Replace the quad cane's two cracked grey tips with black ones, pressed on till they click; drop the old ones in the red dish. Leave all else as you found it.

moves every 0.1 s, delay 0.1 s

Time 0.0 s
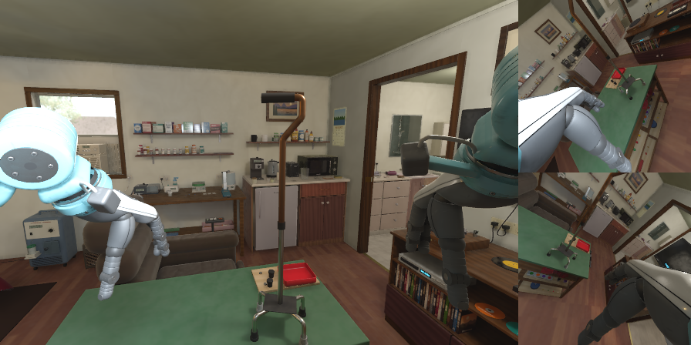C509 R557538321500600500526500597096t515488623i521606624m504606625e609514259 L454549339500600500474500403096t515512623i521394624m504394625e388537294 E515509

hold
R501501501500500502500
R504503504500501505500
R507507507501502509500
R510510510501504513500
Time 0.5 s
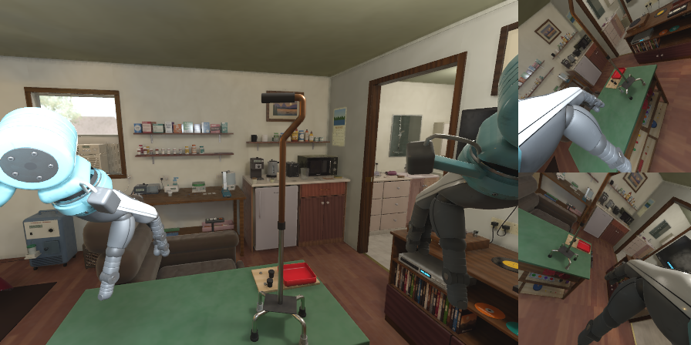C509 R558539323493600500527501596096t515488623i521606624m504606625e611516259 L454549339500600500474500403096t515512623i521394624m504394625e388537294 E515509

R512511512501504516500
R513512513501504518500
R513512512501504519500
R513513512501505519500
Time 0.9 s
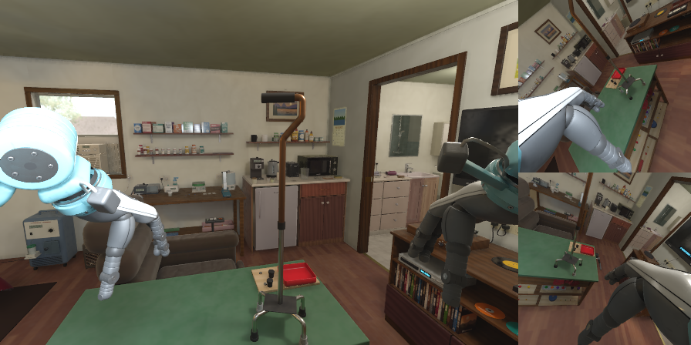C509 R562544328469595503532508594096t515488623i521606624m504606625e618525256 L454549339500600500474500403096t515512623i521394624m504394625e388537294 E515509

R512513512502505519500
R512513512502504519500
R512512512501504519500
R512512512501505519500
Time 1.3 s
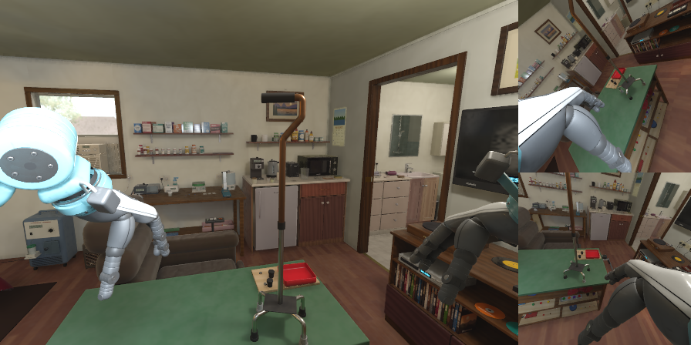C509 R566548333447584507534514593096t515488623i521606624m504606625e623533253 L454549339500600500474500403096t515512623i521394624m504394625e388537294 E515509

R511513512501505518500
R511513512502504518500
R511513511502504519500
R512514511501505519500
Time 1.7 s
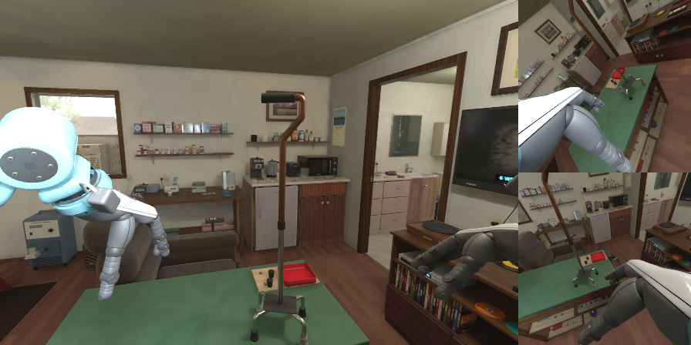C509 R571554339425564513535523591096t515488623i521606624m504606625e628544248 L454549339500600500474500403096t515512623i521394624m504394625e388537294 E515509

R511514512501505519500
R510514512501504519500
R511514512501504519500
R511514512502505518500e502516495
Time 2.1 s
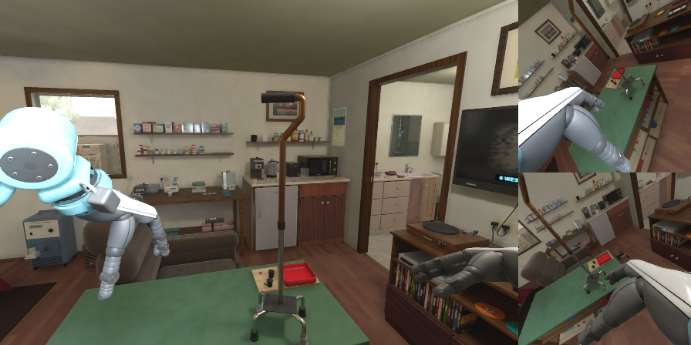C509 R575559344411541519533532589096t515488623i521606624m504606625e629553245 L454549339500600500474500403096t515512623i521394624m504394625e388537294 E515509

R511515512502505518500
R510515512501505519500
R509515512501504518500
R509514512501504517500
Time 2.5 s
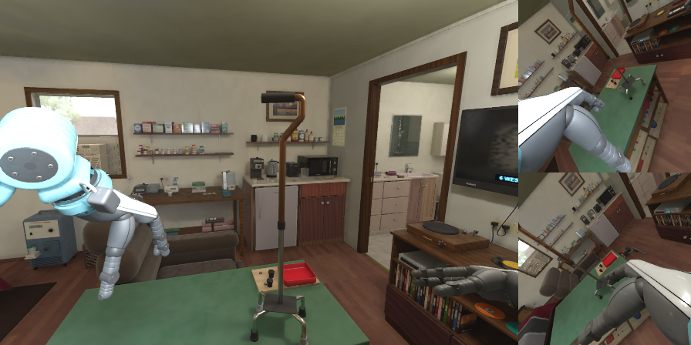C509 R578563349405519525531538587096t515488623i521606624m504606625e630558244 L454549339500600500474500403096t515512623i521394624m504394625e388537294 E515509

R508511510501503514500
R506508507501503510500
R503505504500502506500
hold
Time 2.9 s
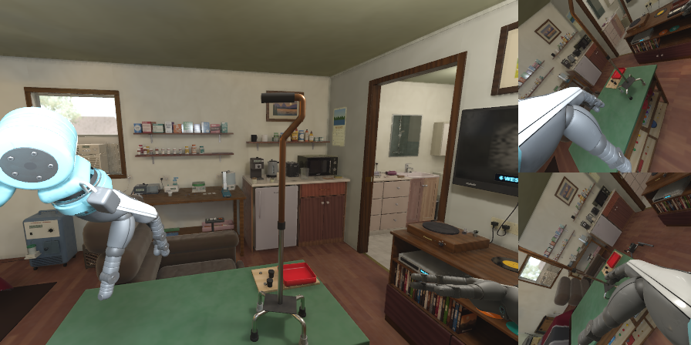C509 R581567353404500530527542586096t515488623i521606624m504606625e628567245 L454549339500600500474500403096t515512623i521394624m504394625e388537294 E515509

hold
hold
E493510
E475536
E452568
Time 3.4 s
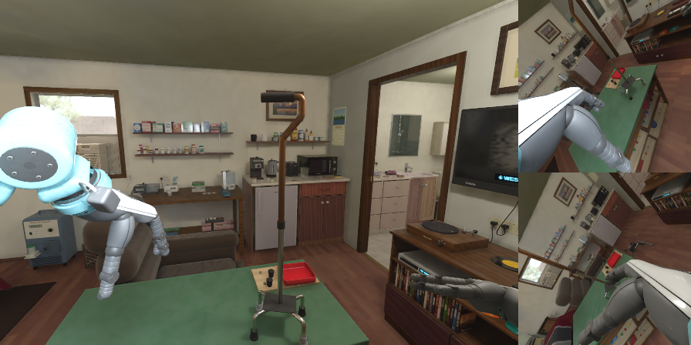C509 R581567353404500529526543587096t515488623i521606624m504606625e628567246 L453549339500600500475500403096t515512623i521394624m504394625e387537293 E515510

E432595
E425606
E432596
E453567
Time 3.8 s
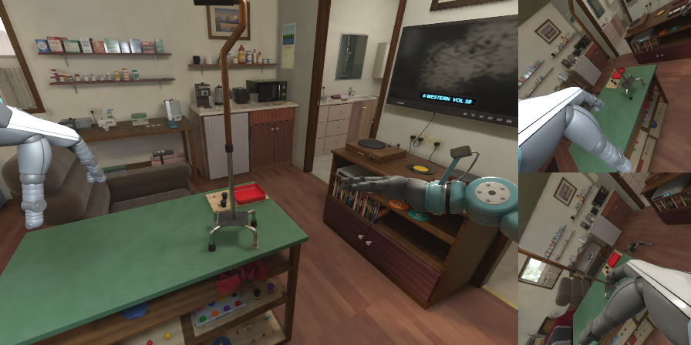C532 R543559372400500501501543590096t515488623i521606624m504606625e618559282 L425541323500600500503500400096t515512623i521394624m504394625e374529261 E498533

hold
hold
hold
hold
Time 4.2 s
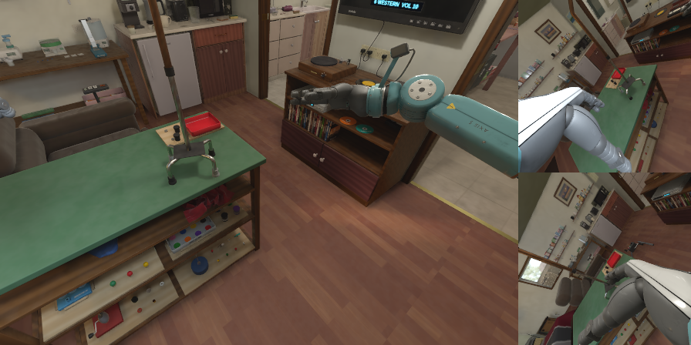C542 R525556378401500489490543590096t515488623i521606624m504606625e611556298 L414538314500600500515500401096t515512623i521394624m504394625e371526247 E492543

hold
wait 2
B502498502
B507495506
B513490512
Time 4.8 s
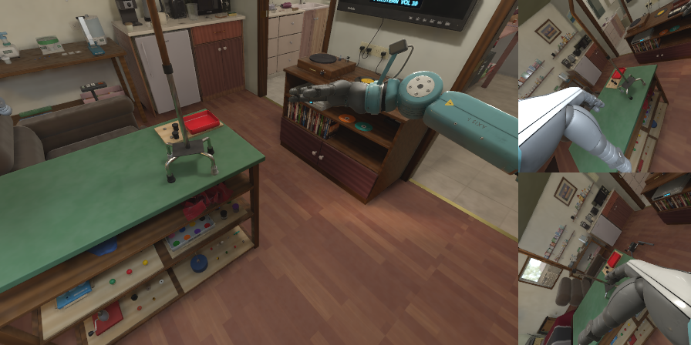C542 R525555378401500489490542590096t515488623i521606624m504606625e611556299 L414538314500600500515500401096t515512623i521394624m504394625e372526247 E491543

B519486518
B526481524
B532477529
B537474533
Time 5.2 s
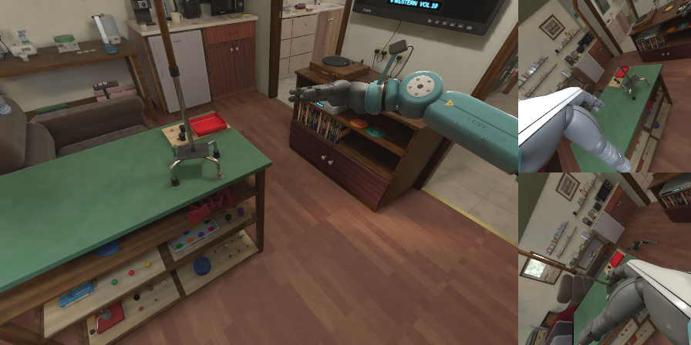C543 R525555378401500489490543590096t515488623i521606624m504606625e611556295 L414538314500600500515500401096t515512623i521394624m504394625e371526246 E491543

B541471538
B545468542
B549465545
B553463548
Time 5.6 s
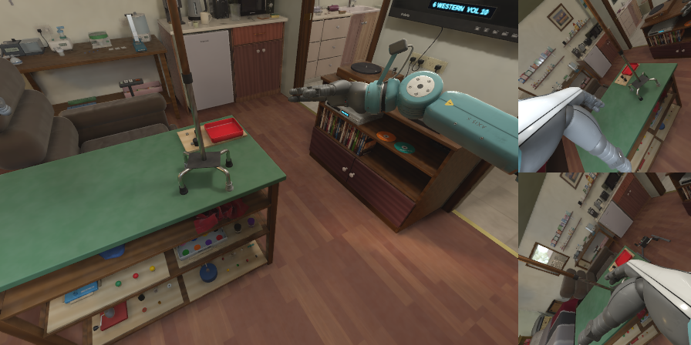C543 R525555378401500489490543590096t515488623i521606624m504606625e611556298 L414538314500600500515500401096t515512623i521394624m504394625e372526247 E491543

B555462550
B557461552
B558460553
B559459553
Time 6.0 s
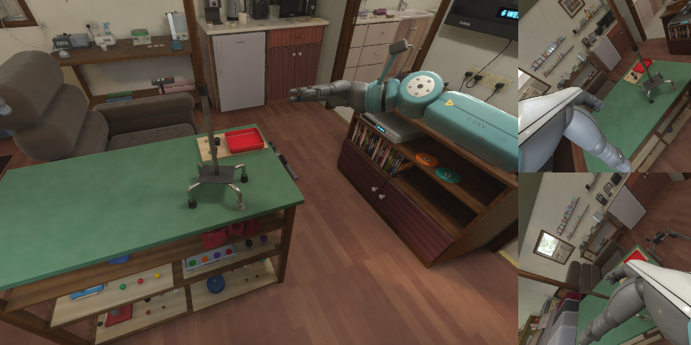C543 R525555378401500489490543590096t515488623i521606624m504606625e611556298 L414538314500600500515500401096t515512623i521394624m504394625e371526247 E491543

B558460552
B557461551
B555462550
B552463548
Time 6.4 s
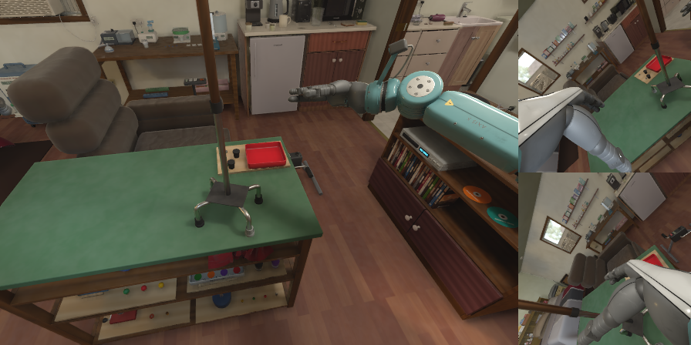C543 R525556378401500489490543590096t515488623i521606624m504606625e610556293 L414538314500600500515500401096t515512623i521394624m504394625e370526246 E491543

B549466545
B546468542
B541471538
B536474533
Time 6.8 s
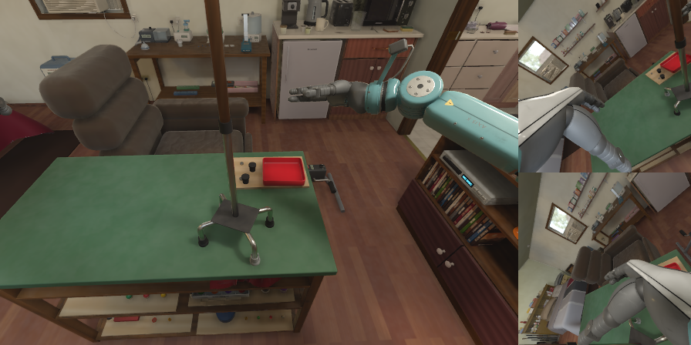C543 R525556378401500489490543590096t515488623i521606624m504606625e611556298 L414538314500600500515500401096t515512623i521394624m504394625e371526246 E491543

B531478528
B525482523
B519486518
B513490513
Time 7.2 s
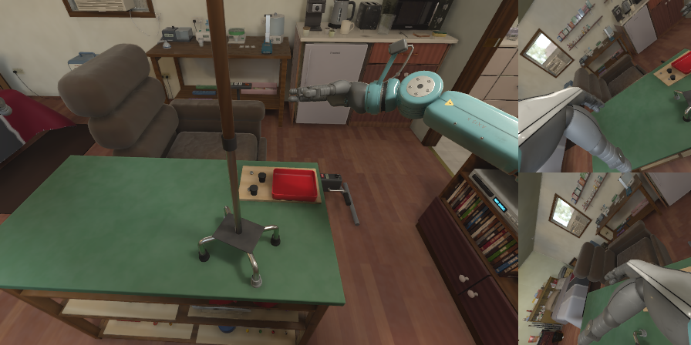C543 R525556378401500489490543590096t515488623i521606624m504606625e610556296 L414538314500600500515500401096t515512623i521394624m504394625e371526246 E491543

B507495507
hold
hold
hold
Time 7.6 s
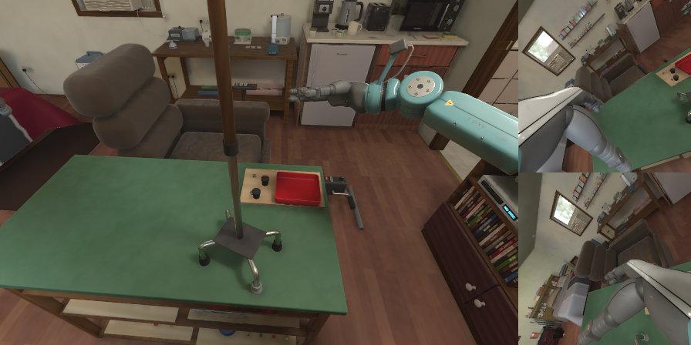C543 R525556378401500489490543590096t515488623i521606624m504606625e611556298 L414538314500600500515500401096t515512623i521394624m504394625e372526247 E491543

hold
hold
R500502500 L500502500
R500506500e499511501 L500506500e500511505
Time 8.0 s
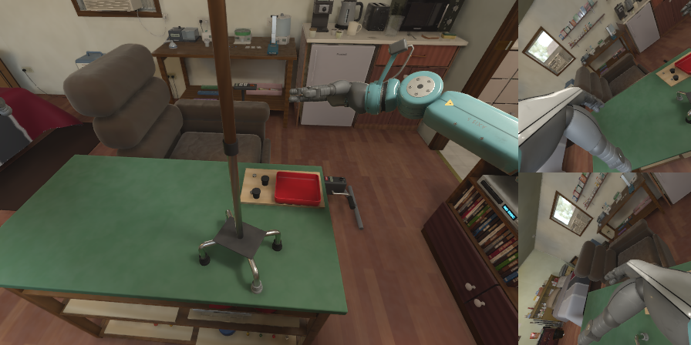C543 R525556378401500489490543590096t515488623i521606624m504606625e611556298 L414538314500600500515500401096t515512623i521394624m504394625e371526246 E491543

R500513501e498521501 L500513501e500521509
R499520501e499527502 L500519502e500527510
R499523501e500530502 L500523502e499530509
R500529500e500533501 L500528500499500500500e499533508
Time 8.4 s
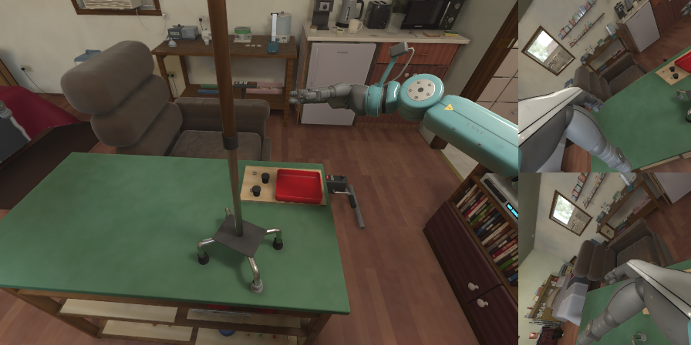C543 R525557376401500489490543590096t515488623i521606624m504606625e610557297 L414539313500600500515500401096t515512623i521394624m504394625e372527247 E491543

R500526500e500530501 L500526500e499530507
R500522500499500500500e501526502 L500522500e499526506
R500522500e501526502 L500522500e499527506
R500522501e501525502 L500521501e499526507
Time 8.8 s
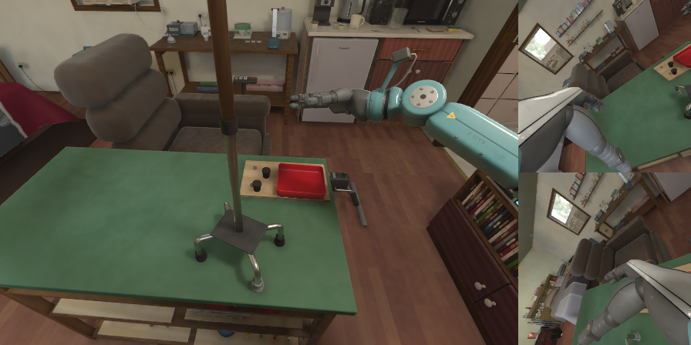C543 R526558374401500489490543590096t515488623i521606624m504606625e611560294 L415540310500600499515499401096t515512623i521394624m504394625e372531247 E491543

R500520500e502523502 L500520501e499524507
R501519500e502523502 L500519500e499524507
R500520500e502524502 L500520500e499524506
R500520500e501525503 L500521500e499524506
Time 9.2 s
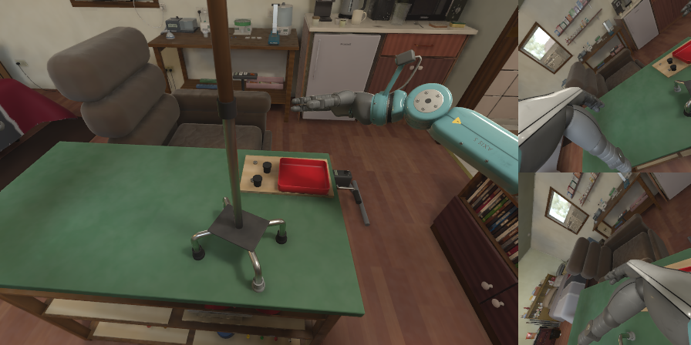C543 R526558371401500489490544589096t515488623i521606624m504606625e612562292 L415540307500600499515499401096t515512623i521394624m504394625e372533247 E491543

R500521500e502525502 L500521500e499525506
R500521500e502525502 L500521500e499525507
R500520500e502525502 L500520499e499525508
R500519500e502525502 L500520499e499525508
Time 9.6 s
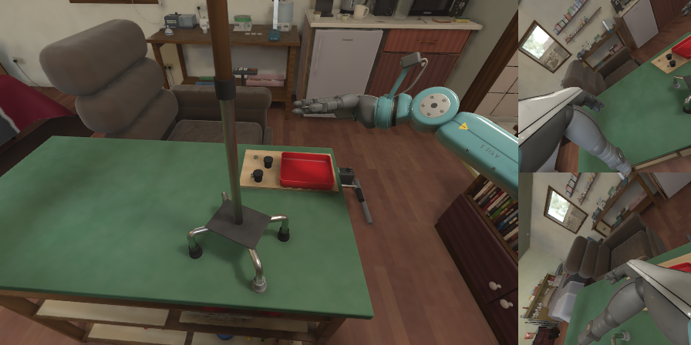C543 R527558367401500489490544589096t515488623i521606624m504606625e614563289 L416540303500600499515499401096t515512623i521394624m504394625e372534246 E491543

R500517499e502524503 L500518499e499524509
R500512499501500500500e502522503 L500513499500500500500e500521512
R500506499e501515502 L500506499e501514510
R500501499e499507501 L500501499e501506505
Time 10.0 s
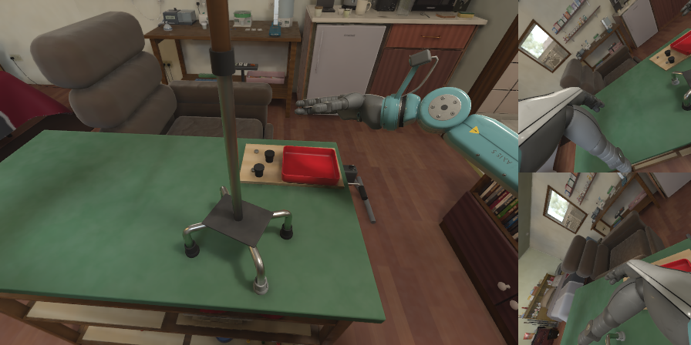C543 R527555363401500489490543590096t515488623i521606624m504606625e615564286 L416537299500600500515500401096t515512623i521394624m504394625e372535246 E491543

hold
hold
L500502501500500500500
hold
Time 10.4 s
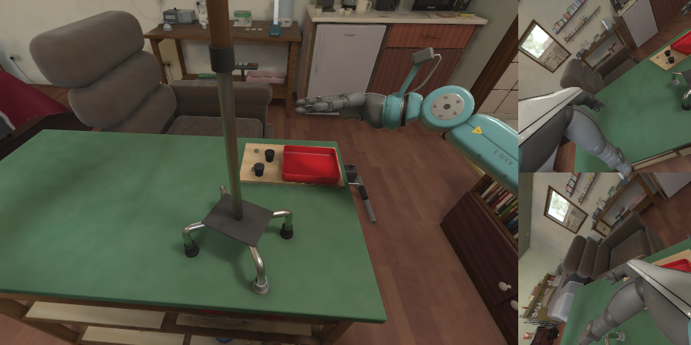C543 R527555362401500489490543590096t515488623i521606624m504606625e615566286 L416537299500600500515500401096t515512623i521394624m504394625e372536247 E491543

R500500500 Lt505497501i500497499m500499500
Lt534476501i501487494m500492499
Lt557446489i503478488m500478495
Lt553420469i505468477m500465486
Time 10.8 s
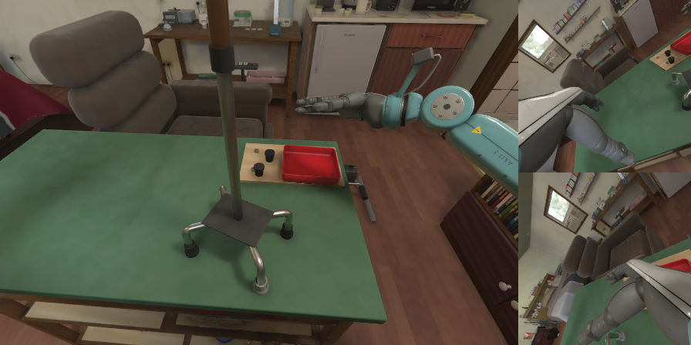C543 R527555362401500489490543590096t515488623i521606624m504606625e615566286 L416537299500600500515500401093t548492624i522384620m504385624e372536247 E491543

Lt517411453i504474479m500468484
Lt486432460i503484485m500479486
Lt478461476i501495494m500490491
Lt491487490
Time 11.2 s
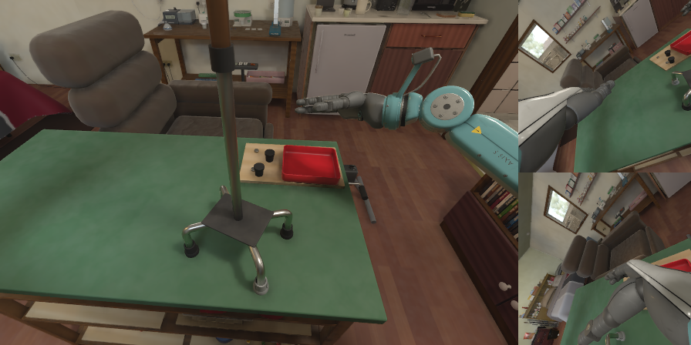C543 R527555362401500489490543590096t515488623i521606624m504606625e615566286 L416537299500600500515500401030t563401577i526360602m504352607e372536247 E491543

Lt495497499i499516509m501508505
Lt501503503i498539511m501532514
Lt501504505i497551504m501554510
Lt504505504i498539495m500551499
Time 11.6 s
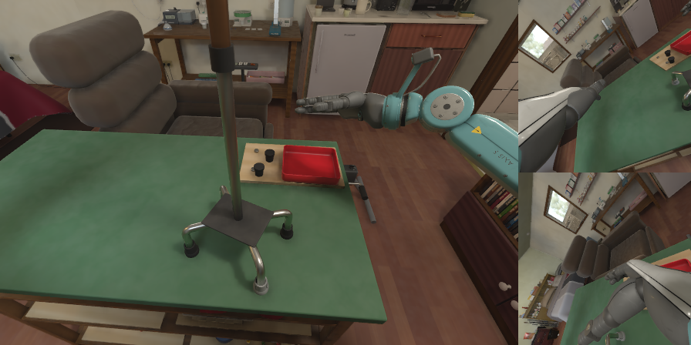C543 R527555362401500489490543590096t515488623i521606624m504606625e615566286 L416537299500600500515500401000t561400577i524398614m505382619e372536247 E491543

Lt504504502m500532494
Li500507496
Li500504497m500505497
hold
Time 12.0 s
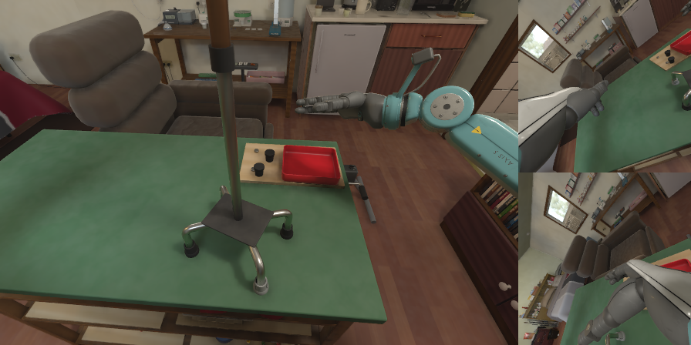C543 R527555362401500489490543590096t515488623i521606624m504606625e615566286 L416537299500600500515500401000t564404579i523417607m505414613e372536247 E491543

hold
Ri501500500
Ri502500500m501500500
Rm502500500
Rm502500500
Ri501500500
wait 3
R500496501t500505501i500492501m500494500 L504499501500500497500
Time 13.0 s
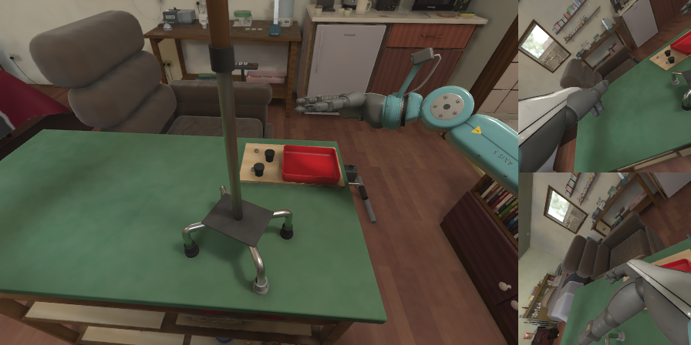C543 R527555362401500489490543590096t515488623i524605624m506606625e615566286 L416537299500600500515500401000t564404579i523419605m505416611e372536247 E491543

R499493502501500501500t500510501i500486501m500489500 L509498503500500493500e500497499
R499494502t500511501i500486501m500488500 L515497506500500489500e499496498
Rt500513500i500489500m500488500 L519497509500501485500e499495496
R501500500t500512500i500489500m500488500 L521498511500501482500e499498496
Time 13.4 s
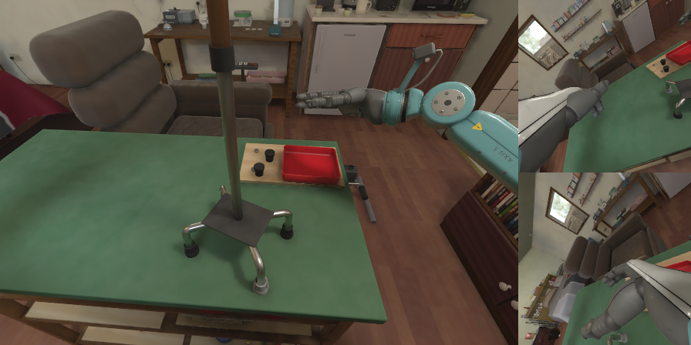C543 R527552363401500489490542590080t515498624i524591626m506595625e615566287 L421536300512599500515498401000t565404579i523419605m505416611e372535247 E491543

Rt500512500i500489500m500488500 L521498511500500481500
Rt500513500i500489500m500488500 L521499510500500481500
Rt500511500i500495500m500489500 L522499510501501480500
Rt500503500i500495500m500495500 L522500510501501480500
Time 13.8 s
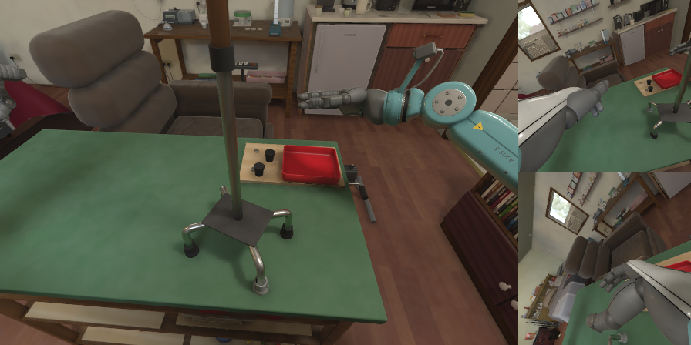C543 R527553363401500489490542590051t515513624i524578626m506580625e615566287 L432535305538592499513494401000t565404579i523419605m505416611e372536246 E491543

Rt500502500m500496500 L520500510500501481500e500514501
Rt500499500i500499500m500499500 L520500510500501481500
Rt500506499i500497499m500496499 L520500510500500480500
Rt500502500i500499500m500499500 L521500509500500480500
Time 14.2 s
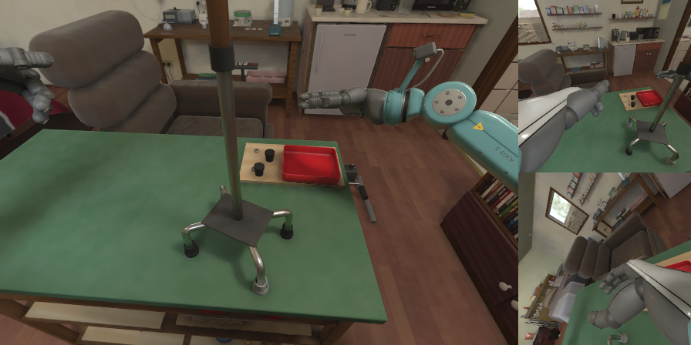C543 R527553363401500489490542590044t515516624i524575626m506575625e615566287 L441534309562578499509491401000t565404579i523419605m505416611e372541246 E491543

Rt500503500i500498500m500498500 L521500509500501481500
Ri500501500m500501500 L521500510500501481500
L520500510500500480500
L520501509500500480500
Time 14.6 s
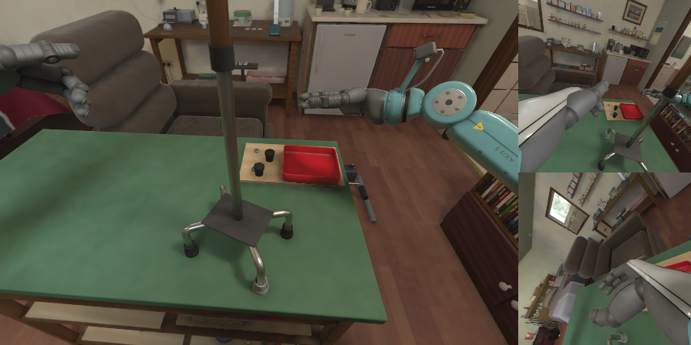C543 R527552363401500489490542590039t515519624i524574625m506574625e615566287 L451534313582558498505489401000t565404579i523419605m505416611e372547246 E491543

L521501509500501481500
L521501510501501481500
L522501510500500481500
L522501510500500481500
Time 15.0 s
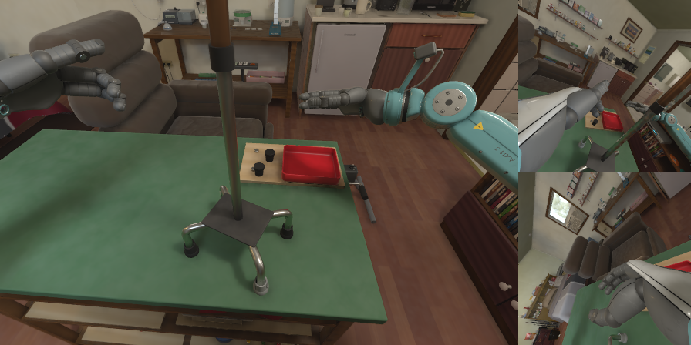C543 R527553363401500489490542590040t515520624i524574625m506575625e615566287 L460533317595533497501488401000t565404579i523419605m505416611e374554248 E491543

L523501510500501480500
L523502510500501480500
L524502510500500481500
L525501511500500481500
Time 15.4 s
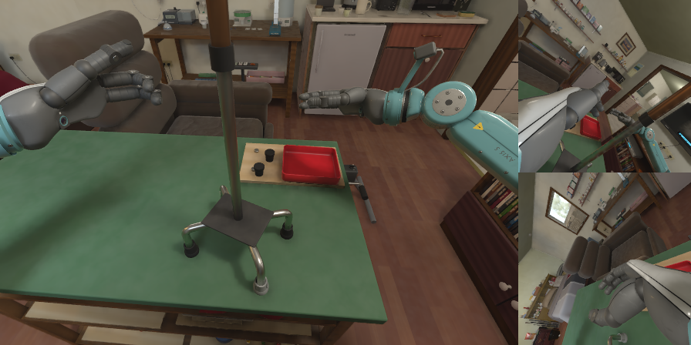C543 R527552363401500489490542590040t515520624i524574625m506575625e615566287 L471532322600501496496489401000t565404579i523419605m505416611e380566253 E491543

L525501511500501481500
L525501511500500482500
L523501510500500483500
L518500507500500487500
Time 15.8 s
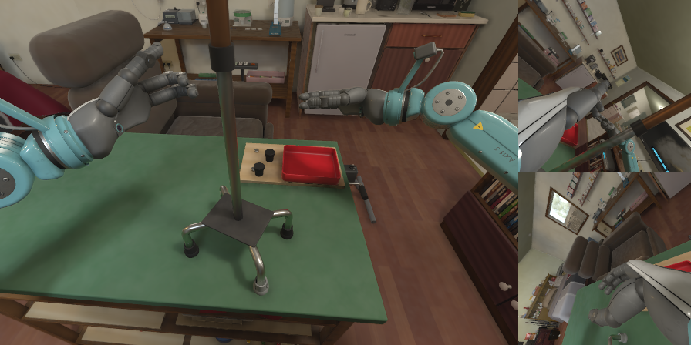C543 R527552363401500489490542590040t515520624i524574625m506575625e615566287 L482531326597475495492490401000t565404579i523420605m505416611e390578259 E491543

L513500505500500491500
hold
L502501501
L500500500500500500500
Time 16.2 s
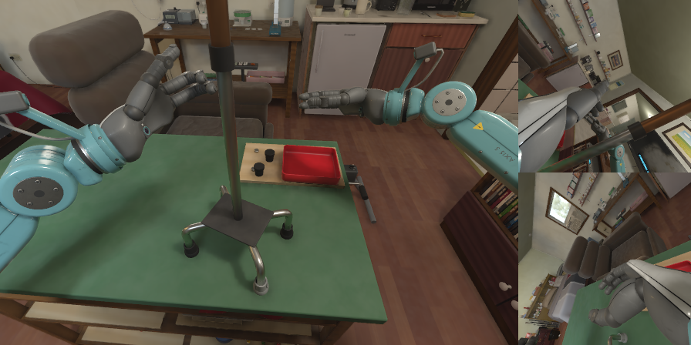C543 R527552363401500489490542590040t515520624i524574625m506575625e615566287 L485531328594467495491491401000t565404579i523420605m505416611e395582261 E491543

L500500500
hold
hold
L505500498
L512500495
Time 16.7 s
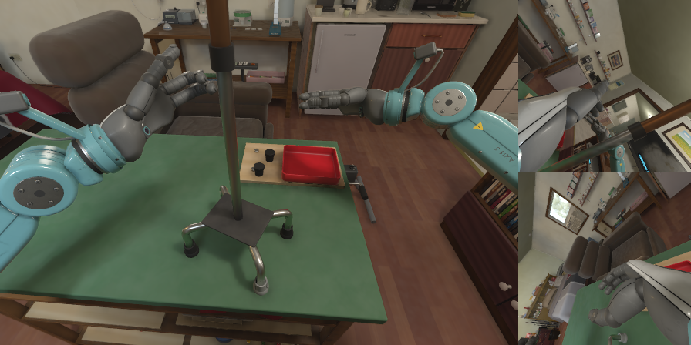C543 R527552363401500489490542590040t515520624i524574625m506575625e615566287 L486531327594467495491491401000t565404579i523420605m505416611e396582261 E491543

R500500500 L519500492
L522500490
L522500489
L521500490
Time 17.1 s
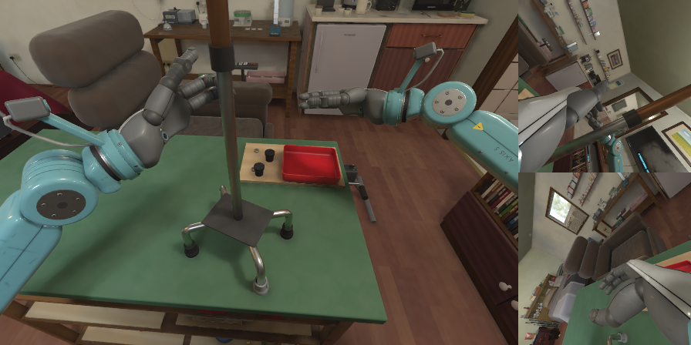C543 R527553363401500489490542590040t515520624i524574625m506575625e615566287 L493531324594467495491491401000t565404579i523420605m505416611e402587262 E491543

L521500490
L520500490
L517500491
L513500493
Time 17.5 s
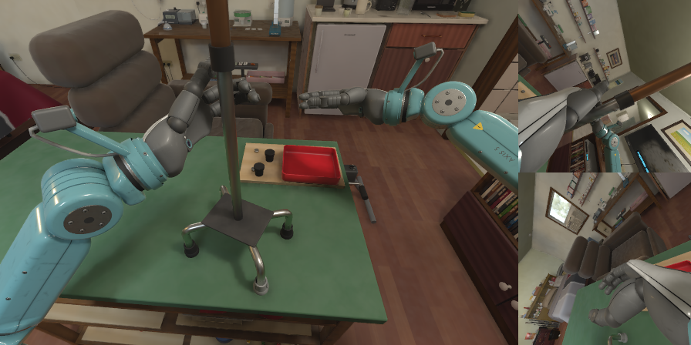C543 R527552363401500489490542590040t515520624i524574625m506575625e615566287 L502531320594467495491491401000t565404579i523420605m505416611e412593264 E491543

L508500496
hold
hold
Li500508496m500509496
Li500513493m500514492
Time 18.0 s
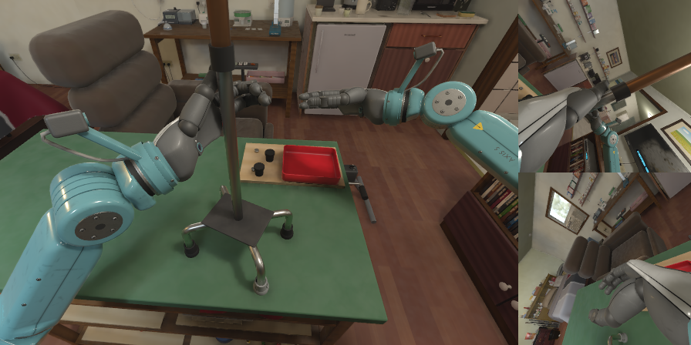C543 R527552363401500489490542590040t515520624i524574625m506575625e615566287 L504531319594467495491491401000t565404579i523420605m505416611e416595264 E491543

Li500512493m500514492
Li499511492m500513491
Li499510491m500511490
Li500509490m500510489
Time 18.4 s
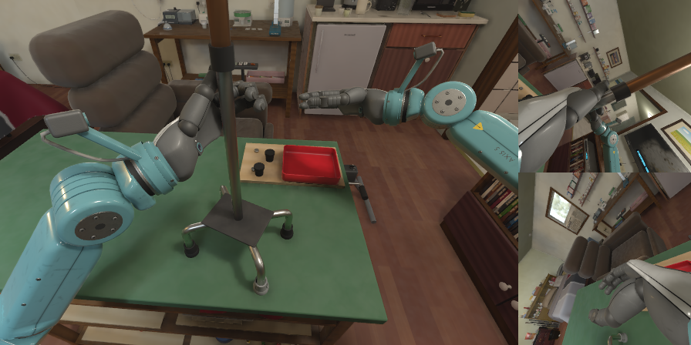C543 R527552363401500489490542590040t515520624i524574625m506575625e615566287 L504531319594467495491491401000t565405579i522435595m505434600e416595264 E491543

Li500507490m500508489
Li500505490m500507489
Li500506490m500507488
Li500506489m500507488
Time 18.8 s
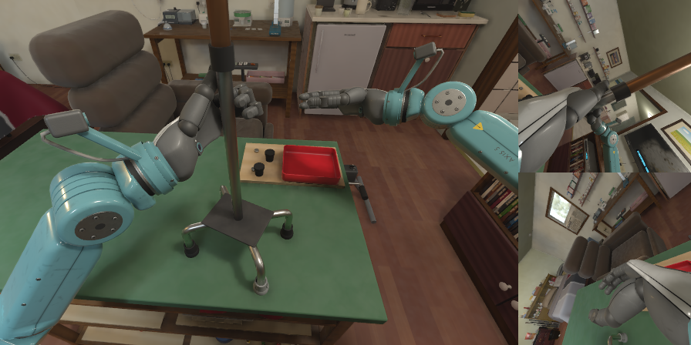C543 R527552363401500489490542590040t515520624i524574625m506575625e615566287 L504531319594467495491491401000t565405579i522444584m505443588e416595264 E491543

Li500499502m500506487
Li500500499m500500499
Li500500499m500500499
Li500501498m500500499
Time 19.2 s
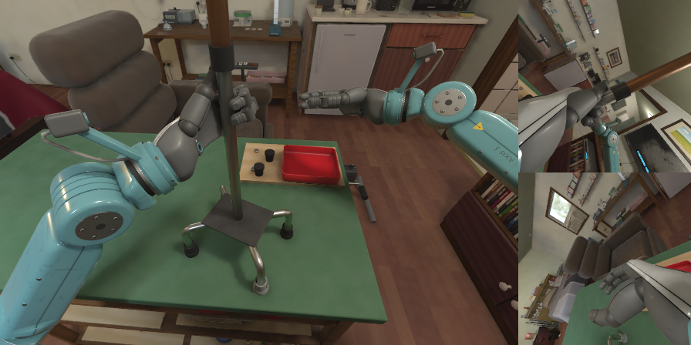C543 R527552363401500489490542590040t515520624i524574625m506575625e615566287 L505531319594467495491491401000t565404579i522447580m505450575e416595264 E491543

Li500501497m500500498
Li500501497m500500497
Lm500500497
Li500501497
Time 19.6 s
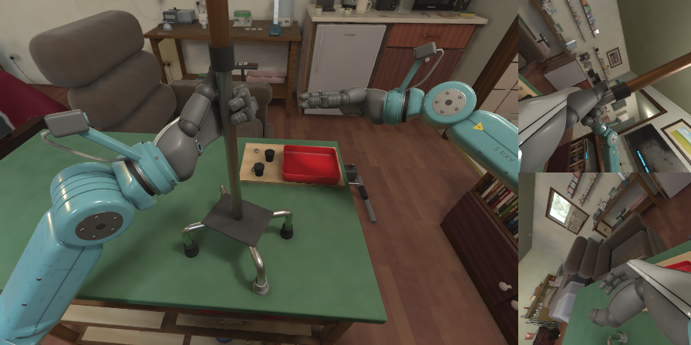C543 R527552363401500489490542590040t515520624i524574625m506575625e615566287 L505531319594467495491491401000t565404579i522448577m505449574e416595264 E491543

Li500501496m500500496
Lm500500496
Li500501496m500500496
L499499500i500501496m500500496
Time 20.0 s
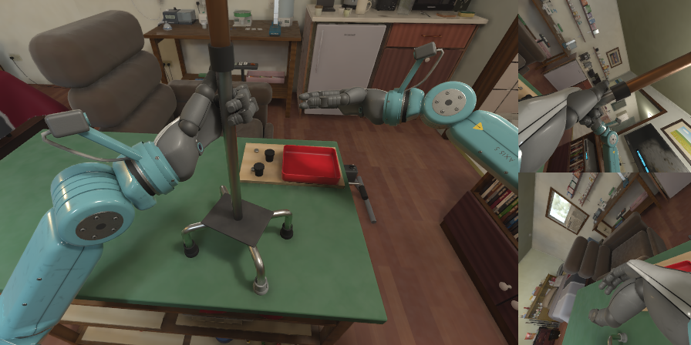C543 R527552363401500489490542590040t515520624i524574625m506575625e615566287 L505531319594467495491491401000t565404579i522450574m505449569e416595264 E491543

L499493500
L498484500500500499500i500501496m500500496
L495473500500500498500
L493466500501500497500i500500496m500499497
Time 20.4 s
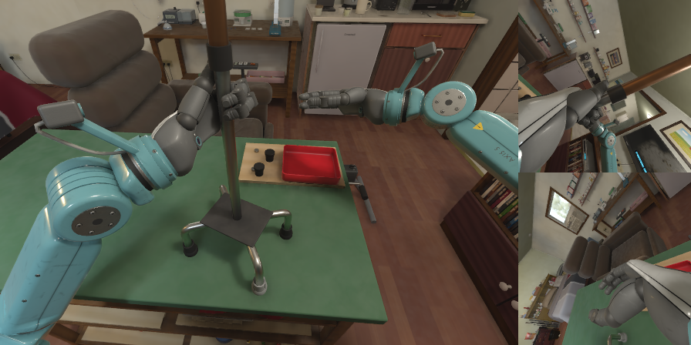C543 R527553363401500489490542590040t515520624i524574625m506575625e615565287 L504528319594466495491490401000t563403579i522453571m505450565e417595265 E491543

L488464500501500494500i501500496m500499497
L483466502500500490500m500499497e499494507
L475469505500499486500t498499500i501500496m500499497
L468470506500499484500t495498500i500500496m501499497
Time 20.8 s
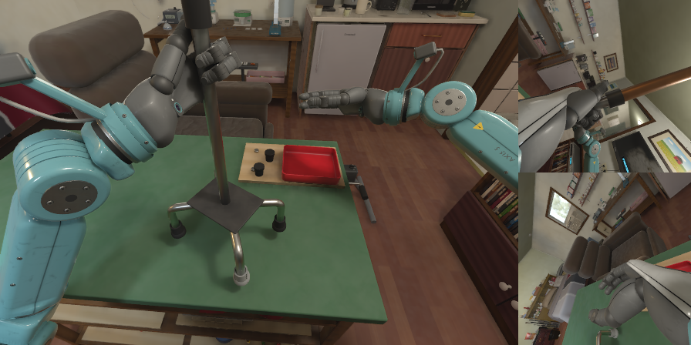C543 R527553363401500489490542590040t515520624i524574625m506575625e615566287 L498514320588453496490491401000t564404579i523454568m505451563e419593269 E491543

L462476507499499482500t494497499m501499497
L458482508499499481500t495498499i500500496m500499497
L454490509499498481500t496499499m500499497
L450496510500497482500t499500500i500500497m500499497
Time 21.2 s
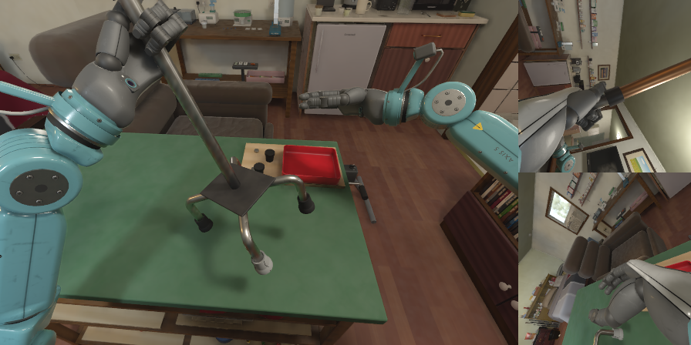C543 R527553363401500489490542590040t515520624i524574625m506575625e615566287 L480506324572431498489491401000t558401578i522455565m505453561e419595266 E491543

L448500511500497483500t503501501i500499497m500499497
L448501511500497484500t506503502i500499497m500499497
L449502510500497484500t507503502i500499497m500499497
L450504510499497483500t504502501i500499497m501499497
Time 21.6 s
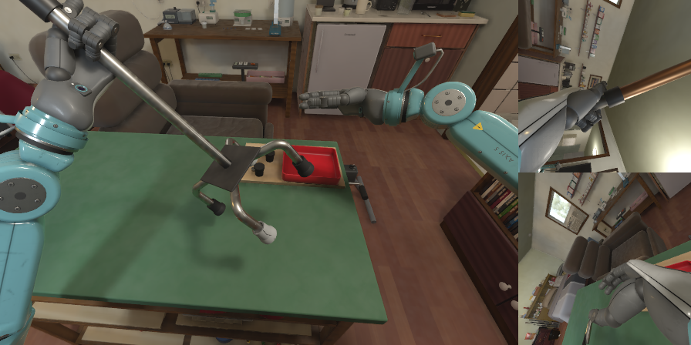C543 R527553363401500489490542590040t515520624i524574625m506575625e615566287 L457507329551414502491492401000t561402579i522457563m505454559e413598258 E491543

L450508510498497482500i501499497m501499497e470491482
R499500500 L450512511498496482500i501499497e477494483
R493501502 L451516511497495482500i501499497m500499497e492502485
R486502504 L454519510496495482500i500499497m500498497e504510487
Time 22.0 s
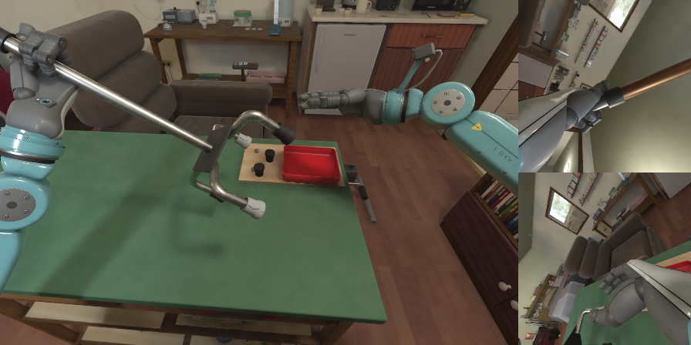C543 R526553363401500489490542590040t515520624i524574625m506575625e614566287 L432514335524403509495490401000t564403579i523458560m505455557e401595249 E491543

R476504508 L455521510496495482500i500499497m500498497e510513489
R466505512 L454522510496495482500i500499497m500498497e514514492
R457508515 L454522511495494482500
R452509516500500499500 L454521511495494482500m500498497
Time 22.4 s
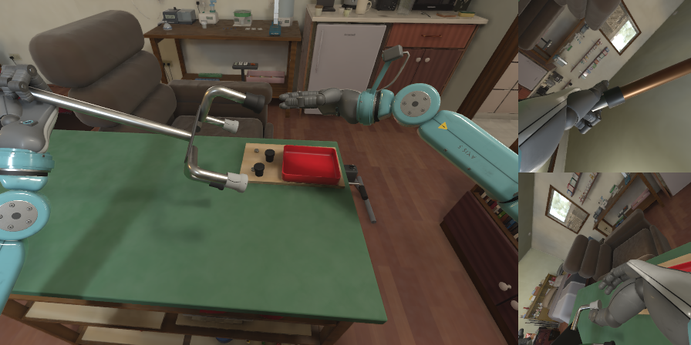C543 R515555367401500489490542590040t515520624i524574625m506575625e608567292 L414523339501401515498485401000t564404579i523458559m505456555e403599245 E491543

R450508517 L457520510495495482500
R451508517 L458520509495495483500
R455508515 L464517509496496485500
R462507513 L471513508497497487500e508503504
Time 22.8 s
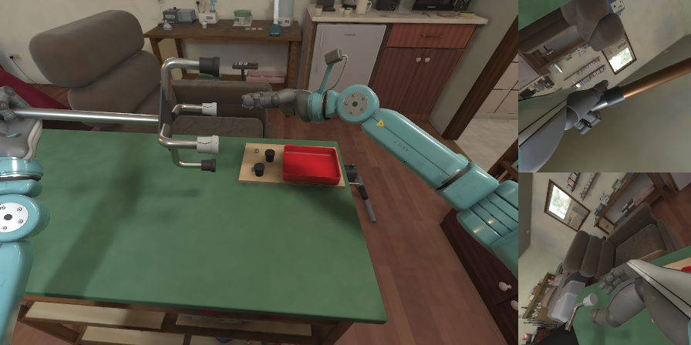C543 R494559375401500488489542590040t515520624i524574625m506575625e591568302 L395533343476405522502477403000t564404579i523459559m505456555e411603244 E491543

R473505510 L480508505498498491500
R482503506 L487504503498499494500
R492501503 L493500502499499496500
hold
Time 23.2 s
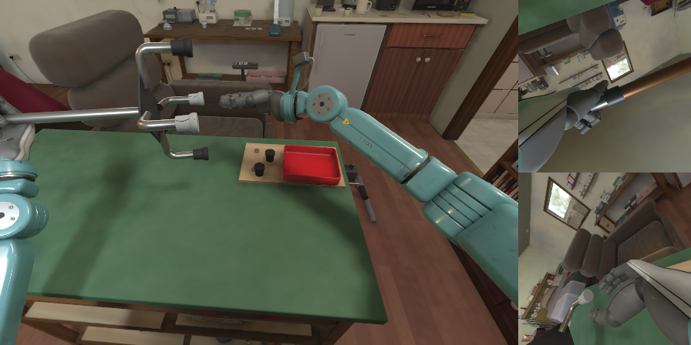C543 R483561379401500488490542590040t515520624i524574625m506575625e579568307 L386538345465409523502474403000t564404579i523459559m505456555e413604246 E491543

hold
R501499499
L500496500500500498500
hold
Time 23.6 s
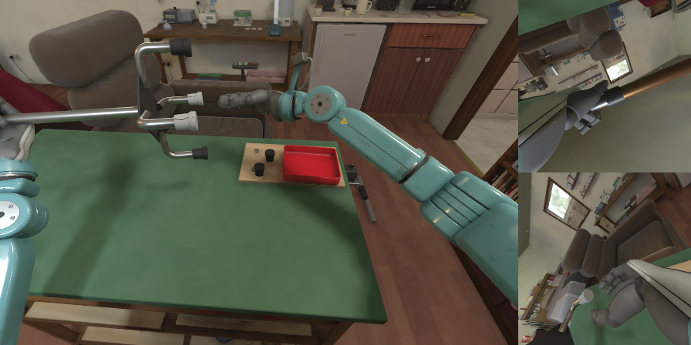C543 R483561379401501489490542590040t515520624i524574625m506575625e579568307 L386538345464410523502474403000t564404579i523459559m505456555e413604246 E491543

hold
hold
hold
hold
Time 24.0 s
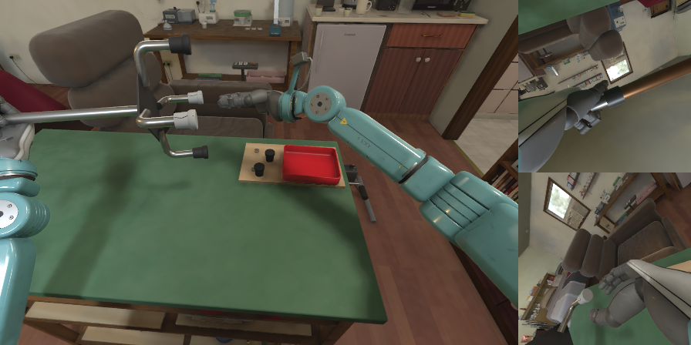C543 R483561379401501489490542590040t515520624i524574625m506575625e579568307 L386538345464410523502474403000t564404579i523459559m505456555e413604246 E491543

R501499499 L499498500
R502498498
hold
R501499499
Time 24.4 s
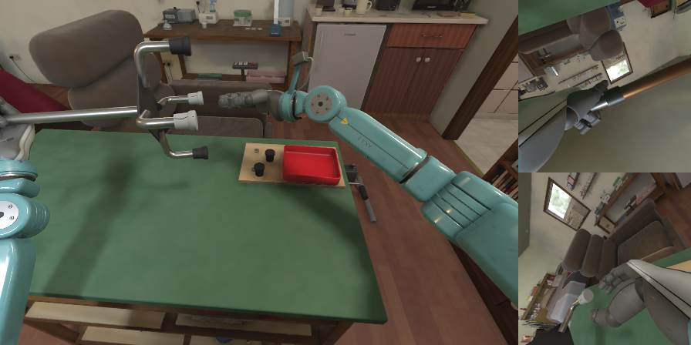C543 R483561379401501489490542590040t515520624i524574625m506575625e579568307 L386538345464410523502474403000t564404579i523459559m505456555e413604246 E491543

R500500499499500500500
L499497500500500498500
R499499502
R496499506500498501500
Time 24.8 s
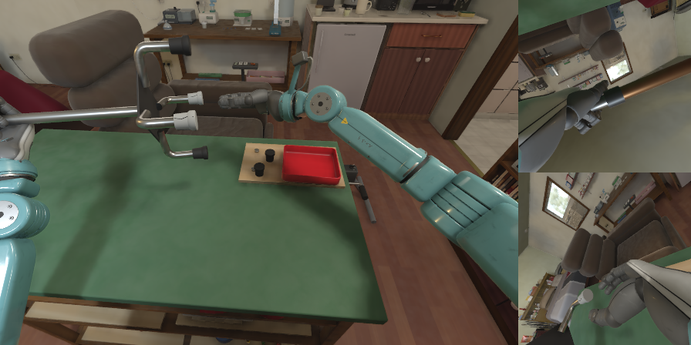C543 R483561379401501489490543590040t515520624i524574625m506575625e579568307 L386538345464410523502474403000t564404579i523459559m505456555e413604246 E491543

R490499510500497501500
R484499513500496501500
R482499510500497501500
R482499504500498501500
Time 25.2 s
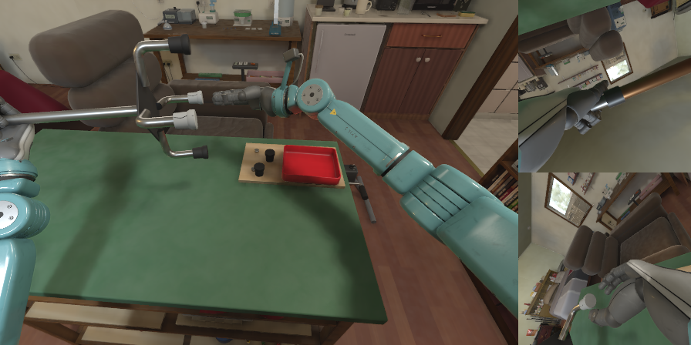C543 R478561383401499484485543589040t515520624i524574625m506575625e571566309 L386538345464410523502474403000t564404579i523459559m505456555e413604246 E491543

R483499499
R483499497
R484499496
R487499497
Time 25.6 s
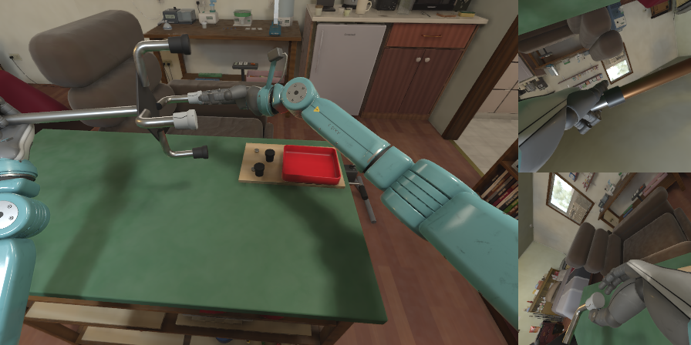C543 R471560383401498483484543589040t515520624i524574625m506575625e564565310 L386538345464410523502474403000t564404579i523459559m505456555e414604246 E491543

R491499497
hold
hold
hold
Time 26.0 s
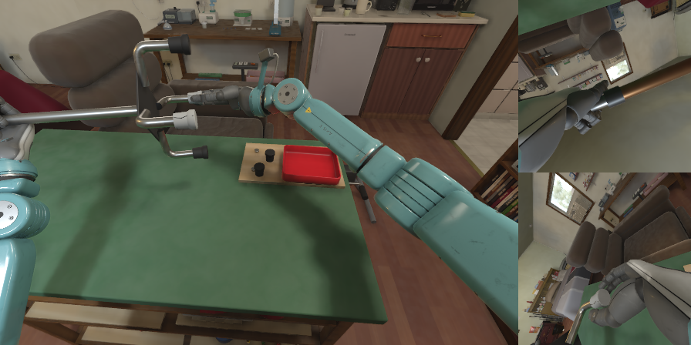C543 R467560382401499483484543589040t515520624i524574625m506575625e561564310 L386538345464410523502474403000t564404579i523459559m505456555e413604246 E491543

Rt500505500i500496500m500496500
hold
Ri500496500m500496500
Rt500504500i500496500m500496500
Rt500504500i500496500m500496500
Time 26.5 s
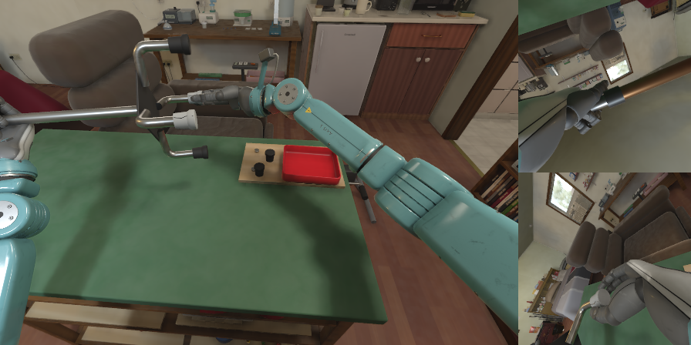C543 R467560382401499483484543589031t516524624i524570625m506571625e561564310 L386538345464410523502474403000t564404579i523459559m505456555e413604246 E491543

Ri500496500m500496500
Rt500504500i500496500m500496500
Rt499504500i500496500m500496500
Rt499504500i500496500m500496500
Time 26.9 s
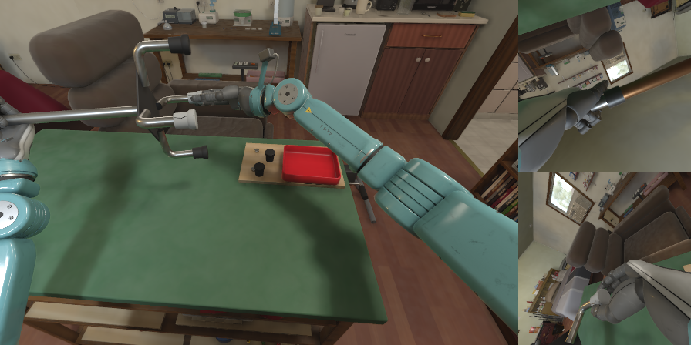C543 R467560382401499483484543589022t515529625i524565625m506565625e561564310 L386538345464410523502474403000t564404579i523459559m505456555e413604246 E491543

Rt500499500i500501500m500496500
Rt500501500i500499500m501500500
Rt501509498i499496499m500498499
Rt501518495i499492498m500495498
Rt501516495
Ri499491497m500493497
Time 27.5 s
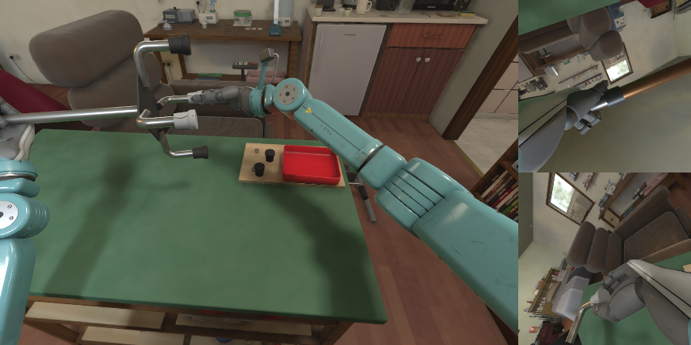C543 R467560382401499483484543589018t515531624i524564625m506563625e561564310 L386538345464410523502474403000t564404579i523459559m505456555e414604246 E491543

hold
Rt501514495
Rt501516496
Rt502516495
R503500500t502517495i498491498m500493498
R508500501
R513500502t502518494i498490497m499492497
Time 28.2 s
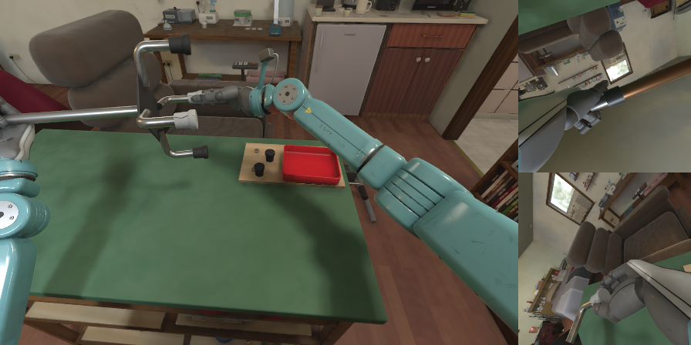C543 R467560382401499483484543589017t515531624i524564625m506563625e561564310 L386538345464410523502474403000t564404579i523459559m505456555e414604246 E491543

R516499503t502520493i498489496m499491496
R519500504
R521500505501500500500
R519500503501500500500
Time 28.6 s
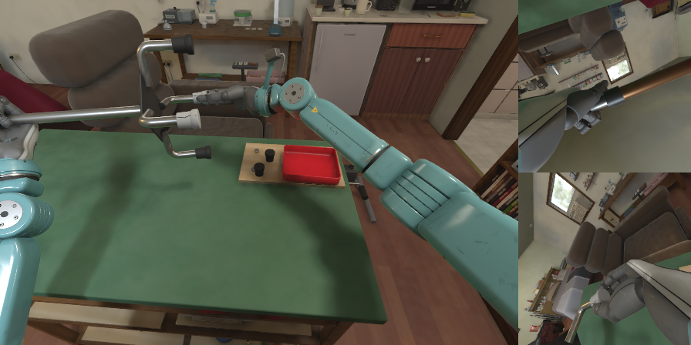C543 R471561383401499483484543589016t515531624i523563625m506562625e564565310 L387538345463410523501475403000t564404579i523459559m505456555e414604246 E491543

R512499501 L500497500499501499500
R509499501 Le498499499
R505499500 L500497501e498499499
Le498499500
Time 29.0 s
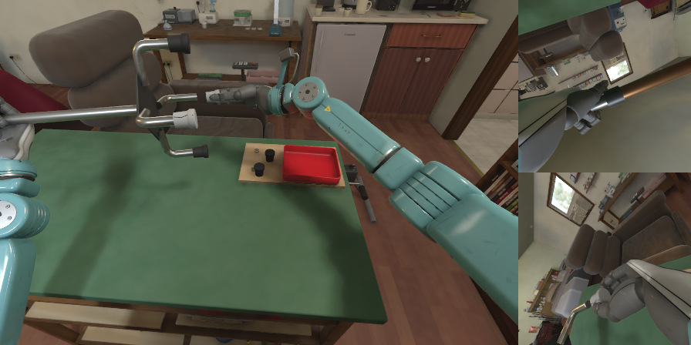C543 R478561385401499483484542589016t515532624i524564625m506562625e567566310 L386538345463410524501474403000t564404579i523459559m505456555e414604246 E491543

L499497501500500499500
L499497500
hold
hold
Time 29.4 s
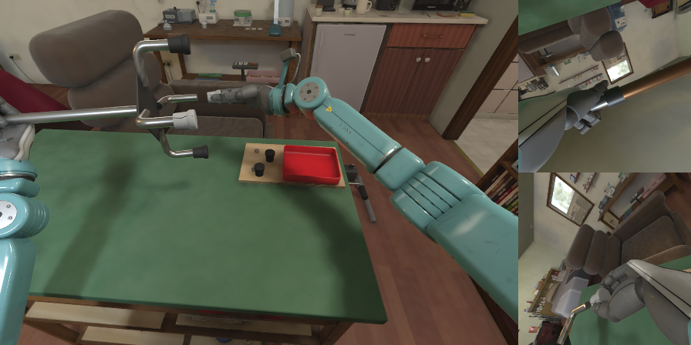C543 R478561384401499483484542589016t515532624i524564625m506562625e567566310 L386538345464410524501474403000t564404579i523459559m505456555e413604246 E491543

R508499500t501518494i499490497m500493497
R516500501t501516495
R526503502503499496500i499491497m500494497
R532507501506499491500t501515496
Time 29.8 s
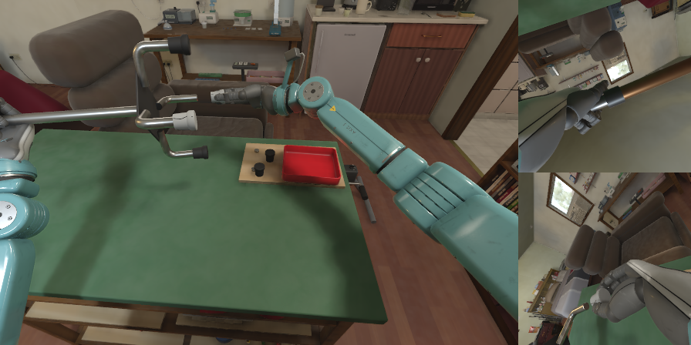C543 R482561385402499483484542589016t515532624i524564625m506562625e571566309 L386538345464410524501474403000t564404579i523459559m505456555e413604246 E491543

R532509498508498487500t501514496i498492498
R530511496509498485500m500494498
R527511496510497484500
R526512496509497483500t502514496
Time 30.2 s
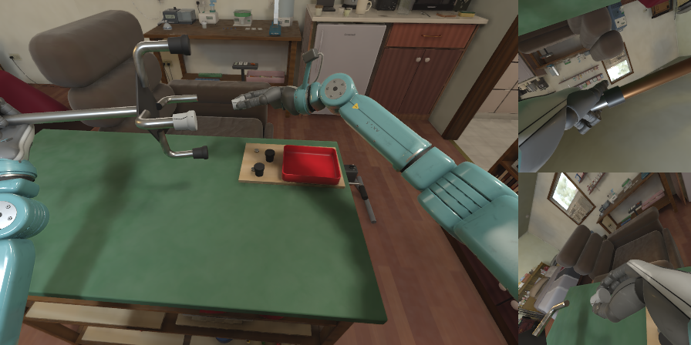C543 R495566384404520482489534594017t515531624i524564625m506562625e581564308 L386538345464410524501474403000t564404579i523459559m505456555e413604246 E491543

R525512496509498483500
R525511495510498484500
R525511495510497484500
R525511495510497484500
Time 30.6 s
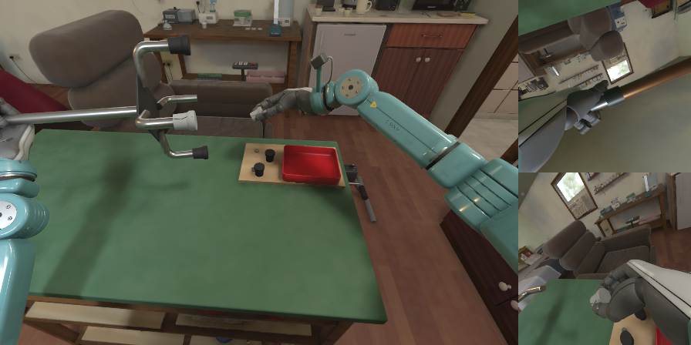C543 R504572383411542483493524597017t515531624i524564625m506562625e587562307 L386538345464410524501474403000t564404579i523459559m505456555e413604246 E491543

R524511495510498484500
R524512495509498484500
R524512495509497484500
R524512495510497484500
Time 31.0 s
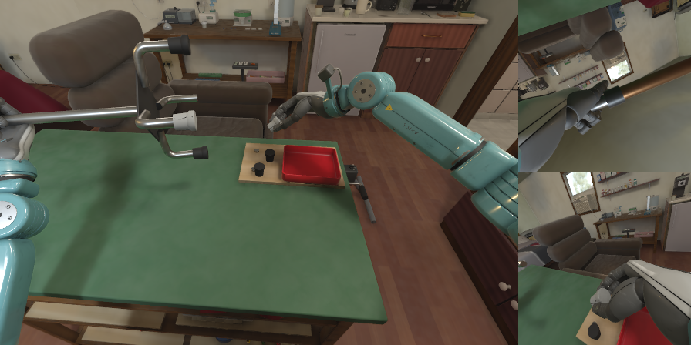C543 R515578382424564488494512599017t515531624i524564625m506562625e594560304 L386538345464410524501474403000t564404579i523459559m505456555e413604246 E491543

R524512495510498484500
R524513495510498484500
R523516495509498484500
R522520495508498485500
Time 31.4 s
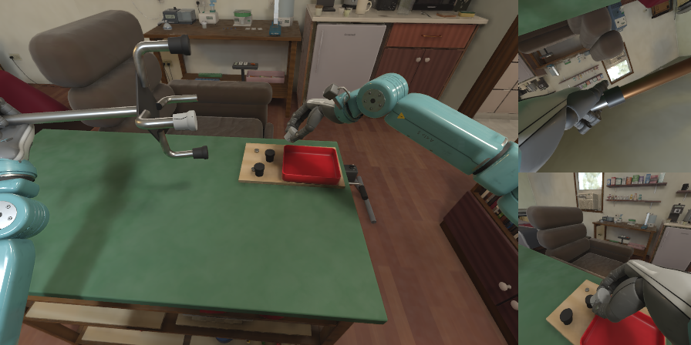C543 R527585380444583497491497600017t515531624i524564625m506562625e602558300 L386538345464410524501474403000t564404579i523459559m505456555e413604246 E491543

R516524495507498488500
R509526496505499492500
R502527497
R498526498501500499500
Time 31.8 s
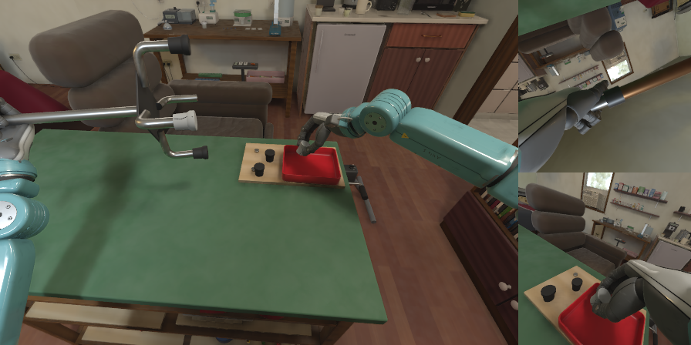C543 R533596379458591504488490599017t515531624i524564625m506562625e605561298 L386538345464410524501474403000t564404579i523459559m505456555e413604246 E491543

R497522498
R497517499t501510497i499494498m500496498
R498509499t500503499i500498499m500499499
R500503499t500499500i500501500m500501500
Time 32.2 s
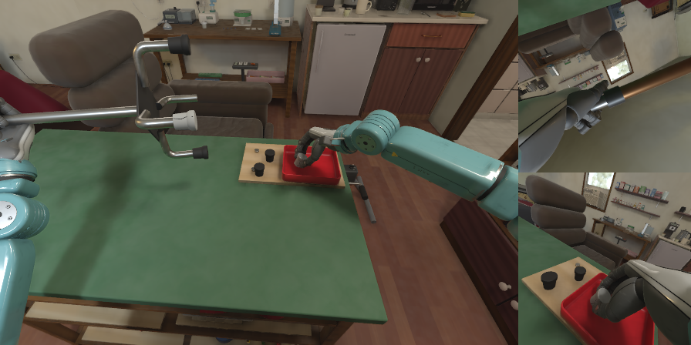C543 R532604379458591504488490599017t515531624i524564625m506562625e604564297 L386538345464410524501474403000t564404579i523459559m505456555e413604246 E491543

Rt500499500i500501500m500501500
Rt500498500i500502500m500502500
Rt500498500i500503500m500502500
Rt500494500i500506500m500506500
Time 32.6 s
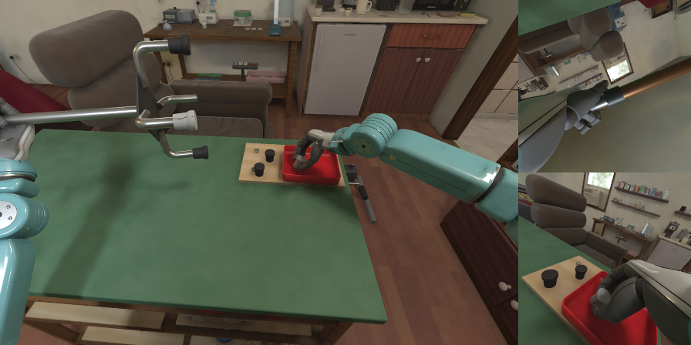C543 R531605378458591504488490599021t515529624i524566625m506564625e603564297 L386538345464410524501474403000t564404579i523459559m505456555e413604246 E491543

Rt501494500m500506500
Ri500503500
hold
Rt500499500
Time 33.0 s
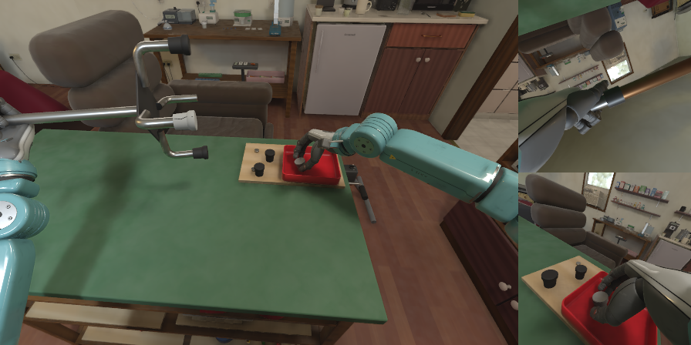C543 R532605379458591504488490599033t515523624i524571625m506570625e603564297 L386538345464410524501474403000t564404579i523459559m505456555e413604246 E491543

hold
hold
hold
R500492499500499497500t500497500i500503500m501504500
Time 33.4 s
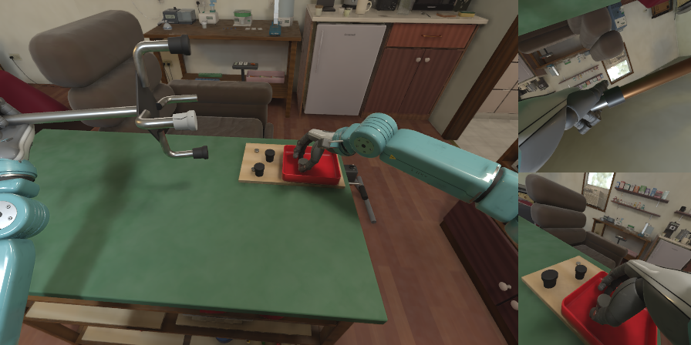C543 R532605379458591504488490599034t515522624i524571625m506571625e603564297 L386538345464410524501474403000t564404579i523459559m505456555e413604246 E491543

R499484500499499494500
R492476503499499490500
R484474507499500486500
R471481514499499482500
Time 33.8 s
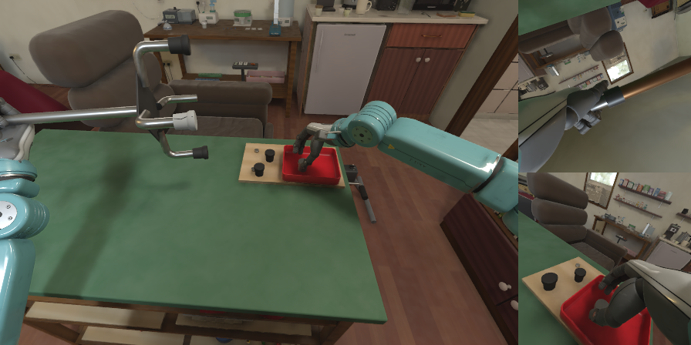C543 R530599379466594503486492599039t515520624i524574625m507574625e601561300 L386538345464410524501474403000t564404579i523459559m505456555e413604246 E491543

R460492520498499481500
R457498522498499483500
R462501519499500485500
R476506511500500490500
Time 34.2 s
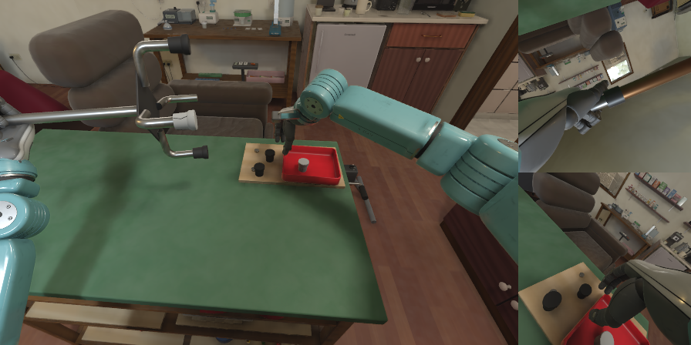C543 R517595387490600500484499599040t515520624i524574625m507575625e578553311 L386538345464410524501474403000t564404579i523459559m505456555e414604246 E491543

R489510505501500495500
R499508502
R501503500
hold
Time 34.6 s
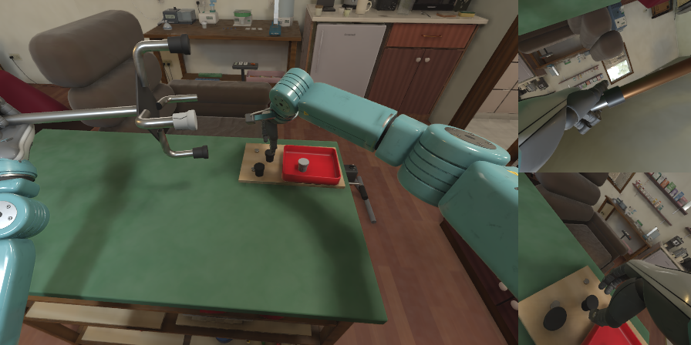C543 R510598390500600500484500599040t515520624i524574625m507575625e566552313 L386538345464410524501474403000t564404579i523459559m505456555e413604246 E491543

hold
hold
R500507501
R500513502
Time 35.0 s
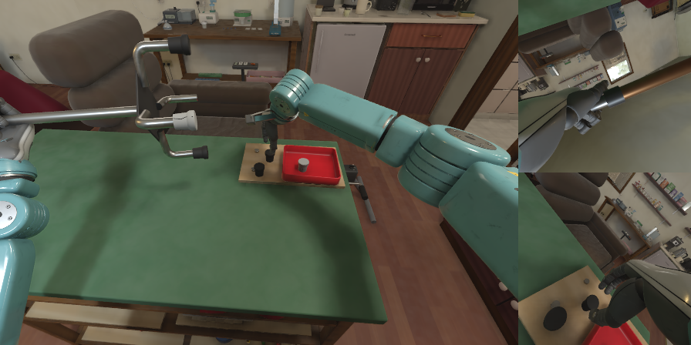C543 R510598390500600500484500599040t515520624i524574625m507575625e566552313 L386538345464410524501474403000t564404579i523459559m505456555e413604246 E491543

R500518502
R500518501
R500517500
R501513500
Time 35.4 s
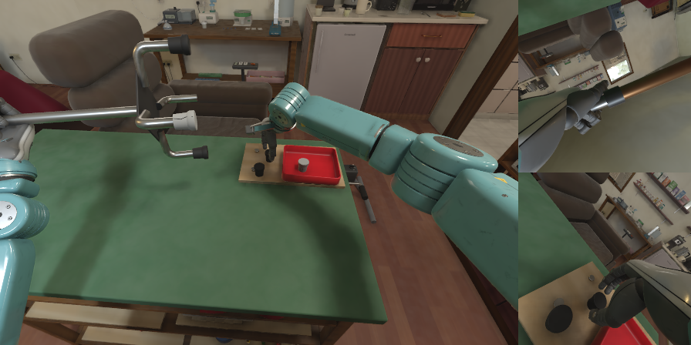C543 R510607391500600500484500599040t515520624i524574625m507575625e564555313 L386538345464410524501474403000t564404579i523459559m505456555e413604246 E491543

R501508499
hold
hold
Rt500503500i500497500m500498500
Rt500506500i500495500m500496500
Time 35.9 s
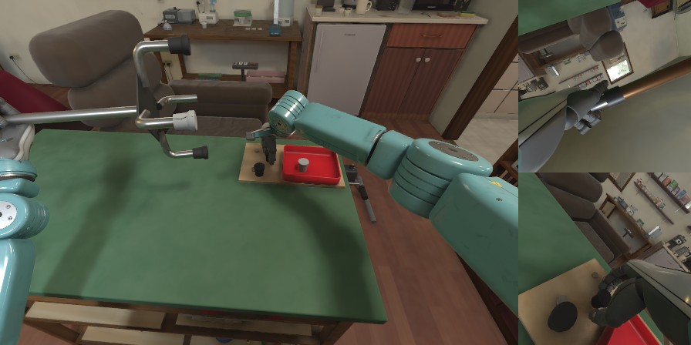C543 R510609391500600500484500599039t515520624i524574625m507574625e564556312 L386538345464410524501474403000t564404579i523459559m505456555e413604246 E491543

Ri500495500m500496500
Rt500505500i500495500m500496500
Rt500504500i500495500m500496500
Rt500504500i500495500m500496500
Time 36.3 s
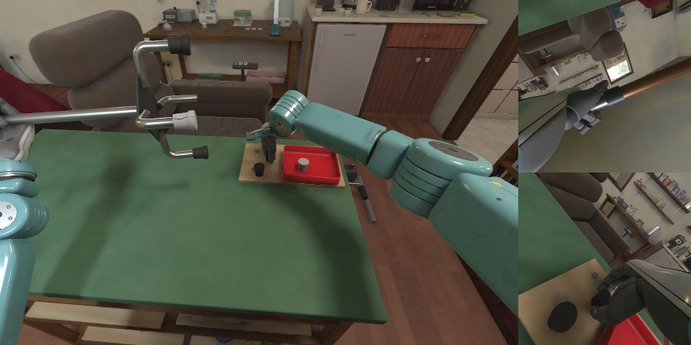C543 R510609391500600500484500599027t515526624i524567626m507569625e564556313 L386538345464410524501474403000t564404579i523459559m505456555e413604246 E491543

Rt500504500i500494500m500496500
Rt500504500i500494500m500496500
Rt500504500i500494500m500496500
Rt500499500i500500499m500496501
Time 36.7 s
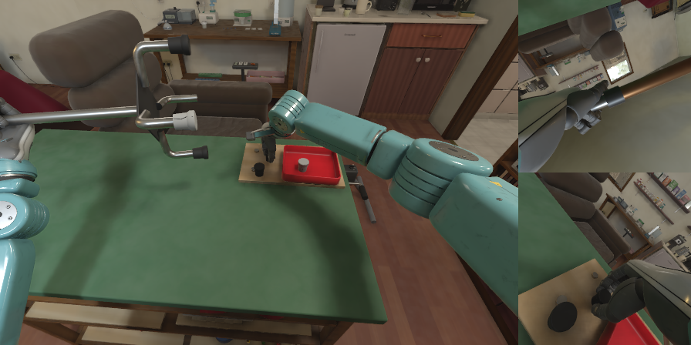C543 R510609391500600500484500599020t515529625i524563626m507565625e564556313 L386538345464410524501474403000t564404579i523459559m505456555e413604246 E491543

Rm500495500
Rt501506499i499496499m500499500
Rt501512497i499493499m499498498
Rm499499498
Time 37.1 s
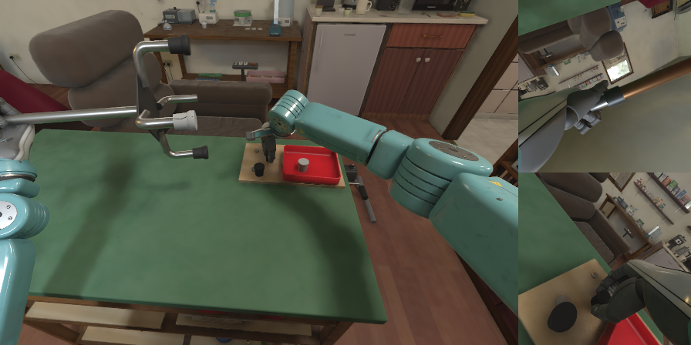C543 R510609391500600500484500599018t515529625i524561626m507563625e564556313 L386538345464410524501474403000t564404579i523459559m505456555e413604246 E491543

Rt501511497i499493498m500497498
hold
Rt501510497
hold
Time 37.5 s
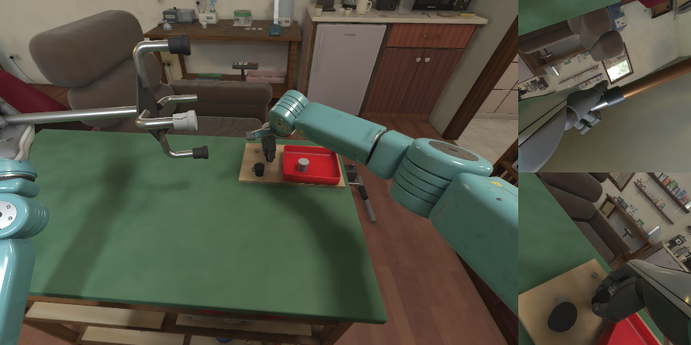C543 R510609391500600500484500599016t515531624i524561626m507563625e564556313 L386538345464410524501474403000t564404579i523459559m505456555e413604246 E491543

Rt501511497i498493498m499496499
R500498499
R500492499
R500484500500500501500
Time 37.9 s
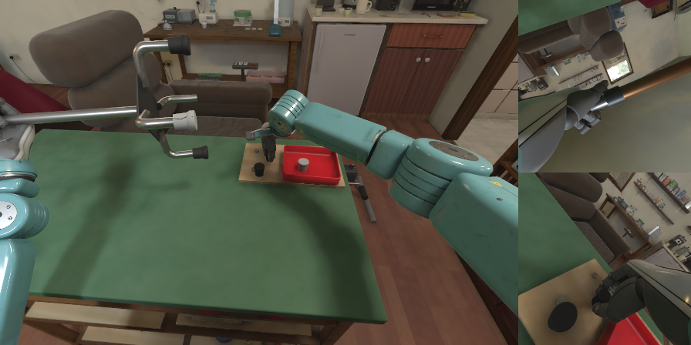C543 R510608391500600500484500599015t514531624i524560626m506563625e564556313 L386538345464410524501474403000t564404579i523459559m505456555e413604246 E491543

R500473499499500503500t502511497
R499467499498501505500
R496467499496502510500
R494474498494503515500
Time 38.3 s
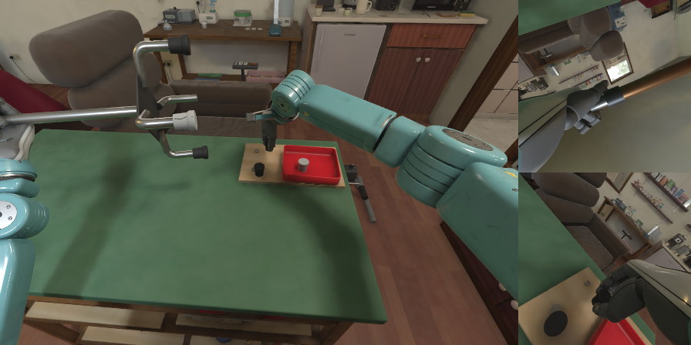C543 R509597391494600498485501599015t515531624i524560626m506563625e565552313 L386538345464410524501474403000t564404579i523459559m505456555e413604246 E491543

R494479498493504518500
R494483498492504518500i499492497
R494485498493504518500m500496498
R493486498493504518500t502512497
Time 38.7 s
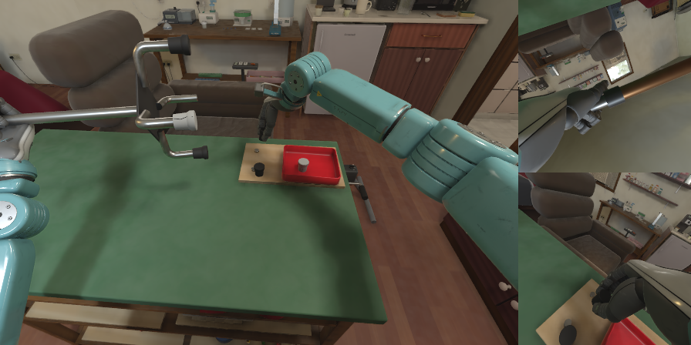C543 R505588390466593488489509599015t515531624i524560625m506562625e568550313 L386538345464410524501474403000t564404579i523459559m505456555e413604246 E491543

R494486498493504518500
R494486498493504517500i499492498
R494487498493504517500
R494487498493504518500
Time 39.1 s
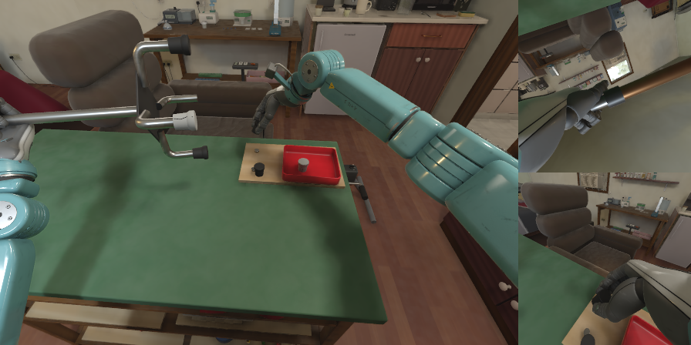C543 R501583389446582482492516598014t515532624i524560625m506562624e569552313 L386538345464410524501474403000t564404579i523459559m505456555e413604246 E491543

R494487498493504518500t502513496
R494488497493504518500
R493488497493504518500
R493488497493504517500
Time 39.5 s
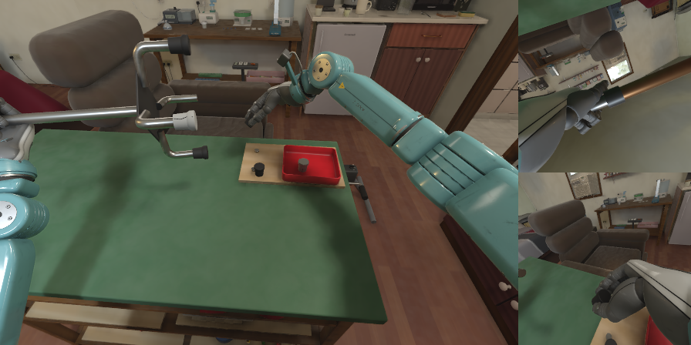C543 R497576388423560478492525596014t515532624i524560626m506562624e571556312 L386538345464410524501474403000t564404579i523459559m505456555e413604246 E491543

R493487497493504517500
R493487497493504518500
R492487497493504518500
R492488497493504518500t502512497i498491497
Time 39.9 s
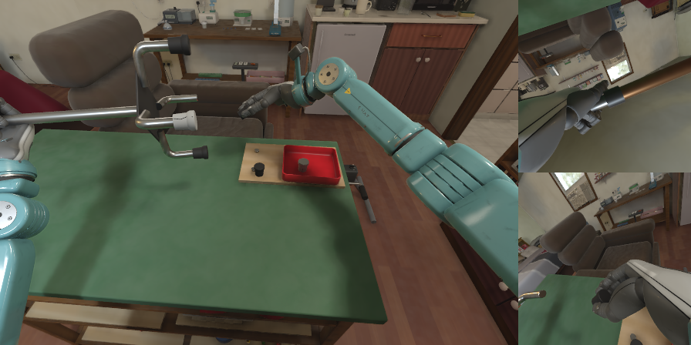C543 R494571388411540478491532594014t515532624i524560626m506562624e572559311 L386538345464410524501474403000t564404579i523459559m505456555e413604246 E491543

R490487497493504518500
R489487496493504517500
R486487495494504517500
R483487495494504516500
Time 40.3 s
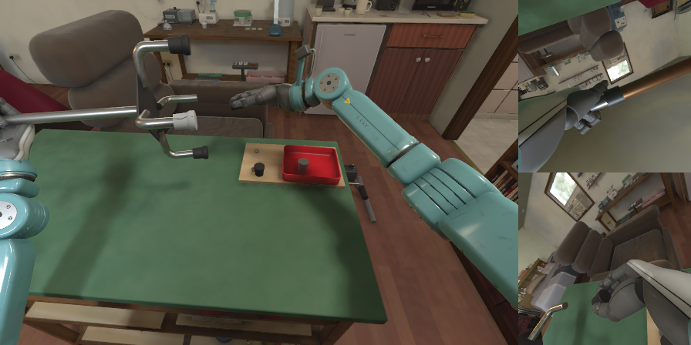C543 R488564386402511481486539591014t515532624i524560626m506562624e571566309 L386538345464410524501474403000t564404579i523459559m505456555e413604246 E491543

R479491495495502511500e486511497
R475494494497501506500
R477497495499501503500
R483498496
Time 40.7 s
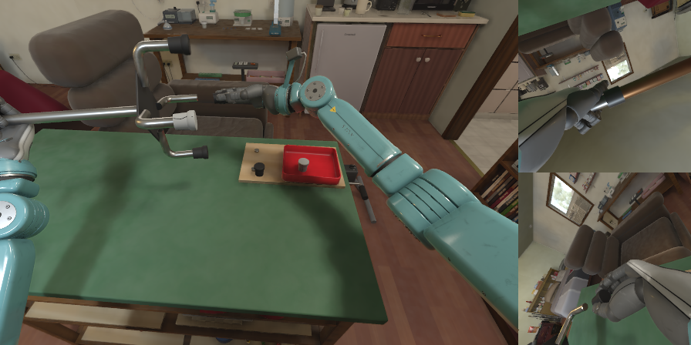C543 R479561385401499483484542589014t515532624i524560626m506562624e567568308 L386538345464410524501474403000t564404579i523459559m505456555e413604246 E491543

R491499497
hold
hold
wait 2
R497498498500502502500
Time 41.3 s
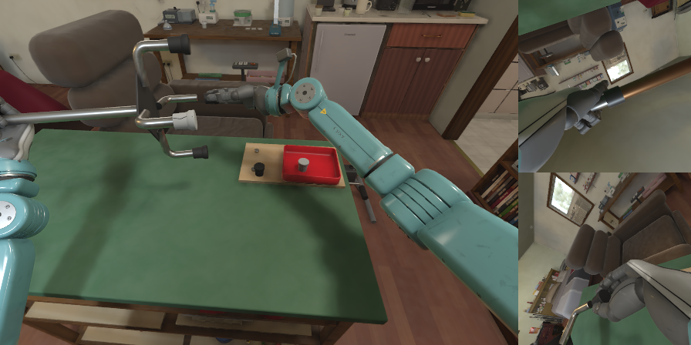C543 R476561384401498483484542589014t515532624i524560626m506562624e564568309 L386538345464410524501474403000t564404579i523459559m505456555e413604246 E491543

R493497497500503503500
R491497496500502503500t502513496i498490496m500497499
R491498497
R491499497
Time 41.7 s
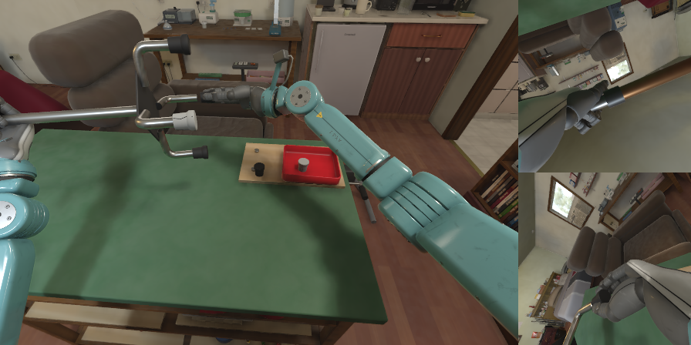C543 R473560383401495486485542590015t514531624i524560625m506563624e563570308 L386538345464410524501474403000t564404579i523459559m505456555e413604246 E491543

R491499498
hold
hold
hold
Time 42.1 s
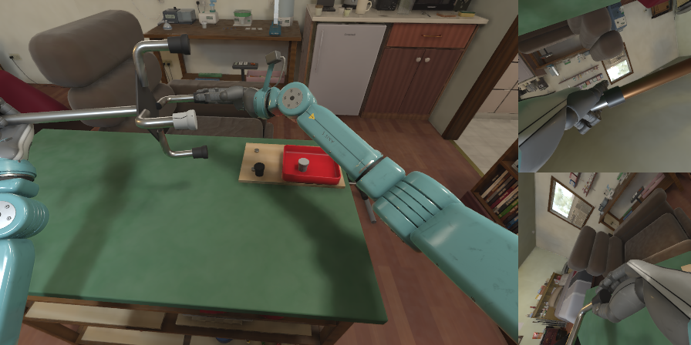C543 R470560383401495486485542590016t514530624i524560625m506563625e561569308 L386538345464410524501474403000t564404579i523459559m505456555e413604246 E491543

hold
hold
R496499498t504521493i497486495m500493498
R492499497500499500500t505525491i497484494m500491497
R489499497t505526490i496483493m500490496
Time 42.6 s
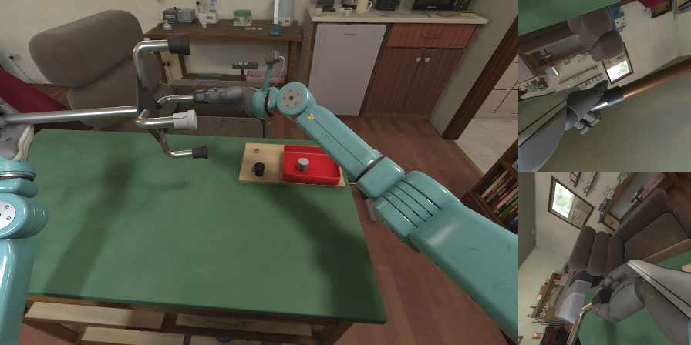C543 R469560383401495486485542590016t514531624i525560625m507563625e560569308 L386538345464410524502474403000t564404579i523459559m505456555e413604245 E491543

R488498496
Rt505525491
R495498497
hold
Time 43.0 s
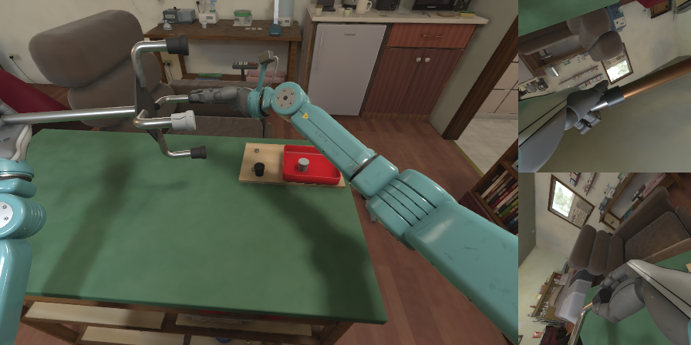C543 R466560383401495486485542590016t514531624i523560625m507563625e558569308 L385538345465410524502474404000t564404579i523459559m505456555e413604245 E491543

hold
R499499497t504519494i498487496m499493498
R501499497500500501500t501507498i499495498m500497499
Rt500499500i500501500m500501500
R499498497500500500500t500499500i500501500 L502497501
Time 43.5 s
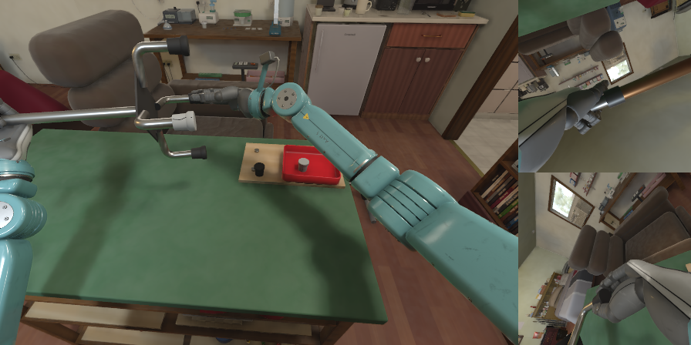C543 R467560383401494486485542590018t514530624i524561626m507563625e559569308 L386538345464410524502474404000t564404579i523459559m505456555e413604245 E491543

Rt500498500i500502500m500502500
Rt500498500i500502500m500502500
R500499499t500495500i500507500m500506500
Rt501494500i500508500m500507500
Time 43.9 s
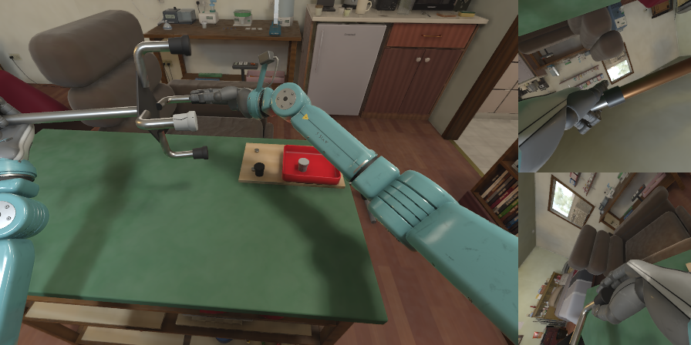C543 R466560382401495486485542590024t514527624i524565626m507567625e559569308 L386538345464410524501474404000t564404579i523459559m505456555e413604246 E491543

Rm500505501
Rt501498500m500501501
hold
R502499500t500498500i500502500m500501500
R508499501t500497500i500503500m500503500
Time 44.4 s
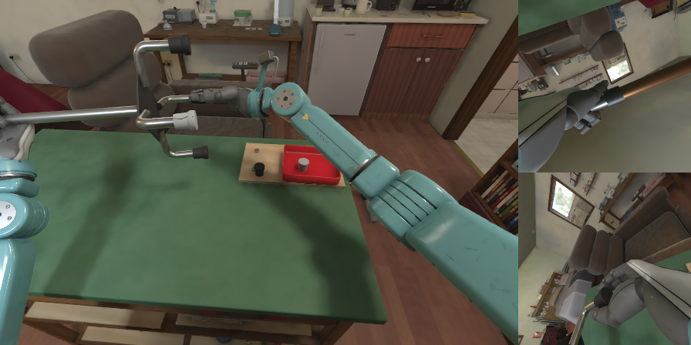C543 R467560382401495486485542590033t515523624i524571626m507571626e559569308 L386538345464410524501474403000t564404579i523459559m505456555e413604246 E491543

R516499502
R526500502
R532499501
R531496490
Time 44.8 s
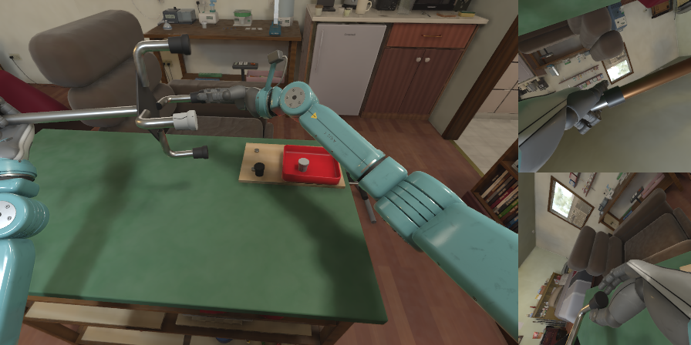C543 R474560383401495486485542590039t515520624i524574626m507574626e566570308 L386538345464410524501474403000t564404579i523459559m505456555e413604246 E491543

R524492475
R517488460500499499500
R512485451501498499500
R510484447501498499500
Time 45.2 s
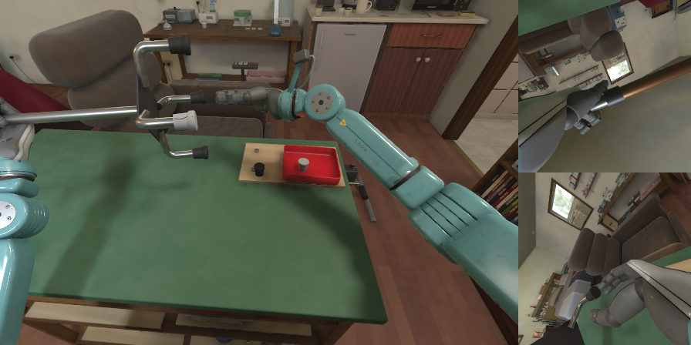C543 R483557374401495486486542590039t515520624i524574626m507574626e578573305 L386538345464410524501474403000t564404579i523459559m505456555e413604246 E491543

R510485446500498499500e529506486
R510484446500498499500
R510484447500498499500
R507485452500498499500
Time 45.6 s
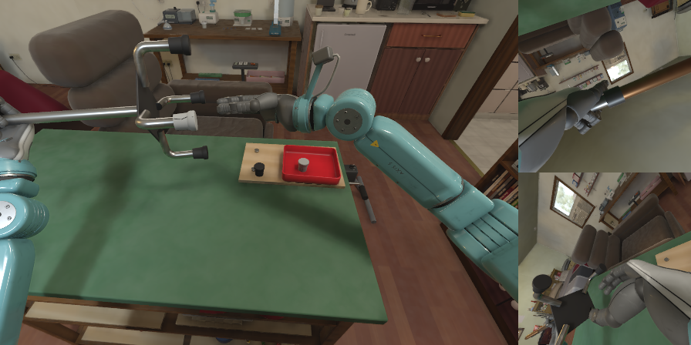C543 R487551352401497484485542590039t515520624i524574626m507574626e591575299 L386538345464410524501474403000t564404579i523459559m505456555e413604246 E491543

R503488459500498499500
R495492474
R490496487
R491498495
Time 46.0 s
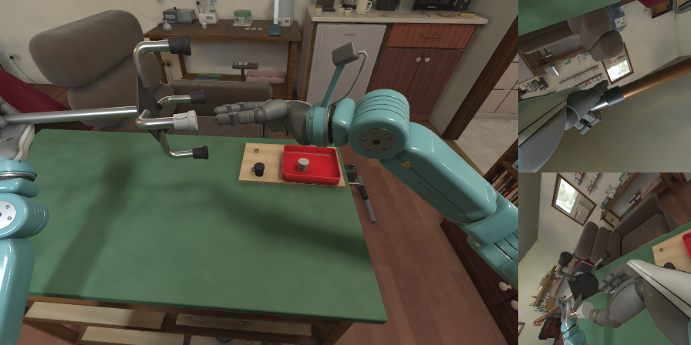C543 R488546336401499483484542589039t515520624i524574626m507574626e595576296 L386538345464410524501474403000t564404579i523459559m505456555e413604246 E491543

hold
hold
hold
hold
R496499497
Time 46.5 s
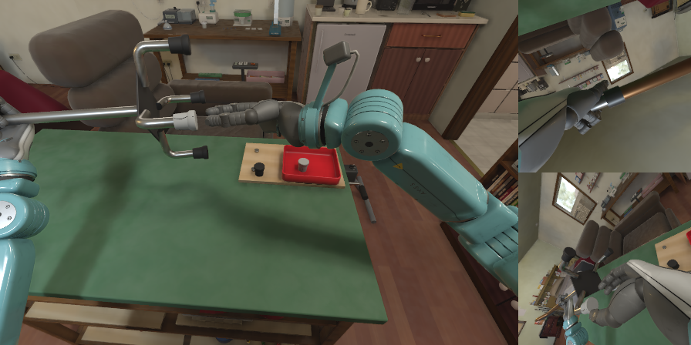C543 R485546335402499482484542589039t515520624i524574626m507574626e593576297 L386538345464410524501474403000t564404579i523459559m505456555e413604246 E491543

R490499494500501500500
R485499494
R483499495
R485499496
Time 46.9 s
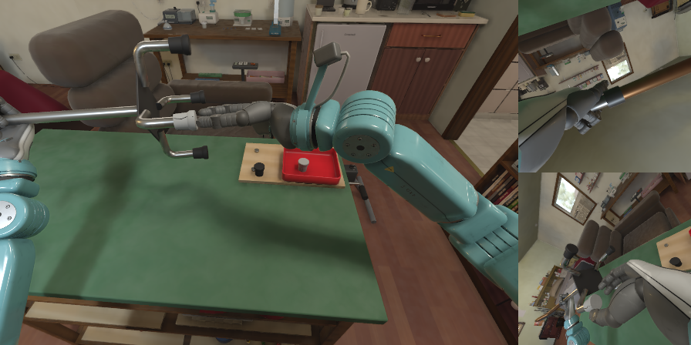C543 R481546333401499483484542589039t515520624i524574626m507574626e588577299 L386538345464410524501474403000t564404579i523459559m505456555e413604246 E491543

R488500496
R493500497
hold
hold
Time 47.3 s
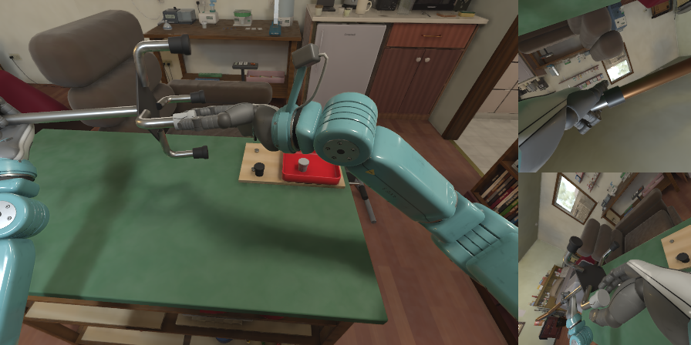C543 R476546332401499483484542589039t515520624i524574626m507574626e584578300 L386538345464410524501474403000t564404579i523459559m505456555e413604246 E491543

Rt501504500i500496500m500496500
Rt501506500i500494500m500494500
Ri500494500m500494500
Rt500505500i500494500m500494500
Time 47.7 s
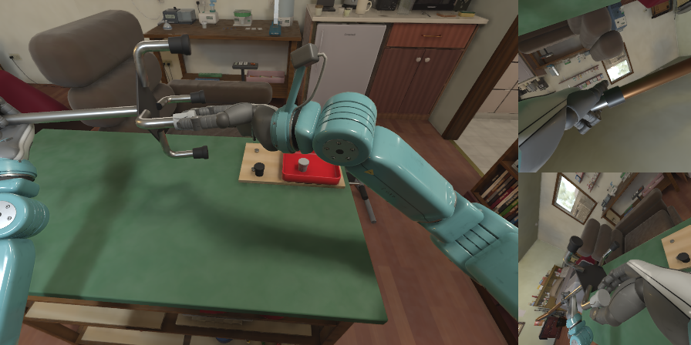C543 R476546332401499483484542589029t515525624i524569626m507569626e584578300 L386538345464410524501474403000t564404579i523459559m505456555e413604246 E491543

Rt500504500i500494500m500494500
Rt500504500i500494500m500494500
Rt500504500i500493500m500494500
Rt500499500i500498499m500496499
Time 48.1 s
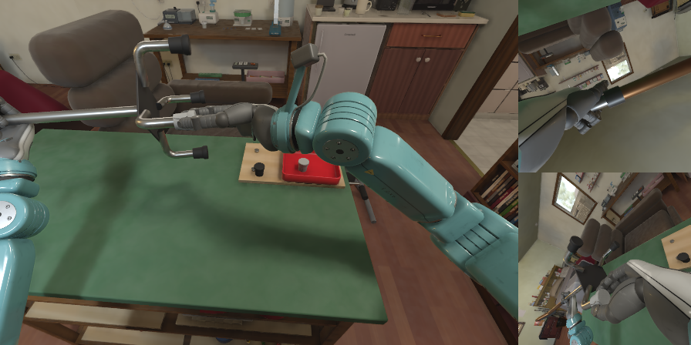C543 R476546332401499483484542589020t515528625i524563626m507563626e584578300 L386538345464410524501474403000t564404579i523459559m505456555e413604246 E491543

Rt500508498i499496498m499496498
Rt501517495i499493497m499494496
Rt502523493i498490497m499492496
Rm500491496
Ri498489496
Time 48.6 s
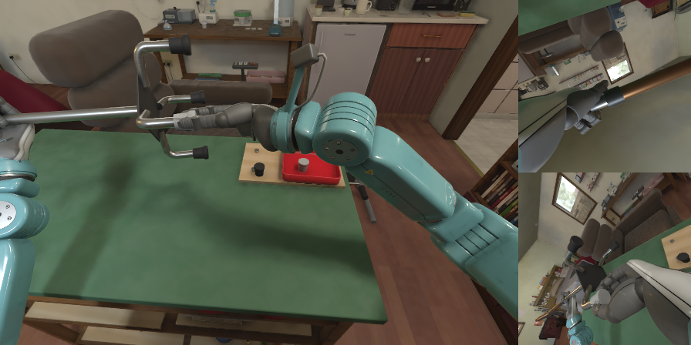C543 R476546332401499483484542589017t515530624i524562625m506561625e584578300 L386538345464410524501474403000t564404579i523459559m505456555e413604246 E491543

Rt502519494i498488496
hold
R502499500
R506499500
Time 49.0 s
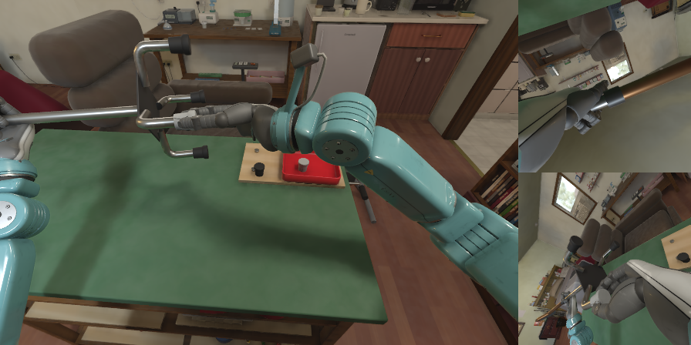C543 R476546332401499483484542589017t515530624i524562625m506561625e584578300 L386538345464410524501474403000t564404579i523459559m505456555e413604246 E491543

R510499501
R514499501
R517499502
R518499502
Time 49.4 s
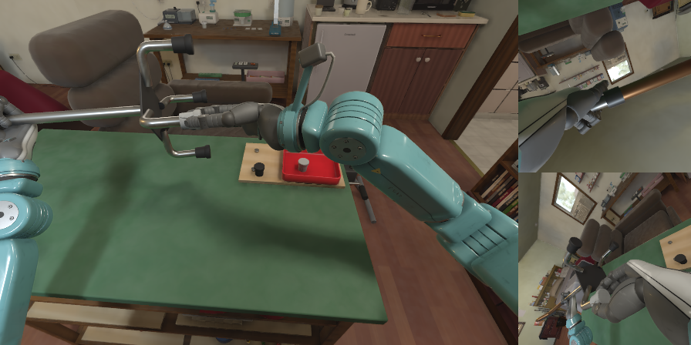C543 R479545333401499483484542589017t515531624i524563626m507562625e586578299 L387538345463410524501474403000t564404579i522459559m505456555e414604246 E491543

R516500501
R514500501
R512499501
R507499500
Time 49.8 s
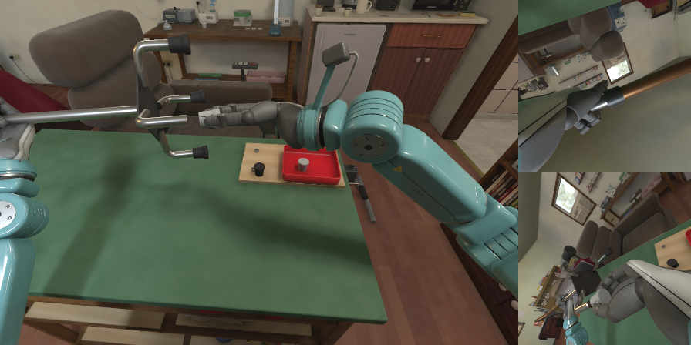C543 R486546334401499483484542589016t515531624i524562626m507562625e593577297 L386538345464410524501474403000t564404579i523459559m505456555e413604246 E491543

hold
hold
hold
R508499500t502517494i498489496
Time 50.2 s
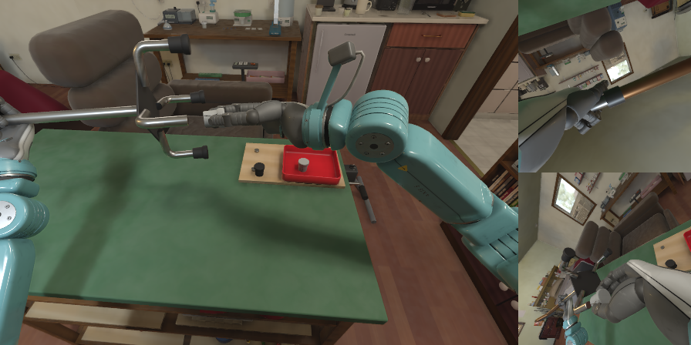C543 R487546334401499483484542589016t515531624i524562626m507562625e594576297 L386538345464410524501474403000t564404579i523459559m505456555e413604246 E491543

R517500503501499499500t502516495i498489497m499492497
R526505508503499496500t502515495i498490497
R532511514505499492500m500493497
R533516518507498488500t502514496
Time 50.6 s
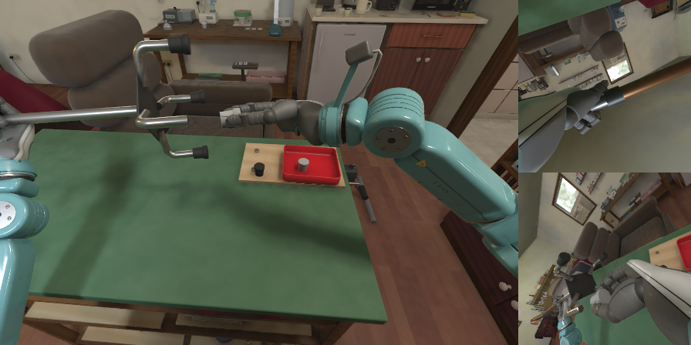C543 R494547337402503482485540590017t515530624i524562626m506561625e600574294 L386538345464410524501474403000t564404579i523459559m505456555e413604246 E491543

R532518521509498485500i498491497
R530520522510498483500
R529520522510498483500
R529520521510497483500t501514496m500494498
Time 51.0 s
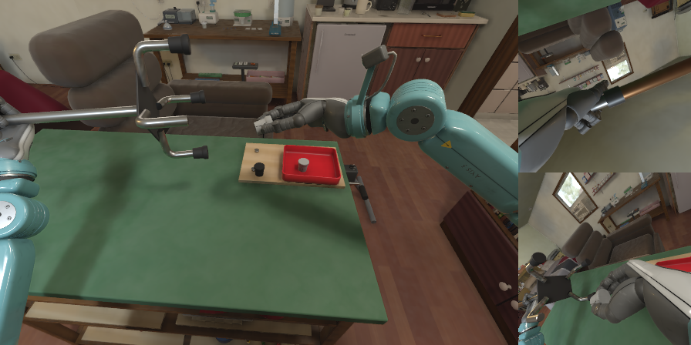C543 R507556346405527482491531594017t516530624i524562626m507561625e608568292 L386538345464410524501474403000t564404579i523459559m505456555e413604246 E491543

R529520521510497483500
R528520521510498483500
R527520521510498484500t501513496
R528520520510498483500
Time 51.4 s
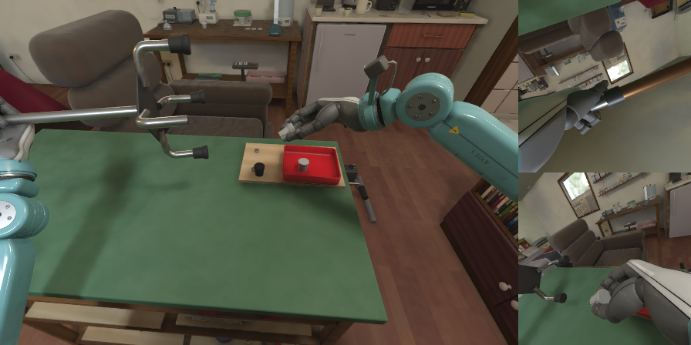C543 R521567356417554484493518598017t515530624i524562626m507561626e612564291 L386538345464410524501474403000t564404579i523459559m505456555e413604246 E491543

R528520520510498483500
R527520520510498483500
R527521520510498484500
R527521520510498484500
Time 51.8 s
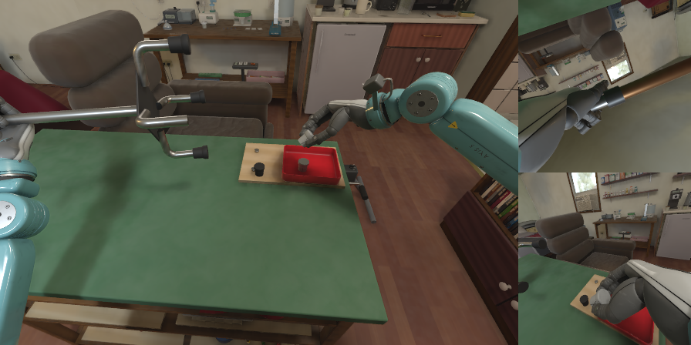C543 R531576364431572490493507599017t515530624i524562625m507561626e612562291 L386538345464410524501474403000t564404579i523459559m505456555e413604246 E491543

R528521521510498483500
R527524520510498483500
R524527519509498485500
R516528513507498489500
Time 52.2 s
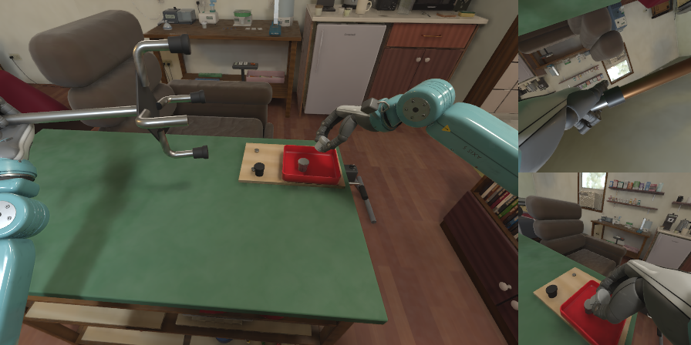C543 R544586374451587499490495599017t515530624i524562625m507561626e612561291 L386538345464410524501474403000t564404579i523459559m505456555e413604246 E491543

R508528508504499493500
R502528503502500497500
R497527500
R496523498
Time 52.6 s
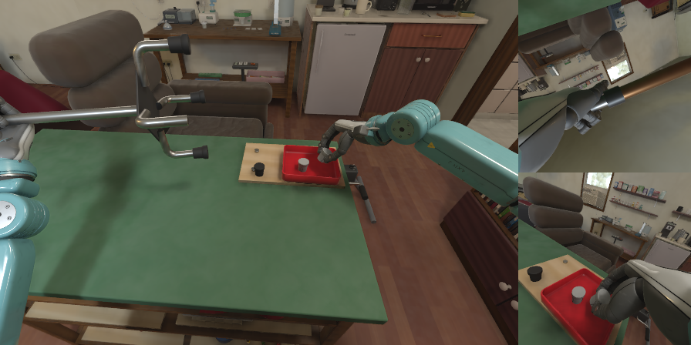C543 R546600377458591503488491599017t515530624i524562625m507561626e610566291 L386538345464410524501474403000t564404579i523459559m505456555e413604246 E491543

R497518498t501510497i499494498m499495498
R499509499t500504499i500498499m500498499
Rt500499500i500501500m500501500
Rt500499500i500501500m501502500
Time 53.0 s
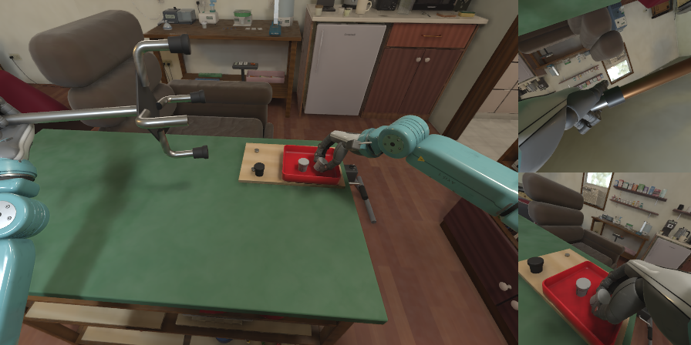C543 R545605377458591503488491599018t515529624i524563625m506562626e610568290 L386538345464410524501474403000t564404579i523459559m505456555e413604246 E491543

R500499499t500498500i500502500m500502500
Rt500498500i500502500m500502500
Rt500494500i499507500m500507500
Rt500494500i500507500m500508500
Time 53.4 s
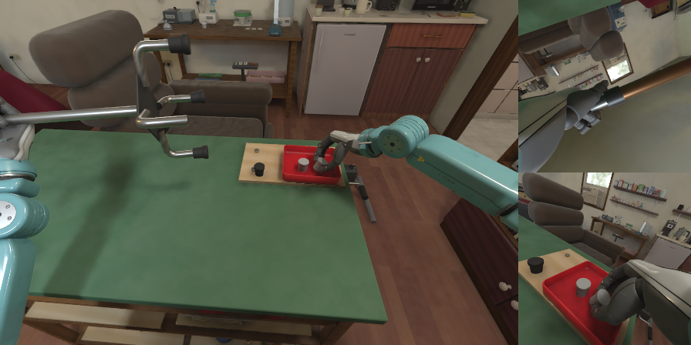C543 R545605377458591503488491599023t515526624i524565626m507564626e610568290 L386538345464410524501474403000t564404579i523459559m505456555e413604246 E491543

hold
Rt500499500
hold
hold
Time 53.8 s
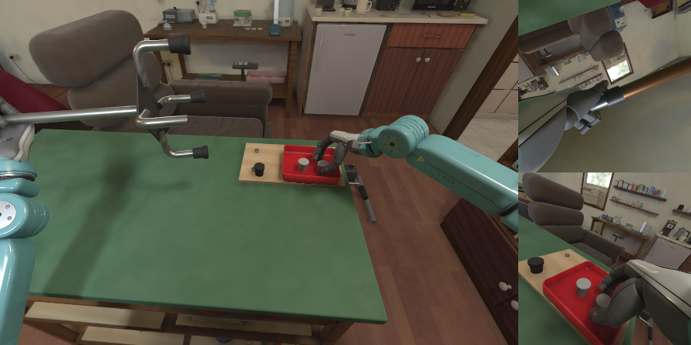C543 R545605377458591503488491599035t515522624i524572626m507572626e610568291 L386538345464410524501474403000t564404579i523459559m505456555e413604246 E491543

R501493499500501498500t500498501i500503500m500502500
R499485499500501496500m500503500
R494477499499502494500t500498500i500502500
R486474499499503491500
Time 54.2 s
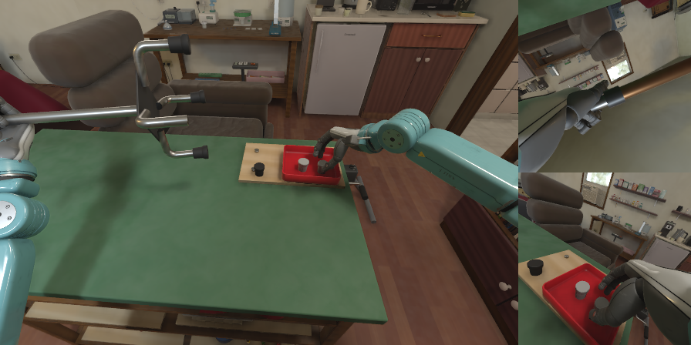C543 R545601377462592504489491599039t515520625i524574626m507574626e610566291 L386538345464410524501474403000t564404579i523459559m505456555e413604246 E491543

R470480498498504489500
R457490497498505488500
R449496497498505488500
R448498497498505488500
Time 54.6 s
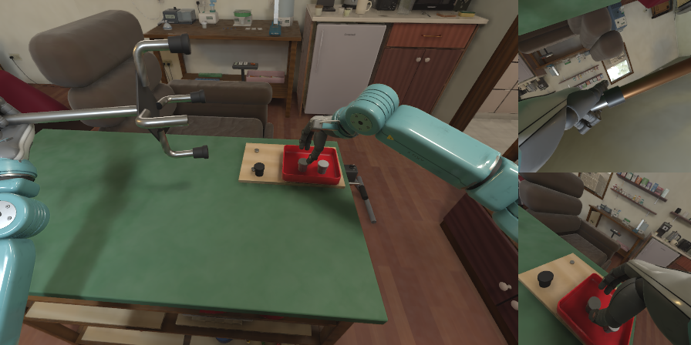C543 R532595376477597503494496600040t515520624i524574626m507575626e600563300 L386538345464410524501474403000t564404579i523459559m505456555e413604246 E491543

R448499497498505488500
R450500496499504489500
R455500497499504490500
R464502497499503492500
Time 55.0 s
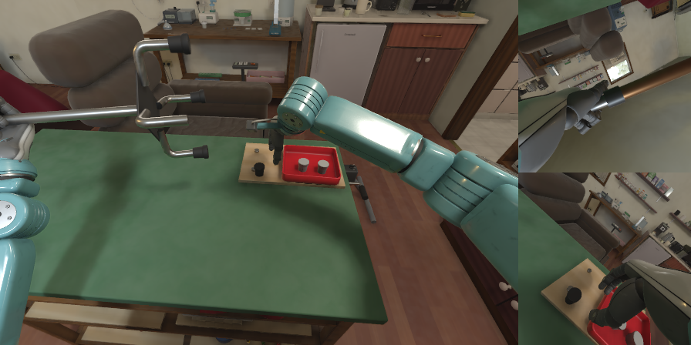C543 R511595375494600501500499600040t515520624i524574626m507575626e578560310 L386538345464410524501474403000t564404579i523459559m505456555e413604246 E491543

R478506498499502495500
R492510499
R499508499
hold
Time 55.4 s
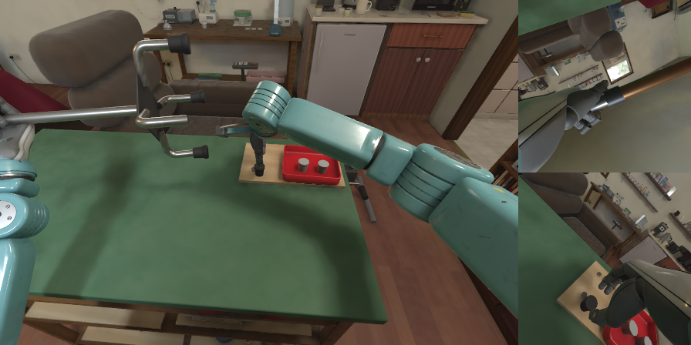C543 R503598374500600500503500600040t515520624i524574626m507575626e565559312 L386538345464410524501474403000t564404579i523459559m505456555e413604246 E491543

hold
hold
hold
R501506501
R501513502
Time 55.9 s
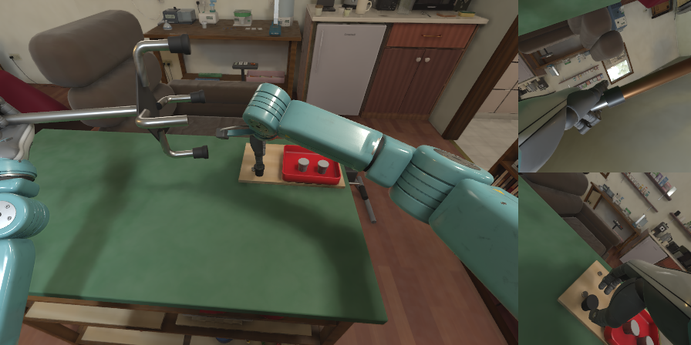C543 R503598374500600500503500600040t515520624i524574626m507575626e565559312 L386538345464410524501474403000t564404579i523459559m505456555e413604246 E491543

R500517502500501500500
R500517501
R500516500e498511496
R501514499
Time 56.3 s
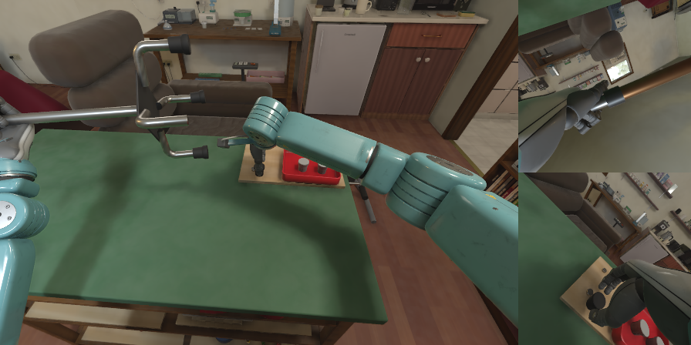C543 R503606375500600500504500600040t515520624i524574626m507575626e564563311 L386538345464410524501474403000t564404579i523459559m505456555e413604246 E491543

R501508499
hold
hold
Rt500503500i500497500m500496500
Rt500505500i500494500m500494500
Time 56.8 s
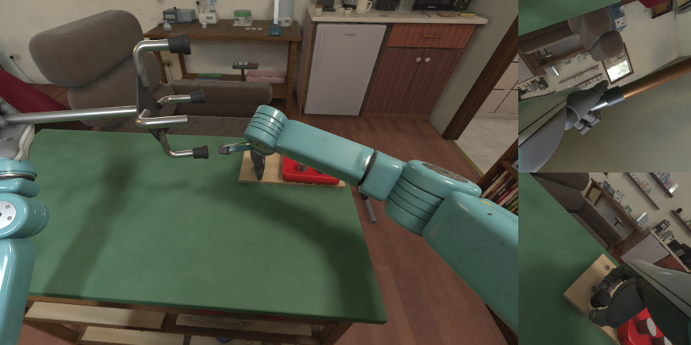C543 R503609375500600500504500600040t515520624i524574626m507575626e564564310 L386538345464410524501474403000t564404579i523459559m505456555e413604246 E491543

Rt500505500m500494500
Rt500505500i500494500m500494500
Rt500504500i500494500m500494500
Rt500504500i500499500m500494500
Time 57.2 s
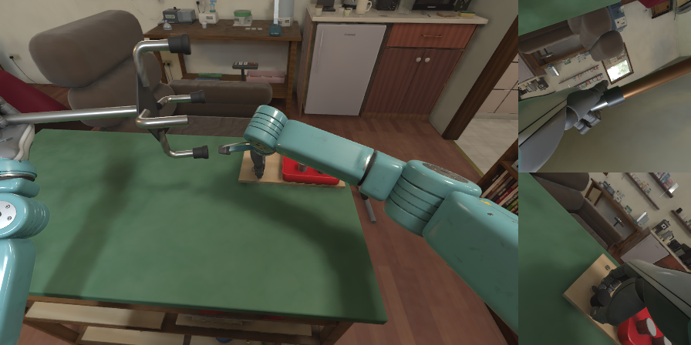C543 R503609375500600500504500600029t515525624i524569626m507568626e564564310 L386538345464410524501474403000t564404579i523459559m505456555e413604246 E491543

Rt500504500m500494499
Rt500504500m500494499
Rt500500499i500498500m500499500
Rt500504499i499495499m499498499
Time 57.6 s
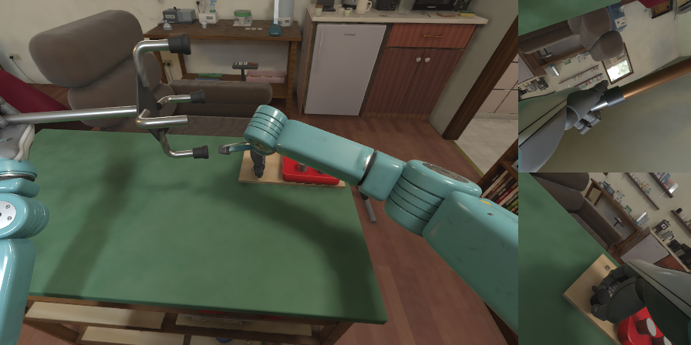C543 R503609375500600500504500600021t515528625i524567626m507562626e564564310 L386538345464410524501474403000t564404579i523459559m505456555e413604246 E491543

Rt501509498i499493499m499496498
Rt501513497i499494498m499494497
hold
Rt500509498
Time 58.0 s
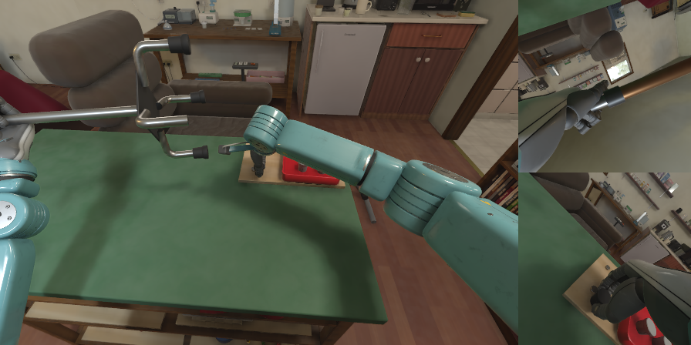C543 R503609375500600500504500600017t516530624i523563625m506561625e564564310 L386538345464410524501474403000t564404579i523459559m505456555e413604246 E491543

Rt500508498
hold
Rm500495499
R500498499
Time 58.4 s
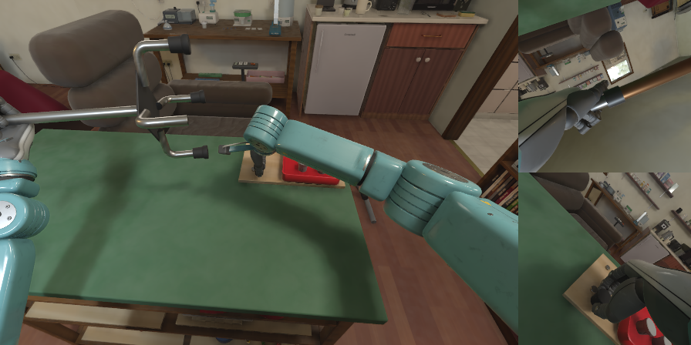C543 R503609375500600500504500600016t515531624i523563625m506561625e564564310 L386538345464410524501474403000t564404579i523459559m505456555e413604246 E491543

R500492499
R500483499
R501473498500500502500
R501466496499500504500
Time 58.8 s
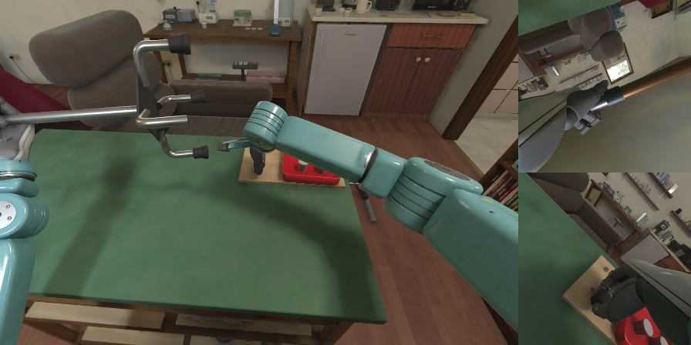C543 R502604375500600500504500600016t515531624i523563625m506560625e564562311 L386538345464410524501474403000t564404579i523459559m505456555e413604246 E491543

R501465490497501510500
R501469485495502515500
R501474483495502518500t500509498m500495498
R501477483495502518500t500510497i500495499
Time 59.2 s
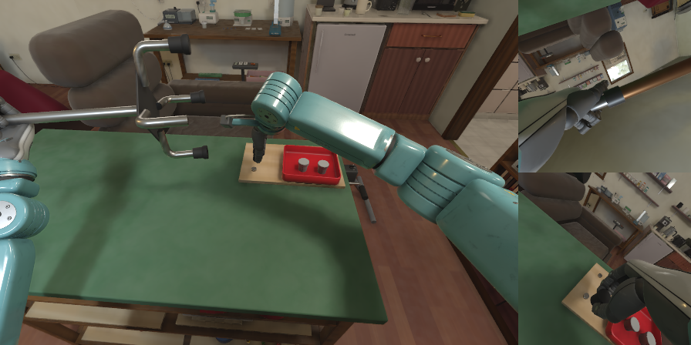C543 R502592372487599496505504600016t515531624i523563625m506560625e569559311 L386538345464410524501474403000t564404579i523459559m505456555e413604246 E491543

R500478483494502518500t499509498i500496500
R500479484494502519500t499508498e516510494
R500479484494503519500e515512493
R501480484494503518500t500508498i499497499
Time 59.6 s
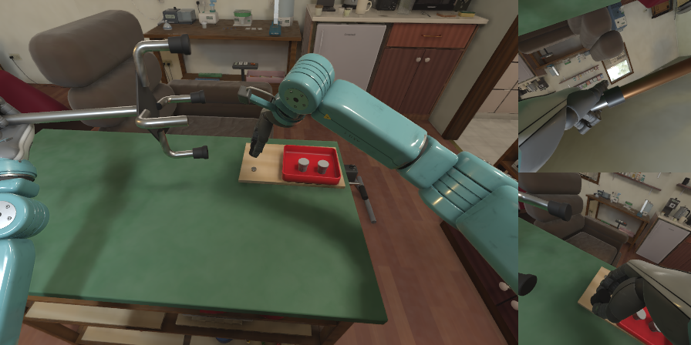C543 R501581364457590489505515599016t514531624i524562625m506560625e579563309 L386538345464410524501474403000t564404579i523459559m505456555e413604246 E491543

R501480484495502518500
R500481484495502519500
R500481483494502519500
R500481484494502519500
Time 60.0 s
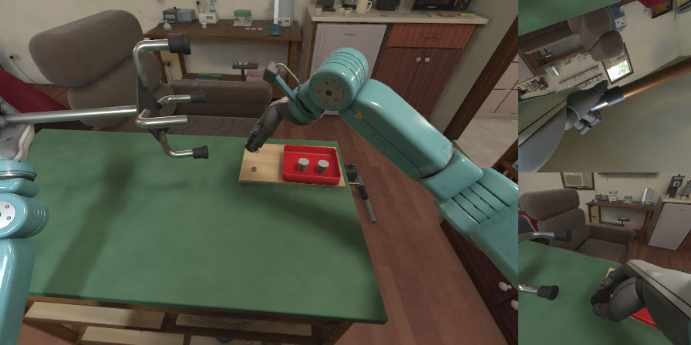C543 R500572357435574485504523597016t514531624i523562625m506560625e585568305 L386538345464410524501474403000t564404579i523459559m505456555e413604246 E491543

R500482484495502518500
R499482484495502518500
R499481483494502519500
R499481483494502519500
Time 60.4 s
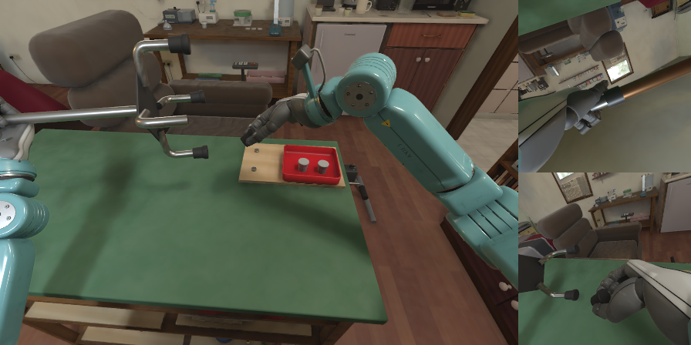C543 R498564350417553482499532595016t514531624i523562625m506560625e590573301 L386538345464410524501474403000t564404579i523459559m505456555e413604246 E491543

R499481483495502518500e504518487
R499481482495502518500
R498481482495502519500
R497481482495502519500
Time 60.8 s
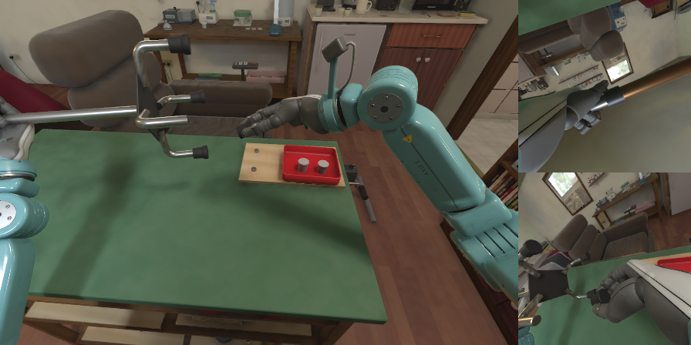C543 R497556344407531481494537593016t514531624i523562625m506560625e591579297 L386538345464410524501474403000t564404579i523459559m505456555e413604246 E491543

R493481482495502518500
R488483482495502515500
R482488485497501511500
R478492489498500506500
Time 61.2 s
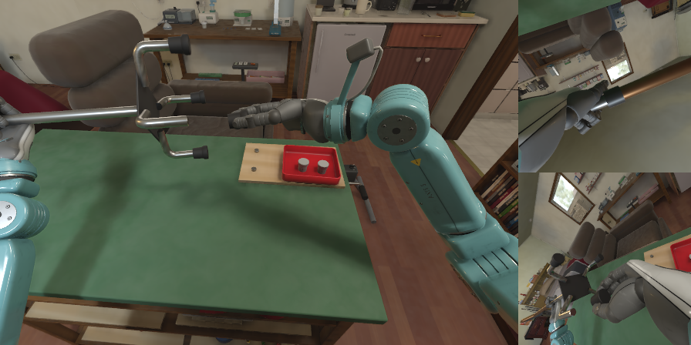C543 R493547336401503484486542590016t514531624i523562625m506560625e587587292 L386538345464410524501474403000t564404579i523459559m505456555e413604246 E491543

R478496493
R483498496500500501500
R491500497
hold
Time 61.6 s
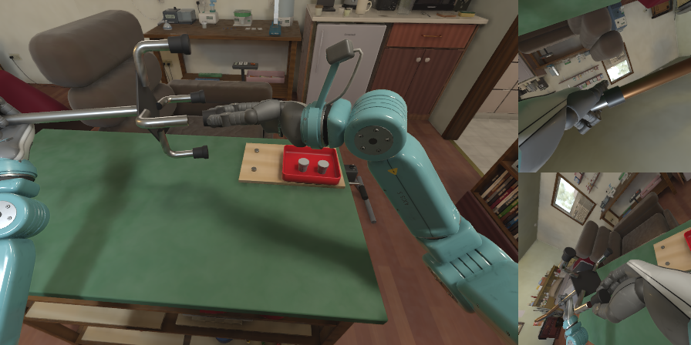C543 R485545334401499483485542589016t514531624i523562625m506560625e582587294 L386538345464410524501474403000t564404579i523459559m505456555e413604246 E491543

R500500499
hold
Rt502508498
hold
hold
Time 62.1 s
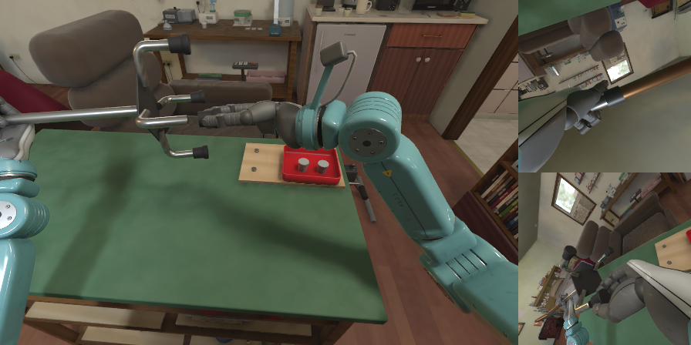C543 R484546334401499483485542589016t515531624i523562625m506560625e581588294 L386538345464410524501474403000t564404579i523459559m505456555e413604246 E491543

R497499498501502498500
R494498496501504497500
R491498495
R491499497500502499500
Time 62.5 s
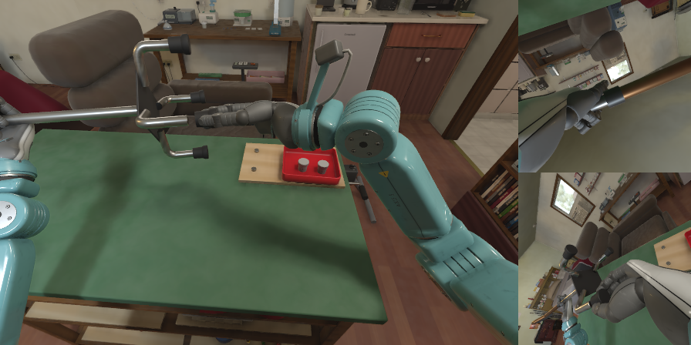C543 R483545333401501486488542590016t515531624i523563625m506560625e579587295 L386538345464410524501474403000t564404579i523459559m505456555e413604246 E491543

R491499497
R492499497t499508497i500495498m500496498
R495499498
hold
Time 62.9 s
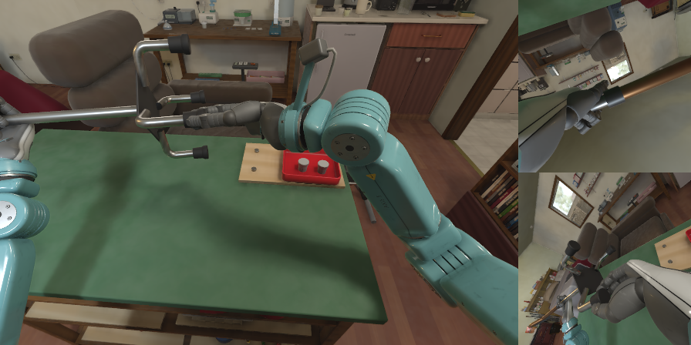C543 R479545332401502488490542590017t516530624i524563625m506560625e576587296 L386538345464410524501474403000t564404579i523459559m505456555e413604246 E491543

R500500499t500510498i499497500
hold
R500500499t501512497i499496499m500495498
R496499498500501500500t502518495i499491497m500491497
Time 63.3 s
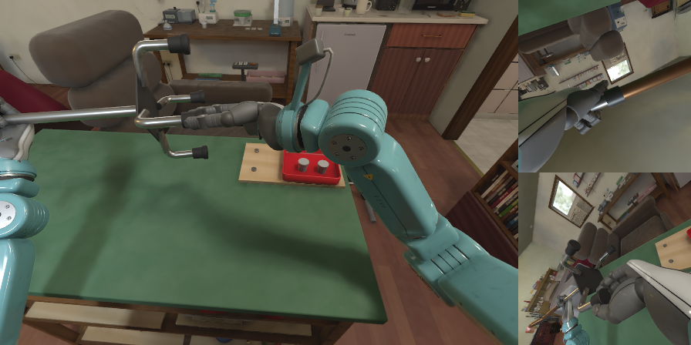C543 R479545332401502488490542590017t514530624i524563625m506561625e575587296 L386538345464410524501474403000t564404579i523459559m505456555e413604246 E491543

R492499497t502523492i498489496m499489495
R490499497t503525491i498489496m499488495
R490500497t503526491i498488496
R493499498t503525491
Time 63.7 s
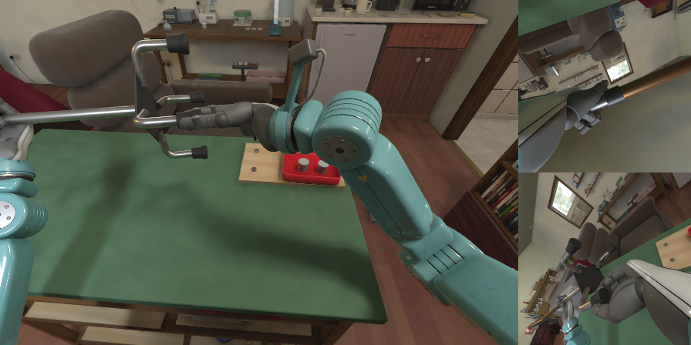C543 R476545332401502489491542590016t514530624i523562625m506560625e573587296 L386538345464410524501474403000t564404579i523459559m505456555e413604246 E491543

hold
hold
hold
R501500499t501513496i499494498m500495498
R504500500500499500500t500501500i500499500m500499500
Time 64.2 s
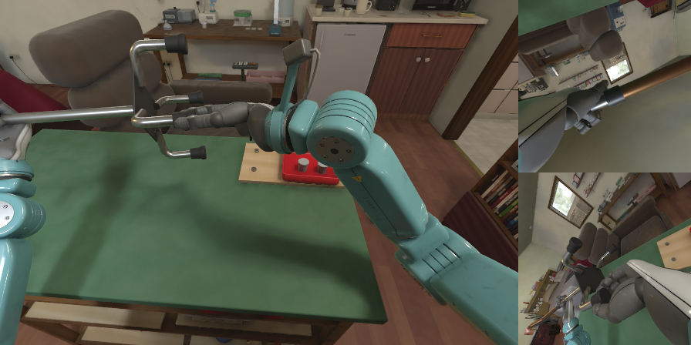C543 R475545332401502489491542590015t514530624i524562625m506559625e572587297 L385538345465410524502474403000t564404579i523459559m505456555e413604246 E491543

Rt500499500i500501500m500501500
Rt500499500i500502500m500501500
R500499499t500499500i500502500m500502500
Rt500498500i500503500m500503500
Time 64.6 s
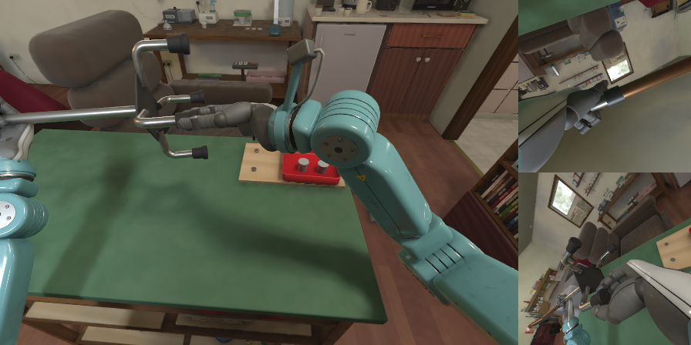C543 R476545332401502488490542590020t514527624i524564625m506561625e573587297 L386538345464410524501474403000t564404579i523459559m505456555e413604246 E491543

Rt501494500i500507500m500510500
Ri500506500
Rt501497500
Rm500502500
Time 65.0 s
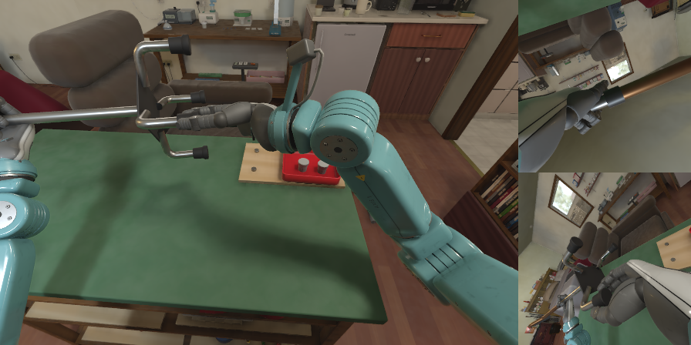C543 R476545332401502488490542590033t515522624i524570625m506570625e573587297 L386538345464410524501474403000t564404579i523459559m505456555e413604246 E491543

hold
R502499499t500498500i500503500m500503500
R508499500t500497500i500504500
R517500502m500503500
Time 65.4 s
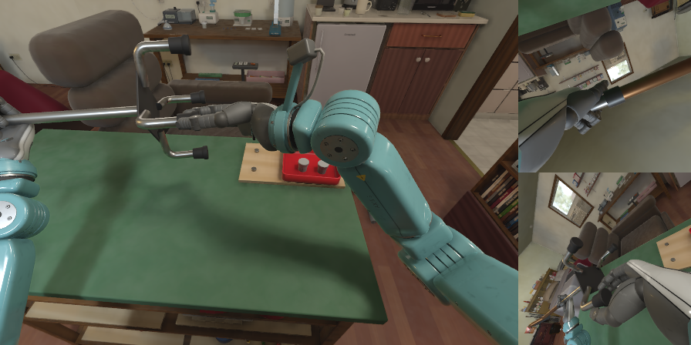C543 R477545332401502488490542590037t515521624i524573625m506573625e574587296 L386538345464410524501474403000t564404579i523459559m505456555e413604246 E491543

R528500504e522501493
R537500505e529501490
R541500505
R540500506
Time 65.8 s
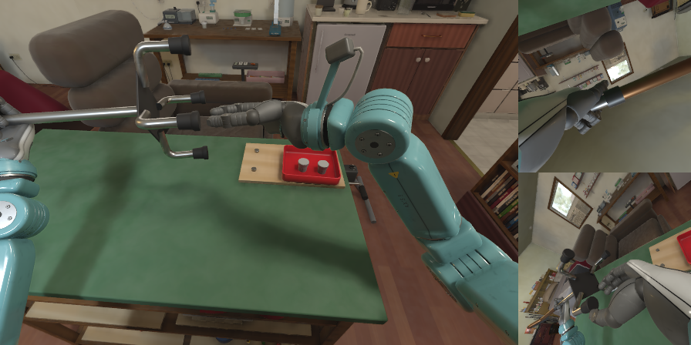C543 R489545334401502488490542590040t515520624i524574625m506574625e582587294 L386538345464410524501474403000t564404579i523459559m505456555e413604246 E491543

R531499505
R522499502
R511499501
hold
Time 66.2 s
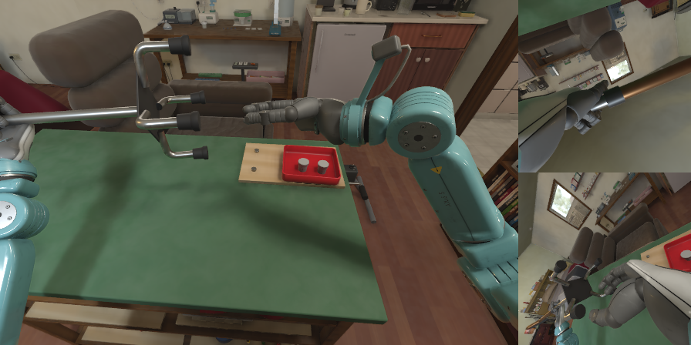C543 R501545336401502488490542590040t515520624i524574625m506574625e594586290 L386538345464410524501474403000t564404579i523459559m505456555e413604246 E491543

R501500499
hold
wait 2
Le507502502
Le522507506
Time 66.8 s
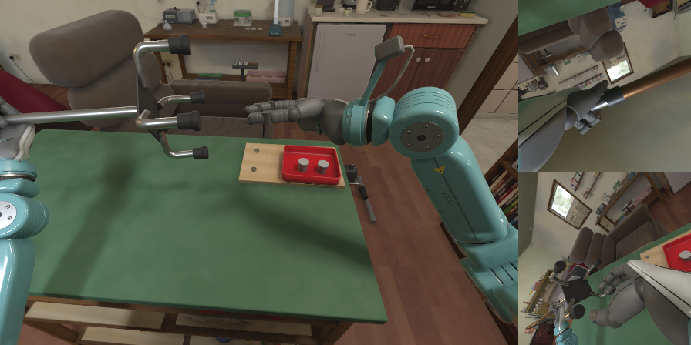C543 R501546336401502488490542590040t515520624i524574625m506574625e594586289 L386538345464410524501474403000t564404579i523459559m505456555e415604246 E491543

Le532508510
Le535508512
Le525504509
Le509501504
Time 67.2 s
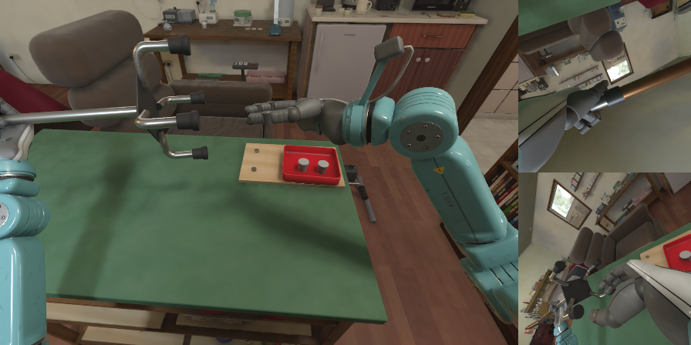C543 R501546336401502488490542590040t515520624i524574625m506574625e594586289 L386538345464410524501474403000t564404579i523459559m505456555e429607250 E491543

Le500499501
Le497500499
R504499500 L503494500500500500500e497500499
R509499501 L508491499500500502500e498500498
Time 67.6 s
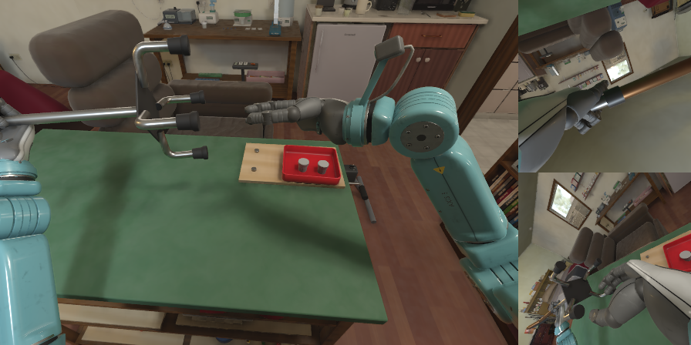C543 R501546336401502488490542590040t515520624i524574625m506574625e594586289 L386538345464410524501474403000t564404579i523459559m505456555e430607251 E491543

R518499502 L516485497500500504500e499501498
R527500503 L524480495500500507500e501501498
R536500505 L532476495500501511500e504503500
R543500506 L539471493500501514500e508502502
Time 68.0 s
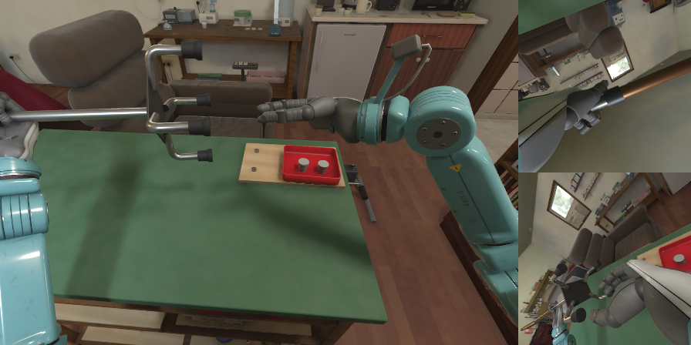C543 R509546338401502488490542590040t515520624i524574625m506574625e602584285 L394534344472407524503475403000t564404579i523459559m505456555e430608250 E491543

R547499507e526495482 L543468492499502516500e511502505
R548499507e523495483 L544466491499502518500e514501508
R544500507e518496485 L543466492499503518500e457490500
R538500506 L543466492499504519500
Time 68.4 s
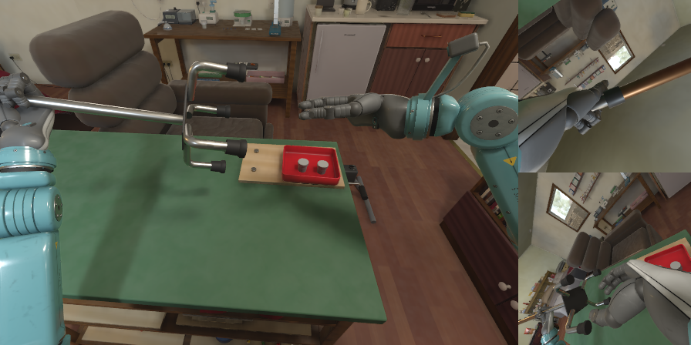C543 R528546341401502488490542590040t515520624i524574625m506574625e611582277 L413523341493403523509476403000t564404579i523459559m505456555e424607250 E491543

R528499504 L542467490500502517500
R521499502 L545467491500502517500e462476512
R513500501 L546468491499502517500e463472516
R505500500 L547472491499501517500e472472519
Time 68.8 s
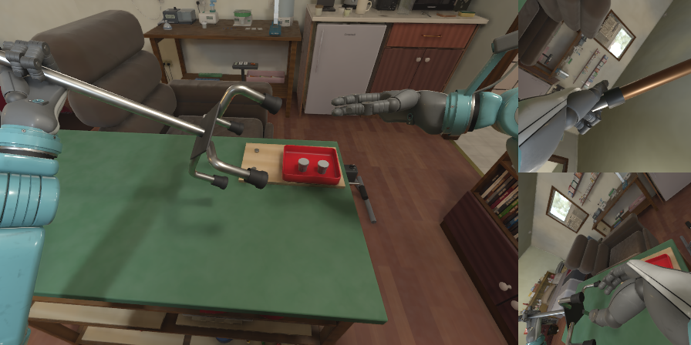C543 R540546343401502488490542590040t515520624i524574625m506574625e614581274 L432511338520405524511478403000t564403579i523459559m505456554e408598254 E491543

L549477492498500518500e480473521
L551481492498499518500e489476523
R500499499 L552485491497499518500e491474525
L553489491496499518500
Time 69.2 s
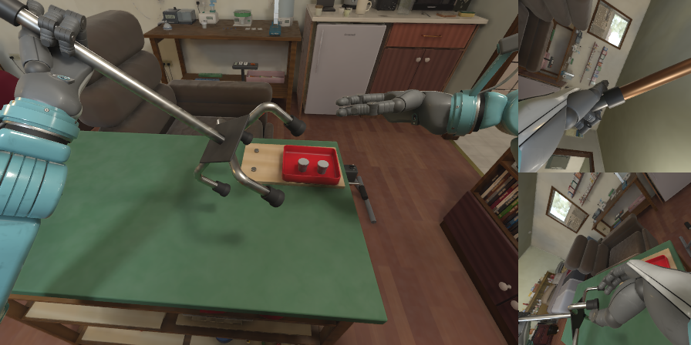C543 R540546343401502488490542590040t515520624i524574625m506574625e615581274 L451504335539412526516479403000t564404579i522459559m505456554e405591260 E491543

L553490491496499519500
L553491492496499519500
L551494492496499519500
L550499492496498520500
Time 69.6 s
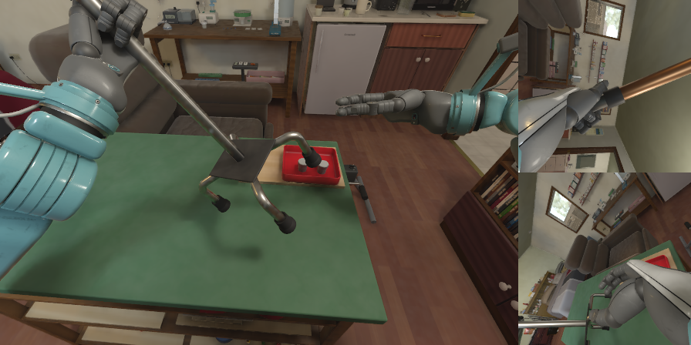C543 R540545343401502488490542590040t515520624i524574625m506574625e614581274 L477503331561428531523479405000t564404579i522459559m505456554e398567275 E491543

L545505493496497520500
L540512495496496521500
Re500500500 L535516496496496522500e520421507
Re501503503 L530516495496497520500e520470509
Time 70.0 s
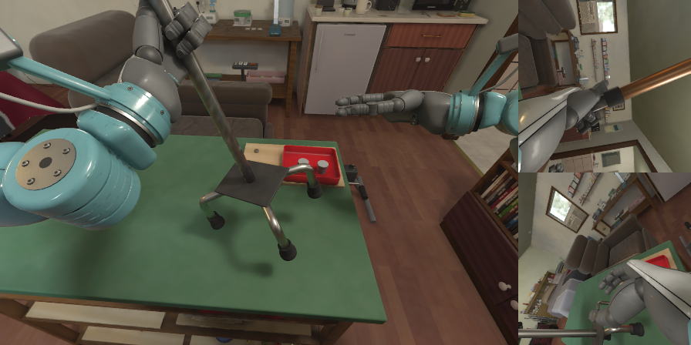C543 R540547343401502488490542590040t515520624i524574625m506574625e614581274 L493509330574444536530480407000t564403579i522459559m505456554e398535281 E491543

Re503506505 L523518498494497517500e515521513
Re505504505 L518514499494497514500e512543511
Re505503505 L512512497494498511500e511553507
Re505503505 L507511496e507542502
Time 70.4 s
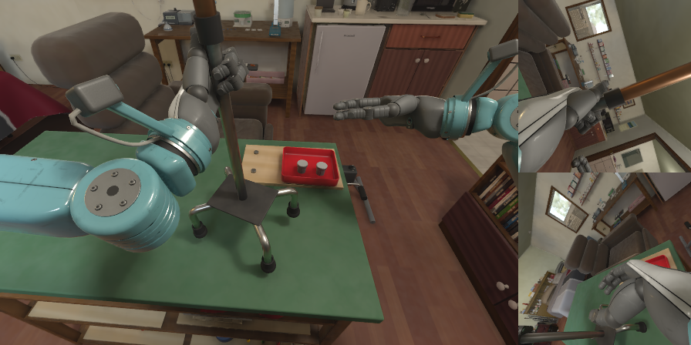C543 R540548344401502488490543590040t515520624i524574625m506574625e613583274 L504520329582459539537487408000t564404579i522459559m504456554e405540286 E491543

Re505503505 L503512499494500505500e503523500
Re505503505 L502509499e500506500
Re506504505 L501506499e499500502
Re506504505 L501505499497500504500e498499503
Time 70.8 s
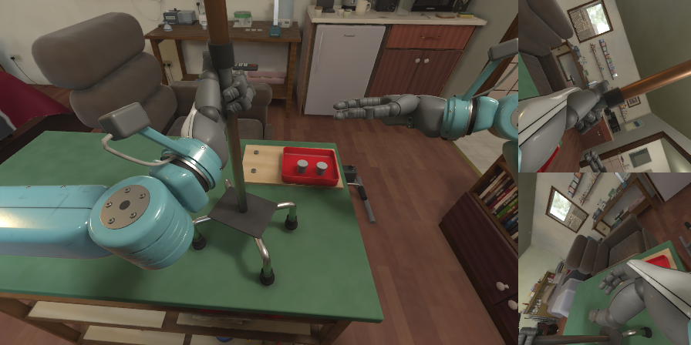C543 R540548344401502488490542590040t515520624i524574625m506574625e613583274 L506527329583463542539485409000t564404579i522459559m504456554e407554286 E491543

Re505503505 L500505500498500504500e498500502
L501506500e499502502
L501507500e499504501
Le500504501
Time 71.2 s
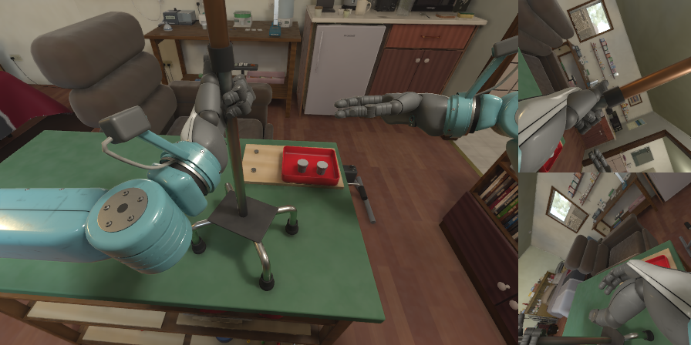C543 R540547344401502488490542590040t515520624i524574625m506574625e614582275 L506528329584465542539485409000t564404579i523459559m505456555e407554286 E491543

Le500504501
Le506535494
Le514559488
Le510541491
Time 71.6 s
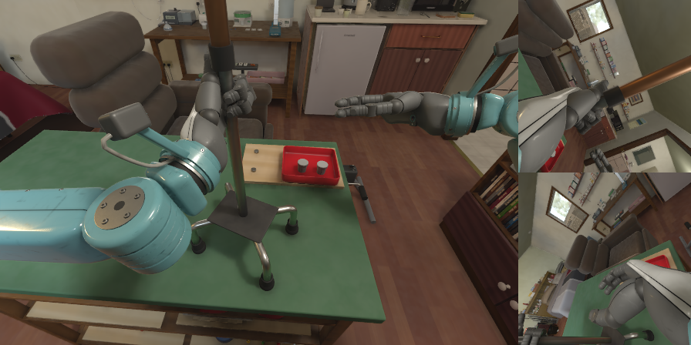C543 R540546343401502488490542590040t515520624i524574625m506574625e614582275 L506528328584466542539485409000t564403579i523459559m505456555e408558285 E491543

Le507527494
Le507527494
Le508527494
R500500500 Le508527494
R499501501 Le508527494
Le508527494
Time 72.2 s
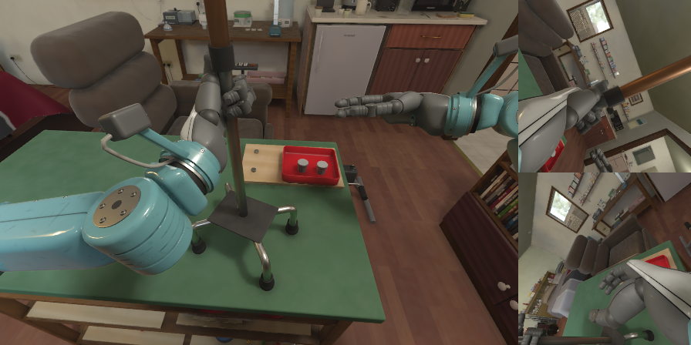C543 R540547344401502488490542590040t515520624i524574625m506574625e614582275 L506528328584466542539485409000t564404579i523459559m505456555e409562285 E491543

Le508527494
Le507527494
Le507527494
Le507527494
Le507527494
Le507527494
L500506500e495483503
Le492467505
L500506500
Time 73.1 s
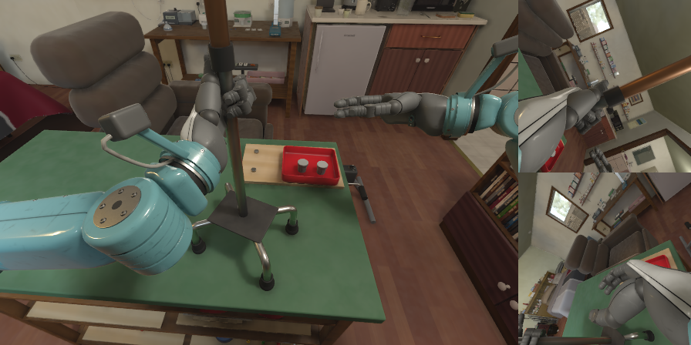C543 R540547344401502488490542590040t515520624i524574625m506574625e614582275 L506528328584466542539485409000t564404579i523459559m505456555e407555286 E491543

L501507498
L503508495
L504510493
L503510492
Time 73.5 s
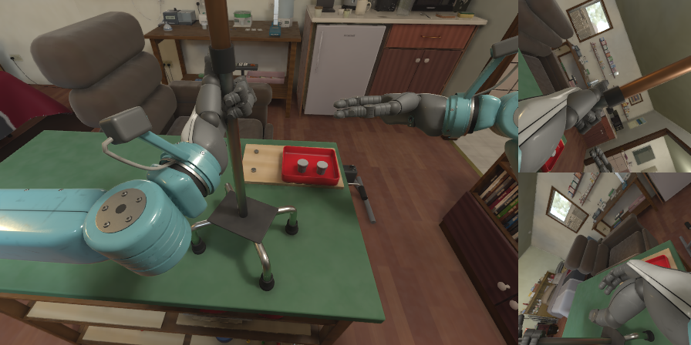C543 R540547344401502488490542590040t515520624i524574625m506574625e614582275 L507528327585467541539486409000t565404579i523459559m505456555e408554286 E491543

L502511492
L503511492
L504511494
L503511496
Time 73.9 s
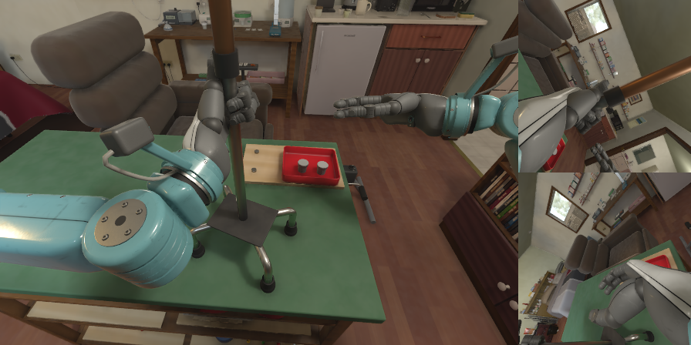C543 R540547344401502488490542590040t515520624i524574625m506574625e614582275 L507529325585467541539487409000t565404579i523459559m505456555e408554287 E491543

hold
hold
hold
L501511502
L499511506
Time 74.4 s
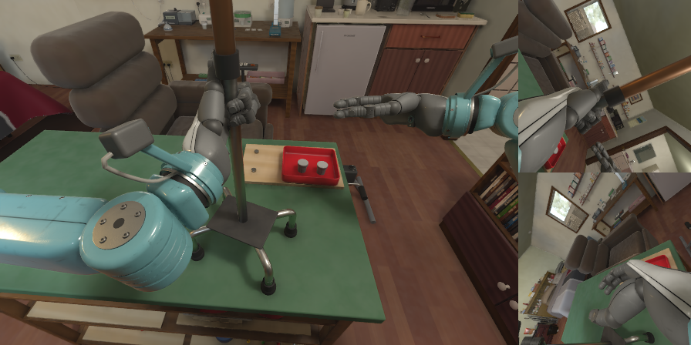C543 R540547344401502488490542590040t515520624i524574625m506574625e614582275 L507529325585468541539487409000t565404579i523459559m505456555e408554287 E491543

L496511510
L494511513e495505497
L492510514e493504496
L490509514e492505495
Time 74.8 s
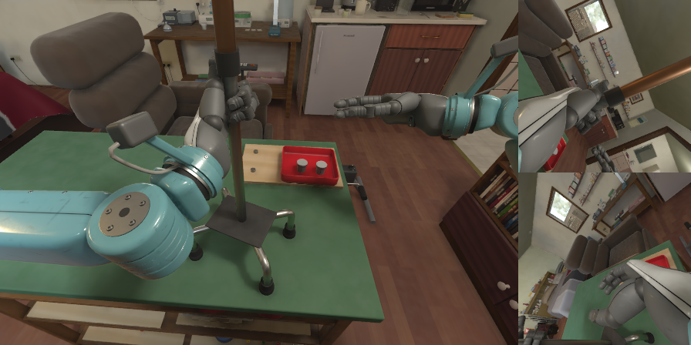C543 R540547344401502488490542590040t515520624i524574625m506574625e613582275 L507529328585468541539486409000t565404579i523459559m505456555e407554287 E491543

L491509515e492506494
L492510514e492506494
L494509511e494505496
Le496506497
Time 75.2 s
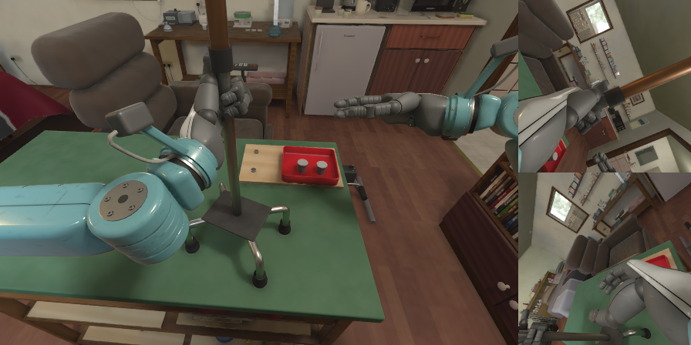C542 R540547344401502488490542590040t515520624i524574625m506574625e613582275 L504529332585468542540486409000t565404579i523459559m505457554e405553286 E491543

hold
hold
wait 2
L499507500
L501504496
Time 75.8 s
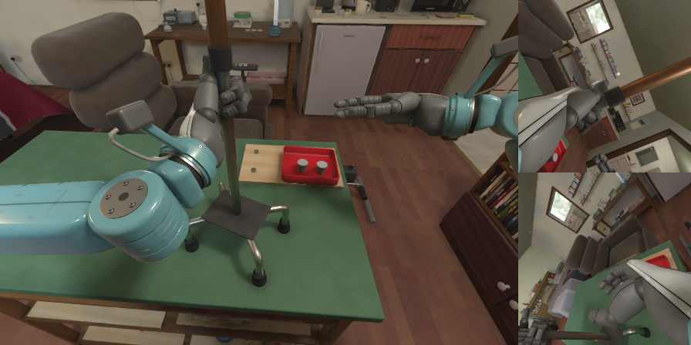C542 R540547344401502488490542590040t515520624i524574625m506574625e613582275 L504529332585468543540486410000t565404579i523459559m505457554e405553286 E491543

L503502492
L504503489501501499500i500499497m500498497
L504502491i500499509m500501510
Li499487532m500493536
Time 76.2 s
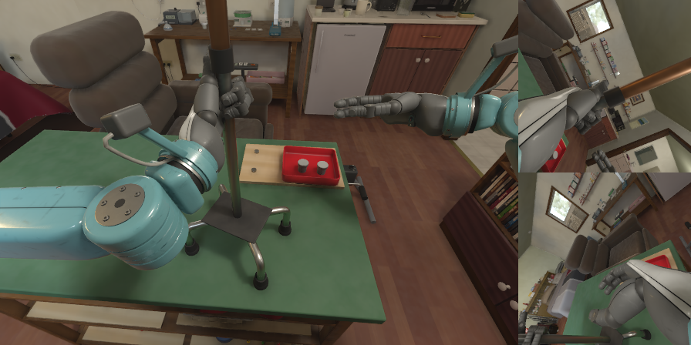C543 R540547344401502488490542590040t515520624i524574625m506574625e614582275 L505529329585467542539486409000t564404579i523459559m505456554e406553285 E491543

Li500463544m500464554
Li501459536m501461544
Li500470516m501468522
Li501488503m499486505
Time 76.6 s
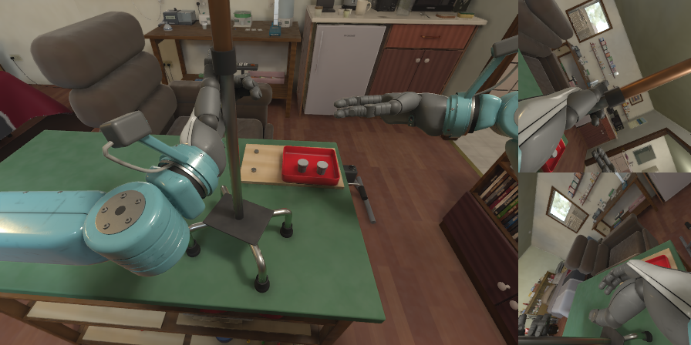C543 R540547344401502488490542590040t515520624i524574625m506574625e614582275 L505529328585467541539486409000t564404579i522425604m505426608e406554286 E491543

Lt500501501m499493502
Le500497501
L496501499m500497500e495484500
L488501497t501500500e487473497
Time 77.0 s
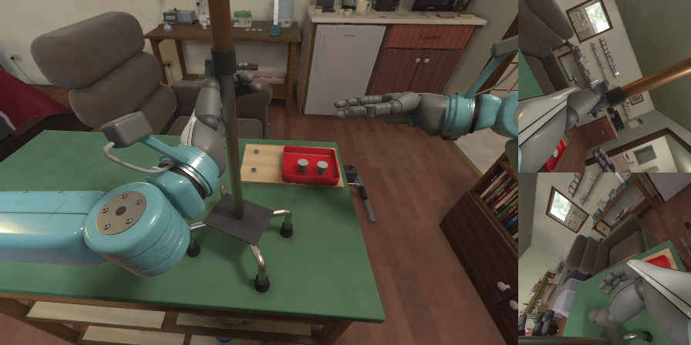C543 R540547344401502488490542590040t515520624i524574625m506574625e614582275 L505530328585467542539486409000t564404580i523419605m504417611e406554286 E491543

L478500495e477477489
L470500493e471488481
L468500491t499500500e469495476
L470500491
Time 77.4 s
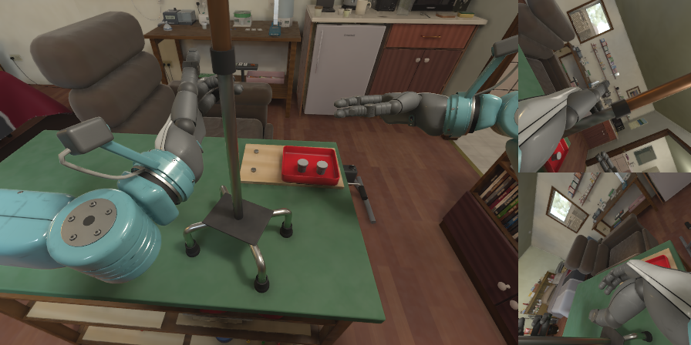C543 R540547344401502488490542590040t515520624i524574625m506574625e614582275 L497530326585467542539486409000t565405580i523419605m505416611e398545281 E491543

L476500494
L484500496
L492500498
hold
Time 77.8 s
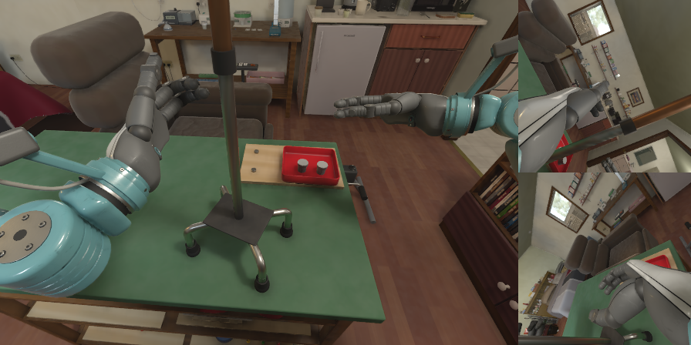C543 R540547344401502488490542590040t515520624i524574625m506574625e614582275 L487530323585467542539486409000t564405580i523419605m505416611e388545273 E491543

hold
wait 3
L500499501
hold
hold
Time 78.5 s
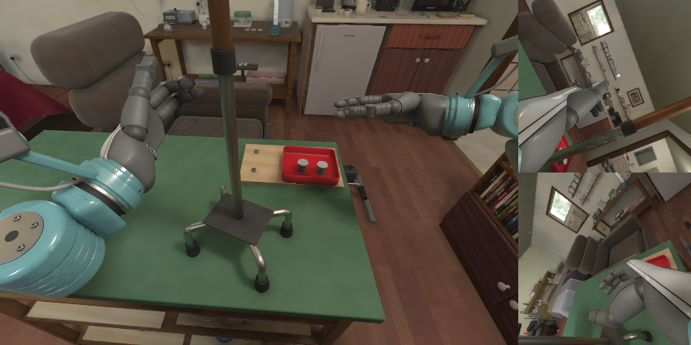C543 R540547344401502488490542590040t515520624i524574625m506574625e614582275 L486529323585467542539486409000t564405580i523419605m505416611e387545272 E491543

hold
hold
hold
hold
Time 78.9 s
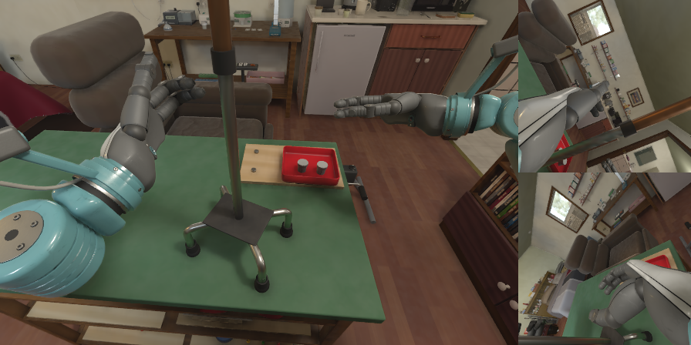C543 R540547344401502488490542590040t515520624i524574625m506574625e614582275 L486529323585467542539486409000t564405580i523419605m505416611e387545272 E491543

hold
hold
hold
hold
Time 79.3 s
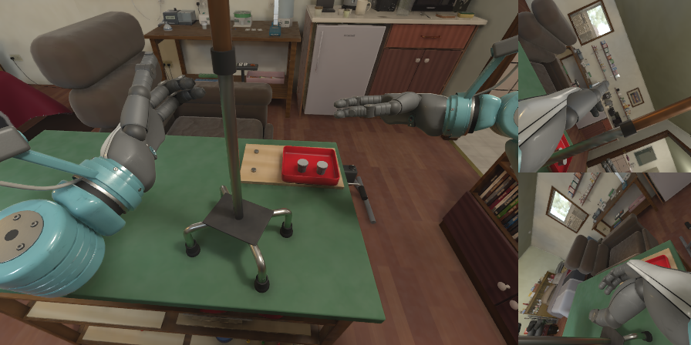C543 R540547344401502488490542590040t515520624i524574625m506574625e614582275 L486529323585467542539486409000t564405580i523419605m505416611e387545272 E491543

done
